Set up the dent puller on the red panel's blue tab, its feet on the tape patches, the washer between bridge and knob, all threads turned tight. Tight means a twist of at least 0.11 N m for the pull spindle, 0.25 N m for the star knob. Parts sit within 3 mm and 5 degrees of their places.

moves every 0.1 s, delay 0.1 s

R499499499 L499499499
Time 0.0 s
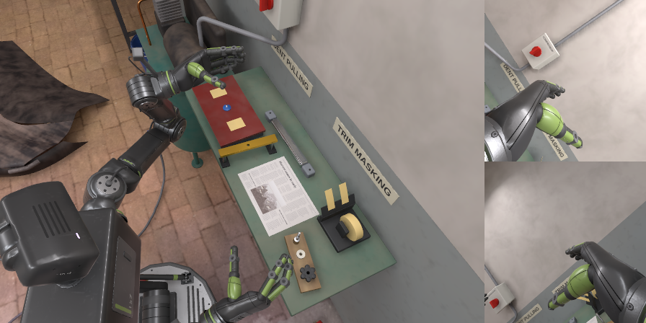C558 R507669294525488596588461472096t515488623i521606624m504606625r487607622l472604602e475742204 L492632394593485466466503406096t515512623i521394624m504394625r487393622l472396602e438711413

R499497499 L499497498
R499492499e500493500 L499492498e500493500
R500486498e498487499 L499485499e500487500
R500480498e499481499 L499479499e500481500
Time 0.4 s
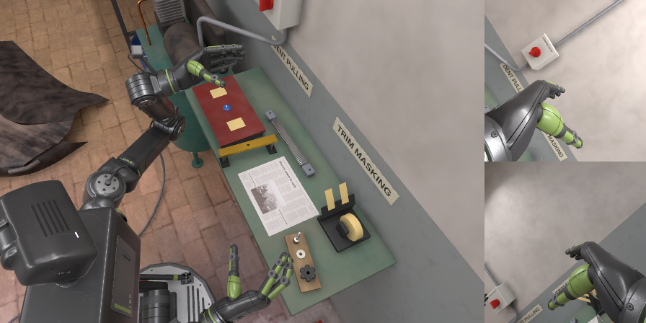C558 R507667294525488596588461472096t515488623i521606624m504606625r487607622l472604602e476741204 L492630394593485466466503406096t515512623i521394624m504394625r487393622l472396602e438710413

R500476498e502477501 L500475498e501476501
R499474499e504476501 L499473498e501474501
R499477499e502478501 L499476498e500477500
R499479499e500480500 L499479498e500480500
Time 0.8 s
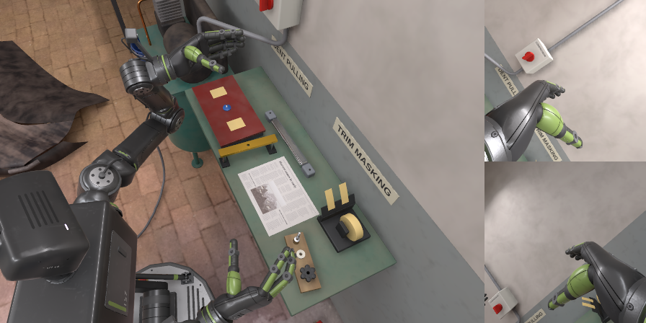C558 R507656294525488596588461472096t515488623i521606624m504606625r487607622l472604602e477731204 L492619394593485466466503406096t515512623i521394624m504394625r487393622l472396602e439699414

R499479498e499481500 L499479499e500481500
R499477498e500479500 L499477499e500479500
R499478499e500479500 L499478498e500479500
R499479499e500479500 L499478498e500480500
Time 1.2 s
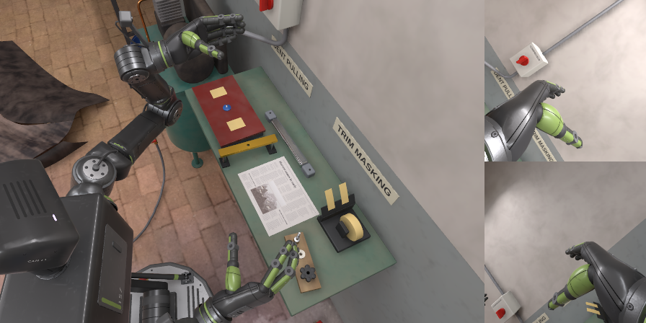C558 R507646294525488596588461472096t515488623i521606624m504606625r487607622l472604602e477719204 L492609394593485466466503406096t515512623i521394624m504394625r487393622l472396602e439688414

R499479499e500480500 L499478498e500480500
R498479498e500480500 L498478498e500480500
R498480498e499481500 L498480498e500482500
R499482498e497482499 L498481499e499483499
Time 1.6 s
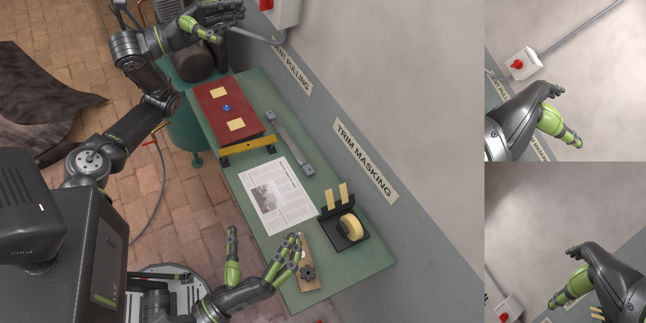C558 R507637294525488596588461472096t515488623i521606624m504606625r487607622l472604602e477710204 L492600394593485466466503406096t515512623i521394624m504394625r487393622l472396602e439679414

R499486499e494485498 L499485499e499488499
R499492499e496492499 L499492498
Re499498500
hold
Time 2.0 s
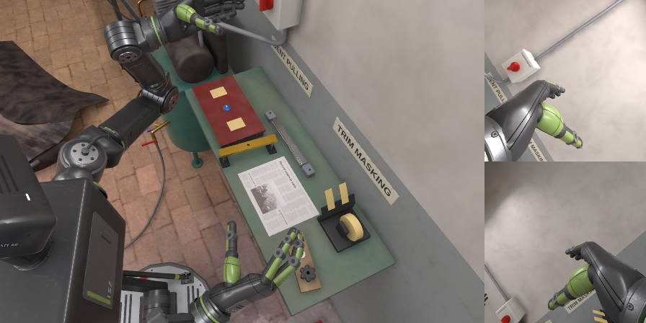C558 R507634294525488596588461472096t515488623i521606624m504606625r487607622l472604602e475706204 L492597394593485466466503406096t515512623i521394624m504394625r487393622l472396602e438675413

hold
hold
hold
B500504494
B499513479
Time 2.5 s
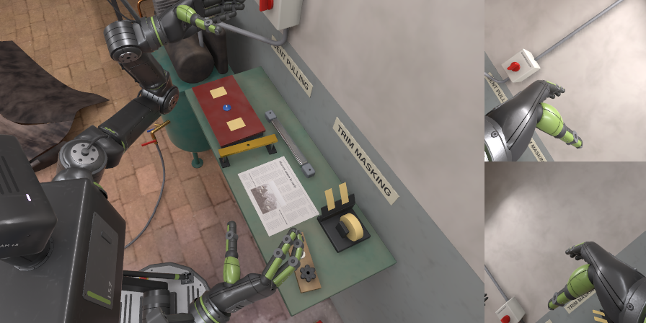C558 R507634294525488596588461472096t515488623i521606624m504606625r487607622l472604602e475706204 L492597394593485466466503406096t515512623i521394624m504394625r487393622l472396602e438675413

B498523462
B498529453
B498528456
B499520469
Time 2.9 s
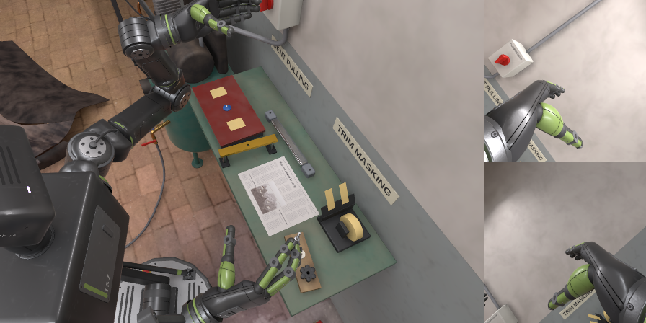C558 R506634291534488593585461463096t515488623i521606624m504606625r487607622l472604602e465706206 L501596392589485457457503410096t515512623i521394624m504394625r487393622l472396602e449675418

B500509487
hold
hold
hold
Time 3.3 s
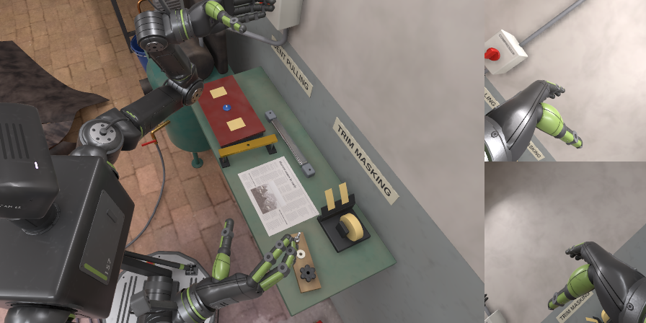C558 R506634291540488591582461459096t515488623i521606624m504606625r487607622l472604602e459706206 L506597393587485452452503412096t515512623i521394624m504394625r487393622l472396602e456675420

hold
hold
hold
hold
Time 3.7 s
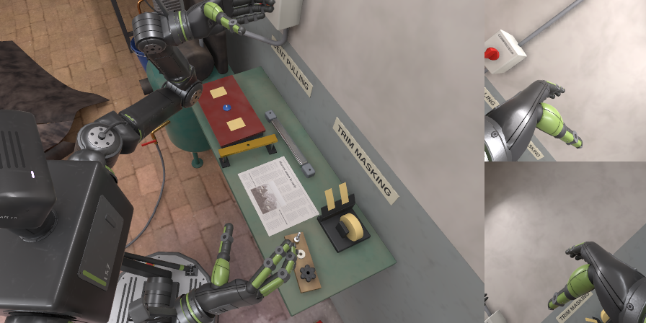C558 R505633292539488591583461459096t515488623i521606624m504606625r487607622l472604602e460706207 L506596393587485452452503412096t515512623i521394624m504394625r487393622l472396602e455675420

hold
hold
hold
Lr500503501
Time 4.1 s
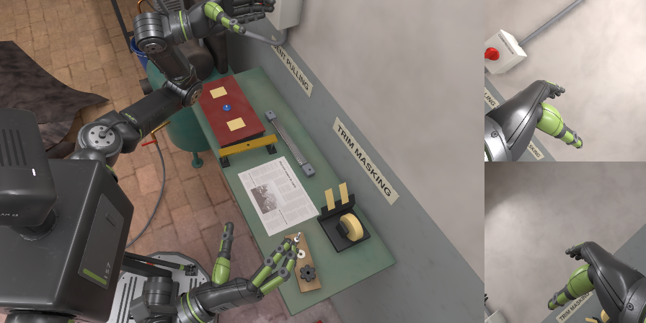C558 R505633292540488591583461459096t515488623i521606624m504606625r487607622l472604602e460706207 L506596393587485452452503412096t515512623i521394624m504394625r487393622l472396602e455675420

L499499500i501500500m501500500r500525500l501510505
Li502500500m502500500r501555484l504540505
Li502500500r502558458l507562483
Lr502536446l506551456
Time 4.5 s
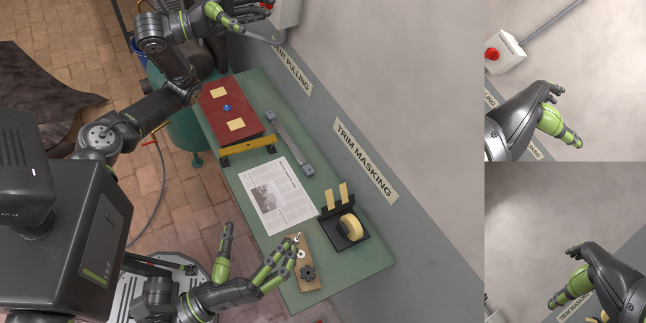C558 R505633292540488591583461459096t515488623i521606624m504606625r487607622l472604602e460706207 L506597393587485452452503412096t515512623i522395624m505394625r488423620l473411609e455675420

Lr501512463l503523457
Ll500502477
Lr500500497l500499494
R499497499 L499500498501500500500t500494501i500509501m500507500l500499496
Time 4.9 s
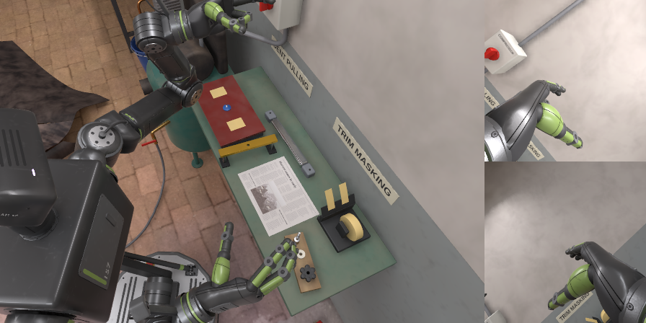C558 R505633292540488591583461459096t515488623i521606624m504606625r487607622l472604602e460706207 L506597393587485452452503412096t515512623i523394624m506394625r490460567l478462563e455675420

R498491499 L500503496504501502500t500488501i500515501m500512500
R498484498 L501507493508502504500t500486501i501514500m500512500
R498474497 L504515489515503507500t500487500i501511500m500512500
R498468496 L506522484521503510500t500487500i500512500m500512500
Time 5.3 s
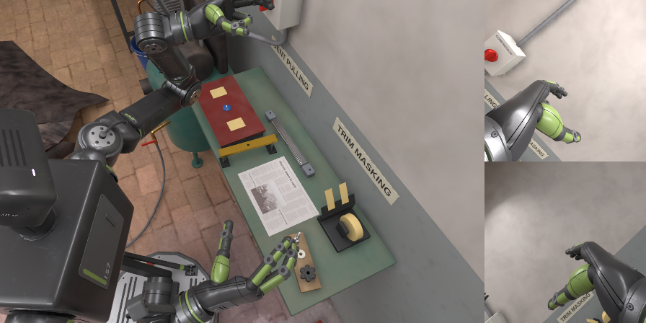C558 R505630292540488591582461459096t515488623i521606624m504606625r487607622l472604602e463704208 L506599392586491450451507413079t515501624i523409625m506405625r490460567l478461560e454676421

R497472496e518474500 L508527480526504512500t500487500i500513500m500512500
R497481497e511482499 L509529477529505514500t500488500i500512500m500512500
R498490498e505491500 L510530475530506515500t500490500i500506500m500512500
L510530475530506514500t500491500i500505500m500507500
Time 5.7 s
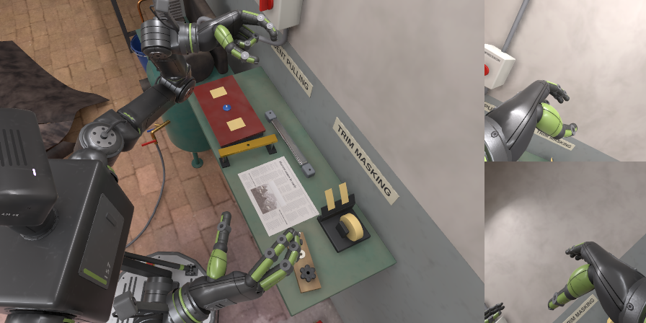C558 R505619291539488591583461459096t515488623i521606624m504606625r487607622l472604602e470694208 L510612384581526448442528423049t515485624i524424625m506420625r490460567l478461560e449674424

L510531474530506514500t500498500i500504500m500505500
L511531473530505515500t500497500i500503500m500503500
L512534471529505514500t500496499i500503499m500504499r500500499l501500499
L513538469527505513500t501483496i499508498m500508497r500500497l501500497
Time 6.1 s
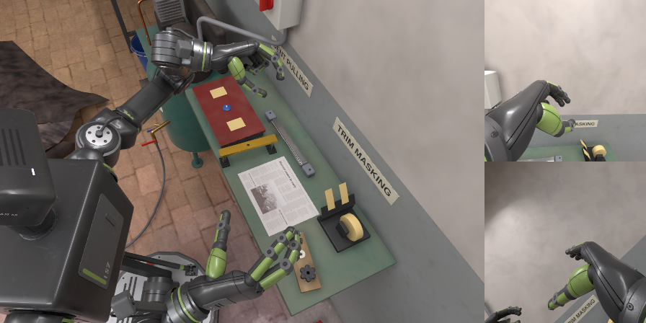C558 R504618291540488591583461459096t515488623i521606624m504606625r487607622l472604602e470693208 L515628373567564463428543446035t515479624i524429625m506428625r490460567l478461560e451666424

L513543468521504510500t500495499i500503500m500503499r500500499l501500499
L513546467514503506500t500504501i500497501m501498501r500500501l500500501
R498499499 L513549466509502504500
L513548467507501503500m500497501
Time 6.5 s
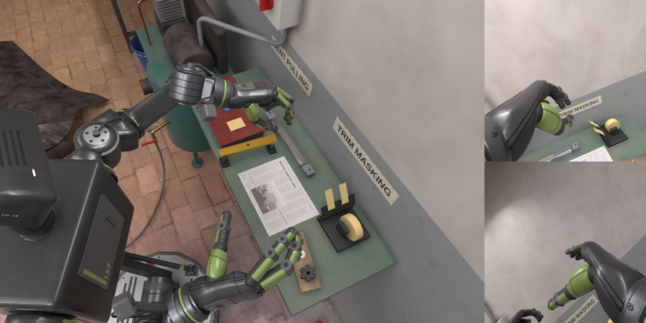C558 R505618291540488591583461459096t515488623i521606624m504606625r487607622l472604602e471693208 L521648361554583483418546465024t515471623i524433625m506433624r490460565l479461559e462668417

L514548467507501503500
L514549467507502504500
L514549467506502506500e515519477
L514549468505501509500e516516475
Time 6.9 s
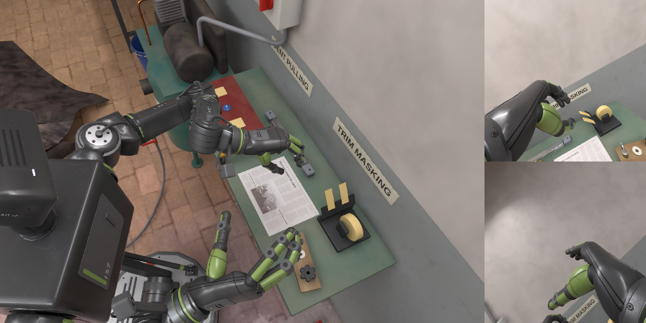C558 R505618291540488591583461459096t515488623i521606624m504606625r487607622l472604602e470693208 L528671347548587491415544472032t515476624i524430625m506430625r490460566l478461560e469677408

L514549471505500515500
L514551472504500520500
L514551473503501522500
L514548476503500521500
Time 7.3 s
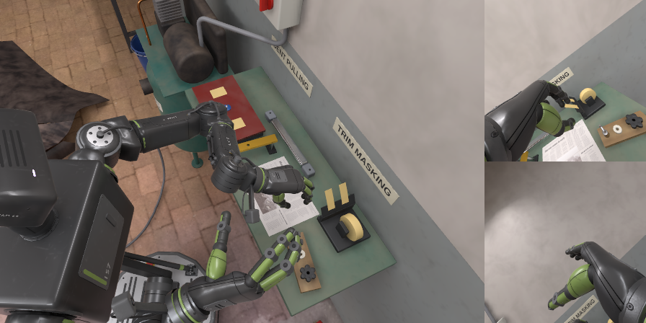C558 R505618290540488591583461459096t515488623i521606624m504606625r487607622l472604602e471693208 L534694334528596497407526475032t515476624i524430625m506430625r490460566l478461560e477684395

L511541482502500517500
L506532488501500512500e505506483
L502522494e501504493
L500513499500500501500
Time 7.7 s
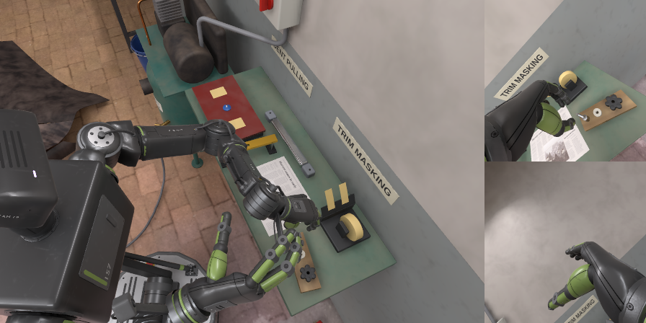C558 R505618290539488591583461459096t515488623i521606624m504606625r487607622l472604602e470693208 L538715325500600500403500476032t515476624i524430625m506430625r490460566l478461560e481689384

L499506501
hold
L499499500
hold
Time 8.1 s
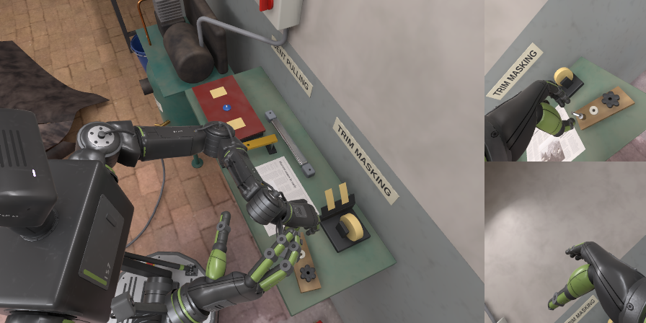C558 R505618290539488591583461459096t515488623i521606624m504606625r487607622l472604602e470693208 L538717325500600500403500476032t515476624i524430625m506430625r490460566l478461560e480690384

hold
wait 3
R497498501 L498498501
hold
hold
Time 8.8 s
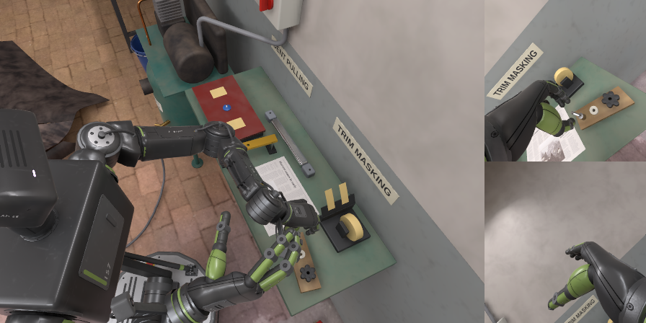C558 R504618290540488591583461459096t515488623i521606624m504606625r487607622l472604602e471693208 L538717325500600500403500476032t515476624i524430625m506430625r490460566l478461560e480690384

Lt500499500i500501500m500501500
L501501504
L503505507m501500500
L502516506t500494499i500502499m500502499r500500499l501500499
L500527502t500499500i500501500m500500501r501500500l501500500
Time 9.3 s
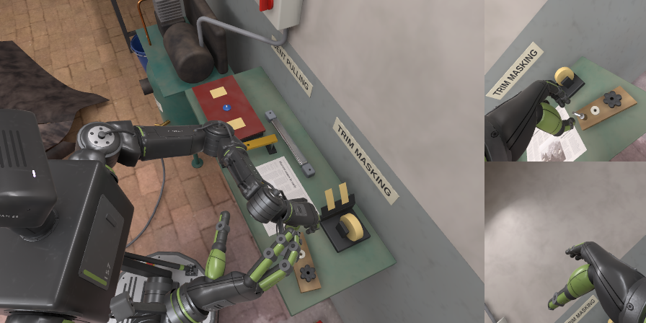C558 R504618290539488591583461459096t515488623i521606624m504606625r487607622l472604602e471693209 L538718327500600500403500476030t515476624i524431625m506430625r490460566l478461560e479690385

R499499500 L499533500t500496500i500502500m500502500r500500499l500500499
L499534499t500502500i500498500m500499500r500500501l500500501
L499531499t500501500i500501500m500501500r500500501l501500500
L499525499t500501500i500499500r500500501l501500500
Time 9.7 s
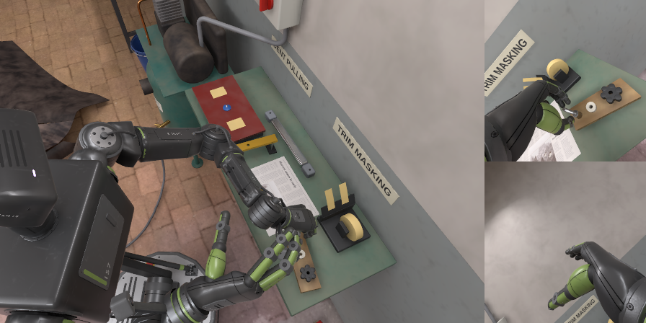C558 R504618290539488591583461459096t515488623i521606624m504606625r487607622l472604602e471693209 L539732327500600500403500476026t515472624i524432625m506432625r490460566l478461559e476696385

L499517500t500495499i500502500m500503499r500500499l500500499
L499510500t500501500i500499500m500501500r500500499
L499504500t500495499i500503500m500503499r500500499
Lt500502501i500501501m500499501
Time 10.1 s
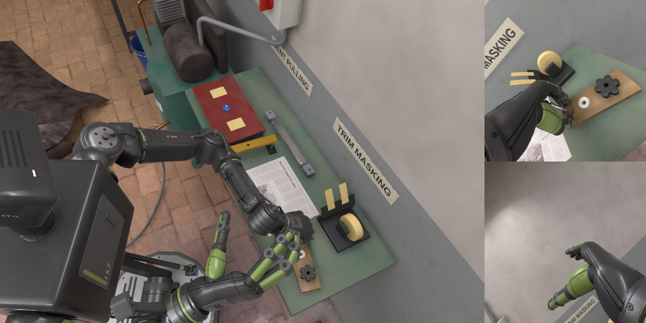C558 R504618290539488591583461459096t515488623i521606624m504606625r487607622l472604602e471693209 L539741327500600500403500476024t515471624i524432625m506433625r490460566l479461559e474700385

Lt500502501l500500501
Lt500498501i500505500m500504501r500500501
Lt500496500i500507499m500505500
Lt500495500i500507500m500506500
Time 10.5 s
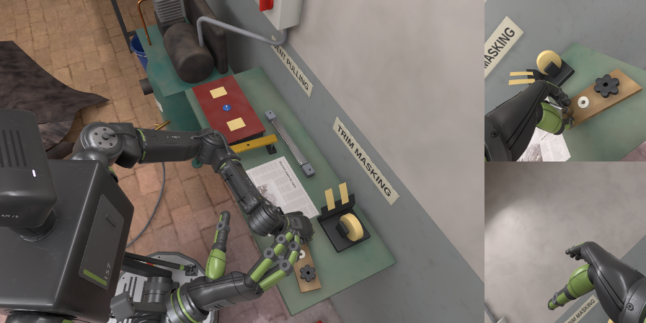C558 R504618290539488591583461459096t515488623i521606624m504606625r487607622l472604602e471693209 L539741327500600500403500476024t515472624i524434626m506434626r490460566l478461560e474700385

Lt500495500i500505500m500506500
Li500505500m500506500
Lt500499499i500502499m500502499
Lt500493497i499504498m500504497r500500499l501500499
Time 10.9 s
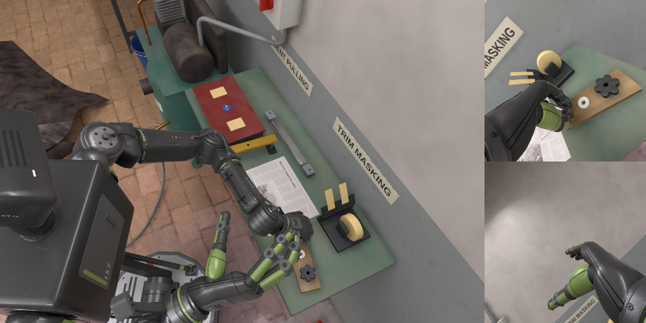C558 R504618290539488591583461459096t515488623i521606624m504606625r487607622l472604602e471693209 L539741327500600500403500476012t515468625i524441626m506440627r490460566l478461560e474700385

Lt501486495i499506497m499506496r500500497l501500497
Lt502482494i499508497m499508496
Lr500500497l501500497
Li498507498r500500497l501500497
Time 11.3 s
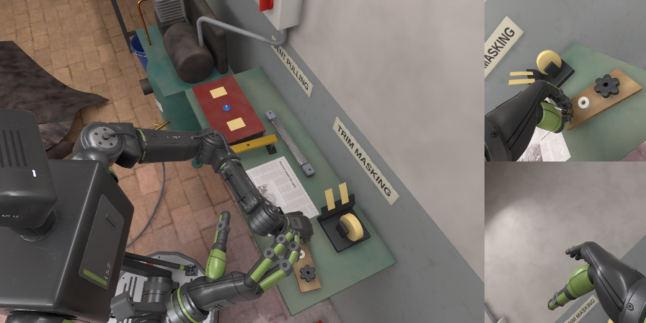C558 R504618290539488591583461459096t515488623i521606624m504606625r487607622l472604602e471693209 L538741327500600500403500476009t515466624i524443625m506440625r490460564l479461557e474700385

Lt501485495r500500497
Lr500500497l500500498
L499498500t501489497i499505499m500506498r500500497l500500498
L499492501t501490497i499504499l500500498e503494502
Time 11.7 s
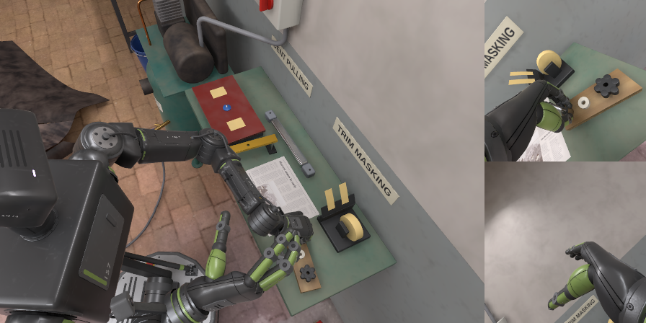C558 R504618290539488591583461459096t515488623i521606624m504606625r487607622l472604602e471693209 L539741327500600500403500476009t515466624i524443625m506440625r490460560l479461554e474700385

L499484501r500499498l500499498
L498471502500499499500i499505498
L495462507499498497500
L487463523498492490500t500490497r499499499l500499499
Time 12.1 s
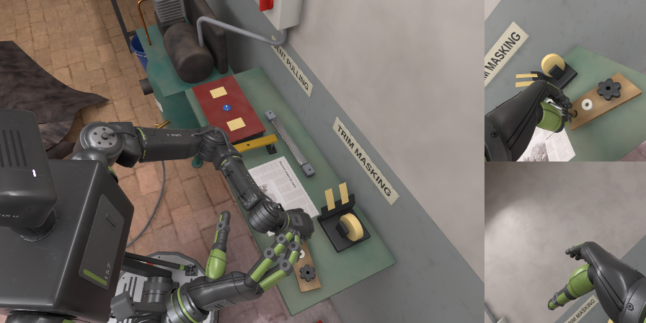C558 R504618290539488591583461459096t515488623i521606624m504606625r487607622l472604602e471693209 L538735328501600500403501475010t515466624i524443625m506440626r491460558l479460552e475697386

L479469539497484483500t500488496m500507497
L475476548496481480500t501486495i498506497m500508496r500499499l500499499e473501539
L473480552495480479500t501485495i498507497m500509496r500499499e468500539
L473482552495479479500e466500535
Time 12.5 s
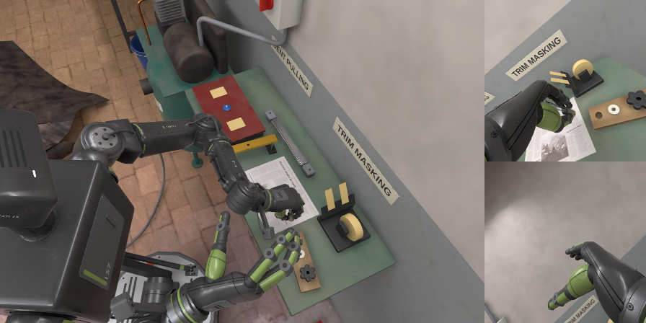C558 R504618290539488591583461459096t515488623i521606624m504606625r487607622l472604602e471693209 L531720345527596499415523453009t515466624i523443625m506440625r490459557l478459551e464696403

L474483551496478479500r500498499e466499531
L474487551497478483500e468496527
L474491552497478488500e470493525
L474496553497478493500e472490523
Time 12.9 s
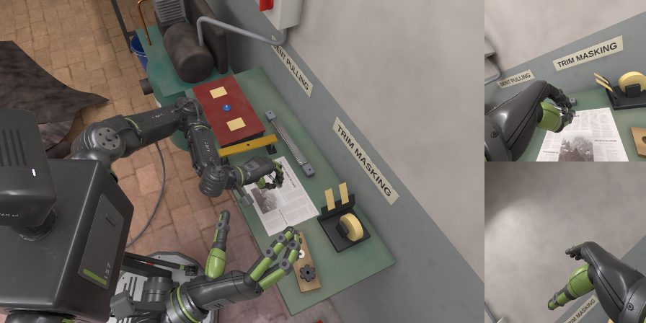C558 R504618291539488591583461459096t515488623i521606624m504606625r487607622l472604602e471693209 L520713368551586507443540429009t515466624i523443625m506440625r490457556l478459551e450694416

L475499554497478497500e473487521
L476500553497478499500e475484519
L476500553497478499500e475480519
L476500552497478499500e478471519
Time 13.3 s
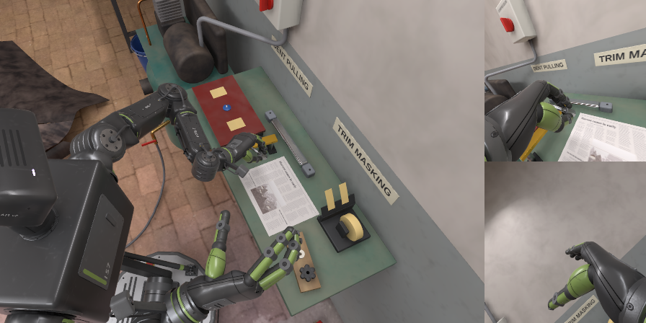C558 R504618291539488591583461459096t515488623i521606624m504606625r487607622l472604602e471693209 L511712389552583518468539414009t515466624i523443625m506440625r490457556l478459551e440689423

L475499553496478500500e478465517
L476500553495478502500e476464516
L476501553493478504500
L477502554489478508500
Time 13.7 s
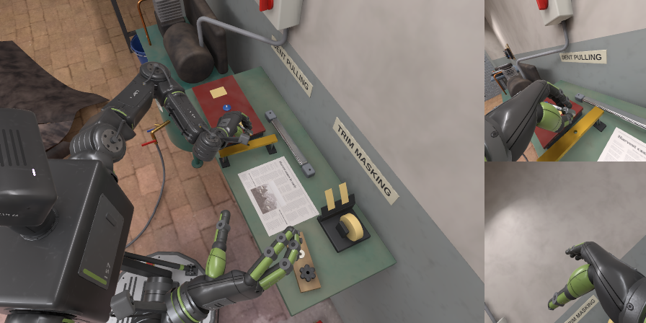C558 R504618291539488591583461459096t515488623i521606624m504606625r487607622l472604602e471693209 L500712413544585529498533406009t515466624i523443625m506440625r490457556l478459551e430674431

L477504554485478512500
L478504554483479514500
L478504553482479515500
L479505551482480514500
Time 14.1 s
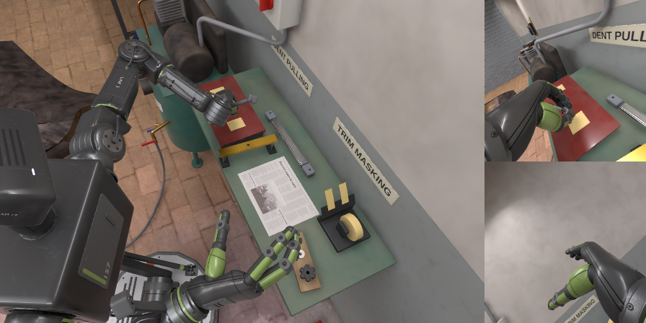C558 R504618291539488591583461459096t515488623i521606624m504606625r487607622l472604602e471693208 L490715437522595521526515405009t515466624i523443625m506440625r490457556l478459551e420658434

L481507545484482512500
L486512530490488508500
L493517513495494504500
L497516504
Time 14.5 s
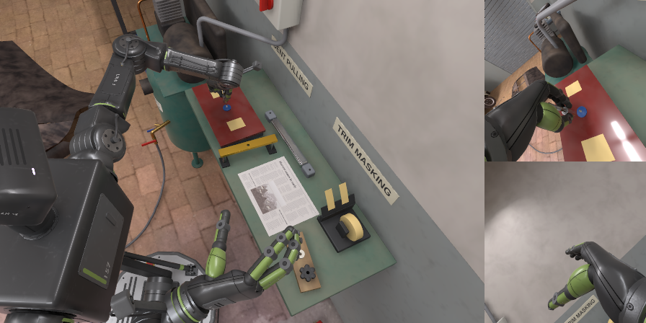C558 R504618291539488591583461459096t515488623i521606624m504606625r487607622l472604602e471693208 L482719456502600501549500413009t515466624i523443625m506440625r490457556l478459551e419656434

L498511500
L499504499
L499501499
L499499499
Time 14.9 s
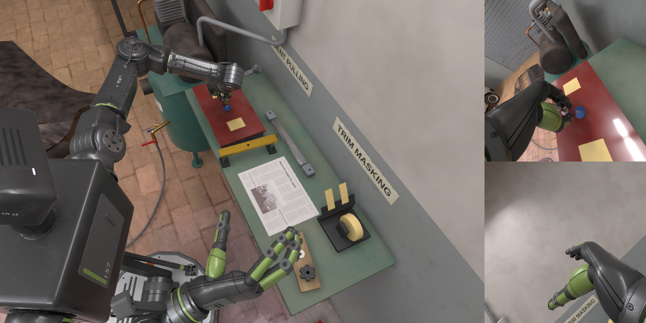C558 R504618291540488591583461459096t515488623i521606624m504606625r487607622l472604602e470693208 L481724457501600500550500414009t515466624i523443625m506440625r490457556l478459551e420658434

hold
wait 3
L499498498
hold
L499498498
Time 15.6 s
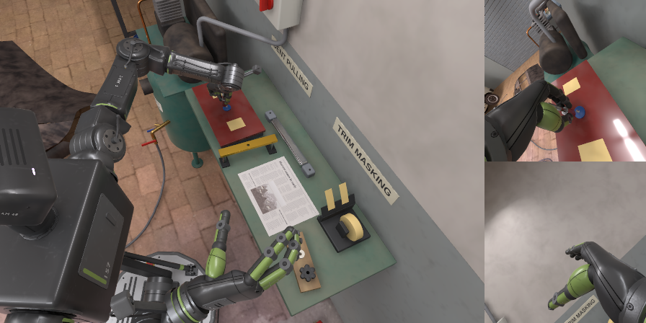C558 R504618291539488591583461459096t515488623i521606624m504606625r487607622l472604602e470693208 L481724457501600500550500414009t515466624i523443625m506440625r490457556l478459551e420658434

hold
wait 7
L499499500500500501500
L501500501t500485495i499506498m500509496
L503500502501500501500
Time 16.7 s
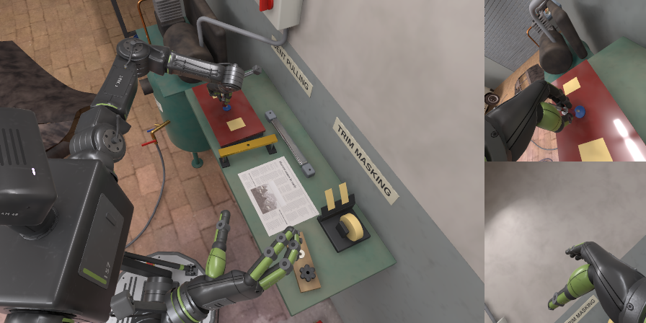C558 R504618291539488591583461459096t515488623i521606624m504606625r487607622l472604602e470693208 L481725457500600500550500414009t515466624i523443625m506440625r490457556l478459551e421659434

L503500502
L503500502501500501500
L502501502501500501500
L501502501501500501500
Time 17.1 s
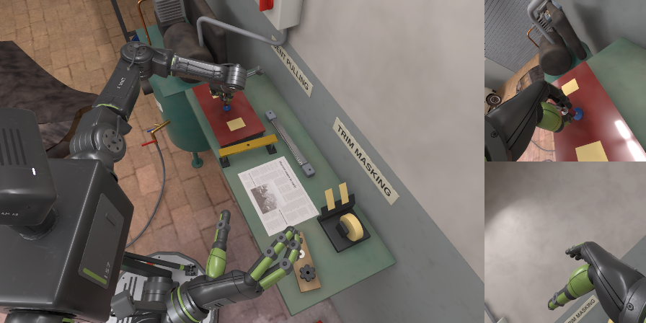C558 R504618291539488591583461459096t515488623i521606624m504606625r487607622l472604602e470693208 L483725458498600501550502414009t515466624i524443625m506440625r490457556l478459551e422662434

L500503500
L499504499
L498504499
L499502499
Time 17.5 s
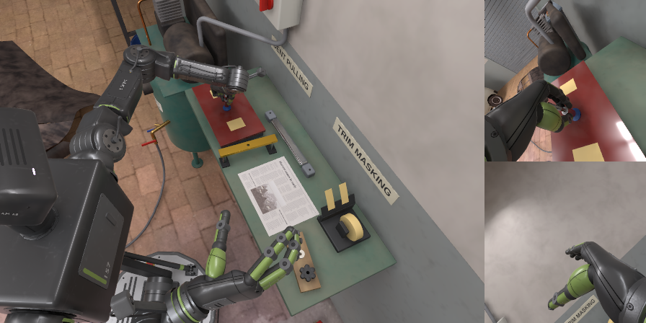C558 R504618291539488591583461459096t515488623i521606624m504606625r487607622l472604602e470693208 L483727459497600502550503414009t515466624i524443625m506440625r490457556l478459551e423664434

L499500499
L499498499
hold
hold
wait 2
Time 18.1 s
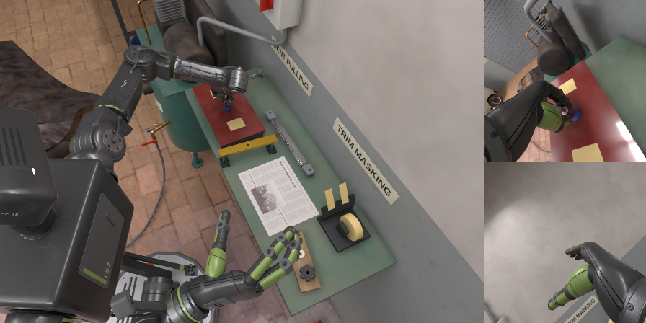C558 R504618291539488591583461459096t515488623i521606624m504606625r487607622l472604602e471693208 L483728459497600502550503414009t515466624i524443625m506440625r490457556l478459551e423664434

hold
L497499500500523499500
L496500500499546499500
L495500499498554499500
L495500500498554499500
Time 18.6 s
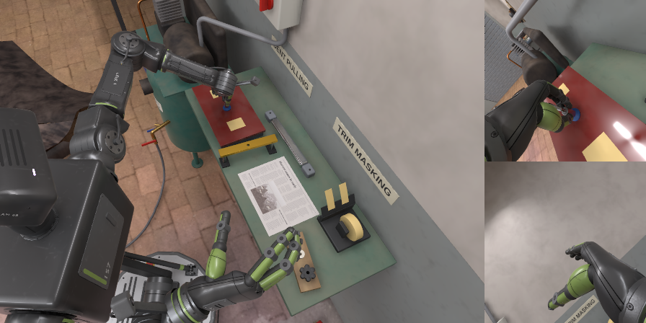C558 R504618290540488591583461459096t515488623i521606624m504606625r487607622l472604602e470693208 L484728458499600502498502400009t515466624i524443625m506441625r490457556l478459551e414647434

L496501501498555500500e478459491
L496501501498553500500e484469491
L495500501499539499500
L495501501500524500500
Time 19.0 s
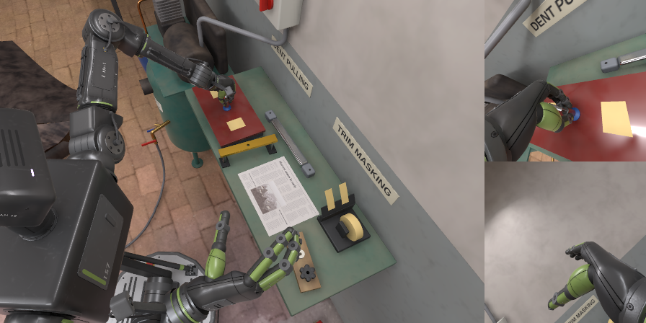C558 R504618291539488591583461459096t515488623i521606624m504606625r487607622l472604602e471693208 L483728458500600499436500424009t516466624i524443625m506441625r490457556l478459551e408634431

L496501501500517501500
L495501501500516500500
L494501502500516500500
L494501503501515501500
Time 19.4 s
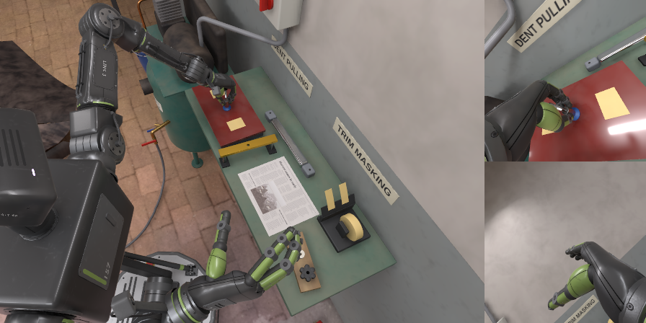C558 R504618291539488591583461459096t515488623i521606624m504606625r487607622l472604602e471693209 L483728458501600499417500444009t516465624i524442625m506440625r490457556l478459551e409629429

L494501503501513501500t497486495i498508498m500509496
L494501503501508500500
hold
L495501503500500501500
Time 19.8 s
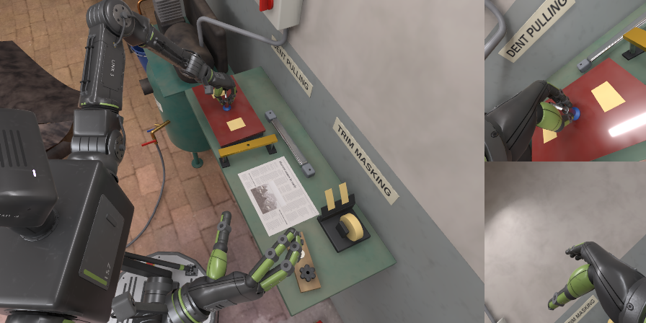C558 R505618290540488591583461459096t515488623i521606624m504606625r487607622l472604602e471693208 L484728458501600500409501458009t517465624i524442626m506440625r490457556l478459551e417623426

hold
hold
hold
L495500504501511500500e519495495
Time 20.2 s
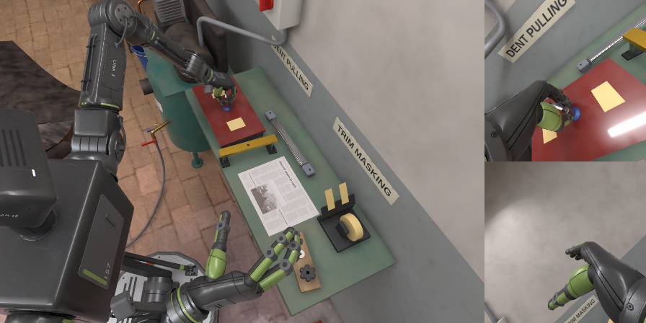C558 R504618291539488591583461459096t515488623i521606624m504606625r487607622l472604602e471693209 L484728458501600499409500459009t517465624i524442626m506440625r490457556l478459551e419622426

L496499503501522500500t495486495i498509497e529495493
L498499502501527501500
L499498502501529501500
L499497502501539500500
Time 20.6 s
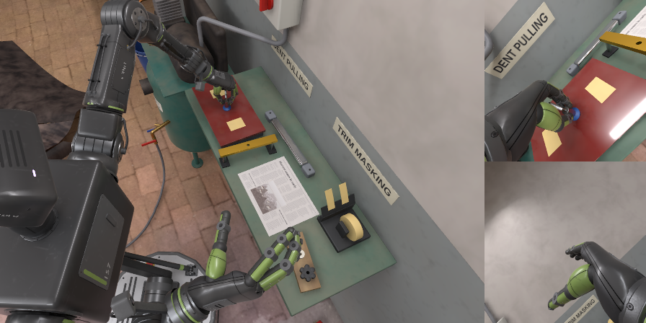C558 R504618291539488591583461459096t515488623i521606624m504606625r487607622l472604602e471693209 L484728457500600499400500496009t516465624i524442626m506440625r490457556l478459551e430622424

L500497502501550499500
L500497503501554500500e518534510
L500497503501554500500
L499496503501550500500
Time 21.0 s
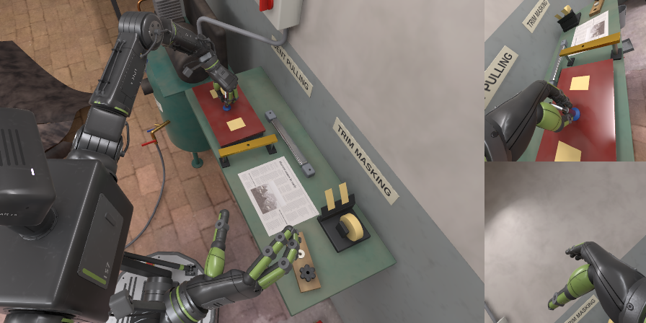C558 R504618291539488591583461459096t515488623i521606624m504606625r487607622l472604602e471693209 L484728457499600499420500560009t515466624i524443626m506440625r490457556l478459551e435631427

L499495504501545499500e523535500
L499495504501534499500e524527496
L500495502501518499500e512515498
hold
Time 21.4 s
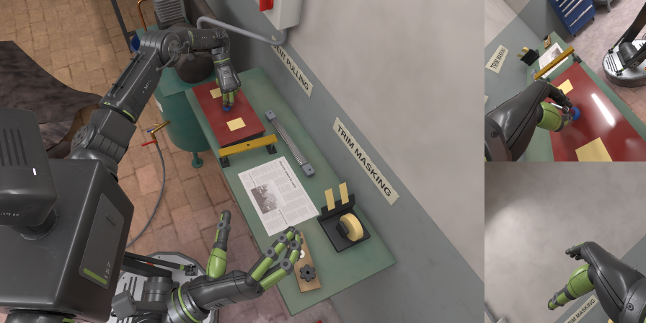C558 R505618291540488591583461459096t515488623i521606624m504606625r487607622l472604602e471693208 L484728457499600499467501594009t515464624i524442626m506439626r490457556l478459551e444645427

hold
hold
L499498499500500500500t499488495m500512494
hold
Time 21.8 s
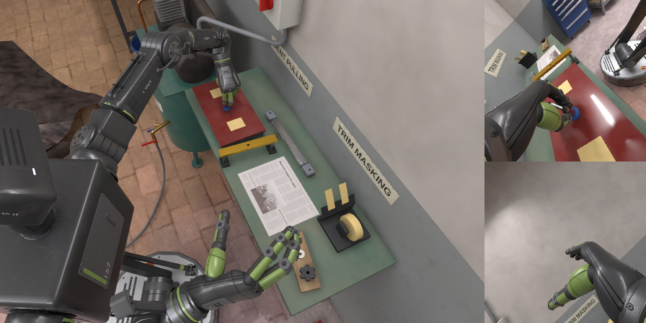C558 R504618291539488591583461459096t515488623i521606624m504606625r487607622l472604602e471693208 L484729457499600498468501595009t514465624i524442626m507439626r490457556l478459551e444646427

hold
Lt501486495i498507497m499511495
L499498499500500500500
hold
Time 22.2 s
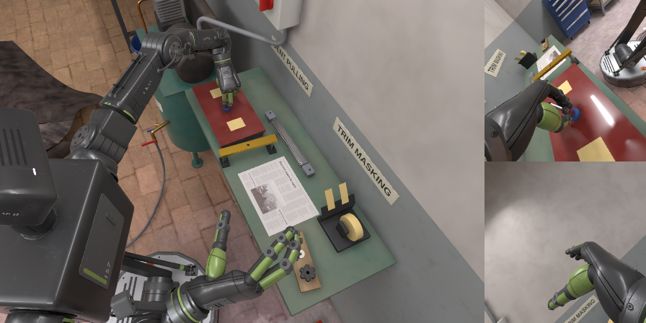C558 R504618291539488591583461459096t515488623i521606624m504606625r487607622l472604602e471693208 L484729456499600498469501595009t513465623i524443625m507439625r490457556l478459551e444646427

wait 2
L499498499
hold
Lt502486495
hold
Lt502488496i499506498m499509496
Lt501495499i500503499m500504499
Lt500501500i500499500m500499500
Lt500503500i499497500m500497500
Lt500504500i500495500m500495500
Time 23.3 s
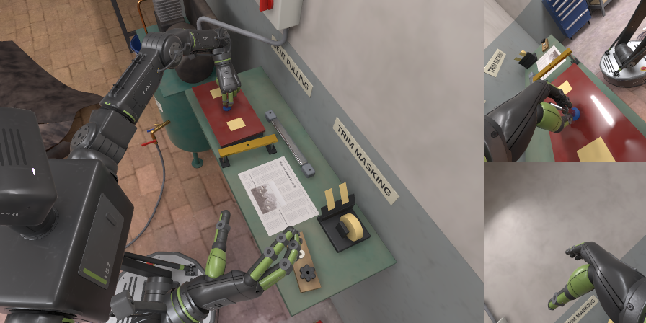C558 R504618291539488591583461459096t515488623i521606624m504606625r487607622l472604602e471693208 L484729456499600498469502595012t514467624i524442625m507438626r490457556l478459551e444647427

Lt500506500i500492500m500495500r500502504l500500502
Lt501504501i500493500m500497500l500501503
Li500496500r500502507l501502506
hold
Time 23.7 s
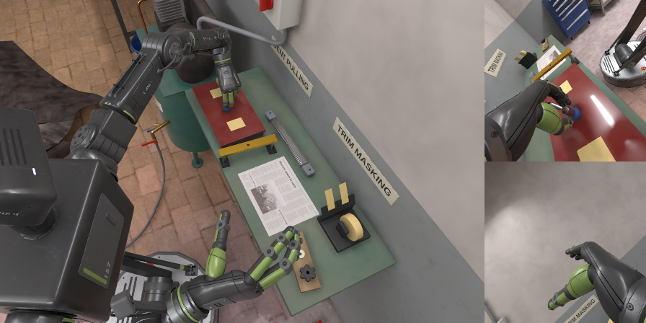C558 R504618291539488591583461459096t515488623i521606624m504606625r487607622l472604602e471693208 L484729457499600498469502595025t514472624i524433625m507433626r490459560l478460554e444647427

L499499498502491499500i500501500m500501500l500500503
L499499498502481499500r500500502l500500502e488481501
L498498498500476500500r500500502l500500502
L499498499500475500500
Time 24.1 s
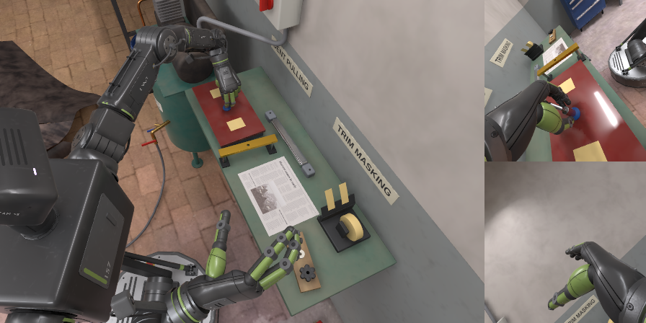C558 R504618291539488591583461459096t515488623i521606624m504606625r487607622l472604602e471693208 L484729457500600500451500587024t514472625i524434625m507434626r490459564l479460558e441642428

L500498498500469500500r500500501
L500498498500458500500
L499498499500449500500e486466492
L498498500500446500500
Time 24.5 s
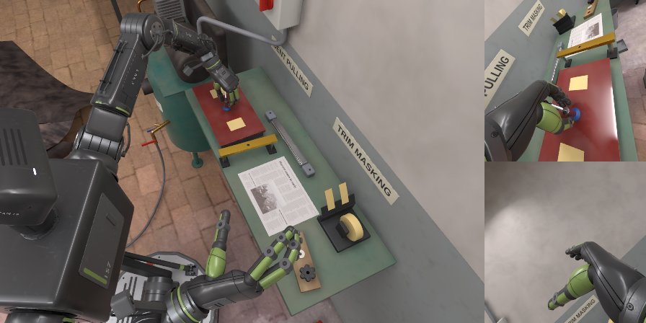C558 R504618291539488591583461459096t515488623i521606624m504606625r487607622l472604602e471693208 L484728457500600500412500548024t514472625i524434625m507434626r490459565l479460559e435632427

L498498500500451500500
L498499499501461500500
L498499500501469501500
L499499500500472501500
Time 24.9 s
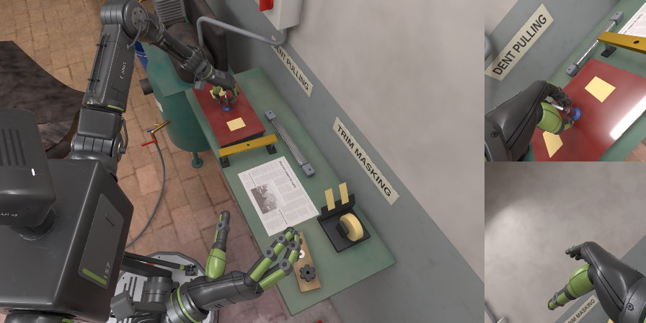C558 R504618291539488591583461459096t515488623i521606624m504606625r487607622l472604602e470693208 L484728457500600500402500482024t514472625i524434625m507434626r490459565l479460559e428621424

L499500498500475501500
L500500497500479501500
L501499497500481500500e468524511
L501498498501482500500
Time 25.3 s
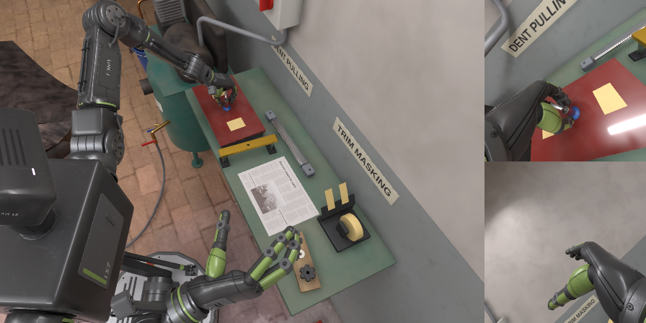C558 R504618291539488591583461459096t515488623i521606624m504606625r487607622l472604602e471693208 L483728458500600499415499448024t515472625i524434625m507434626r490459565l479460559e414625428

L501498499501482500500
L500498500501481500500
L500498500501470501500
L500498500501456501500t500499500i500501500m500501500
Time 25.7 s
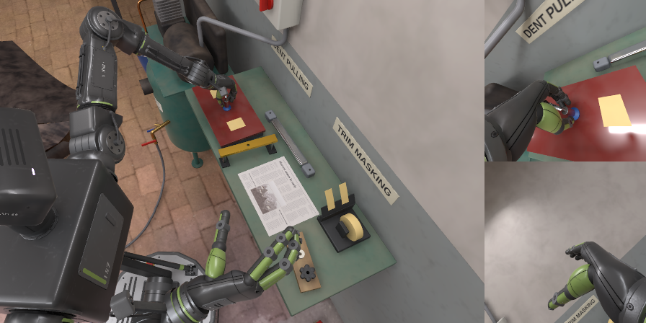C558 R504618291539488591583461459096t515488623i521606624m504606625r487607622l472604602e471693208 L483728458500600500435500424024t514472625i524434625m507434626r490459565l479460559e408632430

L499499500501448501500
L498499500501445501500t500497500i500502500m500503500
L498499500500445501500t500494500i500505500m500506500
L499499499500446501500i500505500
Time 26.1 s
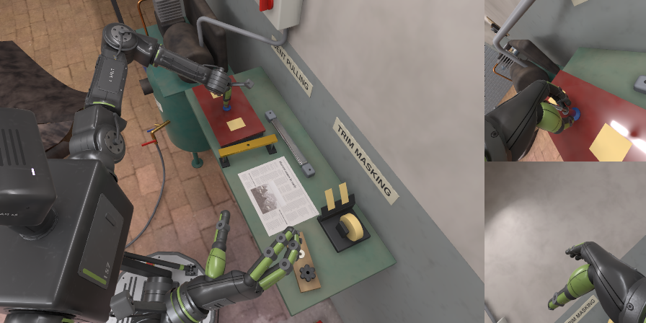C558 R504618291540488591583461459096t515488623i521606624m504606625r487607622l472604602e471693208 L483728458500600500508500400020t515470625i524436625m507436626r490459565l479460559e414646434

L499499498500461501500t500495500i500505500m500506500
L498500498500484501500t501500500i500505500m499501500
Lt501497499i500501500m499503499
Lt502490497i499503499m499506497r500500499l500500499
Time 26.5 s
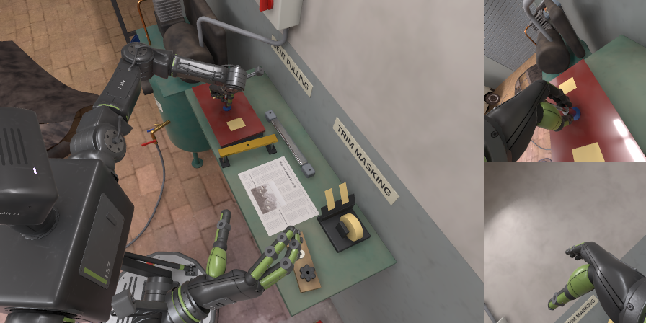C558 R504618291539488591583461459096t515488623i521606624m504606625r487607622l472604602e471693208 L483728459500600500551500414013t514468625i524441626m506439626r490459565l479460559e422662434

Lt501486496i499505498m500507497r500500497l500500497
L499499500500516500500t501487496i498506497l501500497
L498499500500539499500r500500497
L498498500500551499500r500500497l501499498
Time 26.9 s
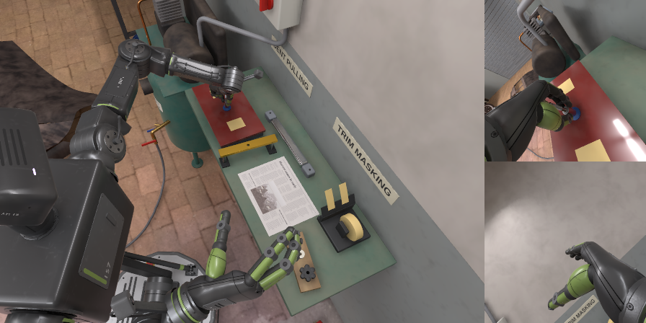C558 R504618291540488591583461459096t515488623i521606624m504606625r487607622l472604602e471693208 L483728458500600500534500406010t515466624i524441625m506441625r490459563l479460556e420659434

L499498499500555500500t501486495i499506498l500500498
L500499499499556499500t500484495i499508498m500506497r499500497l500500498
L500499499499555499500l500500498
L500498499500543499500r500499497l500499498
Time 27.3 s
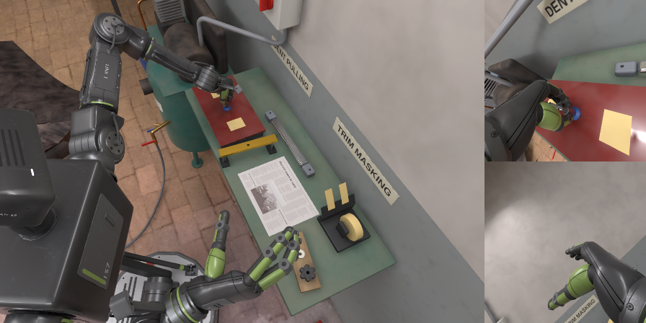C558 R504618291539488591583461459096t515488623i521606624m504606625r487607622l472604602e471693208 L483728458499600500445499416010t515465624i524441625m506441625r490460559l479460554e409634431

L500499499500528499500l500499498
L500499498499519499500t500486495r500499498
L500499498499517500500t500489496i499505498m500505498r500499499l500499499
L499499498500516500500t500488496i499506498l500499499
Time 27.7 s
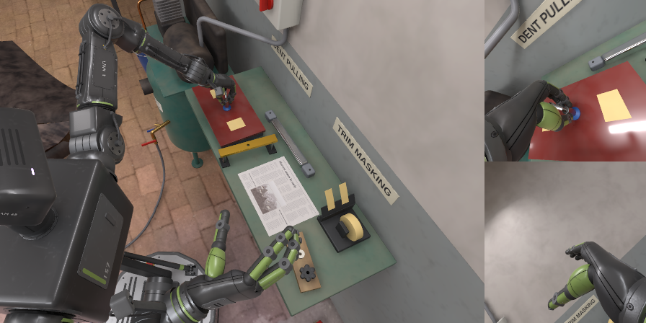C558 R504618291539488591583461459096t515488623i521606624m504606625r487607622l472604602e471693208 L483728458500600500421499438010t515465624i524441625m506440625r490459557l478459552e409630429

L498499499500516499500r499499499
L498498501500517499500t500486496m500507498r499499499
L499498501501520499500t501485495i498508497m500508497e541482488
L499498500501524500500e534492492
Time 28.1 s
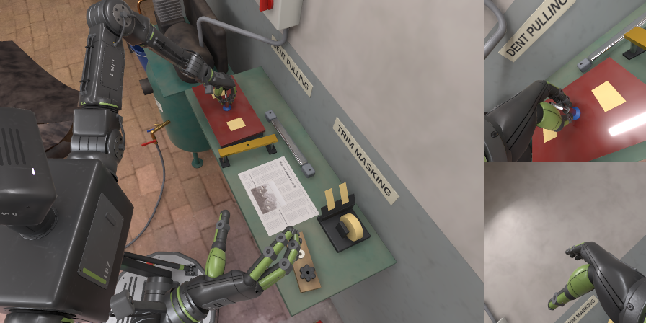C558 R504618291540488591583461459096t515488623i521606624m504606625r487607622l472604602e470693208 L484728458500600500406500465010t515465624i524441625m507441626r490457556l478458551e423621425

L499498500500527500500t500485495m499507497
L499498500500529500500t500486495i498507497m499506497
L500498500500538499500t499488496i499506498m500505498
L500498499500549499500t499487495i498507497m500506497
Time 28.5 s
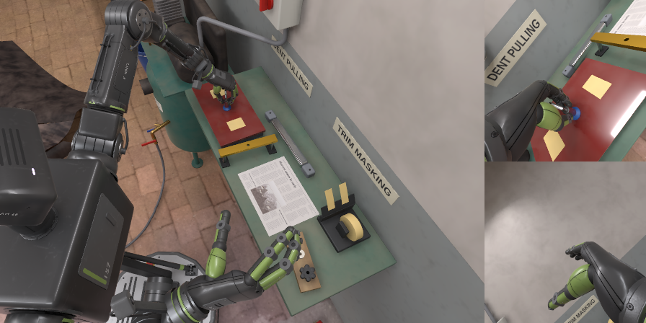C558 R504618291539488591583461459096t515488623i521606624m504606625r487607622l472604602e470693208 L484728457500600500400500504010t515465624i524440625m506441625r490457556l478458551e430622424

L500499499500554500500t500485494e516534509
L500499499500554500500t500485495i498507498
L499498499500550500500e518538506
L498498499500546500500
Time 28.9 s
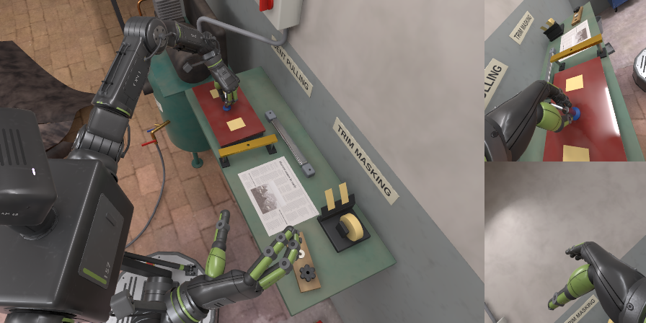C558 R504618291540488591583461459096t515488623i521606624m504606625r487607622l472604602e471693208 L484728457499600500441499581010t515465624i523440625m506441625r490457556l478458551e439639428

L498498499500533500500t500492498i499504499m500503499
Lt500501500i500500499m500501500
L498499498500492499500t500503500i500498500m500498500
L498499498500473499500t500504500i500496500m500496500e485482503
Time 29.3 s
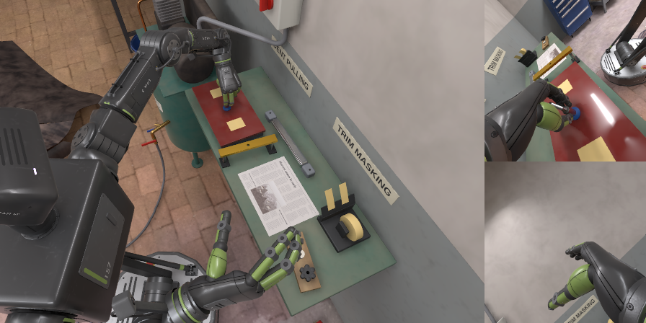C558 R505618291540488591583461459096t515488623i521606624m504606625r487607622l472604602e470693208 L484729457499600500465500594012t515467624i524439625m506440626r490457556l478458551e443645428

L499499498499461500500t500505500i500495500m500493500r500501502l500501501
L500498498500453500500m500494500r501503503l501503503
L500497498500448500500m500497500r500502506l500501504
L499497499500446500500r500501504l500501503
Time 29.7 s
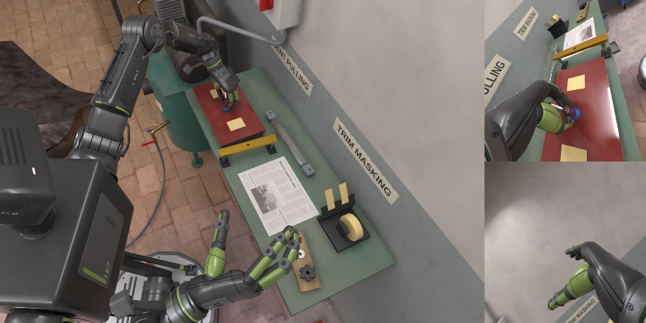C558 R504618291539488591583461459096t515488623i521606624m504606625r487607622l472604602e471693208 L484728457500600500417500556023t515472624i524434625m506433625r490460558l478460553e435634428

L498498500500447500500r500500503l500499504e485472491
L497499500500456500500r500500502l501501504
L497499500501466501500r500500502l501501504
L499499500501471501500r500500502
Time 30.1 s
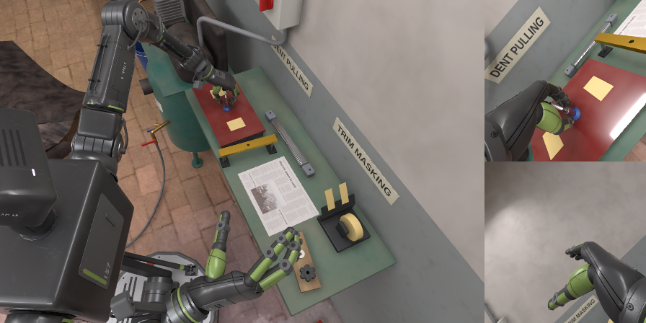C558 R504618291539488591583461459096t515488623i521606624m504606625r487607622l472604602e471693208 L484728457500600499401500486024t515472624i524434625m506433625r490460563l478461558e428622424

L499499499500473501500r500500502
L499500497500476501500r500500502
L500500497500479501500
L501498498501481500500
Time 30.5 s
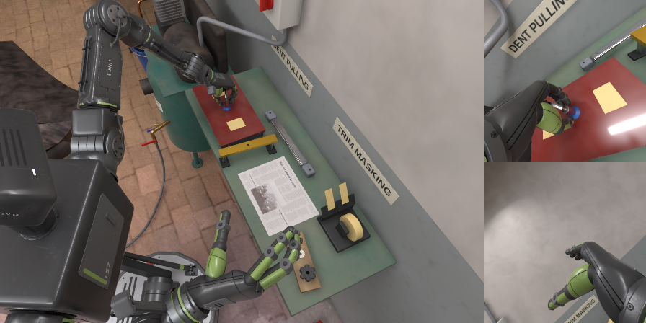C558 R504618291539488591583461459096t515488623i521606624m504606625r487607622l472604602e471693208 L483728457499600499414499448024t515472624i524434625m506433625r490460565l479461560e415624427

L501498499501481500500
L501498500501479500500
L500498500501468500500
L499498500501454501500t500499500i500502500m500502500
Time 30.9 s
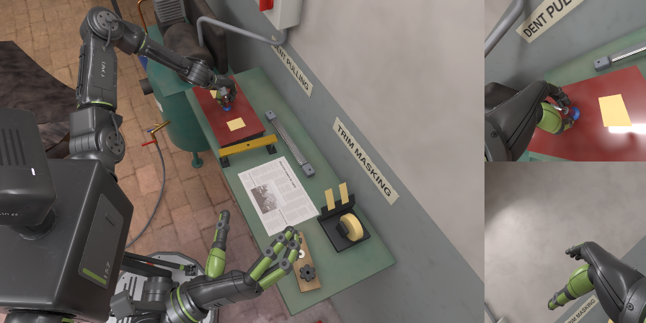C558 R504618291539488591583461459096t515488623i521606624m504606625r487607622l472604602e471693208 L483728458500600499436500423024t515472624i524434625m506433625r490460566l479461560e408632430

L499498500501447501500t501496499i500501500m500502499
L499499500501445501500t500498500m500503500
L498500500500445501500t500496500i500504500m500505500
L498500500500447501500
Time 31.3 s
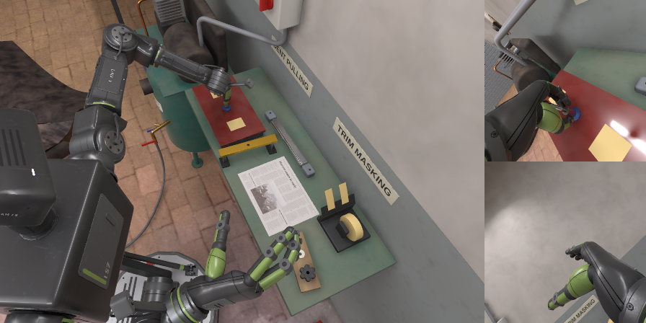C558 R504618291540488591583461459096t515488623i521606624m504606625r487607622l472604602e471693208 L483728458500600500511500401019t515470624i524435625m506436625r490460566l479461560e414647434

L498499499500464501500t500497500i500504500m500505500
L498499498500485501500t500501500i500504500m500505500
Li500504500m500500499
Lt501498500i499500500m500501499
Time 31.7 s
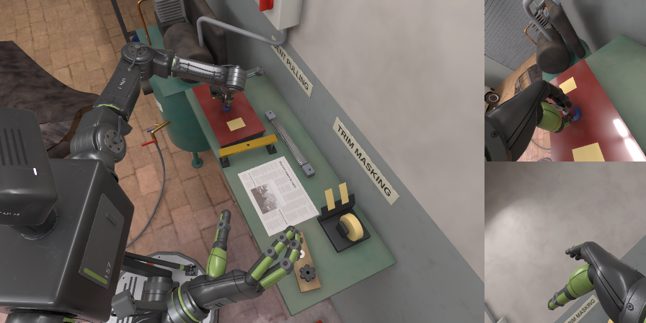C558 R504618291539488591583461459096t515488623i521606624m504606625r487607622l472604602e471693208 L483728459500600500551500414014t515469624i524440625m506441626r490460566l479461560e422662434

L499499499500502500500t501492498i499502499m500504498r500499499l500500499
L499499499500519500500r500500497l501500497
L499499500500541500500t501492498i500504499m500504499
L498498499500552499500t501491498i500505499m500504499r500500497l501499497
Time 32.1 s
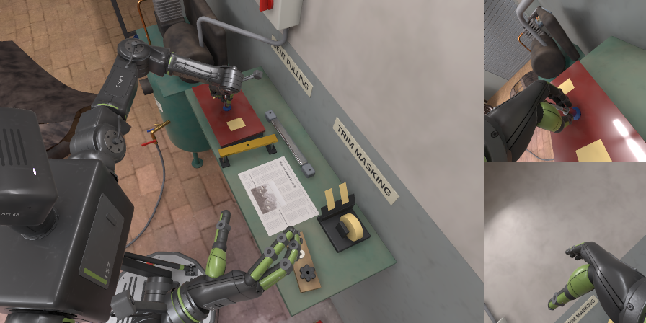C558 R504618291539488591583461459096t515488623i521606624m504606625r487607622l472604602e471693208 L483728459499600500532500405011t515467624i523440625m506442625r490460564l479461558e420659434

L499498499499554499500t501489497i499505498r500500497l501500497
L500499499499555499500t500488496i499506498m500505498l500500498
L500499498499554499500t500487495i499507497m500506497r500500497l500500498
L500498498500543499500t500486495l500500498
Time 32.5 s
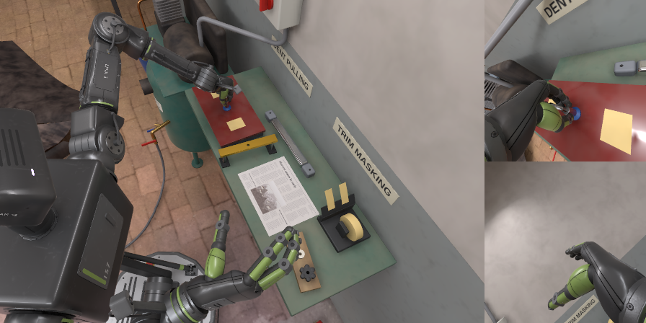C558 R504618291539488591583461459096t515488623i521606624m504606625r487607622l472604602e471693208 L483728458499600500453499412010t516466624i524440625m506442625r490460560l479461555e410637432

L500498498500528499500m499507497r500499497l500499498
L500499497499520499500t500487496i498507498l500499498
L499499497499518499500
L499499498499518500500m500507497r499499499l500499499
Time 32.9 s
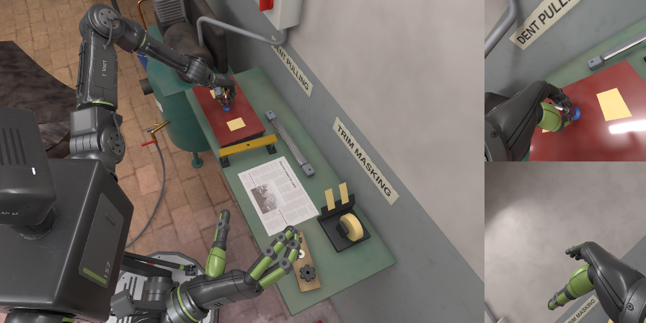C558 R504618291539488591583461459096t515488623i521606624m504606625r487607622l472604602e471693208 L483728458499600500420500440010t515466624i524440625m505442625r490459557l479460552e409629429

L498498500500518500500
L498498500501521499500e538481489
L499498500500525499500t499488496r500498499l500499499e536490491
L499498500499527500500
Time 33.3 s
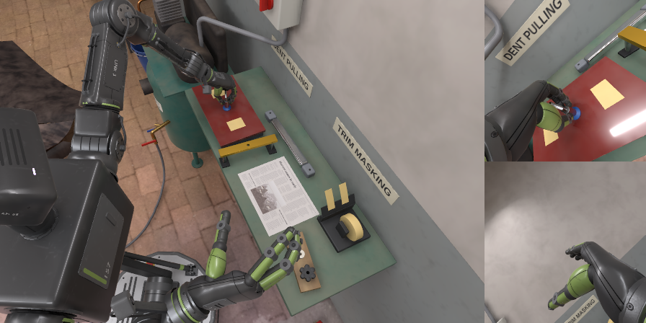C558 R504618291540488591583461459096t515488623i521606624m504606625r487607622l472604602e470693208 L484728458500600501405500469010t516466624i524440625m506442625r490459557l478459551e421621425

L499498499500530500500
L500498499500540499500
L500498498500550499500
L500499498500554500500e517533509
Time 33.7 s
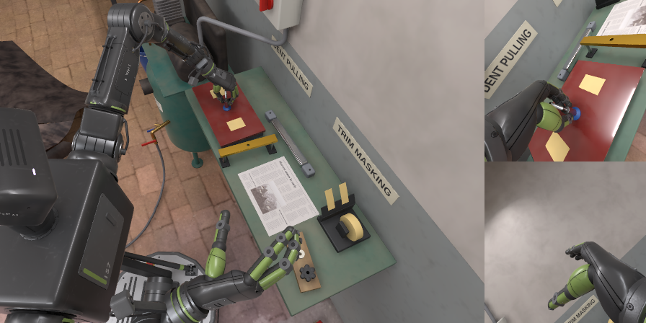C558 R504618291539488591583461459096t515488623i521606624m504606625r487607622l472604602e471693208 L484728457500600501406500534010t516466624i523440625m506442625r490457556l478458551e432627426

L499499498500553500500
L498499498500548500500e519537506
L498499499500544500500
L498498499500533500500t499493498i500504499m500503499
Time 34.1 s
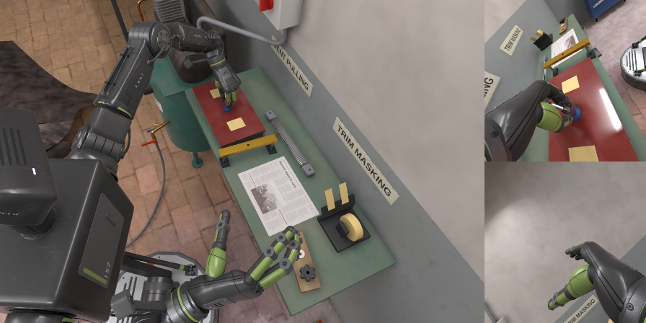C558 R504618291540488591583461459096t515488623i521606624m504606625r487607622l472604602e471693208 L485729457500600500455499589010t515466624i523440625m506443625r490457556l478458551e440642428

L497498499500515500500t500499500i500501500m500501500
L498499498500495500500t500502500i500498500m500498500
L498499498499476500500t500504500i499496500m500496500
L498499498499463500500t500506500i500494500m500493500r500501502l500501501e480476502
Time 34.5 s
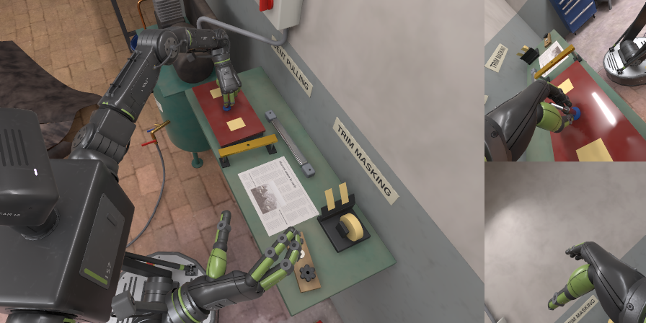C558 R504618291540488591583461459096t515488623i521606624m504606625r487607622l472604602e471693208 L484729457500600500458500591013t515468624i524439625m506441625r490457556l478458551e442644428

L499499498500454500500m500493500r500502504l500502504
L500497498500448500500t500502500i500498500r500503505l501503504
L499497499500446500500m501498500r500501506l501501505
L498497500500446500500m501500500
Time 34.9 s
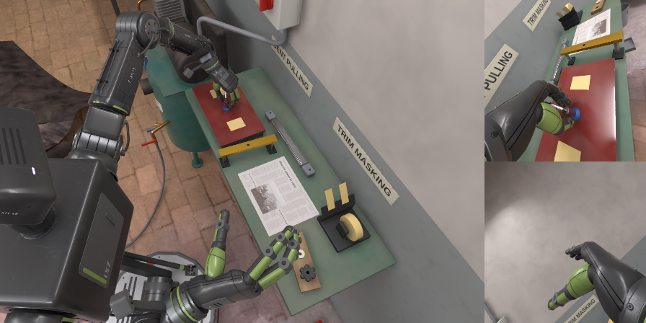C558 R504618291539488591583461459096t515488623i521606624m504606625r487607622l472604602e470693208 L484728457500600499409500541024t515473624i524434626m506433625r490460560l478461554e432631427

L497498500500453500500r500500504l501500503
L498499500501463500500l501501502
L499500500501468501500r500500502l500500502e482496501
L499500498500471501500r500500501
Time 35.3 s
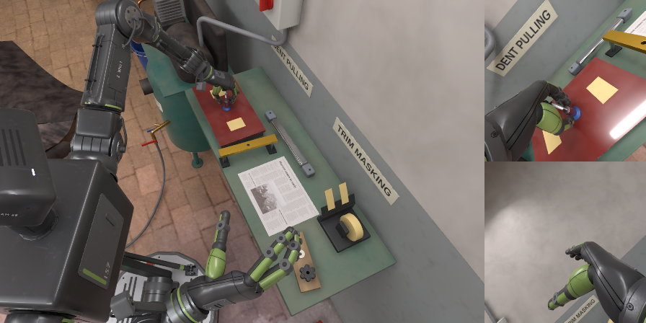C558 R504618291539488591583461459096t515488623i521606624m504606625r487607622l472604602e471693208 L484728458500600500405500469024t515472624i523434626m507433625r490460565l479461559e422621425

L500500497500474501500l500500501
L500499497500476501500e470522510
L500498499501477500500e486515506
L500497500502476500500
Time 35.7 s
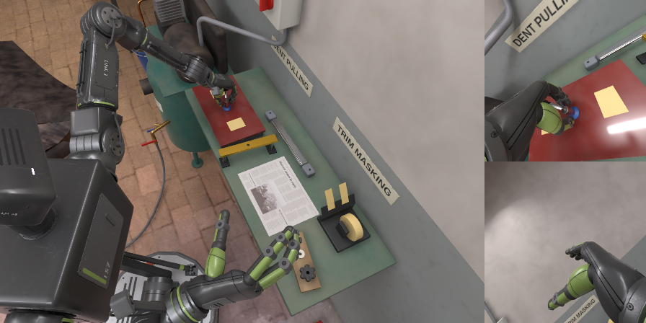C558 R504618291539488591583461459096t515488623i521606624m504606625r487607622l472604602e471693208 L483728458500600499421499439024t515472624i523434626m507433625r490460566l479461559e411628429

L500498500501467501500
L500498500500455501500t500499500i500502500m500502500
L499499500501447500500t500497500m500501500
L498499501501445501500t500500501
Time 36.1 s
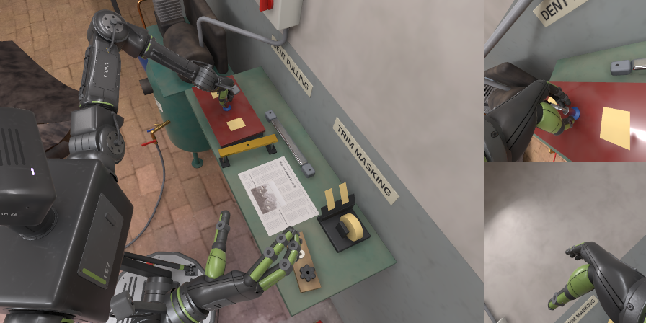C558 R504618291540488591583461459096t515488623i521606624m504606625r487607622l472604602e470693208 L483728458500600500477500403022t515471624i523435626m507435625r490460566l479461560e412639432

L498499501501445501500t500496500i500505500m500504500
L498499500500446501500t500496500i500505500
L498500498500462501500t500495500i500506500m500505500
L498500498500484501500t500501500i500506500m500505500
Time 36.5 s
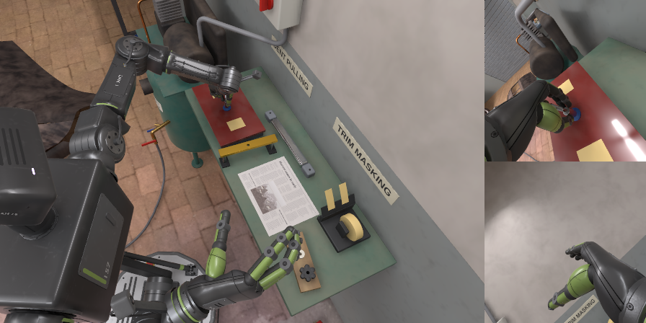C558 R504618291540488591583461459096t515488623i521606624m504606625r487607622l472604602e470693208 L483728459501600500545499410015t515469624i523440626m507438625r490460566l479461560e419657434

Lt500501500i500501500
Lm500505500
Lt500496499i500504498m500501499
L499499499500516500500t501490497i499508498m499503498r500500498l500500499
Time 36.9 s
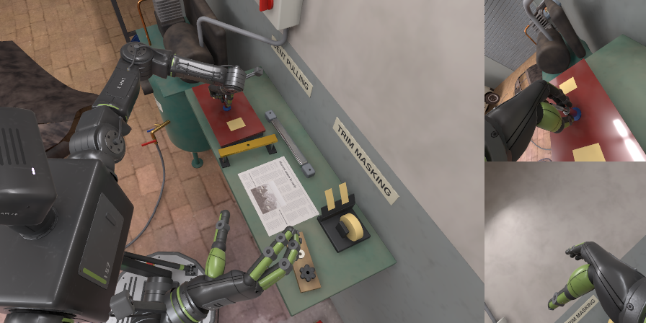C558 R504618291539488591583461459096t515488623i521606624m504606625r487607622l472604602e470693208 L482728459500600500551500414013t515469625i524440626m507442626r490460566l479461560e422662434

L500498500500539500500t501487497i499509498m499504498r500500497l501500497
L500497499500552499500t501488497
L499497498499554499500r500500497l501499497
L500498498499554499500t502487496i498508497m500504498r500500497
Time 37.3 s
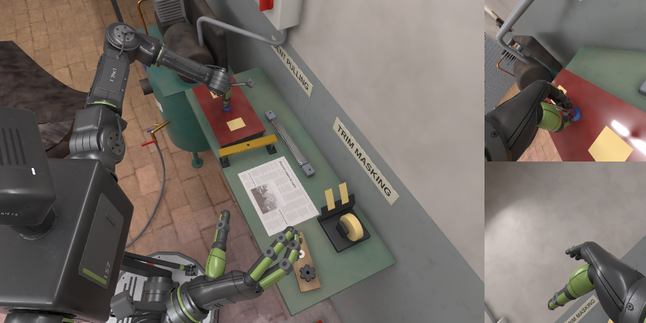C558 R504618291539488591583461459096t515488623i521606624m504606625r487607622l472604602e470693208 L483728458500600500494500400010t515467624i525442626m506443625r490460563l479461557e415646434

L500498498499555499500t501487495i497510496m500505497l500500498
L500498498500546499500t502485495i497510496m500506497r500500497l500500498
L499498498500534499500i497511496l500500498
L499498498499528499500r500499497l500499498
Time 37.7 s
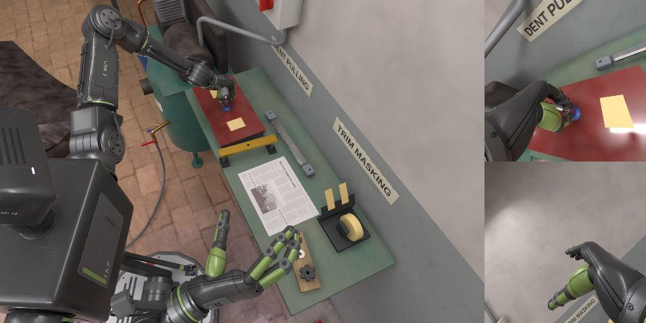C558 R504618291539488591583461459096t515488623i521606624m504606625r487607622l472604602e470693208 L483728458499600500425500434010t515466624i524442626m506442625r490460559l479460554e410629429

L498498499499526499500l500499498
L499497500500528499500
L499498500501534499500t501487496r500499499l500499499e538489491
L499498499501539499500
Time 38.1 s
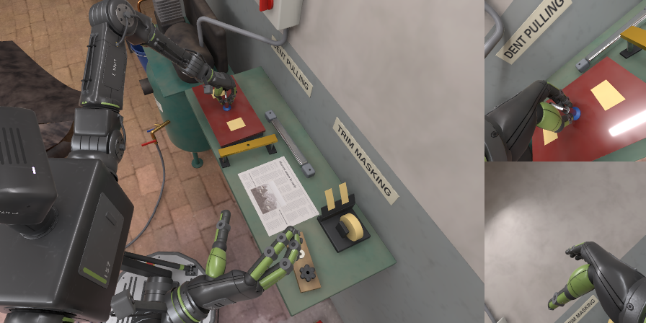C558 R505618291540488591583461459096t515488623i521606624m504606625r487607622l472604602e470693208 L484728458500600501403500475010t516466624i524441626m506443625r490459557l478459552e423621425

L499498499500545499500
L499498499499552500500r499499499l500499499
L500498498500555500500e521532509
L499499498500554500500
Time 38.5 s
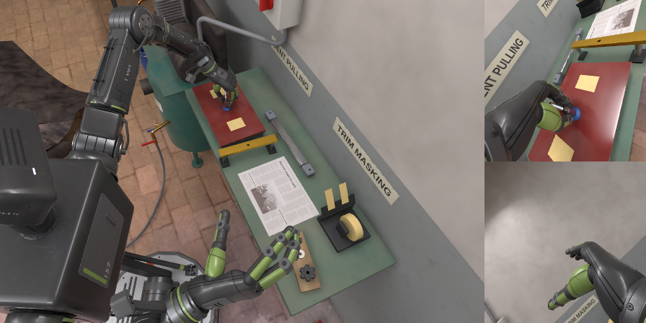C558 R504618291539488591583461459096t515488623i521606624m504606625r487607622l472604602e470693208 L484728457500600500413500549010t515467624i524442626m506443625r490458556l478458551e432630427

L498499498500549500500
L497498499500542500500e519533502
L497498499500536500500t501489497i498508497m500503499
L498498499500521500500t500496499i499503499m500502499
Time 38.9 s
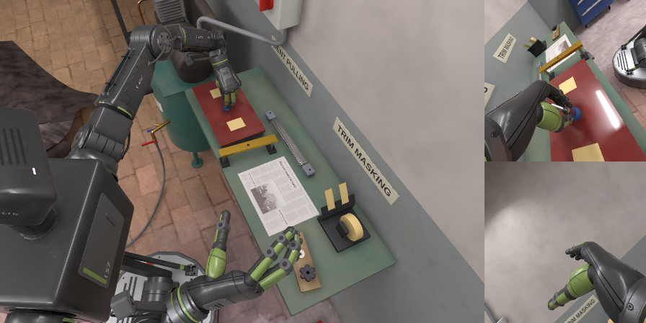C558 R504618291540488591583461459096t515488623i521606624m504606625r487607622l472604602e470693208 L485729457500600500456500590010t515467624i524442626m506443625r490458556l478458551e438642429

L498499499500503500500t500501500i500499500m500499500
L498499498500482500500t500504500i500497500m500497500e492489502
L498499498499466500500t500506500i500496500m500496500
L499498498499457500500t500507500i500492499m500493500r500500503l501502503
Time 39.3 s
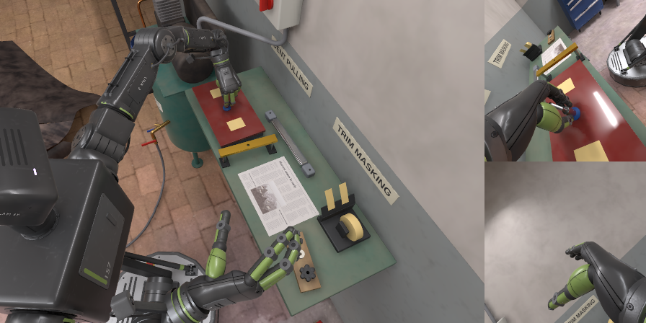C558 R504618291539488591583461459096t515488623i521606624m504606625r487607622l472604602e471693208 L484729457499600500451500587015t515469624i524439626m506440625r490458556l478458551e440644429

L499498498500451500500t500503500i500494499m500493500r500501504l501503505e482465495
L499497499500446500500i500497499m500496500r500500505l500501503
L498497500500445500500t500499500r500500504l500501505
L498498500501448500500i500501500r500500503
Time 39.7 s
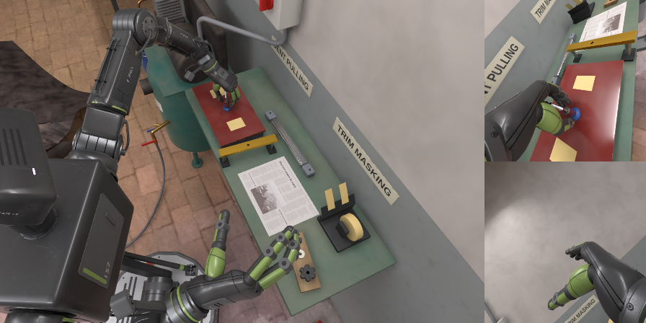C558 R504618291539488591583461459096t515488623i521606624m504606625r487607622l472604602e471693208 L484728457500600499404500529026t515474624i524433625m506433625r490458561l478460555e431629427

L498499500501452500500l501501504
L498499499500455500500r500500502
L498500498500460501500e462512509
L499499498500463502500
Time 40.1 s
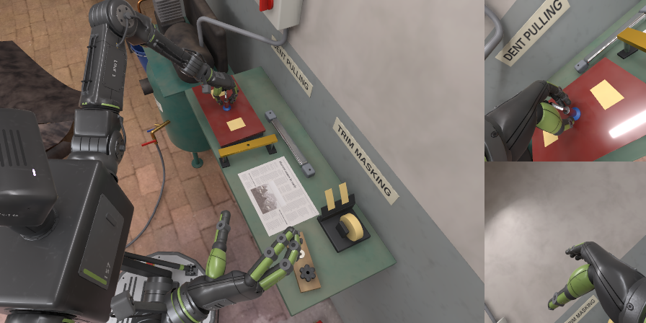C558 R504618291539488591583461459096t515488623i521606624m504606625r487607622l472604602e471693208 L483728457500600499409500458025t515473624i524434625m506433625r490458564l479461559e420622426

L501497500501463501500r500501501e486517508
L500498500501457501500
L500498501502449501500t500498500i500502500m500502500r500501501
L499499501501446501500t501496499m500501500
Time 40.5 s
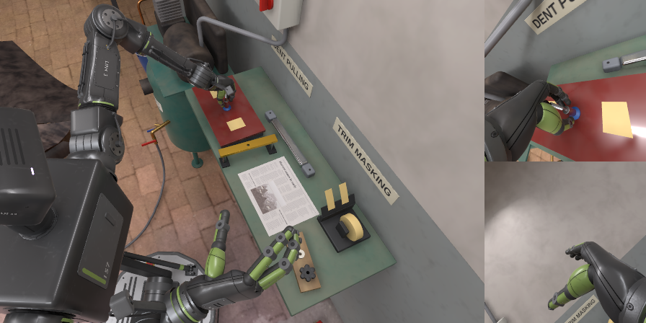C558 R504618291539488591583461459096t515488623i521606624m504606625r487607622l472604602e470693208 L483728458500600499452499412025t515473624i524434625m506433625r490459565l479461559e412630430

L499499501501445501500t500497500i500503500m500503500
L499499500501445501500t500496500i500505500m500504500
L498500500501448501500m500504500
L497500499500466501500t500497500i500505500m500504500
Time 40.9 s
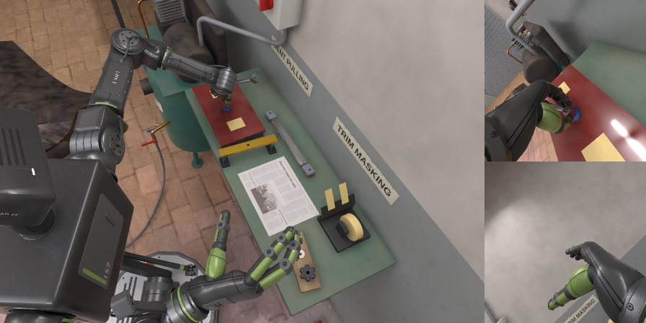C558 R504618291540488591583461459096t515488623i521606624m504606625r487607622l472604602e471693208 L483728459501600500541500409015t515469624i524439625m506438625r490459566l479461559e420658434

L497500499500487501500t500501500i500505500m500504500
Li499500500m500504500
Li499499500m500505500
L498499499500503500500m500505500
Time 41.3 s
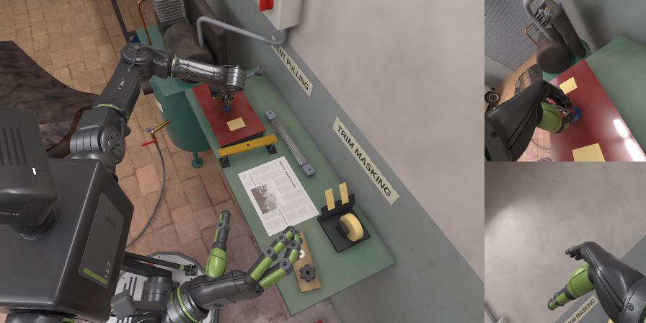C558 R504618291539488591583461459096t515488623i521606624m504606625r487607622l472604602e470693208 L483728459500600500551500414014t515470624i524440626m506442625r490459566l479461559e422662434

L499499500500521500500m500505500
L500498500500542499500t500495499i500504499m500501499
L500498499500552499500t501490497i499506498m500502498r500500497l500500498
L500498498499555499500t501487497i499506498m500502498l501500497
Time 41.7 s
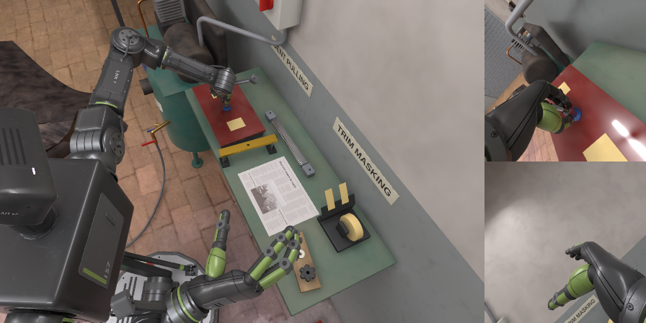C558 R504618291539488591583461459096t515488623i521606624m504606625r487607622l472604602e470693208 L483728459500600501501501400011t515469624i524441625m506445625r490459565l479461559e416643433

L500498498499555499500t501487497i499506498m500504498r500500497
L500498498499555499500t500487496i499508497m500505497r500500497l501499497
L500498498499551499500t500487496i499509497m500506497
L500498497499546499500r500500497l500500498
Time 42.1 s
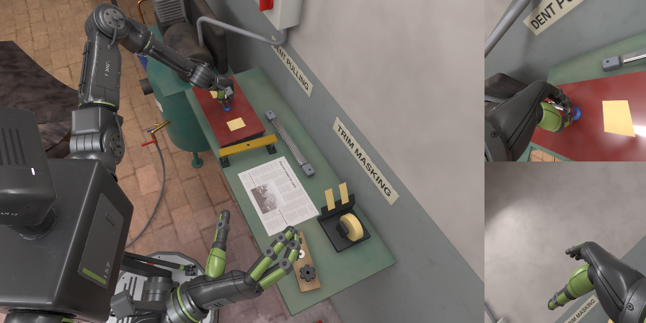C558 R504618291539488591583461459096t515488623i521606624m504606625r487607622l472604602e470693208 L483728458499600500434499425010t515466624i524440626m506444625r490460561l479461556e413629429

L499498498500544499500m499507497r500499497l500500498
L500498498500545498500m499508496l500499498
L500498498500547499500
L500498498500550499500t501488496r500499498l500499498
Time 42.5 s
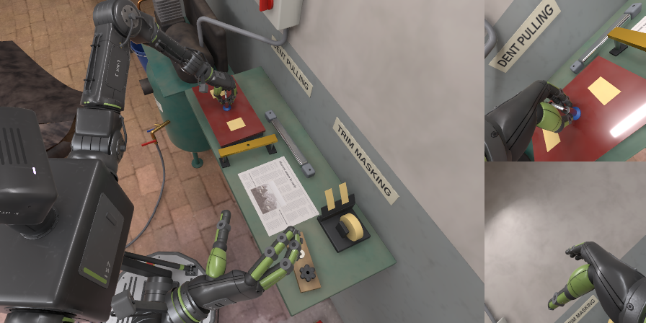C558 R505618291540488591583461459096t515488623i521606624m504606625r487607622l472604602e470693208 L484728458500600501401500484009t515466624i524440626m506444625r490459558l479460553e422622426

L500499497499553499500
L500499497499554500500
L499499497500553500500t502487496i498508497m500506497r500499499l500499499e518539509
L498499498500547500500
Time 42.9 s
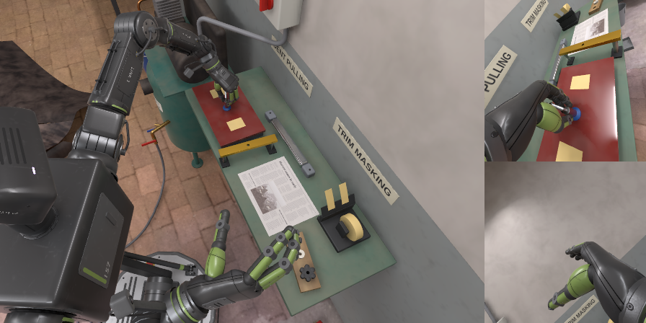C558 R504618291539488591583461459096t515488623i521606624m504606625r487607622l472604602e470693208 L485729457500600501420499561009t514467624i524442625m506445624r490458557l478459551e431632428

L497498498500539500500
L496498499500533500500t502490497i499506498m500504498
L496498499499520500500t500497499i500502499m500502499
L497499498499503500500t500502500i500499500m500499500
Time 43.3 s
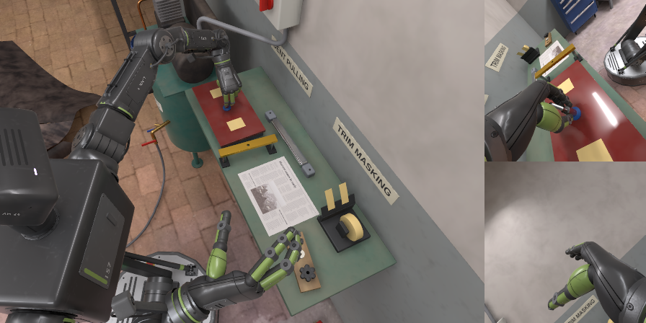C558 R505618291540488591583461459096t515488623i521606624m504606625r487607622l472604602e471693208 L485729457500600500466500594010t515467624i524441625m506444625r490457556l478458551e439645429

L497499498500483500500t500504500i500498500m500498500e493488501
L497498498500469500500t500505500i500496500m500496500
L499498498500461500500t500505500i500494500m500491500r500502504l500500503
L500499497499453500500t500502501m500491500r500501504l501502505e481467496
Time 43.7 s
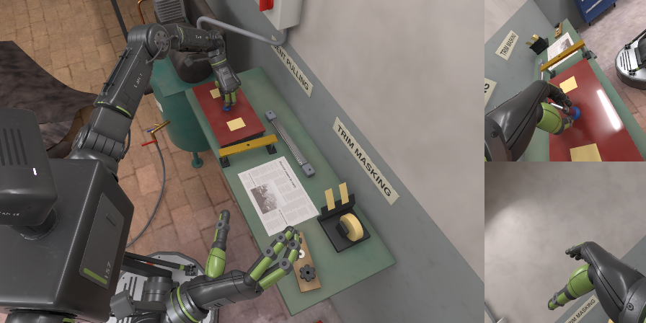C558 R504618291539488591583461459096t515488623i521606624m504606625r487607622l472604602e471693208 L484729457500600500441500580018t514471624i524437625m506439625r490457556l478458551e436642429

L500498498499446500500m501494500r500500505l501503505
L498497500500444500500t501500500i499499500m501499500r500501505l501502504
L498497500500445500500r500501505l500500503
L498498500500449500500r500502503l500500502
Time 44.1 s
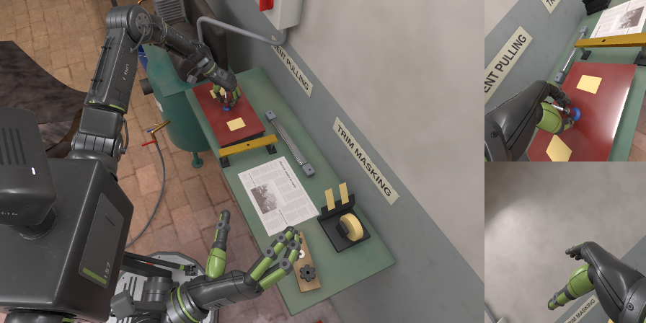C558 R504618291539488591583461459096t515488623i521606624m504606625r487607622l472604602e470693208 L484728457500600500401500513025t515473624i524433625m507433625r490459563l479461557e428627427

L498499500501452501500r500500502l500500502
L498499498500454502500e464510507
L498499498500456501500e472517509
L499499499501455501500
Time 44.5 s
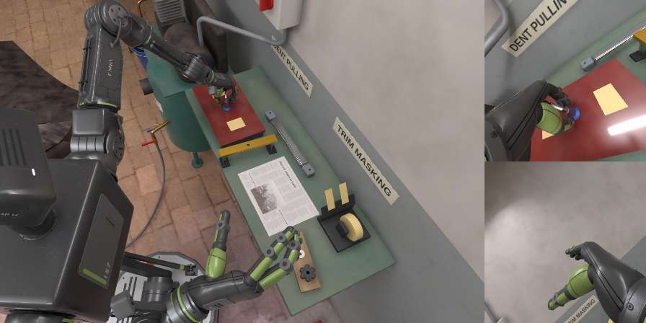C558 R504618291539488591583461459096t515488623i521606624m504606625r487607622l472604602e471693208 L483728457499600498418499443025t515473624i523433625m507433625r490460566l479461559e416624427

L501497501502450500500
L500498501501446501500t500499500i500501500e510530510
L499499501501445501500t500494499i500504499m499503499r500500499l500500499
L499500501501445501500t500496500i500505500m500504500r499500500l501500500
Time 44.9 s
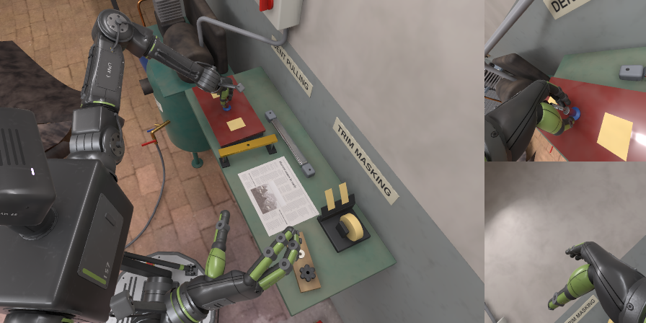C558 R504618291540488591583461459096t515488623i521606624m504606625r487607622l472604602e470693208 L483728458500600499481499402024t515473624i523434625m507433625r490460566l479461559e414634431

L499499501501445501500t500497500i500504500
L497500500500456502500t500498501i500504501m500503501r500500501l500500501
L497501499500477502500t500497500i500505500m500504500
Lt500499500i500505500m500505500
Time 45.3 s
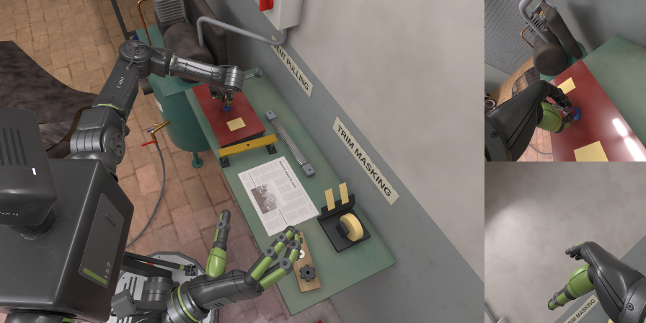C558 R504618291539488591583461459096t515488623i521606624m504606625r487607622l472604602e471693208 L483728458500600499549499413015t515469624i523439626m506438625r490460566l479461560e421660434

Lt500501500i500501499m500505500
Lm500505500
Lm500503500
Lt500493498i499505499m500501499r500500499l501500499
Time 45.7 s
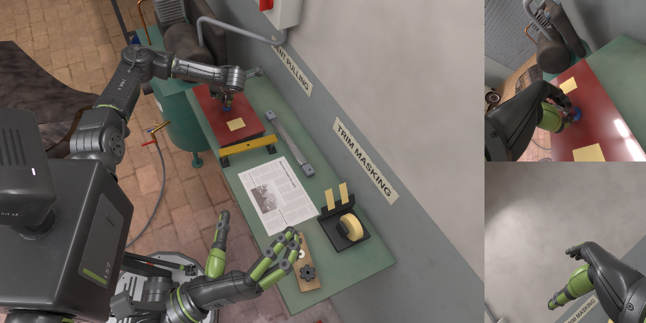C558 R504618291539488591583461459096t515488623i521606624m504606625r487607622l472604602e471693208 L483728459499600500551500414014t515470625i524440625m507443626r490460566l478461560e422664434

Lt501488497i499507499m499503498r500500497l501500497
Lt501487497
L499499499i499507498m500504498r500500497l501500497
Lr500500497l501500498
Lr500500497l500500498
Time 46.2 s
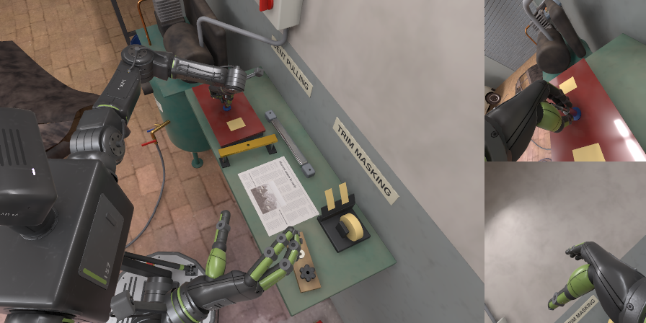C558 R504618291539488591583461459096t515488623i521606624m504606625r487607622l472604602e471693208 L483728458499600500551500414010t515467624i524441626m506443625r490460563l479461557e422664434

L499499500500502499500r500500497l500500498
L500499501500521499500
L501499500500542499500t502487496i498508497r500499497l500499498
L501498499500553499500t503485495m499505498l500499498
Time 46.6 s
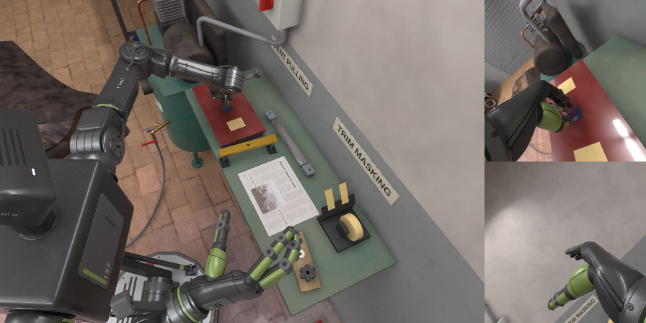C558 R504618291539488591583461459096t515488623i521606624m504606625r487607622l472604602e471693208 L483729459500600500539500408010t514468625i524442626m506444625r490460560l479461554e420658434

L501498499499555500500t503484494i498508497
L500498499499555500500t503484495r499499498l500499499
L501498498499555499500i499509497l500499499
L500499497499552498500
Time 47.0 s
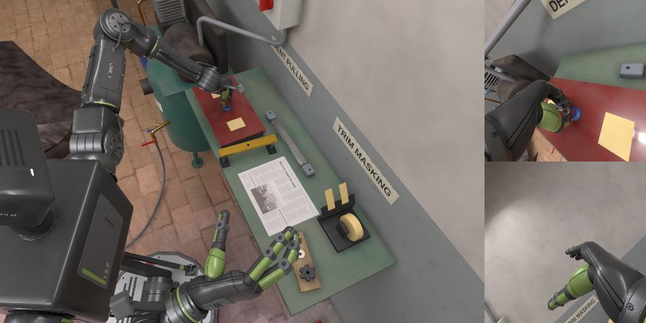C558 R504618291539488591583461459096t515488623i521606624m504606625r487607622l472604602e471693208 L483728458499600500460499408010t515467624i523442626m505444624r490459557l479459552e415632430

L500499498499548498500
L500499499500546499500r500498499
L501498498500548499500
L501498498500550499500
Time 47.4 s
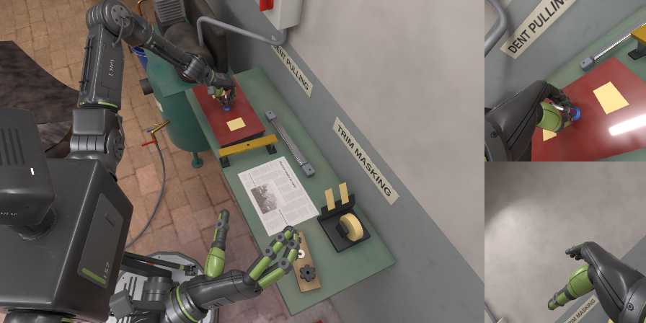C558 R504618291540488591583461459096t515488623i521606624m504606625r487607622l472604602e470693208 L484728458499600501405500470009t515467624i525441626m505444624r490457556l478459551e423623426

L501499498500553499500
L500499497499554499500
L500499497499553500500e517535509
L499500497499550500500
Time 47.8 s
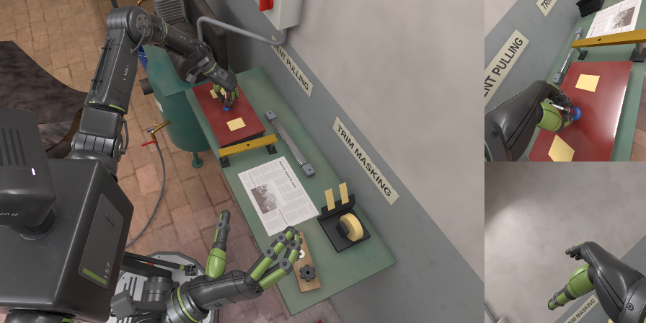C558 R504618291540488591583461459096t515488623i521606624m504606625r487607622l472604602e471693208 L484729458500600501408500539009t515467624i524442626m505445624r490457556l478459551e429630428

L498499497500543500500e518533505
L497499498500537500500
L498499499500531500500t501489497i498507498m500503499
L497499499499517500500t500497499i499502499m500501499
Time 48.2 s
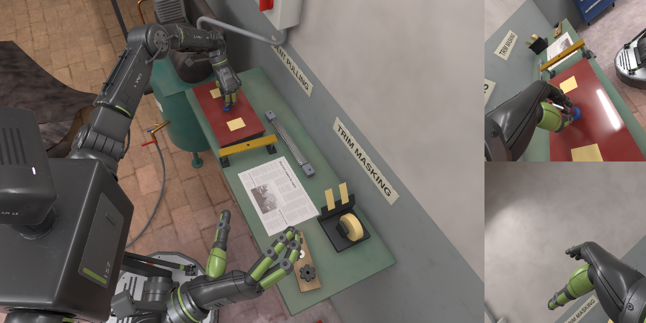C558 R505618291540488591583461459096t515488623i521606624m504606625r487607622l472604602e470693208 L485729457500600501458499591009t515466624i525441626m505444625r490457556l478459551e439646429

L497499498499501500500t500502500i500499500m500499500
L498500498500483500500t500504500i500497500m500497500e489488501
L498500498500469500500t500506500i500494500m500494500r500500501
L499499497499461499500t500506500i500493499m500491500r500501502l500501504e479473500
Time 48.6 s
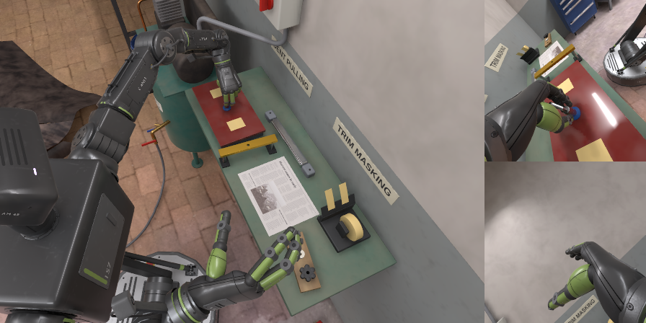C558 R504618291540488591583461459096t515488623i521606624m504606625r487607622l472604602e470693208 L485729457499600500458500591013t515468624i525439626m505442625r490457556l478459551e438645430

L500498497499455499500t500503500i500495499m501491500r500502506l500501503
L500497499500450500500i499499499m501496500r500501503l501503504
L500497499500447501500t500499500i499501500r500502506l501501504
L499497499500445501500r500501505l501500504
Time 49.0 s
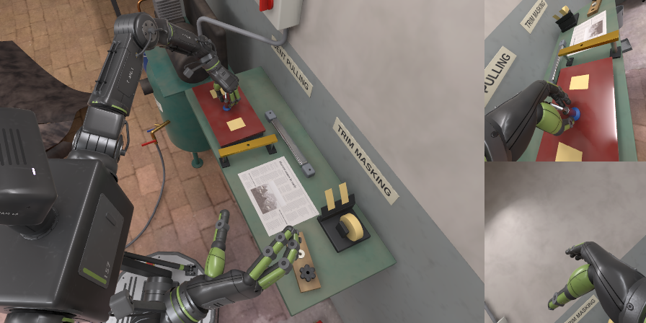C558 R504618291539488591583461459096t515488623i521606624m504606625r487607622l472604602e471693208 L485729457500600500411500545026t515473624i524433625m506433625r490458560l478460555e430631428

L498498500501447500500
L498499500501450500500r500500502l500500502
L498500499500453501500e468508507
L499499498500454501500m500500501
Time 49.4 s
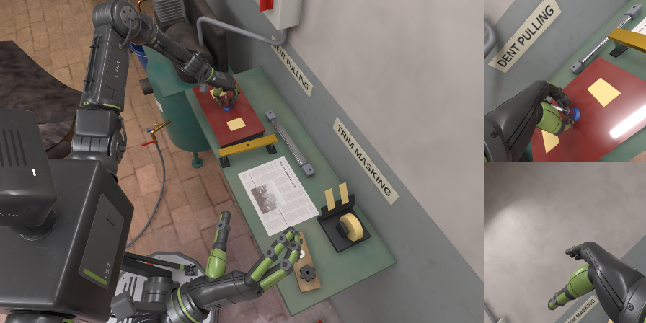C558 R504618291539488591583461459096t515488623i521606624m504606625r487607622l472604602e471693208 L484728458501600500406500466024t515473624i523434625m506433625r490460565l479461559e419623426

L500498500501453501500e489520509
L500498500501449501500
L500498501501446501500t500498500i500501500m500501500
L500499501501445501500t501493498i500503499m500504498r500500499l500500499
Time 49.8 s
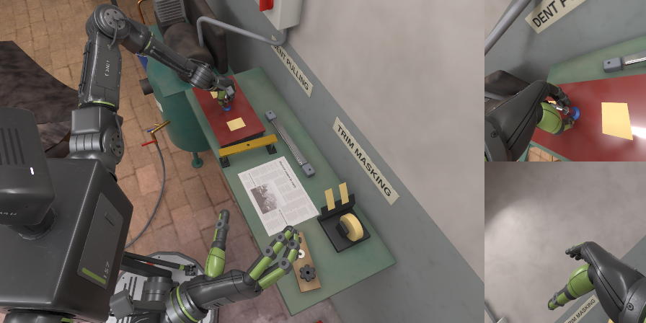C558 R504618291539488591583461459096t515488623i521606624m504606625r487607622l472604602e470693208 L484728458500600499454499411024t515473624i523434625m506433626r490460566l479461560e413631430

L499499501501446501500t500496500i500504500m500506500r500500501l501500500
L499500500501445501500
L498500499500457502500t500499501i500503501m500504501r500500501l500500501
L497501499500480502500t500497500i500504500m500500499
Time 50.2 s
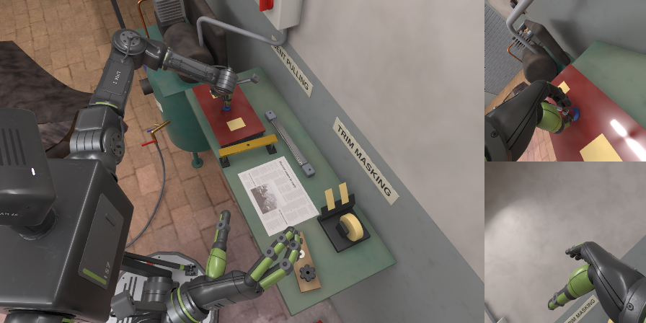C558 R504618291540488591583461459096t515488623i521606624m504606625r487607622l472604602e470693208 L484728458501600500534500406016t515468624i523437625m506438626r490460566l479461559e420656434

L498499500501495501500t500496500i500505500m500500499
Lt500500499i500501500m500502500
L498499499500500500500t501494498i499503499m500505499r500500499l501500499
Lt501488496i499506497m500507497r500500497l501500497
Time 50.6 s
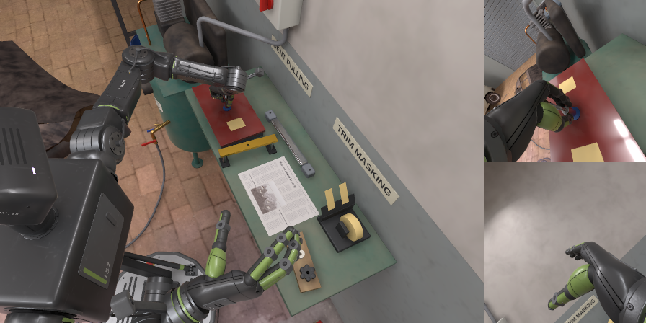C558 R504618291539488591583461459096t515488623i521606624m504606625r487607622l472604602e470693208 L483729458500600500551500414013t515467624i524440626m506438625r490460566l478461560e422664434

Lt501485496i499508497m499508497
L499498500500512500500t501490497i499505498m500504498r500500497l501500497
L499498501500533499500r500500497l501500497
L499498501500548499500t501490497r500500497
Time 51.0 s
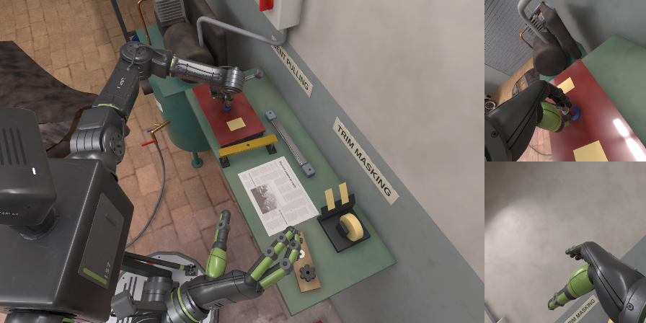C558 R504618291539488591583461459096t515488623i521606624m504606625r487607622l472604602e470693208 L483729458499600500538500408011t515466624i524441625m506441625r490460563l479461556e421661434

L499498500500553499500t501487496m500504499r500500497l500500498
L499498499500555499500t501485495i499505498m499505498r500500497l500500498
L500498499499556499500i499506498l500500498
L500498499499554499500r500499497l500499498
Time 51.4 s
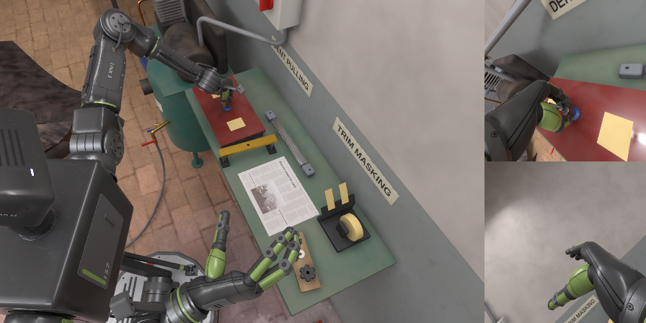C558 R504618291539488591583461459096t515488623i521606624m504606625r487607622l472604602e471693208 L484729458499600500450499413010t516466624i523441625m506441625r491460559l479461553e415630430

L499498499500551499500
L499498500500549499500
L500498500500549499500r499499499l500499499
L501498500500549499500
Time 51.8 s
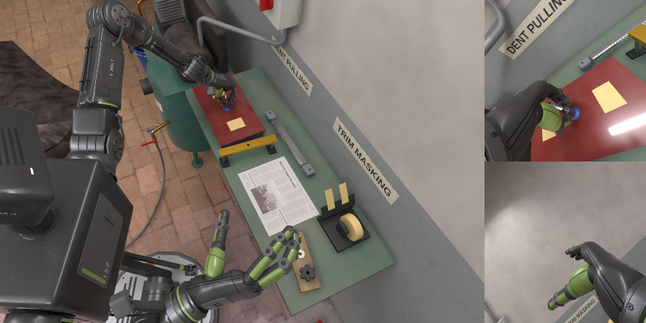C558 R504618291540488591583461459096t515488623i521606624m504606625r487607622l472604602e470693208 L484729458499600500404499472010t516466624i524441625m506441625r490459557l479460552e421623426

L501498499500552499500
L501498499500554499500t499486495r500498499l500499500
L501499499500554499500e517533509
L501499498500552499500
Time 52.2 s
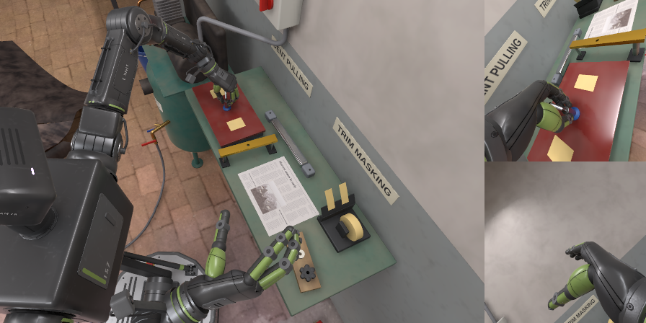C558 R504618291539488591583461459096t515488623i521606624m504606625r487607622l472604602e470693208 L484729457499600500409499540010t516466624i524441625m506442624r490458556l478458551e428629428

L500499498500546500500e517536506
L499499499500538500500
L499498500500534500500
L499498499500524500500t500493498i500503499m500502499
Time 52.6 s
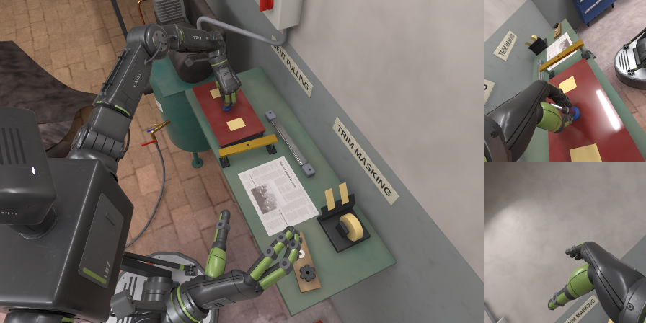C558 R504618291540488591583461459096t515488623i521606624m504606625r487607622l472604602e470693208 L484729457499600500459499591010t515466623i524441625m506441625r490457556l478458551e438645430

Lt500501500i500501500m500501500
L499498498500492499500t500503500i500498500m500498500e496496502
L499499499499476499500t500504500i500496500m500496500
L499499499499467500500t500503500m500496500e480479501
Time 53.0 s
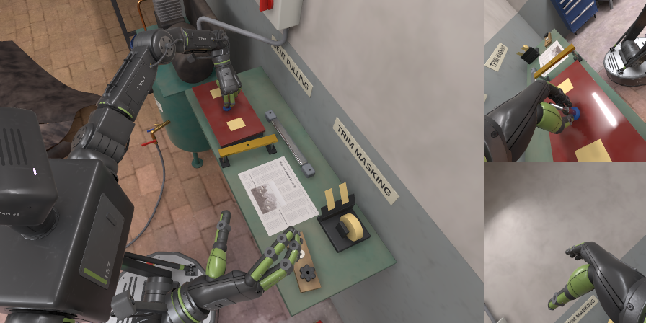C558 R504618291539488591583461459096t515488623i521606624m504606625r487607622l472604602e471693208 L484729457500600500452500588015t515469624i524439625m506439625r490457556l478458551e436644430

L500499498500461500500i500497500m500496500
L500498498500455500500i500497500m500497500r500501502l500500503
L498498499500450500500t500501500r500502506l501502505
L498497500501447500500
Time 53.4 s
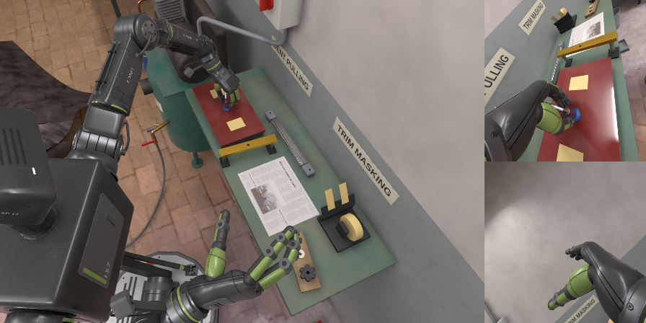C558 R504618291539488591583461459096t515488623i521606624m504606625r487607622l472604602e470693208 L485729457500600499412500548022t515472624i524435625m506435625r490458557l478458553e430634429

L498497500501446500500r500501504
L498498500500448501500m501499500l500500502
L498500499500450501500t500501500r500500502l500500502
L499500498500451501500t500501501r500500502e470511507
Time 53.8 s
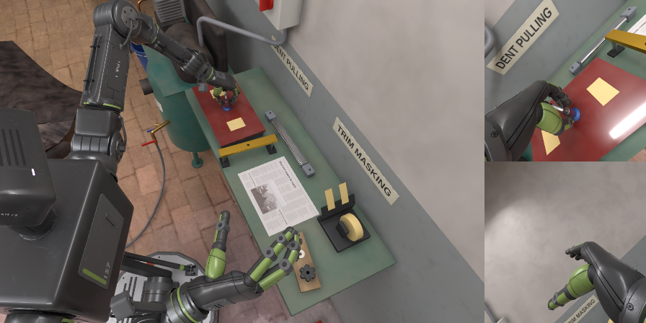C558 R504618291539488591583461459096t515488623i521606624m504606625r487607622l472604602e471693208 L484728458500600500405500469023t515472624i524435625m506434625r490459562l478460557e422623426

L499499498500451501500r500501503l501501502
L500498501502449501500t500495499i499502500m500502500e496522509
L500498501501447501500t500495500i500504501m500504501
L500499501501447501500t500495500i500504500r500500501
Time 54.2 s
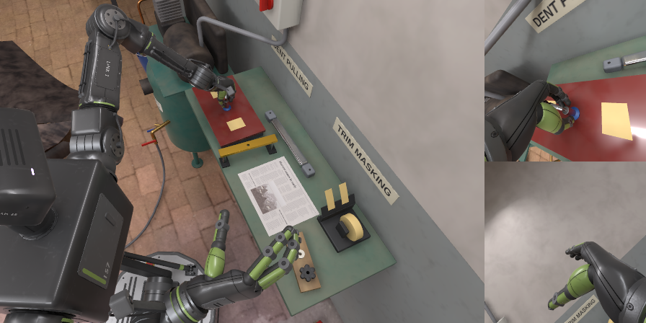C558 R504618291539488591583461459096t515488623i521606624m504606625r487607622l472604602e471693208 L483729458500600499454499411020t515470624i524435625m507435625r490460565l479461559e413630429

L499499500501453501500i500505500m500505500
L498499500501473501500t500501500i500506500m500506500
Lm500506500
Lt500495499i500501499m500502499
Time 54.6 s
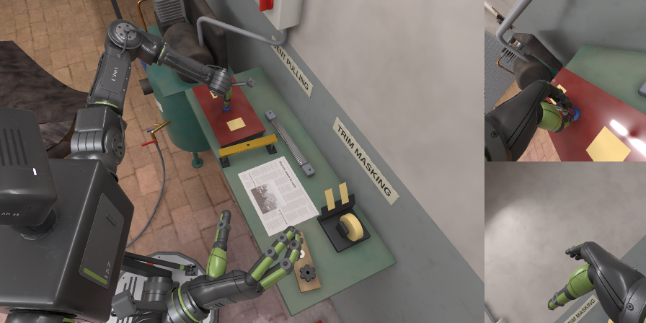C558 R505618291540488591583461459096t515488623i521606624m504606625r487607622l472604602e471693208 L484729458500600500507500400013t515469624i524441626m507440626r490460566l479461559e417644433

Lt501487496i499502498m499502497r500500498l500499498
L499499499500507500500t502481494i498505497m499506496r500500497l500500497
L500499500500527500500t502477491i498510496m499510495r500500497
L500498500500546500500t502476491i498512496m500511495r500500497l501500498
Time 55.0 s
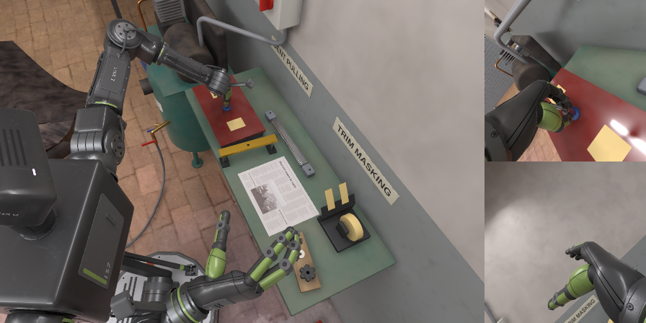C558 R504618291540488591583461459096t515488623i521606624m504606625r487607622l472604602e471693208 L484729458500600500497500400010t516466624i524441625m506441625r490460564l479461557e417643433

L499498500500553499500t502474489i498512495m500511495r500500497l501499498
L500498500500554499500r500500497l501499498
L500499499500551499500r500500497l500500498
L499498500500549499500l500500498
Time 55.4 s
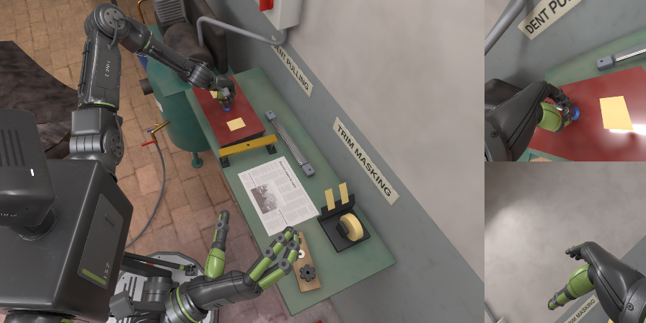C558 R504618291539488591583461459096t515488623i521606624m504606625r487607622l472604602e471693208 L483729458499600500428499431009t516465624i524442625m506441625r490460560l479460554e413629429

L500498501500549499500r500499497l500500498
L501498500501551499500e531500497
L501498499501553499500
L501499499500553499500r499499499l500499499
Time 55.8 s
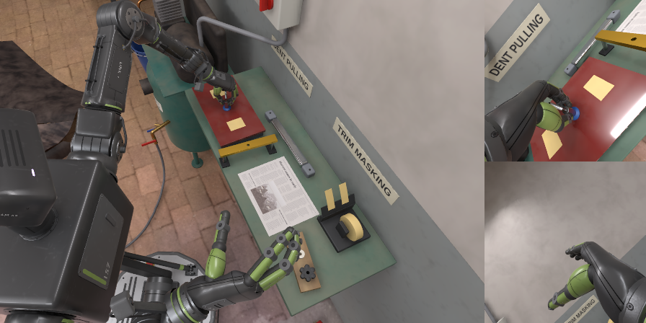C558 R504618291539488591583461459096t515488623i521606624m504606625r487607622l472604602e471693208 L484729457500600501400500500009t516465624i524442624m506441625r491459557l479460552e424624426

L501499499500553500500e519532509
L501499498500552500500
L500499498500547500500r500498499l500499499e517536506
L499499499500539500500
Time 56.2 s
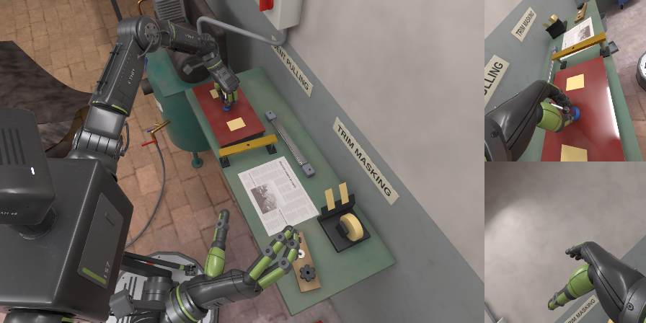C558 R504618291540488591583461459096t515488623i521606624m504606625r487607622l472604602e471693208 L484729457500600500430499571009t518465624i524441625m506442624r490459557l478459551e431636429

L498499499500536500500t498476490i498512496m499509496
L498498498500526500500t497488496i499506498m500504498r500501500
L498498498500511500500t497501500i500501500m501499500l500501501
Lt497504500i500499499m501496500
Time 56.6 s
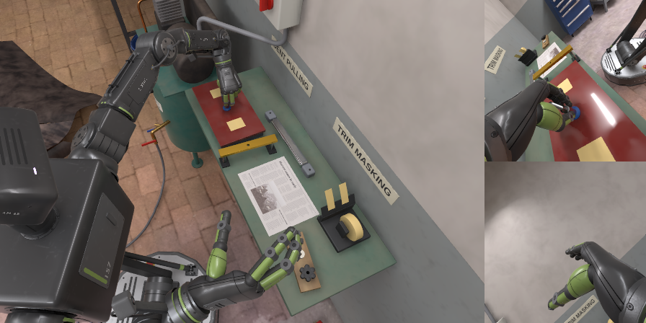C558 R505618291540488591583461459096t515488623i521606624m504606625r487607622l472604602e470693208 L485730457499600500468500595008t522465624i524440625m505444624r490458556l478458551e440647429

Lt497505500i500497499m501494500
Lt497506500i499494500m500492501r500501502l501500502
Lt497505501i499495501m500492501r500501506
L499499499t497503501m500496501l501501505
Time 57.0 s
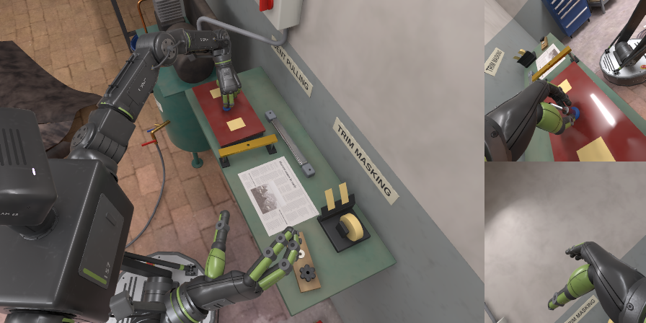C558 R504618291539488591583461459096t515488623i521606624m504606625r487607622l472604602e470693208 L484730457499600500468500595021t518471624i524435625m506436625r490459557l478459552e440648429

Ll500501503
L499499498500490499500t498500500r500500502e494494502
L499498498500475499500r500500502l500500502e487481502
L499498498500464500500r500500502
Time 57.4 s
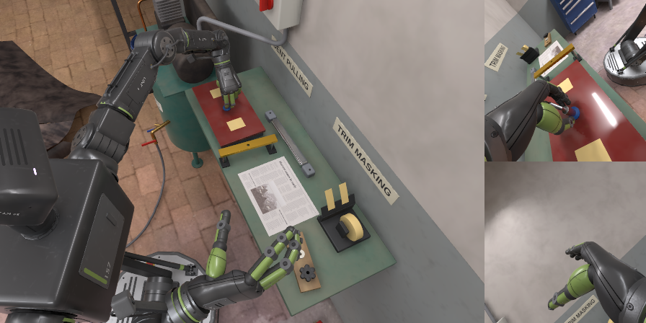C558 R504618291539488591583461459096t515488623i521606624m504606625r487607622l472604602e471693208 L484730457500600500452500587025t515473624i523434625m506433625r490459563l478460556e437644430

L500498498500459500500r500500502
L499498498500456500500t500498500m500501500r500500502l501501502
L498497500500454500500t501490498i500504499m500505498r500500501l501501501e488468492
L498498500500460500500t500495500i500505500m500505500r500500501l500500502
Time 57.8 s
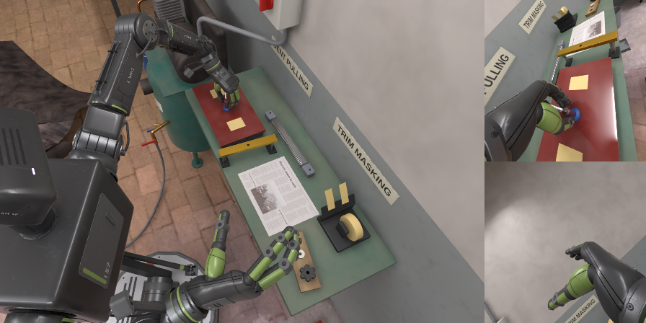C558 R504618291539488591583461459096t515488623i521606624m504606625r487607622l472604602e470693208 L485729457500600500412500547023t515472624i523434625m506434625r490459565l479461559e431633429

L498499500500478500500t500501500m500504500l500500501
Li500503501m500503501
L499499500501499500500i500504500m500505500
Li500505500m500505500
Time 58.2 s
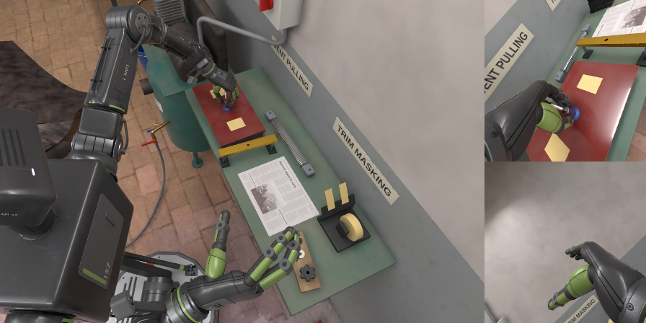C558 R504618291539488591583461459096t515488623i521606624m504606625r487607622l472604602e471693208 L484729457500600500402500519016t515471624i524440626m506440625r490459566l479461560e428627427

Li500501500m500503500
L498498499500501500500t500492498i499504498m500503498r500500499l500500499
Lt501483495i498508497m499507496r500500497l500500497
Lt503475491i498513495m499512494l501500497
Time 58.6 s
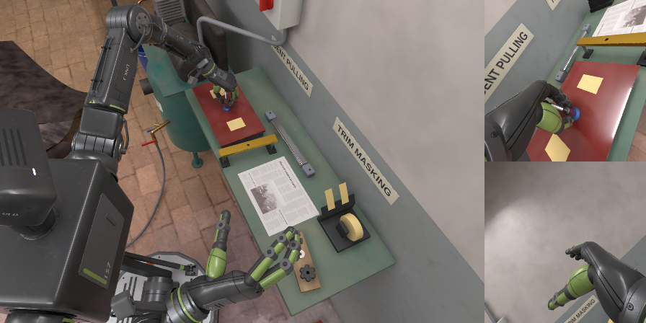C558 R504618291540488591583461459096t515488623i521606624m504606625r487607622l472604602e471693208 L484729457500600500402500520012t515468623i523441625m506442625r490459565l479461559e428627427

Lt503477491i498514495m499512494r500500497
Lt502484495i498511496m500509496r500500497l501499497
hold
Lr500500497l500500498
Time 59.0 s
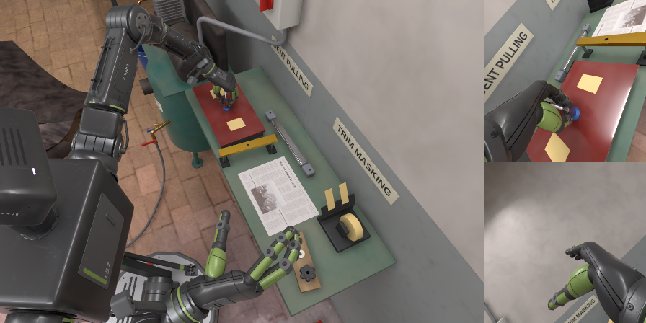C558 R504618291539488591583461459096t515488623i521606624m504606625r487607622l472604602e471693208 L484729457500600500402500520010t515466623i524441625m506442625r490460561l479460555e428627427

Lr500500497l500500498
hold
L499498499500502500500
L499498499500507500500r500499498l500499498
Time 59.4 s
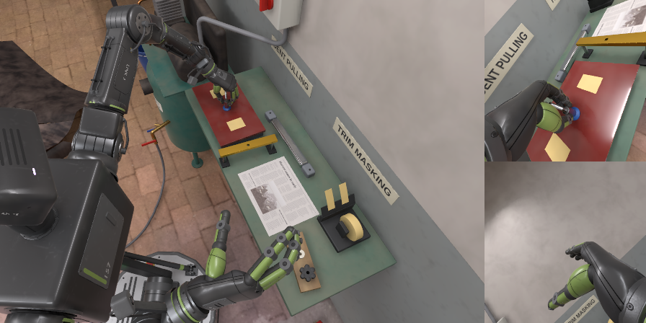C558 R504618291539488591583461459096t515488623i521606624m504606625r487607622l472604602e471693208 L484729457500600500402500520010t515466623i524441625m507442625r490460558l479460553e428627427

L498498498500512500500
L498499498500514500500
L499499498500515500500t500482493i498512495m499510495r499499499l500499499
L498499498500516500500t500479492i498513495m499510495
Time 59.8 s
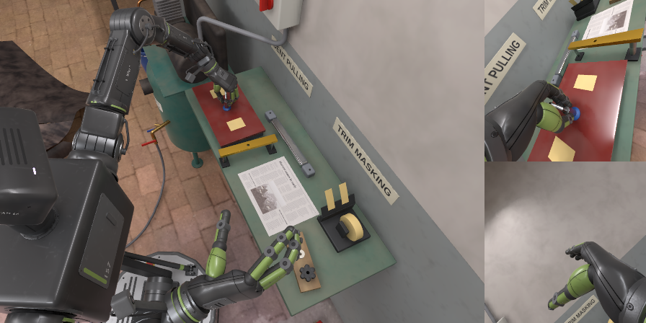C558 R504618291539488591583461459096t515488623i521606624m504606625r487607622l472604602e471693208 L484729457500600500407500537010t517467624i523441625m506443625r491459557l479459551e429629427

L498499498500516500500t499476490i498515494m499511494r499498499
L499499498500515500500
L499499498500514500500
L499499498500511500500t497477491
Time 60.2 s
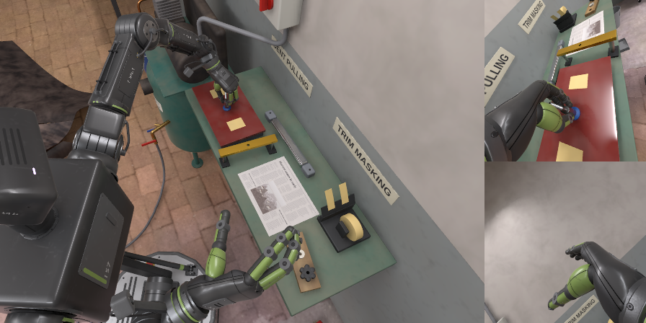C558 R504618291539488591583461459096t515488623i521606624m504606625r487607622l472604602e470693208 L484729457499600500418499557008t519466623i525442625m505444624r490457556l478458551e431633429

L499499498500507500500
L498499498500505500500
L498499498500505500500t495477490
L499499497500506500500
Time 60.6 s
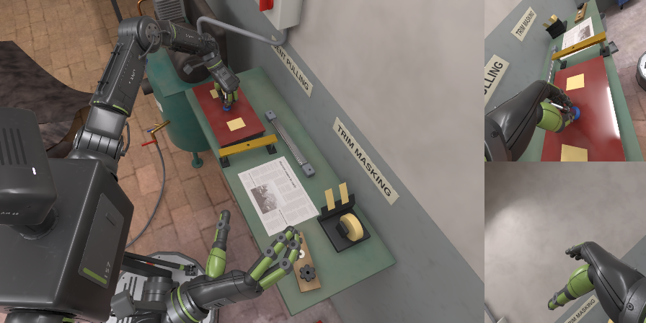C558 R504618291539488591583461459096t515488623i521606624m504606625r487607622l472604602e470693208 L484729457499600500425499566007t520465623i525442625m505444624r490457556l478458551e432636429

L499499497500506500500
L498498497499505500500
L498498498499505500500t493477490m501509495
L498499497500505500500
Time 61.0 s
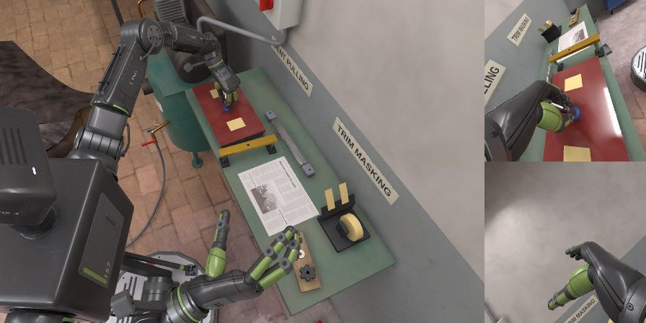C558 R504618291539488591583461459096t515488623i521606624m504606625r487607622l472604602e470693208 L484729457499600500430500572007t520465623i525442625m505445624r490457556l478458551e432638430

L498499497500505500500
L498499497500506500500
L498499497500506500500t491478490m500508496
L498498497500506500500
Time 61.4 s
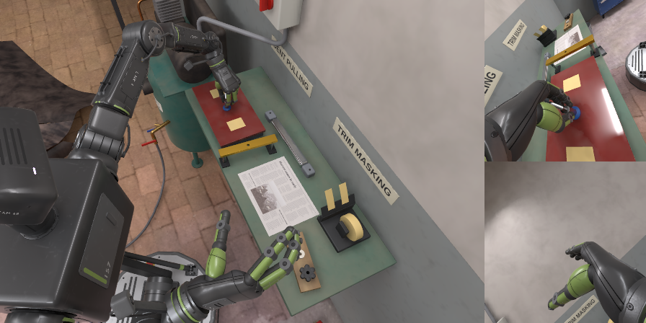C558 R504618291540488591583461459096t515488623i521606624m504606625r487607622l472604602e470693208 L485729457500600500437500577007t520465623i526442625m506444624r490457556l478458551e433640430

L497499497499505500500
L497499497499505500500
L498499497500506500500
L498498497500506501500t489478491e508505499
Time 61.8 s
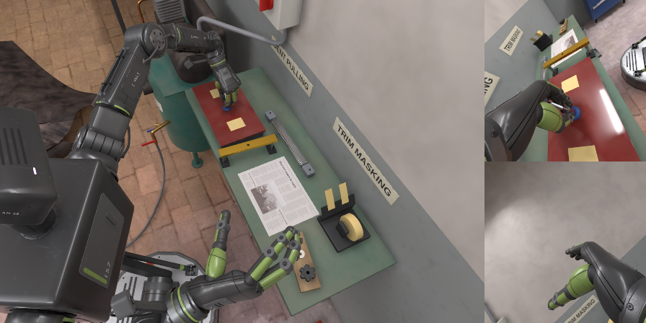C558 R504618291540488591583461459096t515488623i521606624m504606625r487607622l472604602e470693208 L485729457500600500442500581007t520465623i525442625m505445624r490457556l478458551e434642430

L497498498500507501500
L497498498500511500500
L497498498500513500500
L497498498500511500500t489478490i495516494
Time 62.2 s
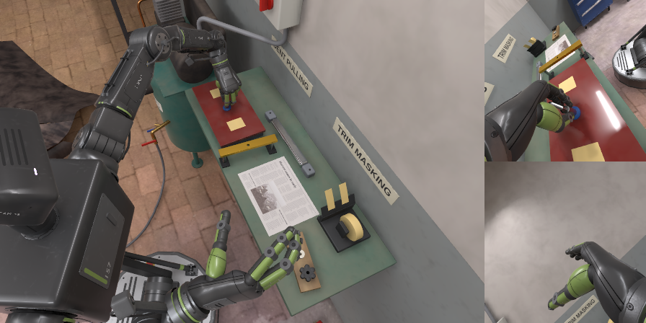C558 R504618291540488591583461459096t515488623i521606624m504606625r487607622l472604602e471693208 L485730457500600500453500588007t519465623i525441625m505445624r490457556l478458551e436644430

L498498498500499500500
hold
Lt488479490i497518492
hold
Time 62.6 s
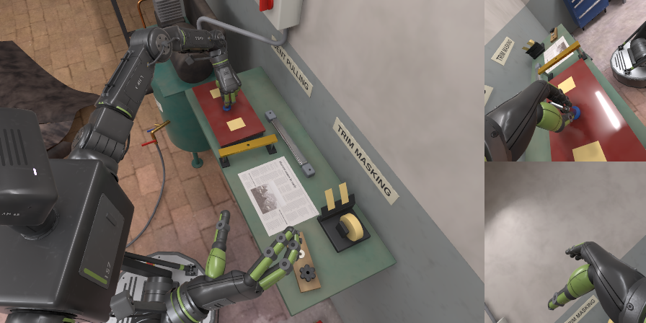C558 R504618291539488591583461459096t515488623i521606624m504606625r487607622l472604602e471693208 L485729457501600500454501589008t519464623i523440626m505445625r490457556l478458551e437645430

hold
Lt490482492i497515494m501507496
Lt495492497i499506498m501503498
Lt500501500i500499500m500499500
Lt500502500i500497500m499497500
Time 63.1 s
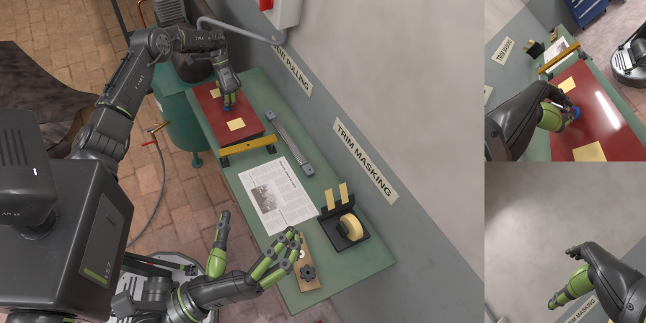C558 R504618291539488591583461459096t515488623i521606624m504606625r487607622l472604602e471693208 L485730457500600500454500589008t519465623i525440626m505445624r490457556l478458551e437645430

Lt500504500i499496500m499495500
Lt498507501i499494500m500490501r500502504l500501503
Lt497506501i499496500m501490501r500501504
Lt497503501m502493501r500502507l501502506
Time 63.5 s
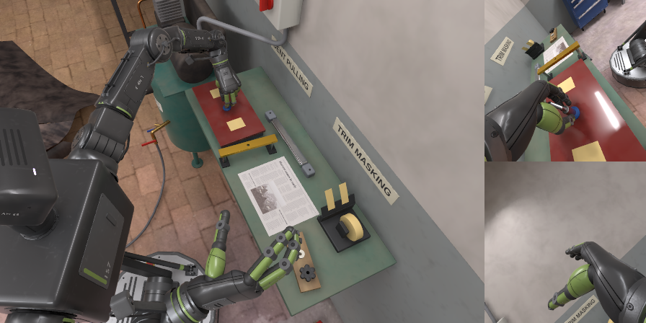C558 R504618291539488591583461459096t515488623i521606624m504606625r487607622l472604602e471693208 L484730457500600500454500589021t518471624i524434626m505436625r490458558l478459552e437645430

Lt498503500i500498500m501496500l500501504
L499493499500501500500t499512500i500488500m501489500r500500503l500500503
L499485499500503500500r500500502l500500502
L499472498501506500500r500500502
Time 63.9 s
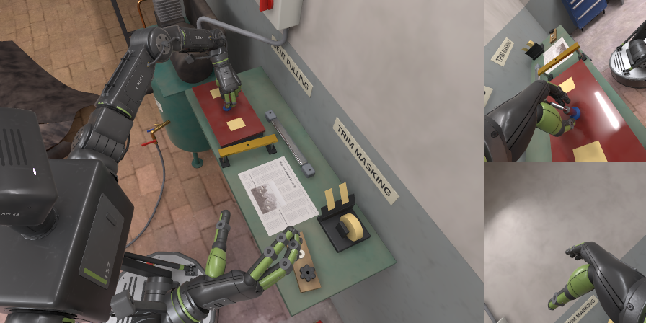C558 R504618291539488591583461459096t515488623i521606624m504606625r487607622l472604602e471693208 L484728457500600499455500589038t516479624i524426626m506426626r490459563l478460557e437645430

L500462497501509499500t499503500
L504463487503508497500r500500502l501500501e500467490
L507470475506505494500e496453485
L508475468508503492500e487452484
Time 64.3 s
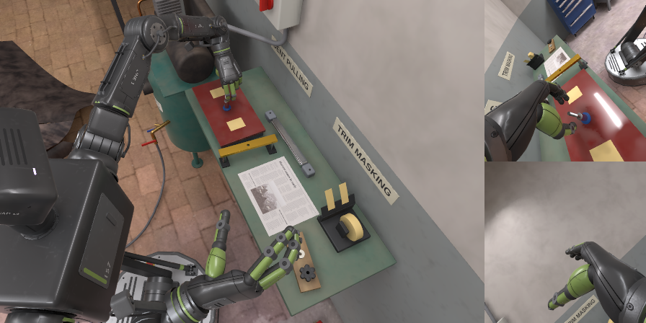C558 R504618291539488591583461459096t515488623i521606624m504606625r487607622l472604602e471693208 L486714454504600503465498594049t515485624i524421626m506422625r490459566l478461559e437635427

L511486460510500489500e478459485
L514496453511498487500e476466486
L516502449507498492500
L519505447500499499500
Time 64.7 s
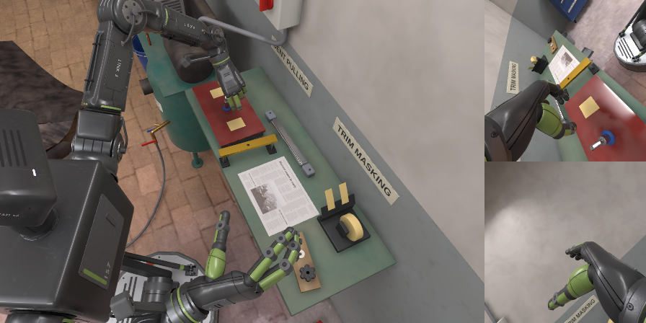C558 R504618291539488591583461459096t515488623i521606624m504606625r487607622l472604602e471693208 L492709437519596519464489593049t515485624i524421626m506422625r490459566l479460559e428615420

L521509447492502506500
L522510449486504512500
L519513458486504512500
L512516471489503509500e532520498
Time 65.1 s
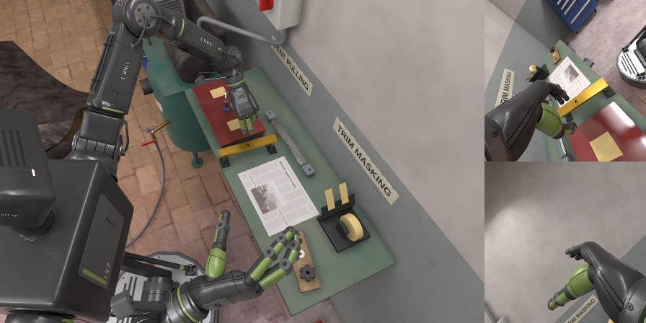C558 R504618291540488591583461459096t515488623i521606624m504606625r487607622l472604602e471693209 L501714413508600505468497595049t515485624i524421626m506422625r490459566l479460559e438614417

L505515484493502505500
L500513493
L498508498
L499503500
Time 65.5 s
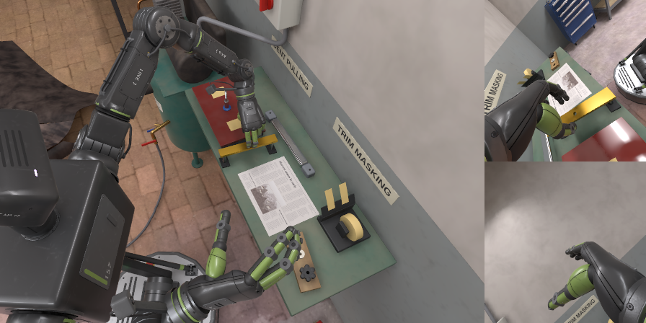C558 R504618291539488591583461459096t515488623i521606624m504606625r487607622l472604602e471693209 L503721407501600497470503595049t515485624i524421626m506422625r490459566l479460559e448621416

hold
L499499499
hold
hold
hold
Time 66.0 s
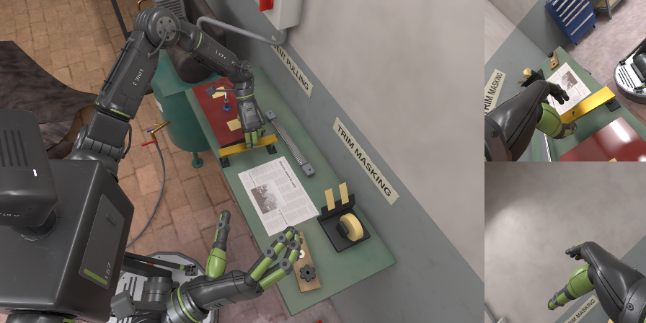C558 R504618291540488591583461459096t515488623i521606624m504606625r487607622l472604602e471693208 L503722407501600497470503595049t515485624i524421626m506422625r490459566l479460559e448622417

hold
hold
L499498498
hold
L499498499
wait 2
L500503499t500499500i500501500m500501500
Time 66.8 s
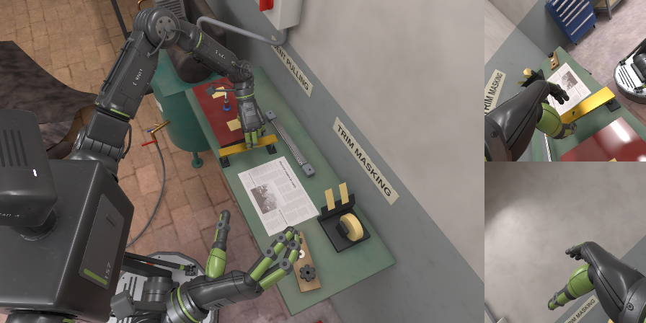C558 R504618291539488591583461459096t515488623i521606624m504606625r487607622l472604602e471693209 L503722407501600497470503595049t515485624i524421626m506422625r490459566l479460559e448622417

L500508498
L500514498t501494499i500503499m500503499r500500499
L500517498t500496500i500504500m500504500r500501500
L499514499t500495500i500503500m500503500r500500499
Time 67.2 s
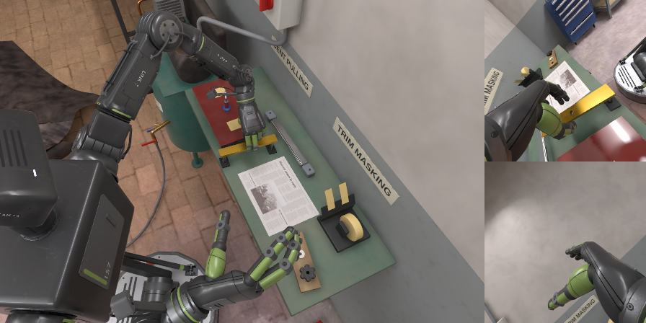C558 R504618291539488591583461459096t515488623i521606624m504606625r487607622l472604602e471693209 L503727406501600497470503595043t515481624i524424625m506424625r490459566l479460559e449625418

L499509499t500500501r500501500
Lt500494499i500503499m500503499r500500499
Lt500501500i500501500m500501500r500500501
hold
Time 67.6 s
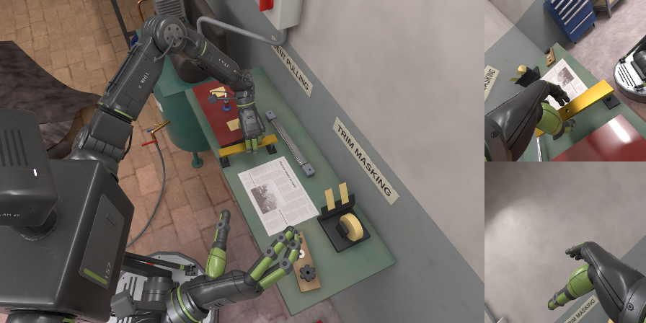C558 R504618291539488591583461459096t515488623i521606624m504606625r487607622l472604602e471693209 L504731406501600497470503595035t515477624i524427625m506427625r490460566l479460559e450628419

Lt500497501i500503501m500504501
Lt500496500i500504500
Lt500495500i500505500m500505500
Lt500495500i500506500m500506500
Lm500501500
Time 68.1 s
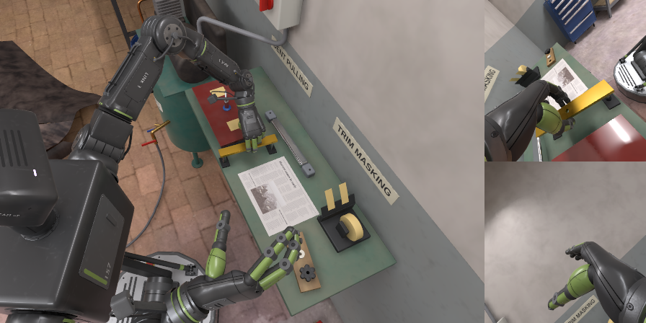C558 R504618291539488591583461459096t515488623i521606624m504606625r487607622l472604602e471693208 L504731406501600497470503595030t515475624i524430625m506431626r490460567l479460559e450628419

Lt500497499i500502499m500502499r500500499
Lt501489497i499504499m500505498r500500498l500500499
Lt501482494i499508497m500509496r500500497l500500497
L499499499t502480494i499510497m499510496r500500497
Li499511497m499511496r500500497l501499498
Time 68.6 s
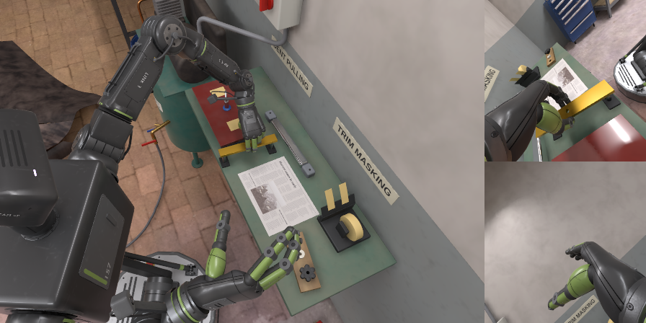C558 R504618291539488591583461459096t515488623i521606624m504606625r487607622l472604602e471693209 L503731406501600497470503595026t515473624i524433625m507433625r490460565l478460558e450628419

Lr500500497l501499498
Lr500500497l501499498
Lt501480494r500500497l500500498
L499495499
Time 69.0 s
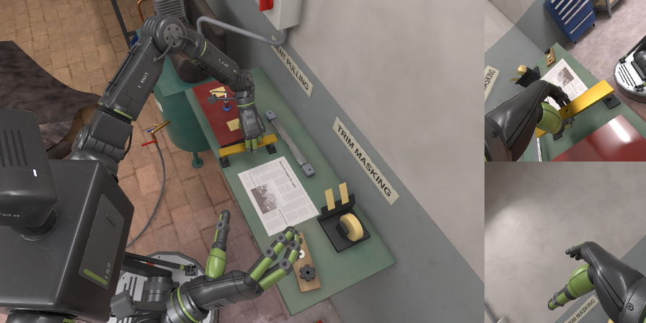C558 R504618291539488591583461459096t515488623i521606624m504606625r487607622l472604602e471693209 L503731406501600497470503595025t515473624i524433625m506433625r490460561l479459554e450628419

L499488499r500499497l500500498
L499476499500498500500
L498462500500496500500
L495453506500488500500t502480494i499510498r500499499l500499499
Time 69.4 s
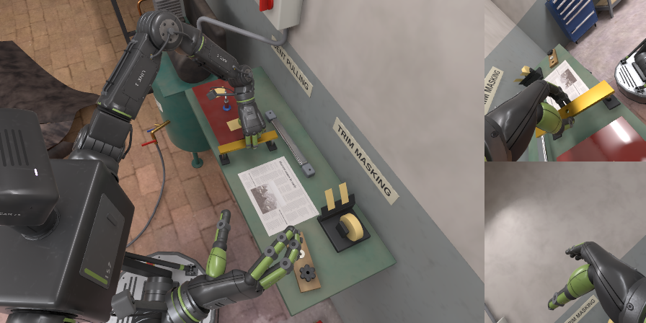C558 R504618291539488591583461459096t515488623i521606624m504606625r487607622l472604602e471693208 L503724407501600497468503595025t515473624i524433625m506433625r490459558l478459552e449625418

L491451515499473500500
L489453522499461500500
L488456525499457500500r500499499l500500499
L487460529500456500500e460470485
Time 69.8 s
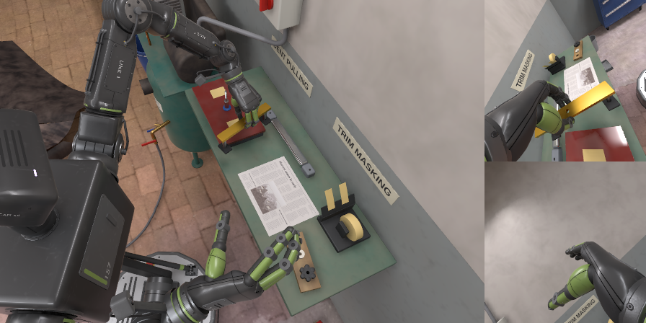C558 R504618291539488591583461459096t515488623i521606624m504606625r487607622l472604602e471693208 L500704415503600497430504571025t515473624i524433626m506433625r490458557l478458552e434610414

L486464533500455501500e459478487
L484473539500457500500e466486489
L480484548500461500500e481491491
L478493554500464501500
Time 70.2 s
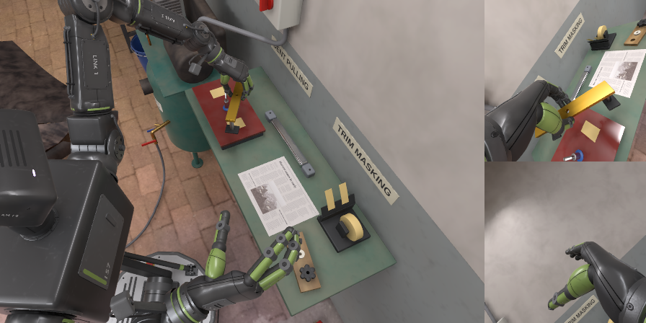C558 R504618291539488591583461459096t515488623i521606624m504606625r487607622l472604602e471693208 L494690431504600500401504513025t515473624i524433626m506433625r490458556l478458551e417599409

L477499556500466501500
L480511547500472500500
L486527534501480500500
L491535519501488501500
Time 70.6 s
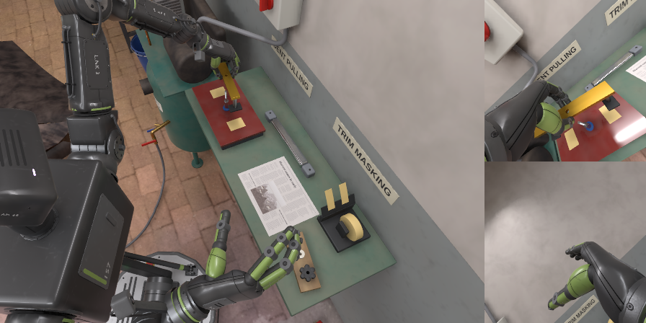C558 R504618291539488591583461459096t515488623i521606624m504606625r487607622l472604602e471693208 L485695456504600501407504464025t515473624i524433626m506433625r490458556l478458551e416601410

L496532506
L499524499
L500515497
L500507497
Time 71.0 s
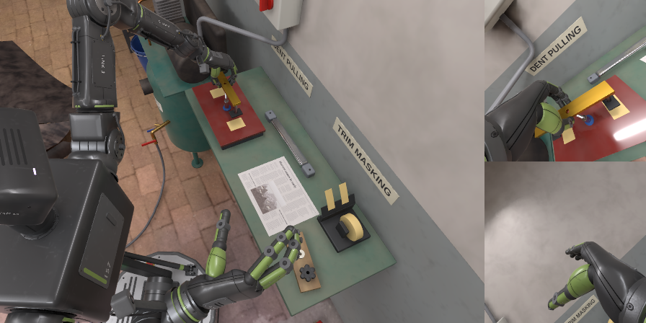C558 R504618291539488591583461459096t515488623i521606624m504606625r487607622l472604602e471693208 L484707458503600501409503460025t515473624i524433626m506433625r490458556l478458551e416607416

L500502498
hold
hold
hold
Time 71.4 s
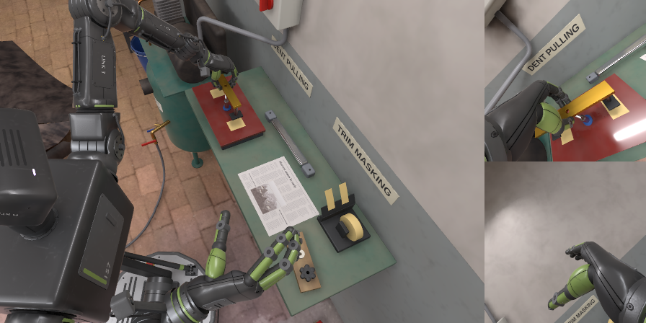C558 R504618291539488591583461459096t515488623i521606624m504606625r487607622l472604602e471693208 L484708458503600502409503460025t515473624i524433626m506433625r490458556l478458551e416609418

hold
hold
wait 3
L498499499
L498501498
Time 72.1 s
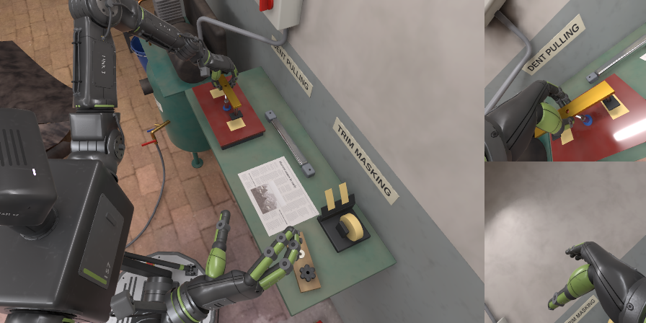C558 R504618291539488591583461459096t515488623i521606624m504606625r487607622l472604602e471693208 L484708458503600502408503460025t515473624i524433626m506433625r490458556l478458551e416609418

L498503498499500500500
L498503498
L498503498499500500500
L499503498t503480494i498511496m500509497r499499500
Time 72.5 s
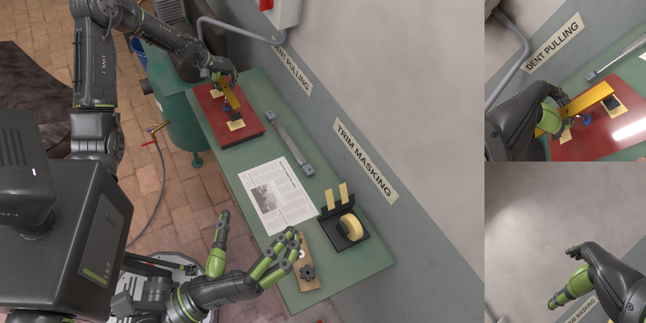C558 R504618291539488591583461459096t515488623i521606624m504606625r487607622l472604602e471693208 L484710457503600501408503460025t515473624i524433626m506433625r490458556l478458551e416611419

L499503499
L499503499
L499503499
L499503499
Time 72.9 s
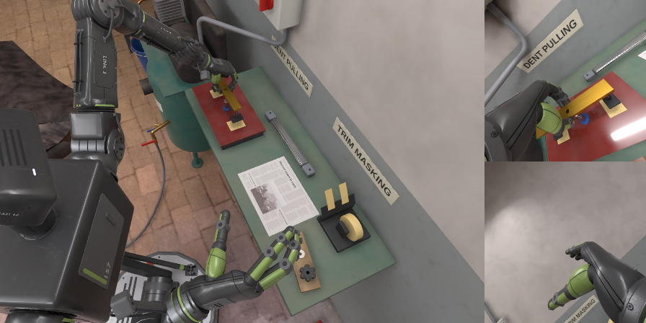C558 R504618291539488591583461459096t515488623i521606624m504606625r487607622l472604602e471693208 L484713457503600500408503460025t516473624i523433625m507433625r490457556l478458551e416612420

L499503498
L499503498
L499503499500501500500
L499503499
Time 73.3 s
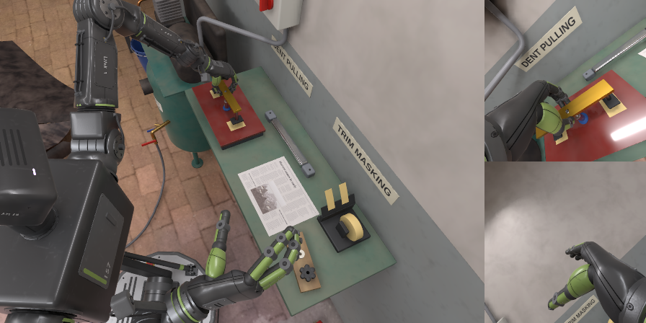C558 R504618291539488591583461459096t515488623i521606624m504606625r487607622l472604602e471693208 L484715457503600500408503460025t516473624i523433625m507433625r489457556l478458551e415614421

L499503499
L499503498
L499503498
L499503499
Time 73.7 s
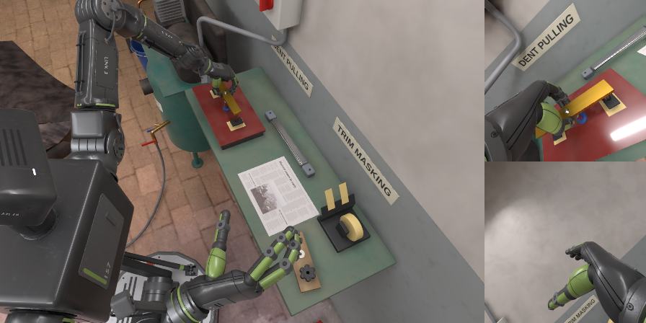C558 R504618291539488591583461459096t515488623i521606624m504606625r487607622l472604602e471693208 L484717457503600500408503461025t516473624i523433625m507433625r489457556l478458551e415616422

L499503499
L499503498
L499503498
hold
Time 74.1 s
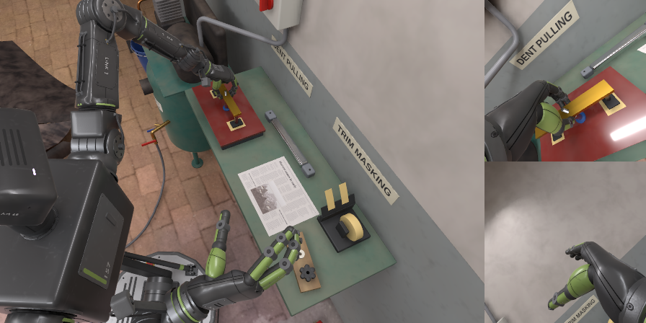C558 R504618291539488591583461459096t515488623i521606624m504606625r487607622l472604602e471693208 L484720457503600500408503460025t516473624i523433625m507433625r489457556l478458551e415618424

L499498499t501480494i499510497
hold
L499498499
hold
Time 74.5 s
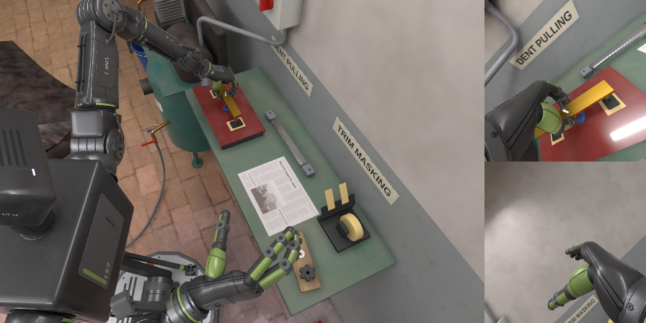C558 R504618291540488591583461459096t515488623i521606624m504606625r487607622l472604602e471693208 L484719457503600500408503460025t515473624i523433625m507433625r489457556l478458551e415618424

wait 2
Lt501487496i499507498m500506498
Lt500497500i500502500m500501500
Lt500501500i500498500m500498500
Lt500503500i500497500m500497500
L499499499
hold
L499497499t500508500i500493500m500492500r500501502l500501502
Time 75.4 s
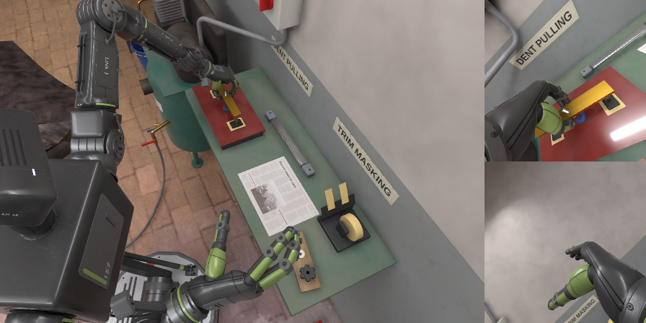C558 R504618291539488591583461459096t515488623i521606624m504606625r487607622l472604602e471693208 L484719457503600500408503460031t515476624i523430625m507430625r489457556l478458551e415618424

L499493499t500514500i500486500m500485500r500502504l500501503
L499486499r500502507l501503504
L499479499l501501505
L498475499
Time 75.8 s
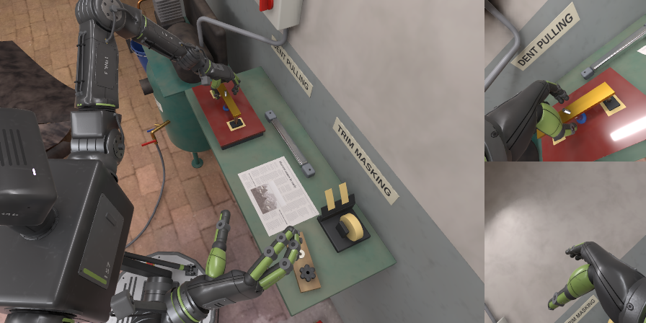C558 R504618291539488591583461459096t515488623i521606624m504606625r487607622l472604602e471693208 L484717457503600500408503461055t515488624i523418625m507417626r490459560l478460554e415615422

L498479499r500500502l501500503
L499486500r500500502
L499493500l500500502
hold
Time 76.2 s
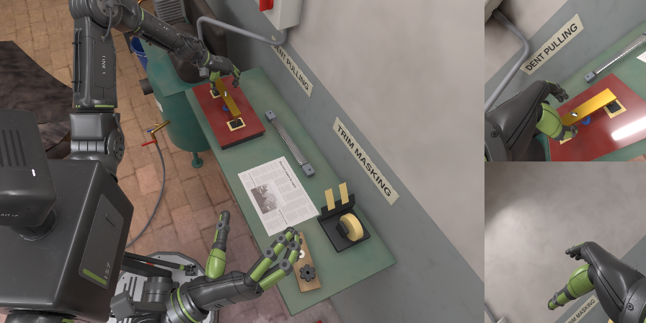C558 R504618291540488591583461459096t515488623i521606624m504606625r487607622l472604602e471693208 L484709457503600500408503461060t515491624i523416625m507415625r490459565l479461558e416609418

Lr500501501l500500501
hold
Li500499500
Lt500503501i499495501m499508498
Lt500510501i496488501m498523487
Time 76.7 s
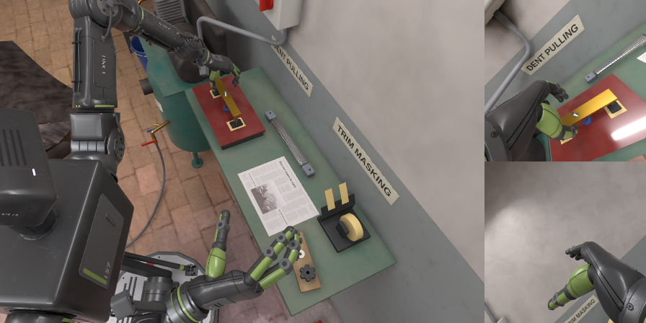C558 R504618291539488591583461459096t515488623i521606624m504606625r487607622l472604602e471693208 L484708457503600500408502461060t515491624i523416625m507416625r490460566l478461560e416609417

Lt500517500i494484500m499538465
Lt500517498i494485498m500531459
Li495491498m501515469
Lm501504486
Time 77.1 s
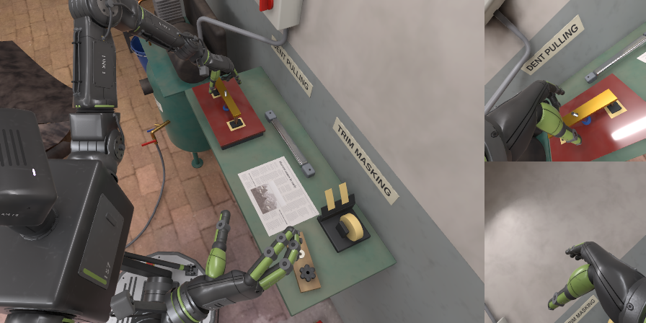C558 R504618291539488591583461459096t515488623i521606624m504606625r487607622l472604602e471693208 L484708457503600500408502461069t515510624i516396624m506456582r490460566l478461560e416609417

Lm501501494
Li500499500m500500495
hold
hold
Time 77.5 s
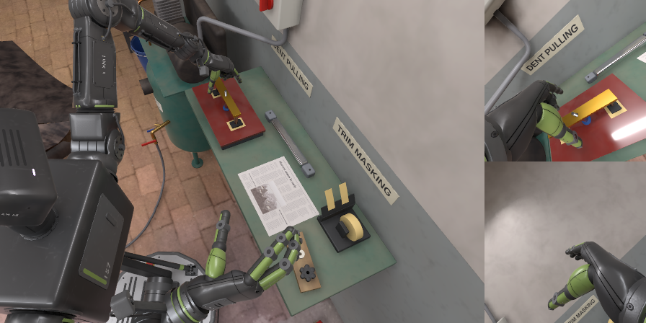C558 R504618291539488591583461459096t515488623i521606624m504606625r487607622l472604602e471693208 L484708457503600500408502461072t515512623i515394624m506457575r490460566l478461560e416609417

L500493496501500499500t500496501i500505501
L502488491502501497500t500489501i500512502
L508492475506504493500t500486501i500514501
L514500458510507490500t500488497i500513494
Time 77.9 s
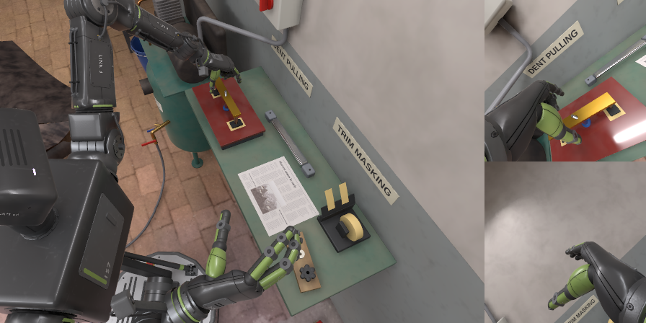C558 R504618291539488591583461459096t515488623i521606624m504606625r487607622l472604602e471693208 L485706455506600503408507462059t515504625i515403625m506457574r490460566l478461560e414608417

L519504446514509487500t500490492i500512488e457542522
L523505439516510485500t501488484i501512483e469553525
L525504437516510484500t500490485i501510488e488554524
L524502438514510484500t501489490i501505494e509546520
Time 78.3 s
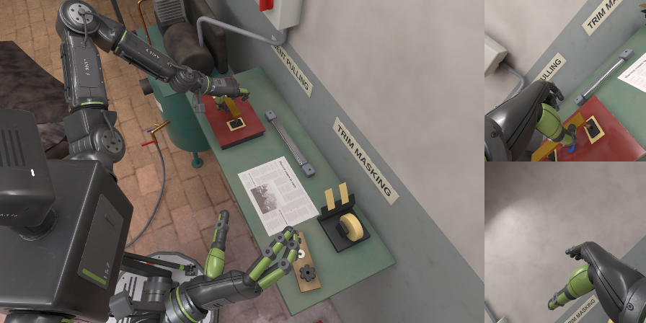C558 R504618291539488591583461459096t515488623i521606624m504606625r487607622l472604602e471693208 L495708428531592523408535481031t516486610i516423609m506457574r490460566l478461560e397630428

L523501440510510487500t499498499i500501499m500500499r500500499
L523500440506510491500t500499499i500503500m501500500r500499500
L523500442502511494500t500498499i500502500
L522499443499511497500t501493497i501506498m500500498r500500498l501500498
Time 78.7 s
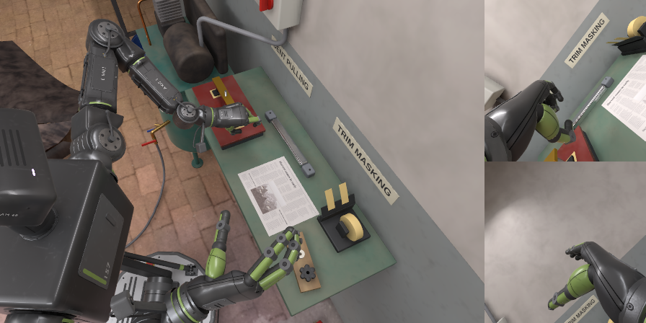C558 R504618291540488591583461459096t515488623i521606624m504606625r487607622l472604602e471693208 L505709406547585526413549497026t516482608i516426607m506457574r490460566l478461560e406642433

L522498442497511499500t500498499i500501500m499500500r501500500l501500500
L522498442496512499500t500497499i500504499m500500499r500500499l500500499
L523498442497512498500t500501501i499498501m500500501r500500501l500500501
L523499442497512499500t500498500i500502500m501500500r499500500
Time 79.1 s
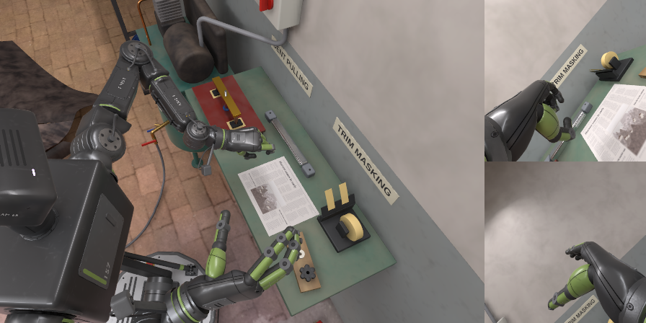C558 R504618291540488591583461459096t515488623i521606624m504606625r487607622l472604602e471693208 L515709380552584514415551510020t516478606i517430607m506457573r490460565l479461559e421661434

L523502442497512502500t500501501i499498501m500500501r500500501
L523506443498511505500
L523514444500510511500i500498500e553530470
L523521446501510517500i500499500
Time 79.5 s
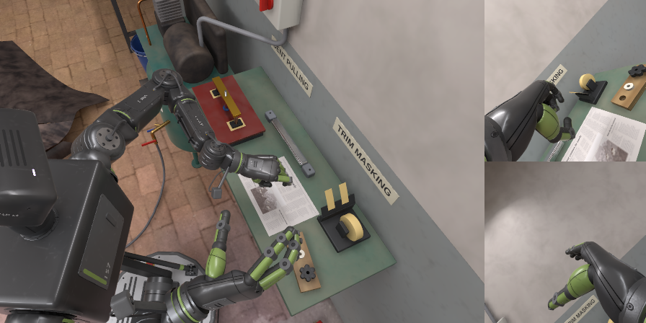C558 R504618291540488591583461459096t515488623i521606624m504606625r487607622l472604602e471693209 L526712355548588502414547522021t516478607i517428608m506457574r490460566l479461559e440680427

L523523446502510520500
L522524446502509520500
L522525447502509520500
L521525451502509519500
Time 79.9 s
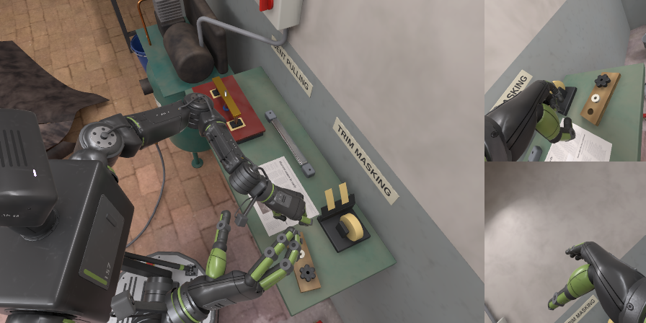C558 R504618291540488591583461459096t515488623i521606624m504606625r487607622l472604602e471693209 L536724332520598499408519536021t516478607i517428608m506457574r490460566l479461559e464687409

L516525462502507514500
L510526477501504509500e516504472
L504522490e506505486
L500515498
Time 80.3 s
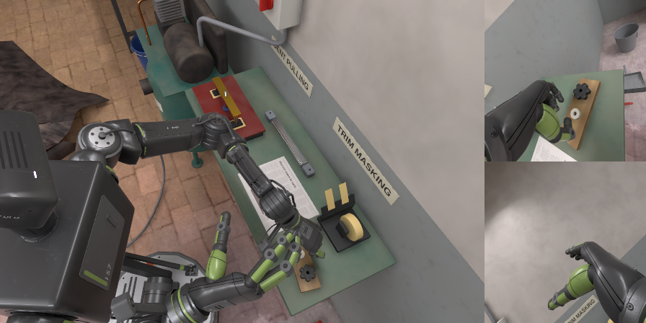C558 R504618290540488591583461459096t515488623i521606624m504606625r487607622l472604602e471693209 L542737317500600500410500544021t516478607i517428608m506457574r490460566l479461559e477690390

L498507501
L499502501
hold
hold
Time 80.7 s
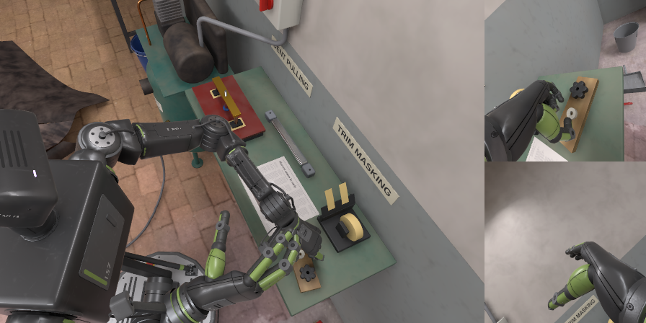C558 R504618291539488591583461459096t515488623i521606624m504606625r487607622l472604602e471693209 L542739317500600500410500544021t516478607i517428608m506457574r490460566l479461559e477691390

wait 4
L499499501
hold
L499499501
hold
hold
hold
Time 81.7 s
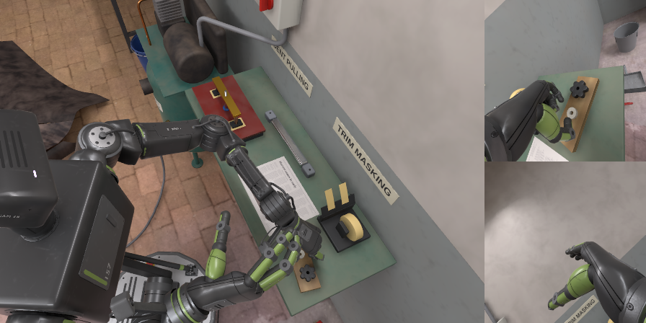C558 R504618290539488591583461459096t515488623i521606624m504606625r487607622l472604602e471693209 L542739317500600500410500544021t516478607i517428608m506457574r490460566l479461559e476691390

L499500500i500501500
L498502500
L498504501t500499500
L498505501
L499505501500500501500
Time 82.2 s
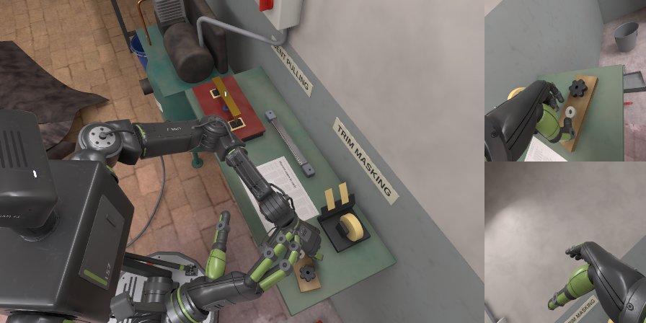C558 R504618290539488591583461459096t515488623i521606624m504606625r487607622l472604602e471693209 L541741318500600500410500544020t516478607i517428608m506457574r490460566l479461559e476692390

L499504501
L498504500
L498505500
L499505500
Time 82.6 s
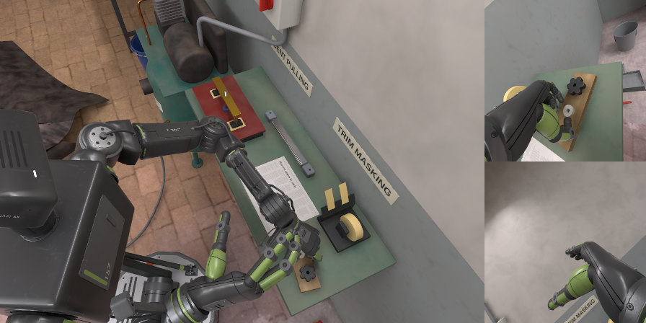C558 R504618290539488591583461459096t515488623i521606624m504606625r487607622l472604602e471693209 L541743318499600500410500544020t516477607i517428608m506457574r490460566l479461559e476692390

L499504500
L499504500
L499504500
L499504500
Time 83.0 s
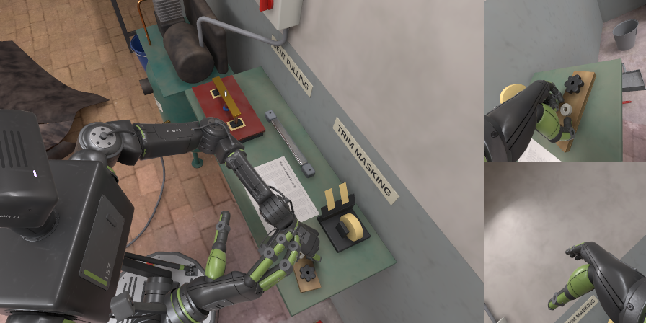C558 R504618290539488591583461459096t515488623i521606624m504606625r487607622l472604602e471693209 L541746318499600500410499544020t516477607i517428608m506457574r490460566l479461559e475694390

L499504500
L499504500t500499499i500502499
L499499500t501496498i501504499m500500498r500500498l500500498
Lm500500497r500500497l501500497
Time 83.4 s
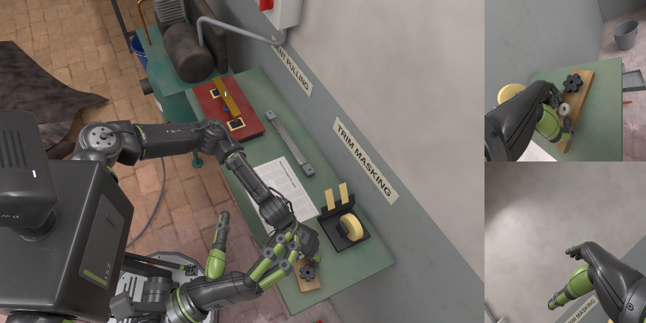C558 R504618290539488591583461459096t515488623i521606624m504606625r487607622l472604602e471693209 L541747318500600500410500544018t516476606i517430607m506457574r490460566l479461559e475694390

L499498500t501496500i501504500m500500497r500500497
Lt500497500m500500497r500500497l501499497
Lt500497500i500502500m500500497r500500497
Lm500500497r500500497l500500498
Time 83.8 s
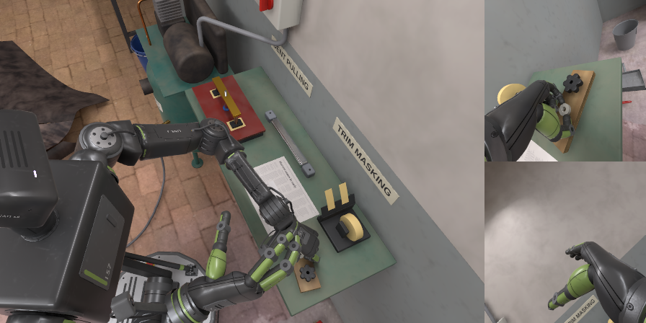C558 R504618290539488591583461459096t515488623i521606624m504606625r487607622l472604602e471693209 L541747318499600500410500544012t517472605i518434607m506457570r490460562l479460556e475694390

Lm500500497r500500497l500500498
Lt500498500i500503500m500500497
Lm500500497r500499498l500499498
Lt501496499i501504499m500500497r500499498
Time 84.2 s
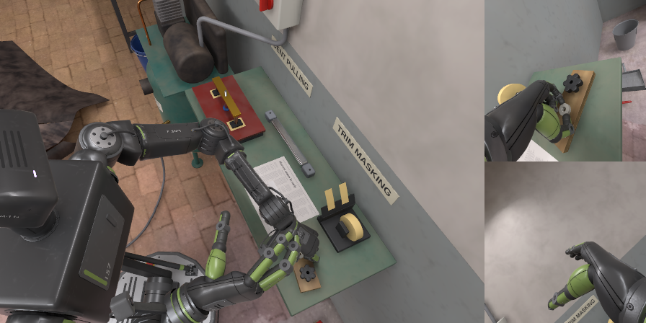C558 R504618290539488591583461459096t515488623i521606624m504606625r487607622l472604602e471693209 L541747318499600500410500544011t517471606i518435607m506456566r490460559l479460553e475694390

Li501504499m500499498
Lm500499498r500499498l500499499
Lt500496499m500499499
L499497500i500505499r499499499l500499499
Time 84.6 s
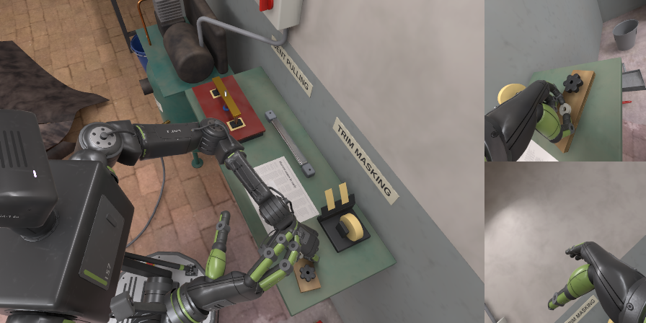C558 R504618290539488591583461459096t515488623i521606624m504606625r487607622l472604602e471693209 L541747318500600500410500544011t518470606i518435607m506455563r490458557l478459551e475694390

L499491500r499499499
L498481503500500499500
L494471511500499495500
L489465523500498491500
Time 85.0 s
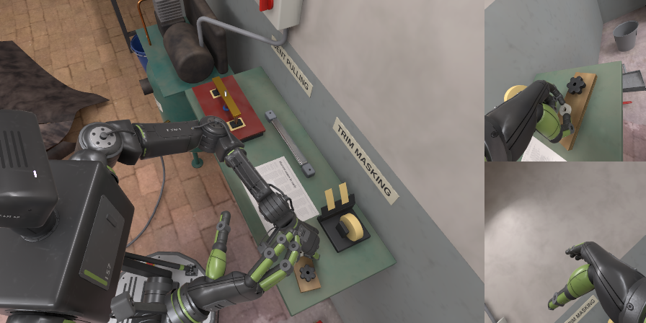C558 R504618290539488591583461459096t515488623i521606624m504606625r487607622l472604602e471693209 L541741319501600500410501544011t518471606i517435608m506455563r490458556l478458551e475693391

L482464537499496486500
L477466546499495482500
L476467549499495481500
L476468549499495481500
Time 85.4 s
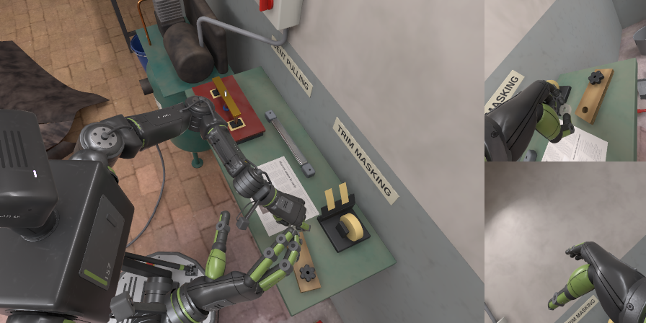C558 R504618291539488591583461459096t515488623i521606624m504606625r487607622l472604602e471693209 L534726336524597500410522538011t518471606i517435608m506455563r490458556l478458551e464689408

L477469549499495481500e450478540
L477471550499494483500e448471536
L476477552501494487500e447467530
L476485553503493492500e450460524
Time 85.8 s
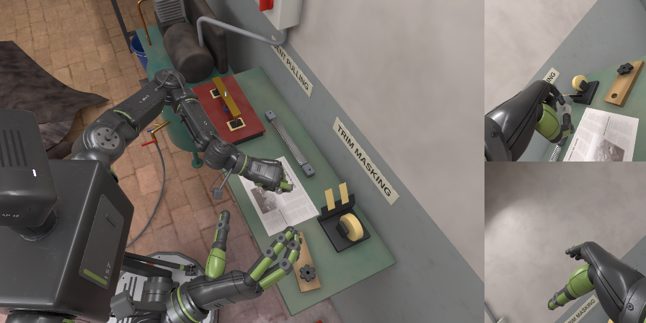C558 R504618291539488591583461459096t515488623i521606624m504606625r487607622l472604602e471693209 L525712358549587503417546531011t518471606i517435608m506455563r490458556l478458551e442680426

L476493554504492497500
L476498556505492501500
L476500556505492502500
L477499556505492502500
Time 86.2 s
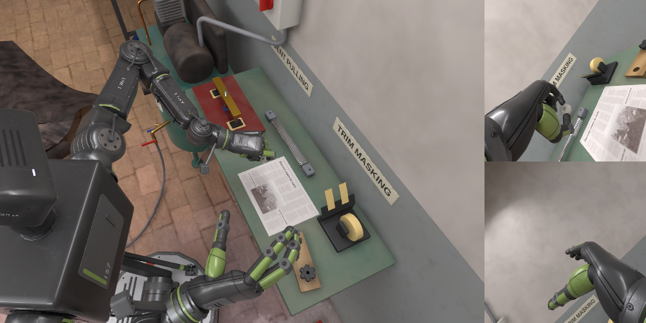C558 R504618291539488591583461459096t515488623i521606624m504606625r487607622l472604602e471693209 L514709383551585515415547525011t518471606i517435608m506455563r490458556l478458551e421660434

L476499556506492502500
L476500556505492503500t499496499i501505497r500499500
L477499556503492505500
L477498557499492508500
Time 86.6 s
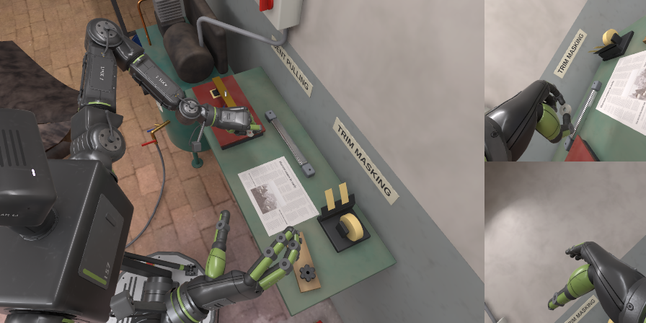C558 R504618291539488591583461459096t515488623i521606624m504606625r487607622l472604602e471693208 L503709411544585527410541517011t517471606i518436608m506455563r490457556l478458551e402638431

L476496558494493512500
L476494560489493515500
L477493560487493516500
L478492558486494516500
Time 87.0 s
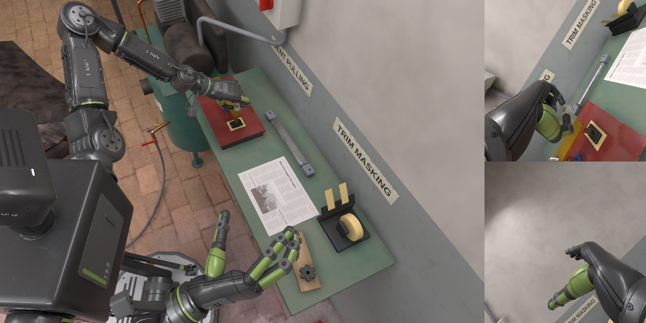C558 R504618291539488591583461459096t515488623i521606624m504606625r487607622l472604602e471693208 L493708434526594520403526504011t517471606i518436607m506455563r490457556l478458551e397626426

L478492556486494516500
L481495548488495515500
L487506532492497510500e526502503
L492515516496498505500e512513509
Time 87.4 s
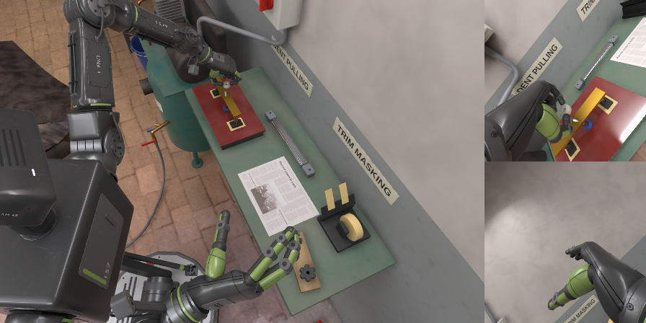C558 R504618291540488591583461459096t515488623i521606624m504606625r487607622l472604602e471693208 L485706456503600503400503493011t517471606i518436607m506455563r490457556l478458551e411612420

L495515506498499502500e505512508
L497510500500500501500e502508505
L499505498
hold
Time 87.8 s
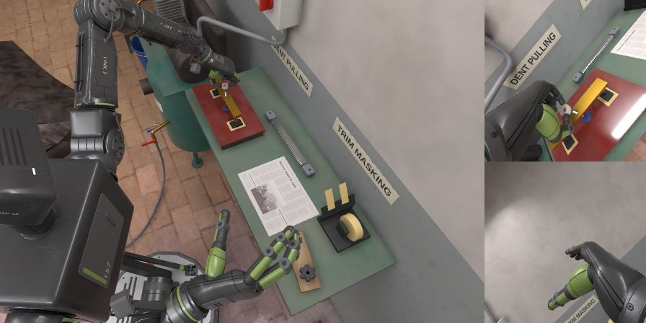C558 R504618291539488591583461459096t515488623i521606624m504606625r487607622l472604602e471693208 L483712459500600500400500492011t517471606i518436607m506455563r490457556l478458551e414617423

hold
hold
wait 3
L499498498
hold
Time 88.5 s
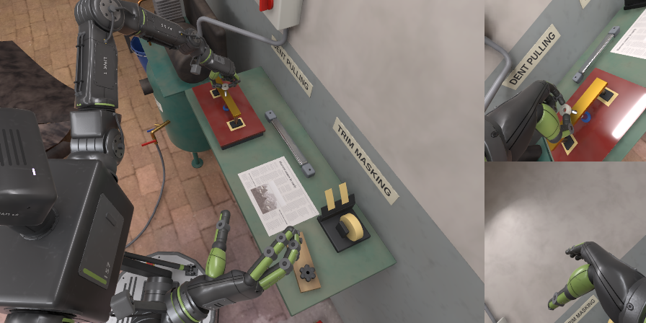C558 R504618291539488591583461459096t515488623i521606624m504606625r487607622l472604602e471693208 L484712459499600500400500492011t517471606i518436607m506455563r490457556l478458551e414617423

L499498498
hold
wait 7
L499500499
L499502498499500501500
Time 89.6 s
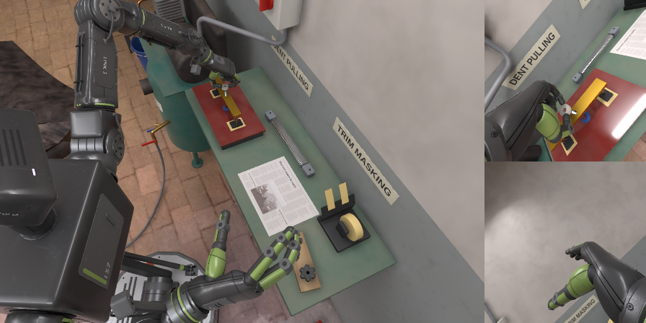C558 R504618291539488591583461459096t515488623i521606624m504606625r487607622l472604602e471693208 L484712458500600500400500492011t517471606i518436607m506455563r490457556l478458551e414617423

L498503498
L499503498500500502500
L499504498
L499504499
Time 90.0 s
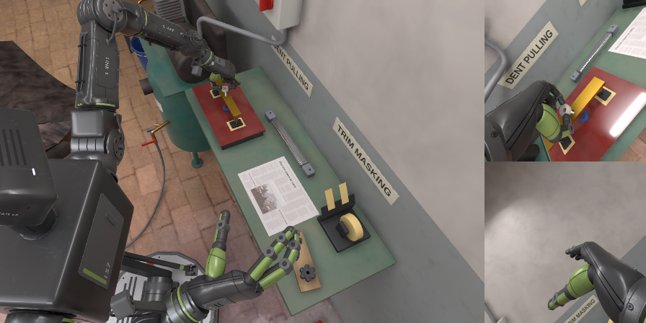C558 R504618291539488591583461459096t515488623i521606624m504606625r487607622l472604602e471693208 L483714458497600499400497492011t517471606i518436607m506455563r490457556l478458551e415618423

L499503499
L499503499500500500500
L499504499
L499505498
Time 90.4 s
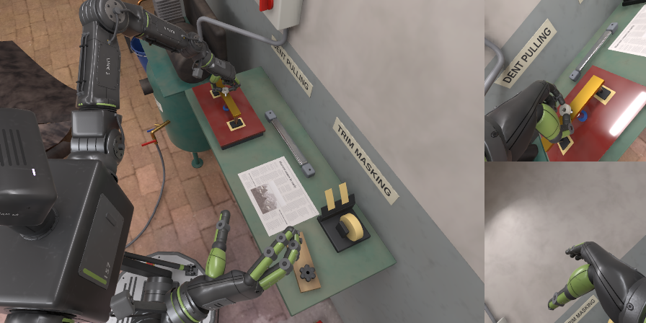C558 R504618291539488591583461459096t515488623i521606624m504606625r487607622l472604602e471693208 L483716458497600499400497492011t517471606i518435607m506455563r490457556l478458551e416619424

L499504499
L499503499
L499503499
L499504499
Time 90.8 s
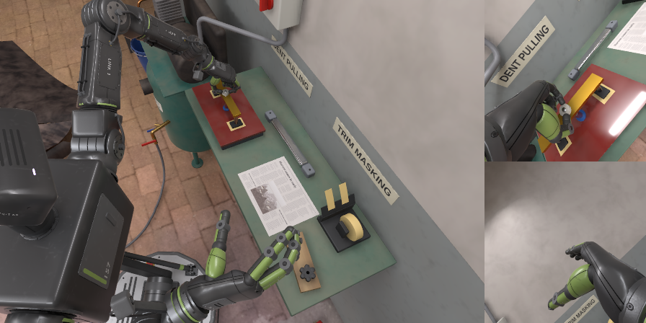C558 R504618291539488591583461459096t515488623i521606624m504606625r487607622l472604602e471693208 L483719458497600499400497492011t517471606i518436607m506455563r490457556l478458551e416620425

L499504499
L499504499
L499502498
hold
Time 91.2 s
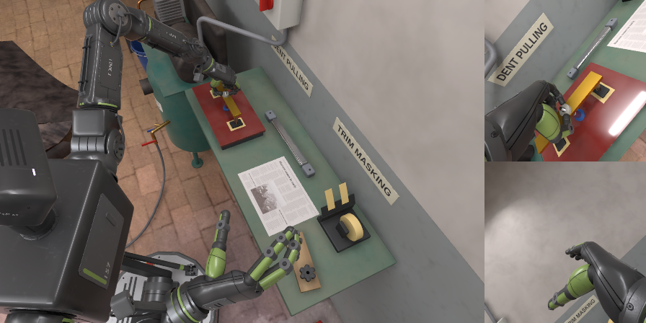C558 R504618291539488591583461459096t515488623i521606624m504606625r487607622l472604602e471693208 L483721458497600499400497492011t517471606i518436607m506455563r490457556l478458551e416622426

L499499499
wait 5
Lt500497499i500503499
Lt500499500i500501500
Lt500502500i500498500
Lt500505501i500496500
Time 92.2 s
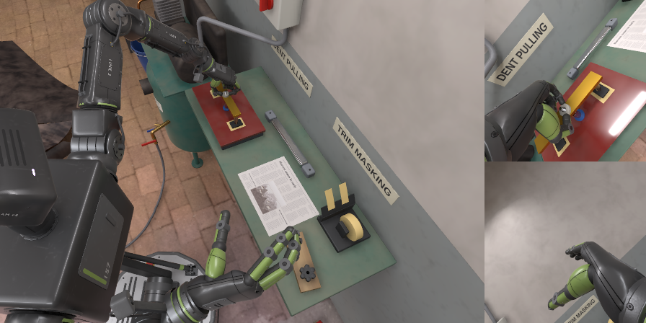C558 R504618291539488591583461459096t515488623i521606624m504606625r487607622l472604602e471693208 L483721458497600499400497492011t517471606i518435607m506455563r490457556l478458551e416622426

Lt500504500
L499498499m500500502r500501501l500501501
Lm500501503r500501502
Lm500501504r500500503l500500502
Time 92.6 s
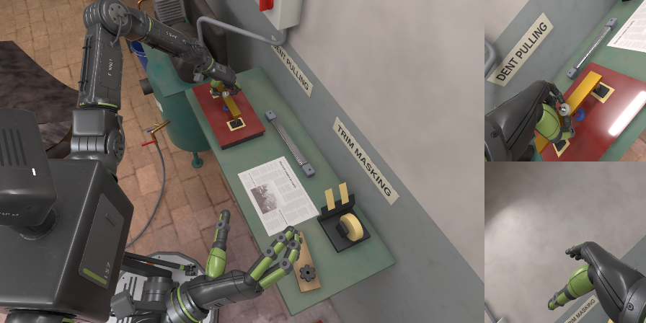C558 R504618291539488591583461459096t515488623i521606624m504606625r487607622l472604602e471693208 L483721458497600499400497492017t517475607i518432607m506455563r490457556l478458551e416622426

L499496499t500506500i499494500m500501505r500500504l501501503
L499492499m500500506r500501503
L499486499m500500506r500503504l501502504
L499479499r500502504
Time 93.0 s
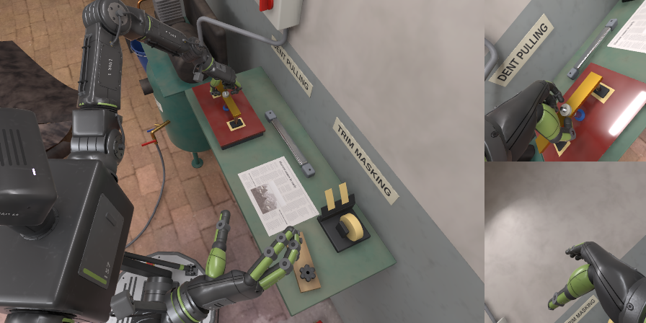C558 R504618291539488591583461459096t515488623i521606624m504606625r487607622l472604602e471693208 L483720458497600499400497492023t517480607i517427607m506457570r490458560l478460554e416621425

L499476500m500500502r500501504l501501503
L499481499m500500501l500500502
L499488499r500500502
Ll500500501
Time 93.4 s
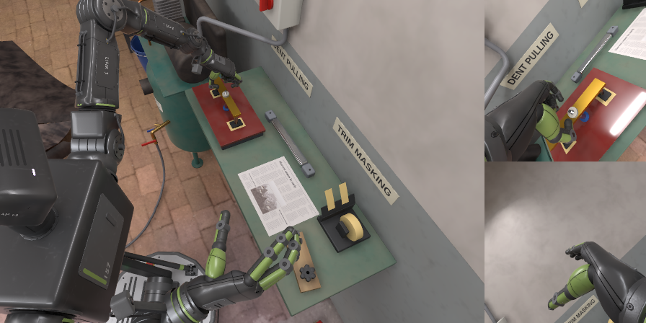C558 R504618291539488591583461459096t515488623i521606624m504606625r487607622l472604602e471693208 L484711458497600499400497492025t517481606i517425607m506457574r490460565l479461558e416616422

hold
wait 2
Lt500500501i500499502
Lt500503507i498494509
Lt501513515i498483516
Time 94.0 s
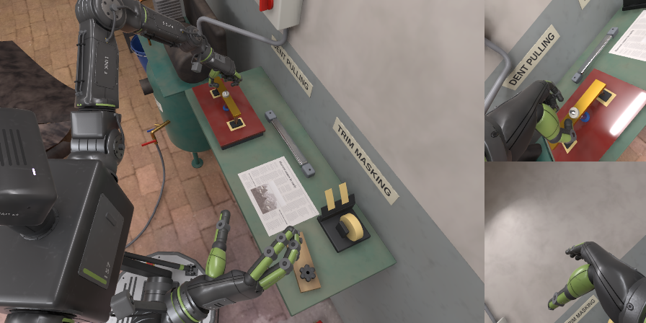C558 R504618291539488591583461459096t515488623i521606624m504606625r487607622l472604602e471693208 L484710458497600499400497492026t517481607i516424609m506457574r490460566l479461559e416615422

Lt500524516i499478514
Lt501525509i501478506
Lt499516501
Lt498508498
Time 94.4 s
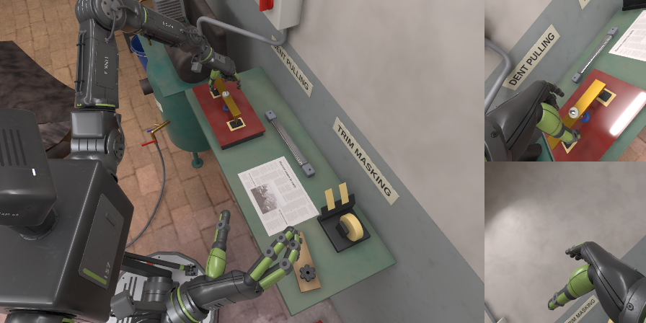C558 R504618291539488591583461459096t515488623i521606624m504606625r487607622l472604602e471693208 L484710458497600499400497492066t517507624i515397624m506457574r490460566l479461559e416615422

hold
hold
hold
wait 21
L499493497500500499500t500496502i500502501
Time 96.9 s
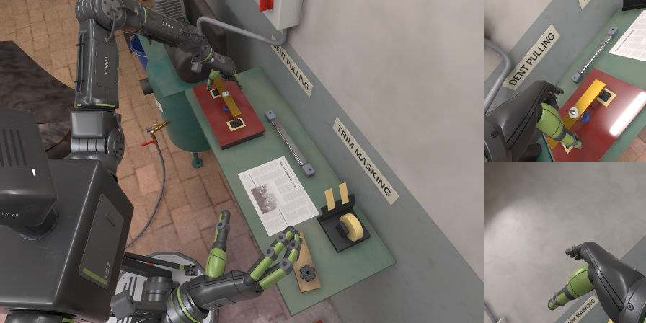C558 R504618291539488591583461459096t515488623i521606624m504606625r487607622l472604602e471693208 L484710458497600499400497492071t515512623i516396624m506457574r490460566l479461559e416615422

L501488491501500497500t500482502i500512501
L508490475505500493500t500484501
L514496459508500488500t500489500i499512500
L518500446510501484500t500495500i499511500
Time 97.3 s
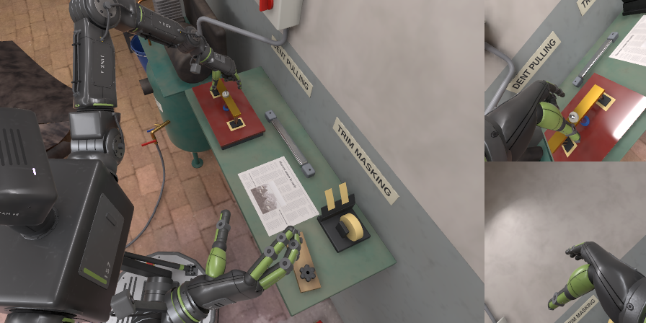C558 R504618291539488591583461459096t515488623i521606624m504606625r487607622l472604602e471693208 L485708453502600502400502492054t515500625i516407626m506457574r490460566l479461559e412613420

L520502440511501482500t500490498i499505501
L522502439512501482500t500488498i500487500m500500499r500499499e473547520
L523501438512501482500t500502499i500490500m500500501r500499500e491550521
L523499439509501483500t500500499i501505499e511546519
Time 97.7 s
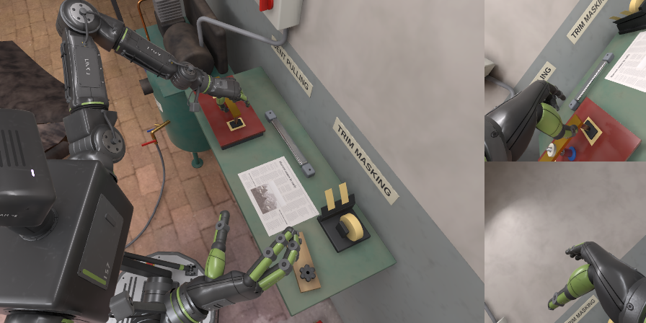C558 R504618291539488591583461459096t515488623i521606624m504606625r487607622l472604602e471693208 L494709429527595518404528496040t515488625i514410627m506457574r490460566l479461559e397626426

L522498439505501486500t500501500i501509499m500500501
L522498441500501490500i500508499
L522498442496502494500t500497500i500499500m500500499
L521499443493503497500t500493500i500504501m500500498r500500499l500499499
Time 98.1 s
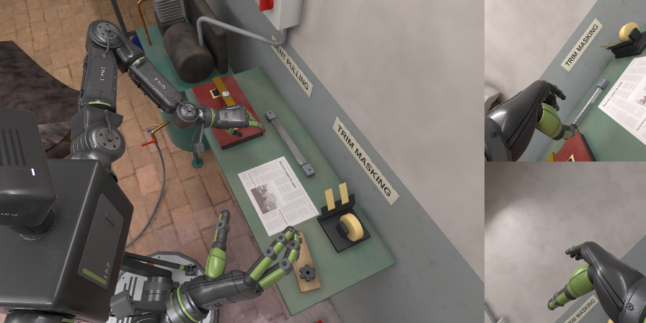C558 R504618291539488591583461459096t515488623i521606624m504606625r487607622l472604602e471693208 L505709403547585524412548500038t515488624i515414625m506457575r490459566l479461559e407646433

L521498442492504497500t500501500i500502500m500500499r500501500l500500501
L521498442492503497500t500498500i500507500m500500499r500500499l501500500
L521498442492503497500t500503500i500501499m500500501r500500501l501500501
L521498442492503497500t500499500i500501500
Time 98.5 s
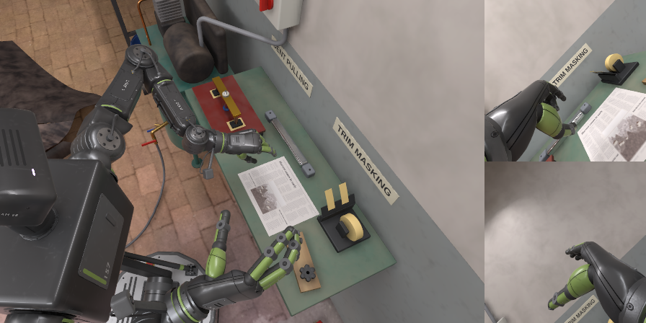C558 R504618291540488591583461459096t515488623i521606624m504606625r487607622l472604602e471693209 L516709375552585511415552498033t515485624i515419626m506457573r490460565l479461559e432672431

L522498441492503498500t500502500e550542473
L522502441494503502500t500502500e552536465
L522506442496503507500e553529458
L522512443498502513500e553523451
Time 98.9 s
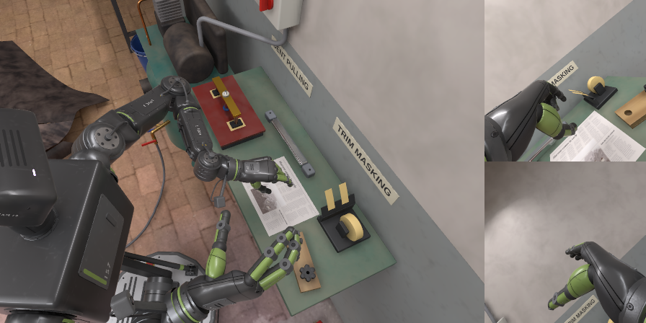C558 R504618291540488591583461459096t515488623i521606624m504606625r487607622l472604602e471693209 L525710352552585501415552495035t515487624i515418626m506457574r490460566l479461560e449685421

L522515443500501517500e552515445
L523516443502501519500e548508441
L523517443502501519500e542503439
L522517444501501519500e536499437
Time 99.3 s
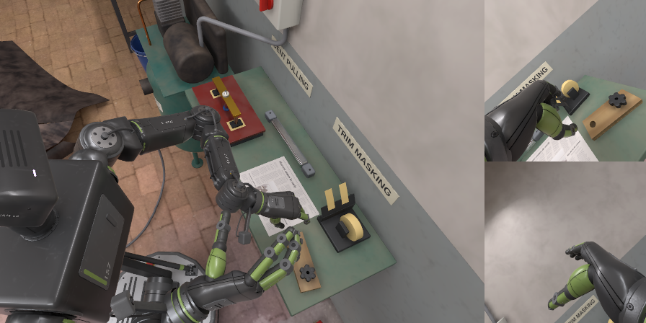C558 R504618291540488591583461459096t515488623i521606624m504606625r487607622l472604602e471693209 L535717328530595499405530496035t515488624i515418626m506457574r490460566l479461560e471693397

L521517448501500518500e528496439
L516520461501500513500e517498452
L510522476500500508500
L505520490
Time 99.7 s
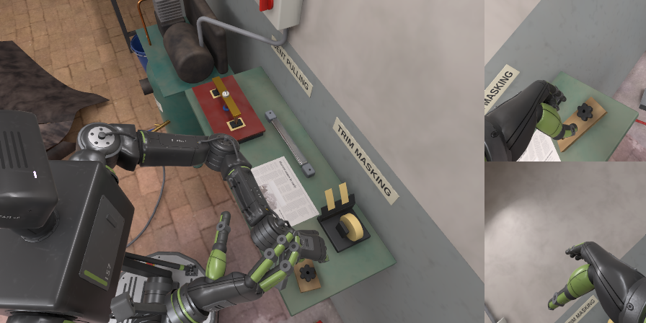C558 R504618290540488591583461459096t515488623i521606624m504606625r487607622l472604602e471693209 L543727306503600500400503497035t515488624i515418626m506457574r490460566l479461560e483692372

L501514498
L499507501
L499503501
hold
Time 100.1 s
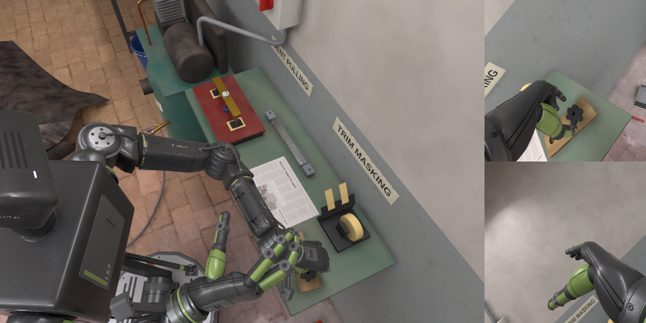C558 R504618290539488591583461459096t515488623i521606624m504606625r487607622l472604602e471693209 L545734303500600500400500497035t515488624i515418626m506457574r490460566l479461560e483694368

hold
hold
hold
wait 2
L499499502
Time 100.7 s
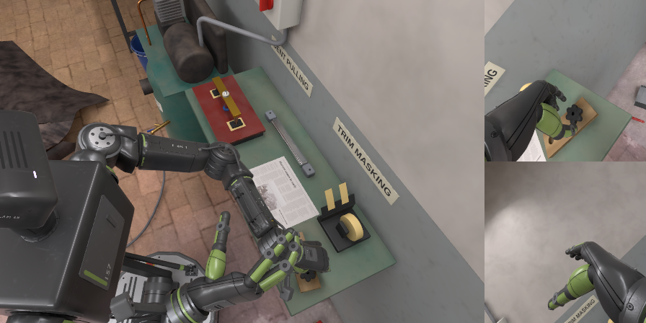C558 R504618290539488591583461459096t515488623i521606624m504606625r487607622l472604602e471693209 L545734303501600500400501497035t515488624i515418626m506457574r490460566l479461560e483694368

hold
hold
hold
L499503501500501501500t500497500i500503500r500500499
L499507502t500492499i500508499m500500498r500500498l500500498
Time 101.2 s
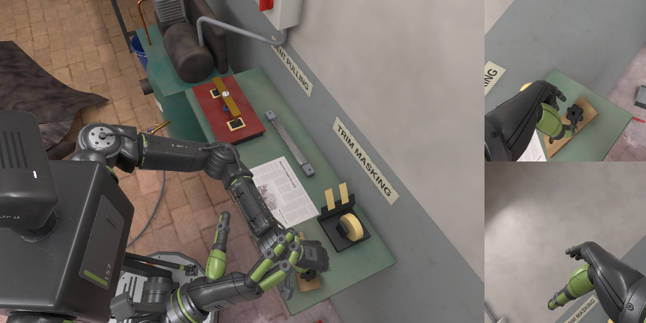C558 R504618290539488591583461459096t515488623i521606624m504606625r487607622l472604602e471693209 L545734303500600500400500497035t515488624i515418626m506457574r490460566l479461560e483694369

L499512502t500497500i500503500m499500500r500500499l500500499
L499515501500501500500t501491499i501508499m500500498r500500498l500500499
L499512500t500501500i500499500m500500501r500500501l500500501
L499508500
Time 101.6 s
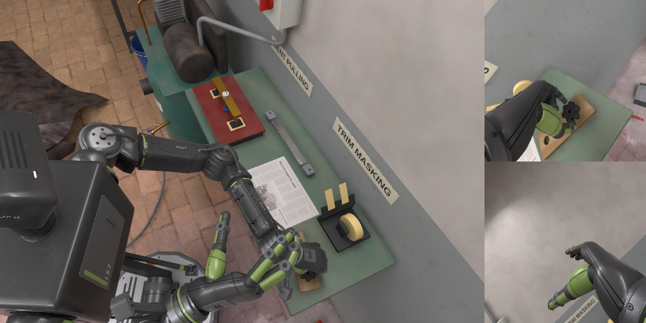C558 R504618290539488591583461459096t515488623i521606624m504606625r487607622l472604602e471693209 L545740304499600500400499498024t515480624i516426625m506457573r490460565l479461558e482696369

hold
hold
Lt500496500i500504500
L499499501
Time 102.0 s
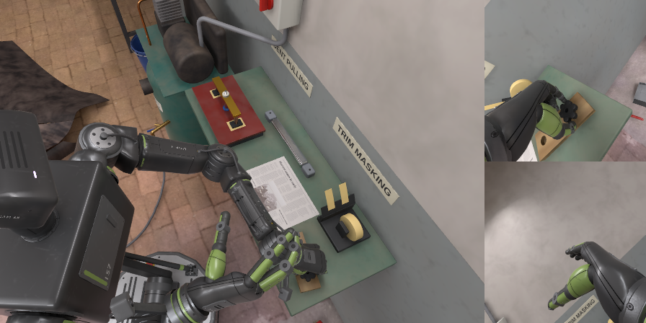C558 R504618290539488591583461459096t515488623i521606624m504606625r487607622l472604602e471693209 L545742304499600500400499499028t515483624i515423625m506457574r490460566l479461559e481697368

Li500505500
Lt500497500i500504500
Lt500497500i500504500
Lt500501500i499500500
Lt500496499i500505499m500500499r500500499
Lt500493499i501507499m500500497r500500497l500500497
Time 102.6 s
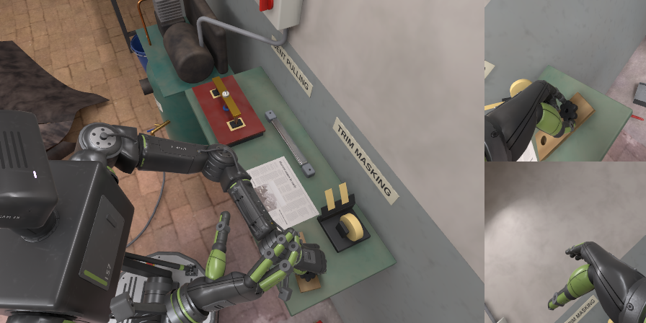C558 R504618290539488591583461459096t515488623i521606624m504606625r487607622l472604602e471693209 L545742304499600500400499499022t515479624i515428625m506457574r490460566l479461559e481697369

Ll501500497
Li501507499m500500497r500500497
Lt500493499m500500497r500500497l501499498
Li500508498m500500497l500500498
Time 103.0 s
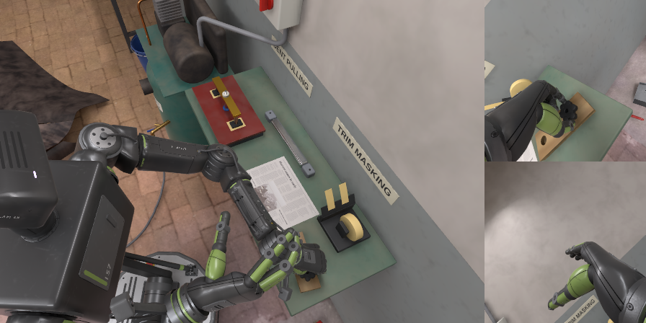C558 R504618290539488591583461459096t515488623i521606624m504606625r487607622l472604602e471693209 L545742304499600500400499499020t515478624i516430625m506457571r490460563l479461557e481697369

Lt501492499m500500497r500500497l500500498
L499498500m500500497l500500498
L499492500i501507499m500500497r500499497l500499498
L498484502500499499500
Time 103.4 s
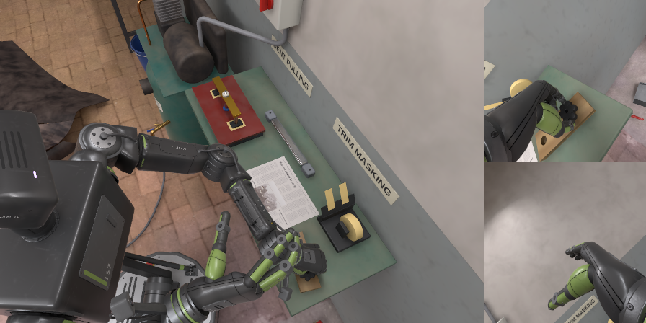C558 R504618290539488591583461459096t515488623i521606624m504606625r487607622l472604602e471693209 L545741304499600500400499498020t515478624i515430625m506456566r490460559l479460554e481697369

L494475512499497495500m500499498l500499499
L488470525498495491500r499499499l500499499e495494529
L482470539497492487500i501508498
L478472549495490484500t501490498i501510498m500499499r500499499l500499499
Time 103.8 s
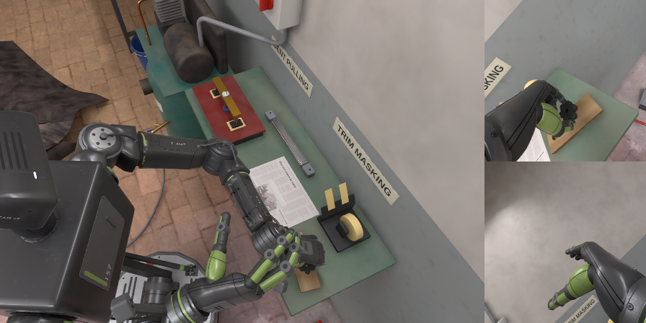C558 R504618290539488591583461459096t515488623i521606624m504606625r487607622l472604602e471693209 L542730311510600498401509493020t515477624i515430625m506456564r490458557l478459552e479695380

L476474553495489483500t501488498i502512498r500499499
L476473553495489482500t501486497i502513497
L476473552496489482500t501485496i502515496e469496545
L477475551496488483500t501483496i501516495r500499499e468492542
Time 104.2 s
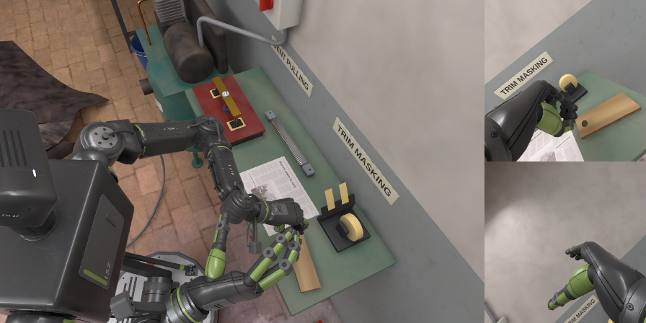C558 R504618291539488591583461459096t515488623i521606624m504606625r487607622l472604602e471693209 L533718334536593495409534475020t515477624i516431625m506455563r490458556l478458551e465696402

L477480553497488486500e465490539
L478485555498487490500i502516496e464486537
L479492557500487495500e464482533
L480496557502486499500e466479530
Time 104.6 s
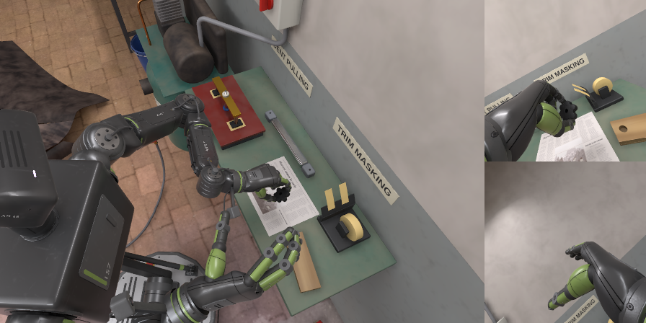C558 R504618291539488591583461459096t515488623i521606624m504606625r487607622l472604602e471693209 L524709357554584501424549458019t515477624i515431625m506455563r490457556l478458551e449689419

L479499556502486500500t501486497i502513497m500500499e466475527
L479500556502486501500t501485496i502515496
L480500556502486501500t501486497i502513497
L480500556502487501500t501488497i502512497
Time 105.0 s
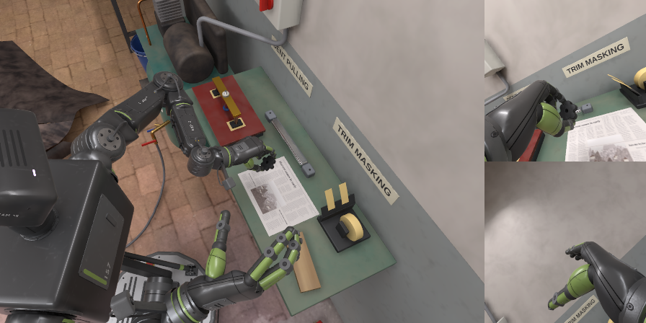C558 R504618291539488591583461459096t515488623i521606624m504606625r487607622l472604602e471693209 L516709380552584513432550447019t515477624i515431625m506455563r490457556l478458551e438680427

L480500557502487502500t501494499i501507499
L480498557501486502500m500500501
L479496556498486505500
L478493556495487508500t500492498
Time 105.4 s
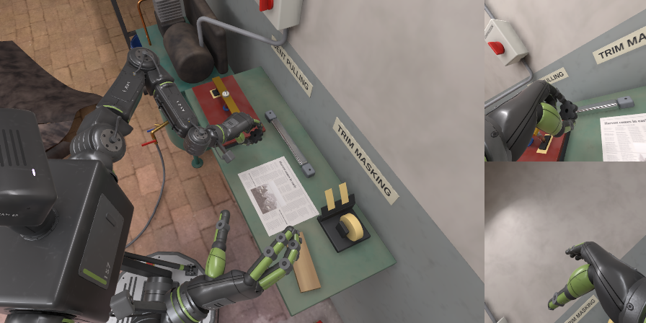C558 R504618291539488591583461459096t515488623i521606624m504606625r487607622l472604602e471693208 L507709406547585525443551435020t516477624i515430625m506455562r490457556l478458551e423663434

L477489556492487511500e462454498
L476487556488487514500t501490498i501509498
L475486555486487515500t501488498i501511497
L475486554486488515500t501487498i501513497
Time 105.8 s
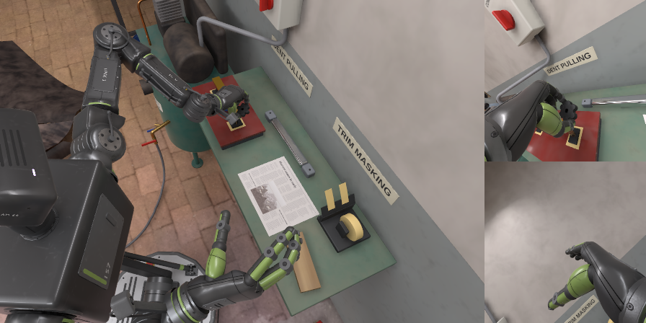C558 R504618291539488591583461459096t515488623i521606624m504606625r487607622l472604602e471693208 L497706431528594521451533419020t515477624i515430626m506455563r490457556l478458551e407643433

L477486553487488515500t501485497i501515496
L479489547488489514500t501483496i502516496m500500499
L484501532491493510500
L491512517495496505500
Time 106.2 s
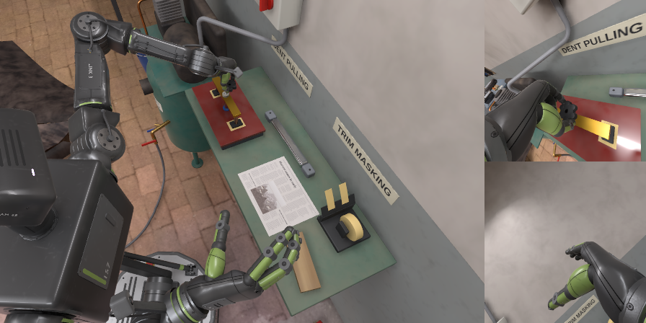C558 R504618291539488591583461459096t515488623i521606624m504606625r487607622l472604602e471693208 L486700454505600505462506408019t516477624i514431625m506455563r490457556l478458551e400635430

L496515506498498502500
L498511500t501489498i502511498
L498505498t500494499i501506499
L499501498m500500501
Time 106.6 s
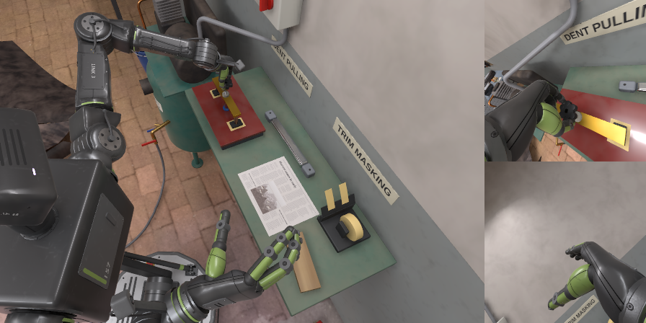C558 R504618291539488591583461459096t515488623i521606624m504606625r487607622l472604602e471693208 L484706458500600499466499406020t515477624i515430625m506455562r490457556l478458551e402636431

hold
hold
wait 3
L499498497
hold
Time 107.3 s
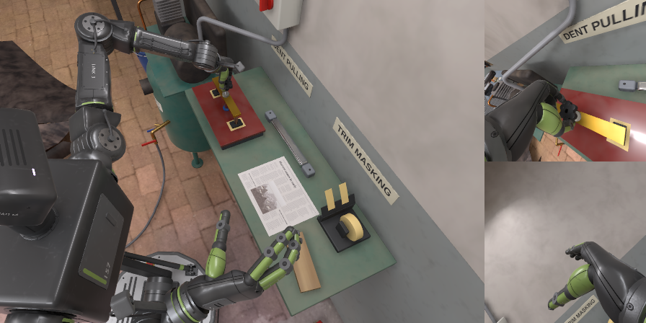C558 R504618291539488591583461459096t515488623i521606624m504606625r487607622l472604602e471693208 L484706458500600500466500406020t515477624i515430626m506455563r490457556l478458551e402637431

hold
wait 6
L499499499
L498501499501500501500
L498503500
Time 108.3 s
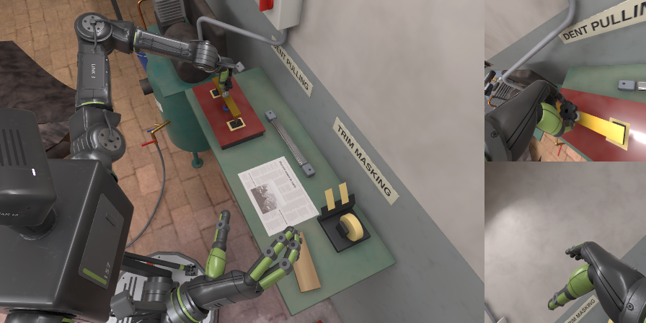C558 R504618291539488591583461459096t515488623i521606624m504606625r487607622l472604602e471693208 L484706458500600500466500406020t515477624i515430626m506455563r490457556l478458551e402637431

L498504500501500500500
L497503500501500500500
L497503499501500501500
L498503499
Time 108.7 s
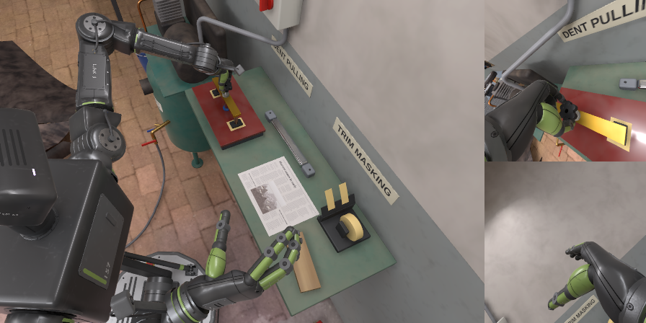C558 R504618291539488591583461459096t515488623i521606624m504606625r487607622l472604602e471693208 L483708458499600501466501406020t515477624i515430626m506455563r490457556l478458551e402637431

L498503499501500500500
L499503499
L499503499
L499503499
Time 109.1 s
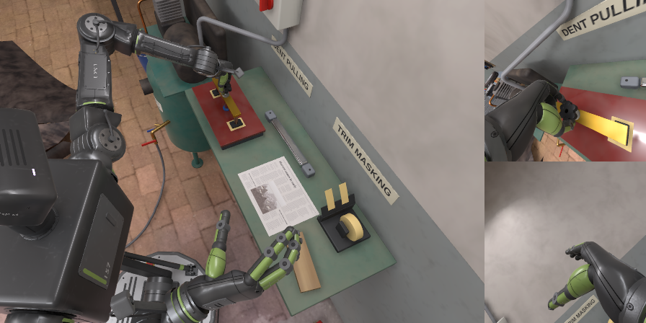C558 R504618291539488591583461459096t515488623i521606624m504606625r487607622l472604602e471693208 L483710458498600502466502406020t515477624i515430626m506455563r490457556l478458551e403637431

L499503499
L499503499
hold
hold
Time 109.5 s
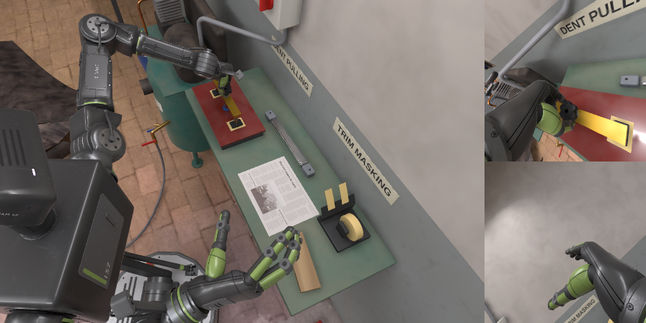C558 R504618291539488591583461459096t515488623i521606624m504606625r487607622l472604602e471693208 L483712458498600502466502406020t515477624i515430625m506455563r490457556l478458551e403638431

L499499499499519500500t502493499r500500501
L499501499497539499500
L499501499497541499500t501492498i501507498
L499500499498532499500
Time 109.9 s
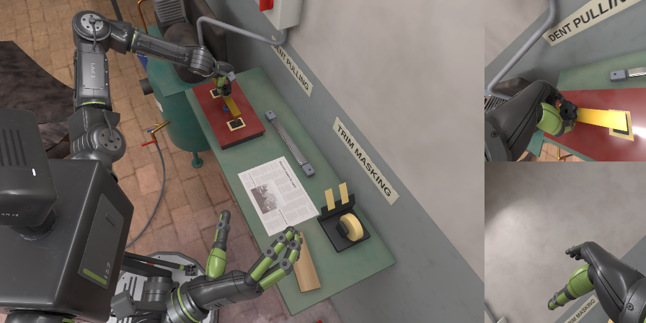C558 R504618291539488591583461459096t515488623i521606624m504606625r487607622l472604602e471693208 L483712458499600501441500419020t516477624i515430625m506455563r490457557l478458551e399634429

L499500498499527500500t499491498i501510498r500500499
L500500498500526500500t500489498i502512498
L500500498500522499500t500495499i501506499
L498499497500513499500t500499500i500501500r500500501
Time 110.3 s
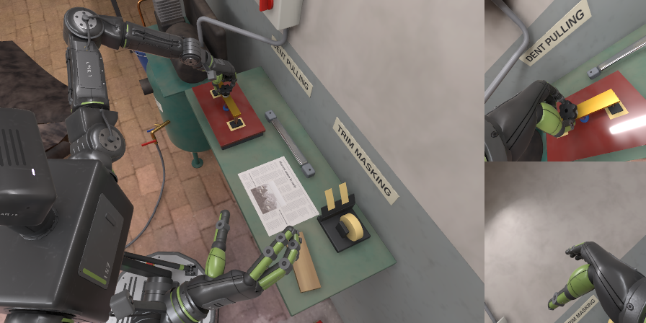C558 R504618291539488591583461459096t515488623i521606624m504606625r487607622l472604602e471693208 L483712459499600500412499453020t516477624i514430625m506455563r490457556l478458551e396632428

L497499496t501502500i500498500
L496500495t500504500i500496500
L495500496t500508500i501494500m500501502r500501501l500501501
L495499496t499507500i501494500m500501505r500502504l500500503
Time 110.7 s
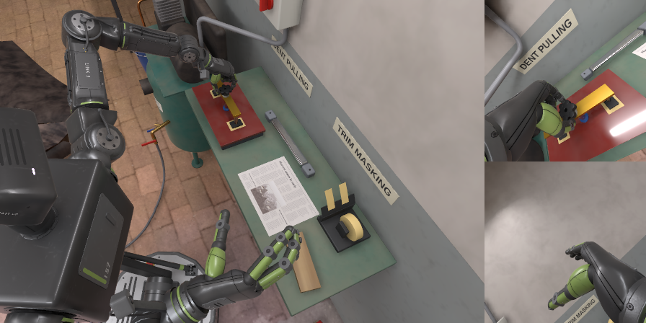C558 R504618291539488591583461459096t515488623i521606624m504606625r487607622l472604602e471693208 L482712458500600500407500463024t516479624i514426625m506455563r490457557l478458551e394633428

L496499493500499501500i501496500m500502507r500500504l500501504
L497499484500497500500i501498500m500501507r500500504
L494499477500496500500i502500500m500500505r500500503l501503504
L486499478500496500500m500500503l501502503e492486492
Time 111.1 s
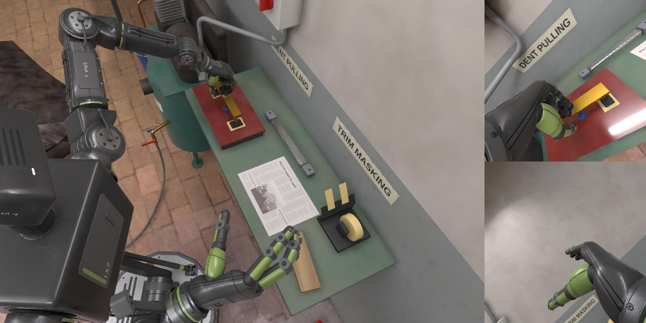C558 R504618291539488591583461459096t515488623i521606624m504606625r487607622l472604602e471693208 L481712455500600500408500461034t516485624i514417625m506457570r490458561l478459555e394630427

L479498486500496500500i502504500m500500502r500500502l501501503
L475498498500496500500i501506500
L477499510500495500500i499507500r500501502
L485500521500495500500i499507500l500500501
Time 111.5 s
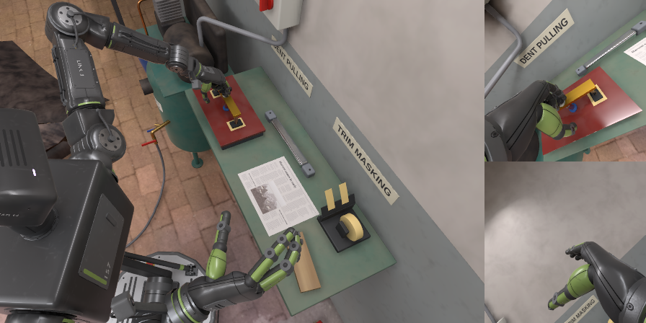C558 R504618290540488591583461459096t515488623i521606624m504606625r487607622l472604602e471693208 L474712449500600500410500456034t515486624i518416625m506457574r490458564l479461559e390624423

L497500525500495501500
L510500523500495501500i498499500r500501501
L520501516500495500500i497494500
L526501504500495500500i497491500
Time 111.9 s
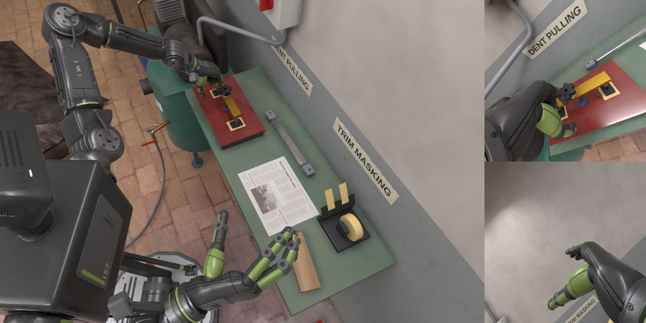C558 R503618291539488591583461459096t515488623i521606624m504606625r487607622l472604602e471693209 L471712458500600500414500449028t515486624i517430625m506457574r490460566l479461560e390626424

L527500491500496500500i499489501
L525499477500497500500i500489501
L514500469500496500500
L498498472501496500500i502502500
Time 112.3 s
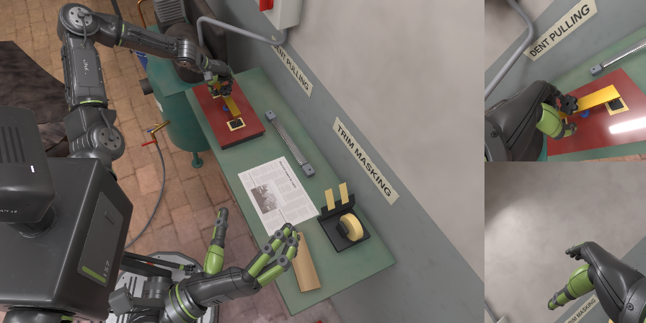C558 R504618292539488591583461459096t515488623i521606624m504606625r487607622l472604602e471693208 L481713457500600500418500443035t515485624i513416625m506457574r490460566l479461560e396628427

L486497479500496499500i502504500
L478498489500496500500i502506500
L475499500500496500500i501508500
L478500513500495500500i499508500
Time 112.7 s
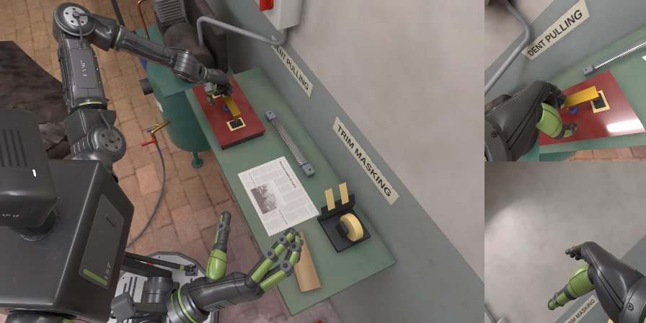C558 R504618290540488591583461459096t515488623i521606624m504606625r487607622l472604602e471693208 L477712447500600500421500439035t515486624i516415625m506457574r490460566l479461560e393626425

L486500522500494501500i499505500
L498500526500495501500i498500500
L510501523500495500500i498496500
L520501515500495500500i498493500
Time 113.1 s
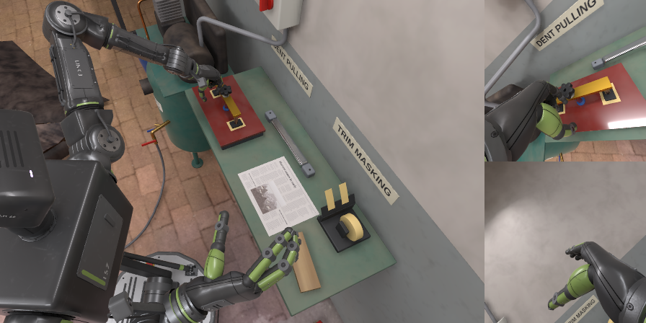C558 R504618291539488591583461459096t515488623i521606624m504606625r487607622l472604602e471693209 L472712455500600500426500433028t515485624i516428625m506457574r490460566l479461560e392625424

L526500504500495501500i499492500
L528499489500496500500i500491500
L521498479500497500500i501496500
L510497473500497499500i501499501
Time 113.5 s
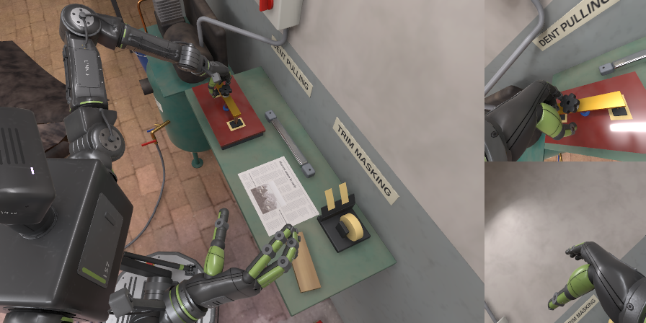C558 R504618291539488591583461459096t515488623i521606624m504606625r487607622l472604602e471693208 L480713457499600500431500427033t515485624i513419625m506457574r490460566l479461560e397629427

L497497474500496499500i502503501
L485498479500496500500i502505501
L478499489500496500500i502508500
L475500502500495501500i500510500
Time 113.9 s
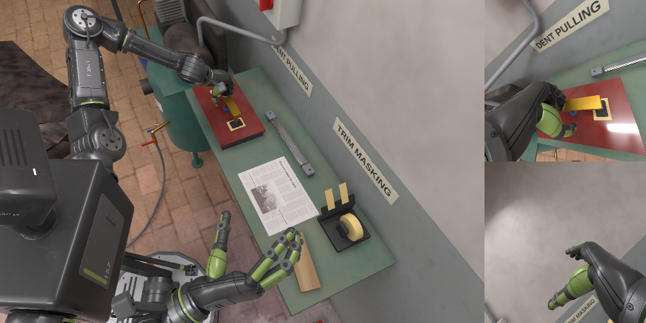C558 R505618290540488591583461459096t515488623i521606624m504606625r487607622l472604602e470693208 L481713447500600500435500424036t515486624i516413626m506457574r490460566l479461560e396629427

L478500514500494501500i499508499
L487500523500495500500
L498500525500495500500i498498500
L511501522500495501500i497494500
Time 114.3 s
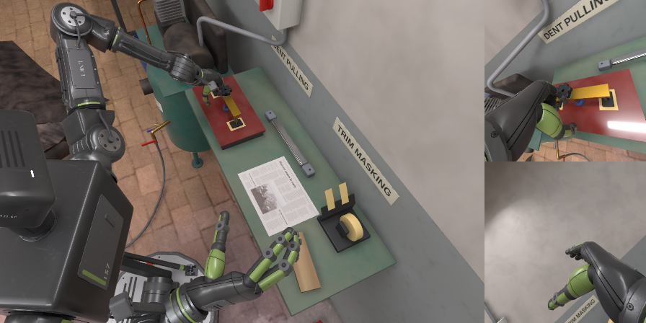C558 R504618290539488591583461459096t515488623i521606624m504606625r487607622l472604602e471693209 L473713450500600500440500420028t515486624i517429625m506457574r490460566l479461560e392626425

L521501515500495501500i498492500
L528500503500496500500i499490501
L527499490500496500500i500493501
L520498479500496500500i501497500
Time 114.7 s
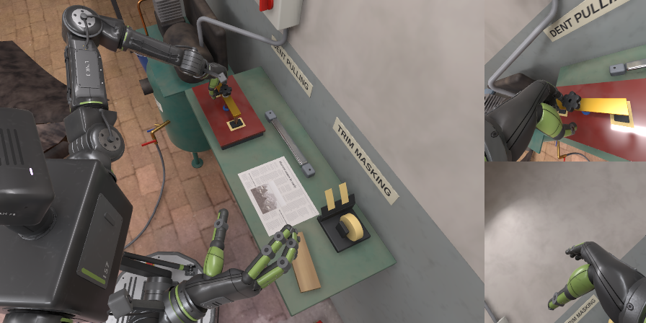C558 R504618291539488591583461459096t515488623i521606624m504606625r487607622l472604602e471693208 L480713457500600500447500415033t515485624i513419625m506457574r490460566l479461560e400632429

L509498474500496500500i502500500
L496498474500496500500i502503500
L485498480500496500500i502506500
L476499491500496500500i500509500
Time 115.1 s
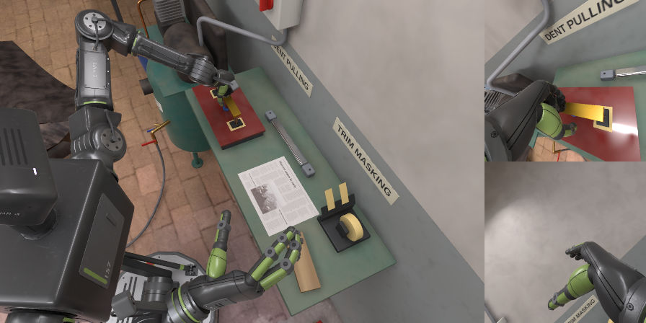C558 R505618291540488591583461459096t515488623i521606624m504606625r487607622l472604602e470693208 L483713446500600500453500412036t515486624i516413625m506457574r490460566l479461560e401633430

L474500503500495500500i499509500
L478500515500495500500i498506500
L487500523500495501500
L499501526500494501500i498497500
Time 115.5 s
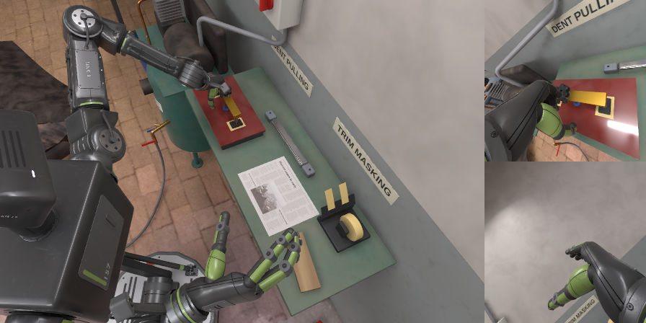C558 R504618290539488591583461459096t515488623i521606624m504606625r487607622l472604602e471693208 L475713447501600500457501410030t515486624i517426625m506457574r490460566l479461560e397629427

L512501523500495501500i498494500
L522500514500496500500i499492500
L525499505500497500500i500492501
L515499500500498500500i501495500
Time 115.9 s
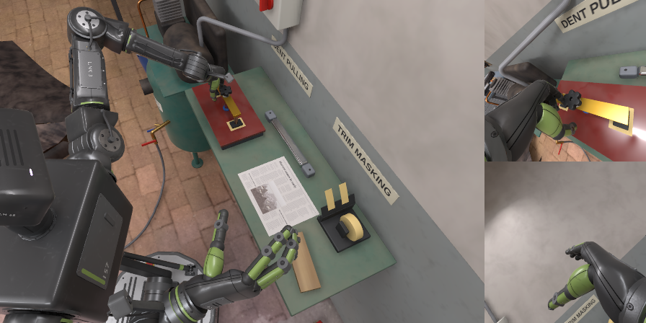C558 R504618291539488591583461459096t515488623i521606624m504606625r487607622l472604602e471693209 L478713456500600501464500407031t515485624i513423625m506457574r490460566l479461560e400632429

hold
L501498498
Li502501500
L499499500500498500500t500497500i502503500
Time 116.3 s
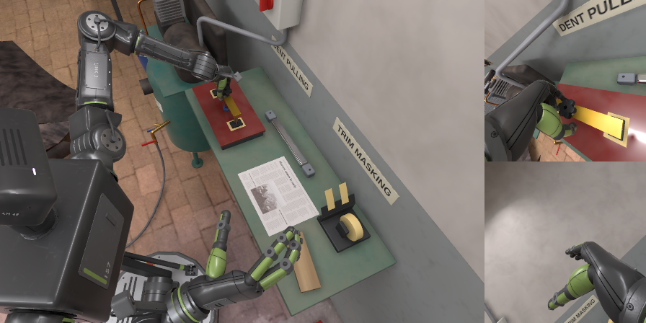C558 R504618291540488591583461459096t515488623i521606624m504606625r487607622l472604602e471693208 L482713456500600501466500406034t515485624i514416625m506457574r490460566l479461560e403635431

L500499501500491500500t500491500i501510500m500500499r500500498l500500499
L500499502500485500500t500486498i501515499m500500497r500500497l501500497
L500499502500483500500t501482497i502519498r500500497
L500499501500484500500t500491498i501512498m500500497r500500497l501499497
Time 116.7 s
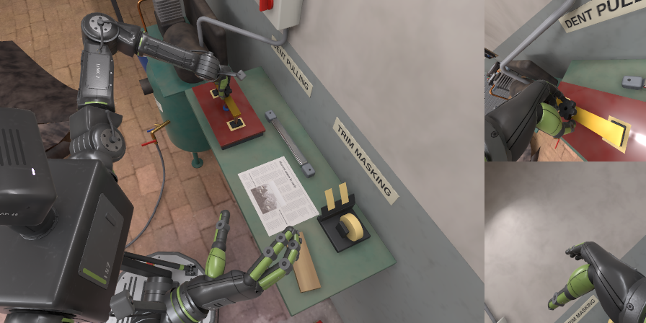C558 R504618291540488591583461459096t515488623i521606624m504606625r487607622l472604602e471693208 L482714457500600500478500402023t515477624i515423625m506457573r490460564l479461558e405638432

L500498502500484500500t501488498i501513498m500500497r500500497l501500497
L499498502500486500500m500500497r500500497l500500498
L498498501501492500500t502488498m500500497r500500497l500500498
Lt502494500i500503500m500500497r500500497l500500498
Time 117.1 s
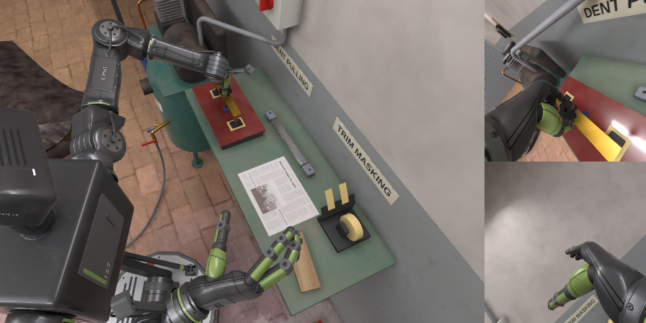C558 R504618291540488591583461459096t515488623i521606624m504606625r487607622l472604602e471693208 L483714458500600500502500400018t514475624i516429625m506457569r491460561l479461555e410643433

Lt502495500i499501500m500500497r499499498l500499498
Lt502491498i500505499m500499498
Lt503485496i501512497m500499498r499498499
L499499501500505500500t503480494i502516496l500499499
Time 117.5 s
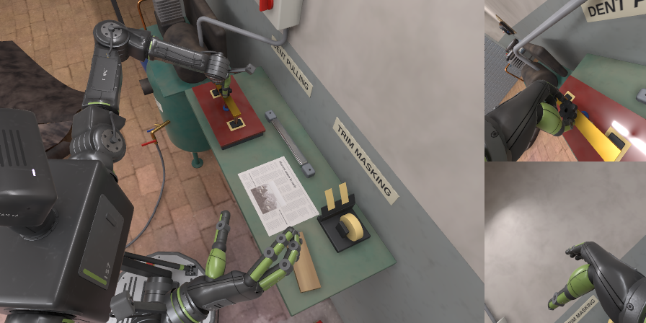C558 R504618291540488591583461459096t515488623i521606624m504606625r487607622l472604602e471693208 L483714458500600500504500400019t515475624i516428625m506456565r490460558l479460552e410644433

L499499501500519500500r500499499
L499499500500530500500m500499499r500499499l500499499
L499499500500534500500t501482495r500499499
L500499500500535499500
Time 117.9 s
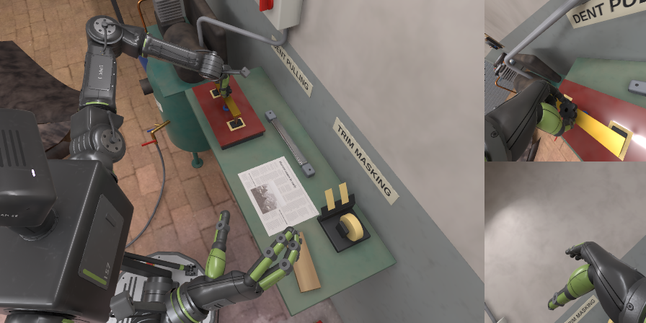C558 R504618291539488591583461459096t515488623i521606624m504606625r487607622l472604602e471693208 L483714458499600500480500402018t517475624i516429625m506455564r490458557l478459552e406638432

L500499500500535499500
L500499499500535500500
L501500498500534500500
L500500497499532499500
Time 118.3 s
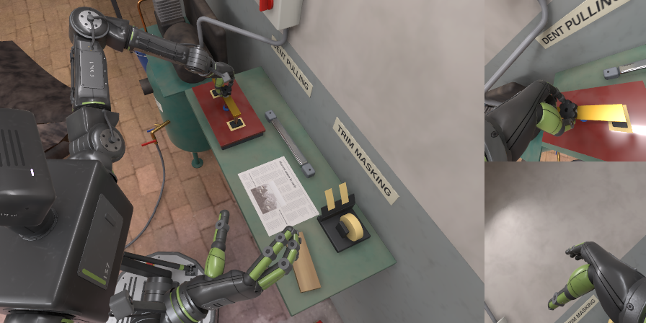C558 R504618291539488591583461459096t515488623i521606624m504606625r487607622l472604602e471693209 L483714458499600500434499425018t517474624i516429625m506455563r490458556l478459551e400631429

L501500497499529499500
L502500497500526499500e490518504
L503499496500526499500
L503499495499529500500
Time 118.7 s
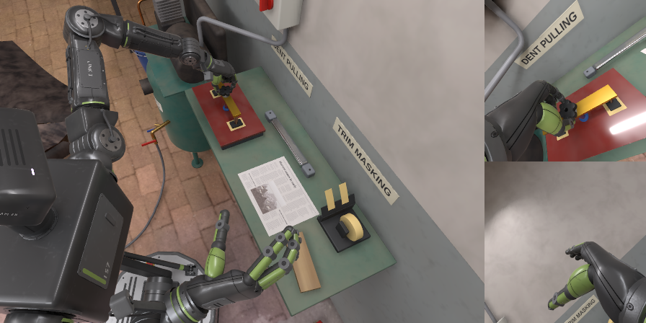C558 R504618291539488591583461459096t515488623i521606624m504606625r487607622l472604602e471693208 L483713459499600501409500459018t517474624i515429625m506455563r490458556l478459551e397632428

L504499494499531500500
L505499494499534499500
L505499493499536499500
L504498492499537499500t498482495m500500499r500499499
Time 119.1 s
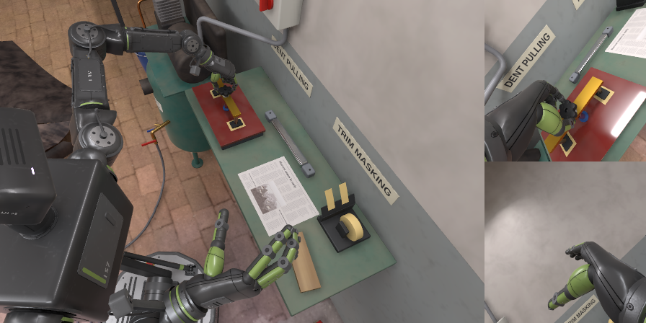C558 R504618291539488591583461459096t515488623i521606624m504606625r487607622l472604602e471693208 L482714459499600501400499508018t518475624i515430625m506455563r490458556l478459551e396647432

L504498492499536500500
L504498492499536500500
L504498491499537500500
L503498491499537500500t496480495i503512497
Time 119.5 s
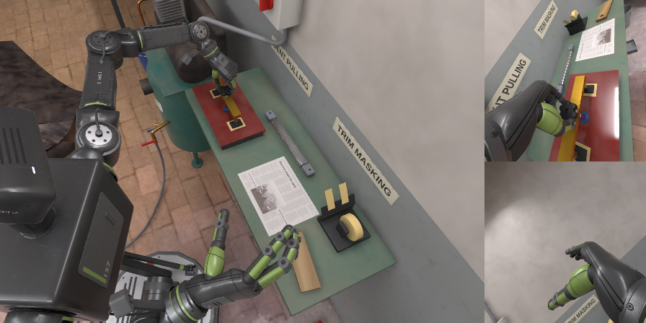C558 R504618291539488591583461459096t515488623i521606624m504606625r487607622l472604602e471693208 L483714459499600501414499551019t519476624i515431624m506455562r490457556l478459551e403652434

L503498491499537500500
L502498491499536500500t494479494
L502498491498534500500
L502498492498523501500t491478494
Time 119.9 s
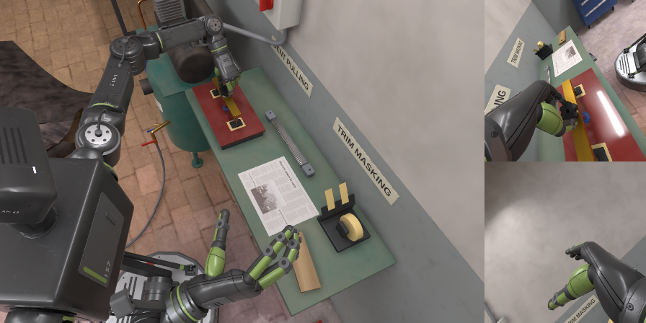C558 R504618291539488591583461459096t515488623i521606624m504606625r487607622l472604602e470693208 L483714459500600502450499587020t521478624i515432624m506455562r490457556l478459551e418658435

hold
hold
Lt488478494
L499498498500500500500
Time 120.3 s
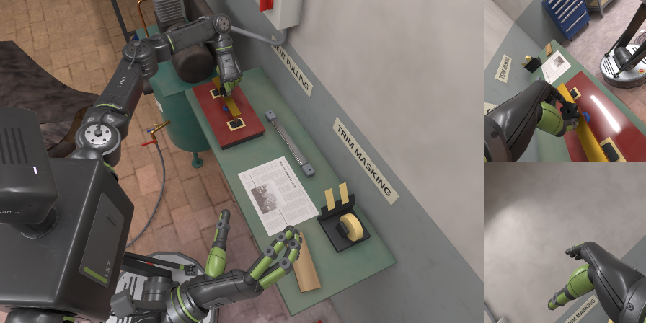C558 R504618291539488591583461459096t515488623i521606624m504606625r487607622l472604602e470693208 L483715458499600501466499594020t523479624i515433624m506455562r490457556l478459551e424660434

Lt486478494
hold
hold
hold
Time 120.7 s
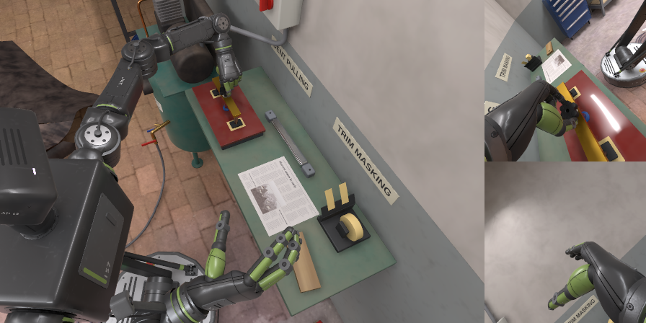C558 R504618291540488591583461459096t515488623i521606624m504606625r487607622l472604602e470693208 L483715459500600502465498594019t522477624i515431624m506455562r490457556l478459551e424660434

L499499499500500500500i504513497
hold
hold
hold
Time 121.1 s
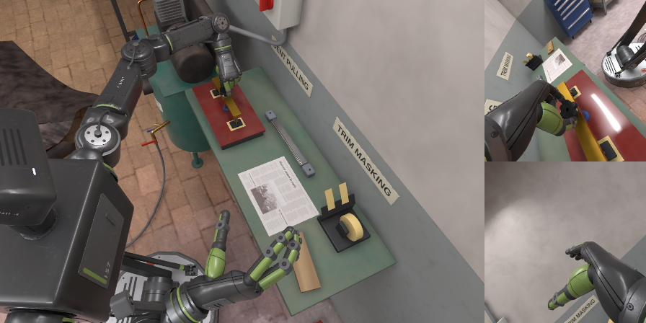C558 R504618291540488591583461459096t515488623i521606624m504606625r487607622l472604602e471693208 L483715459500600502463498593019t521475624i515430625m506455562r490457556l478459551e424660434

L499499499500500500500
hold
hold
Li503517496
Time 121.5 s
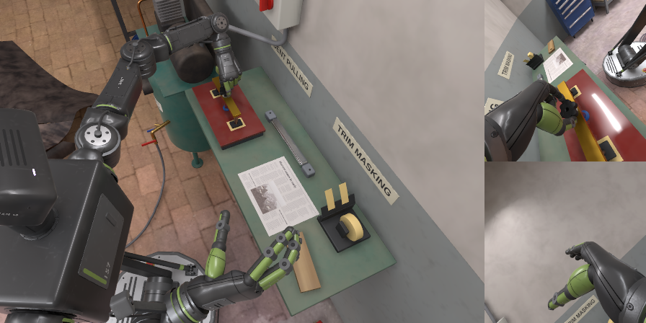C558 R504618291540488591583461459096t515488623i521606624m504606625r487607622l472604602e471693208 L483715460500600502462498592018t521474624i516429625m506455562r490457556l478459551e423660434

Lt490485496i502514497
Lt495494499i501506499
Lt500501500i500499500
Lt500503500i501497500
Lt499504500i501495500
hold
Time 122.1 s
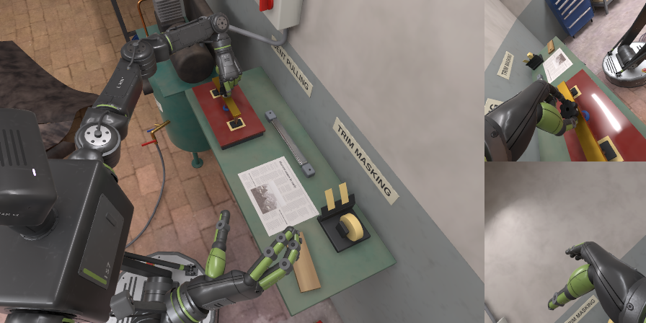C558 R504618291539488591583461459096t515488623i521606624m504606625r487607622l472604602e471693208 L483715459500600502463498593021t523477624i515427625m506455562r490457556l478459551e424660434

Li500498500
Li499501500
Li500502500
Lt498501500
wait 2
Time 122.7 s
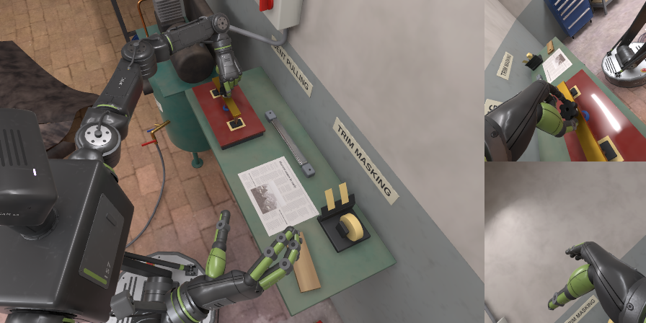C558 R504618291539488591583461459096t515488623i521606624m504606625r487607622l472604602e471693208 L483715459500600502463498593025t521480624i516425625m506455562r490457556l478459551e424660434

L500492494t497512500i500491500m500501504r500501502l500501502
L500484490t495525499i500478500m500502507r500502506l500501503
L494475495502496498500t494526498i500481500m500502507r500501504l501503504
L484470504505491496500t497512499i500491500m500501507r500503504l501501505
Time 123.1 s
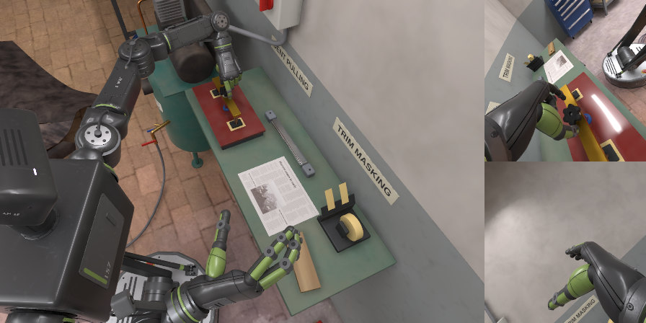C558 R504618291539488591583461459096t515488623i521606624m504606625r487607622l472604602e471693208 L483710457500600502463498593050t517497624i516410626m506456568r490459560l478460553e422659434

L469471514509484493500t499500500i499499500m500500505r500502504
L456476520512478490500t500495501l500499503
L451478521513475489500l500500502e427483485
L452478521513474489500r500500502
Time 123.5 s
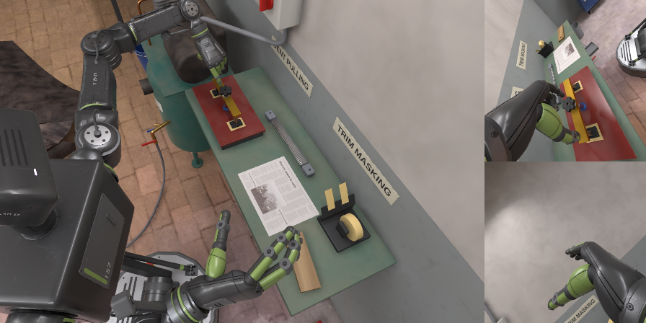C558 R504618291539488591583461459096t515488623i521606624m504606625r487607622l472604602e471693208 L469698465509598519439490578056t515502624i515405625m506457573r490461564l478460558e399652433

L454478522513474489500m500500501
L456479522513475489500r500499501
L460482519512478490500
L467484516510482492500
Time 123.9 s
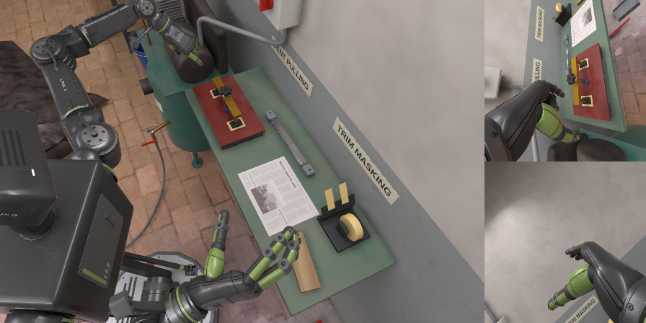C558 R504618291539488591583461459096t515488623i521606624m504606625r487607622l472604602e471693208 L447688477513588545410491544055t515501624i515405625m506457574r490460566l478461559e367647419

L477488512507487495500
L487493507505492497500
L494497503
L498498500501499500500
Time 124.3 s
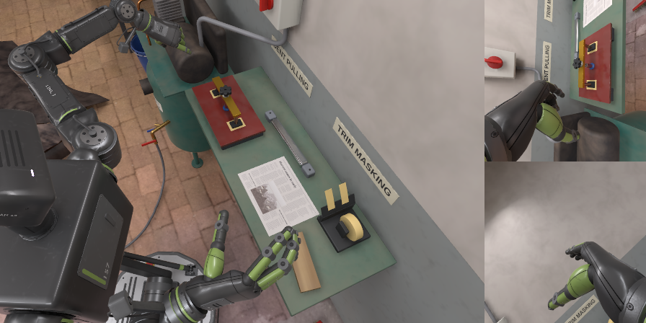C558 R504618291539488591582461459096t515488623i521606624m504606625r487607622l472604602e471693208 L440684481511584553405493530055t515501624i515405625m506457574r490460566l478461559e361647414

hold
hold
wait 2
L501499499
L502499499
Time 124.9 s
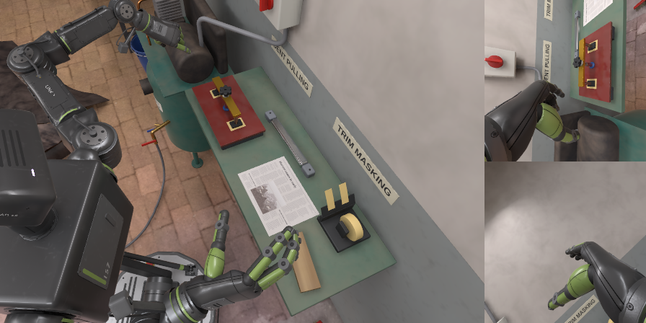C558 R504618291539488591583461459096t515488623i521606624m504606625r487607622l472604602e471693208 L439684481511584554405493530055t515501624i515405625m506457574r490460566l478461559e360647413

hold
hold
hold
hold
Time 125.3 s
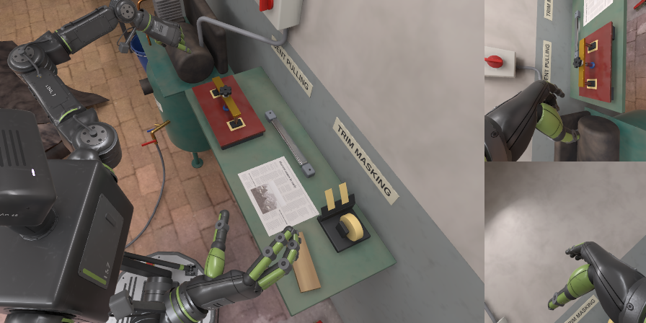C558 R504618291539488591583461459096t515488623i521606624m504606625r487607622l472604602e471693208 L440684481511584554405493530055t515501624i515405625m506457574r490460566l478461559e361647414

hold
hold
hold
hold
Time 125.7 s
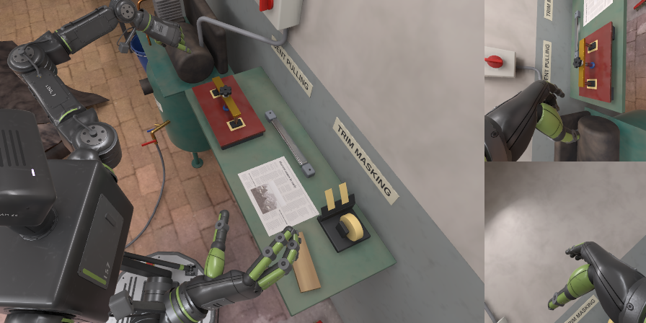C558 R504618291539488591583461459096t515488623i521606624m504606625r487607622l472604602e471693208 L440684481511584554405493530055t515501624i515405625m506457574r490460566l478461559e361647414

hold
hold
hold
hold
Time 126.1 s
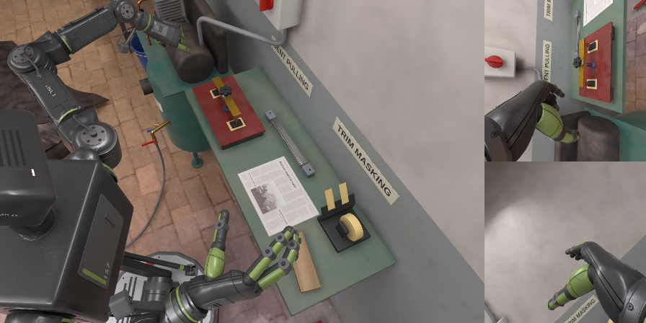C558 R504618291539488591583461459096t515488623i521606624m504606625r487607622l472604602e471693208 L440684481511584554405493530055t515501624i515405625m506457574r490460566l478461559e361647414

done
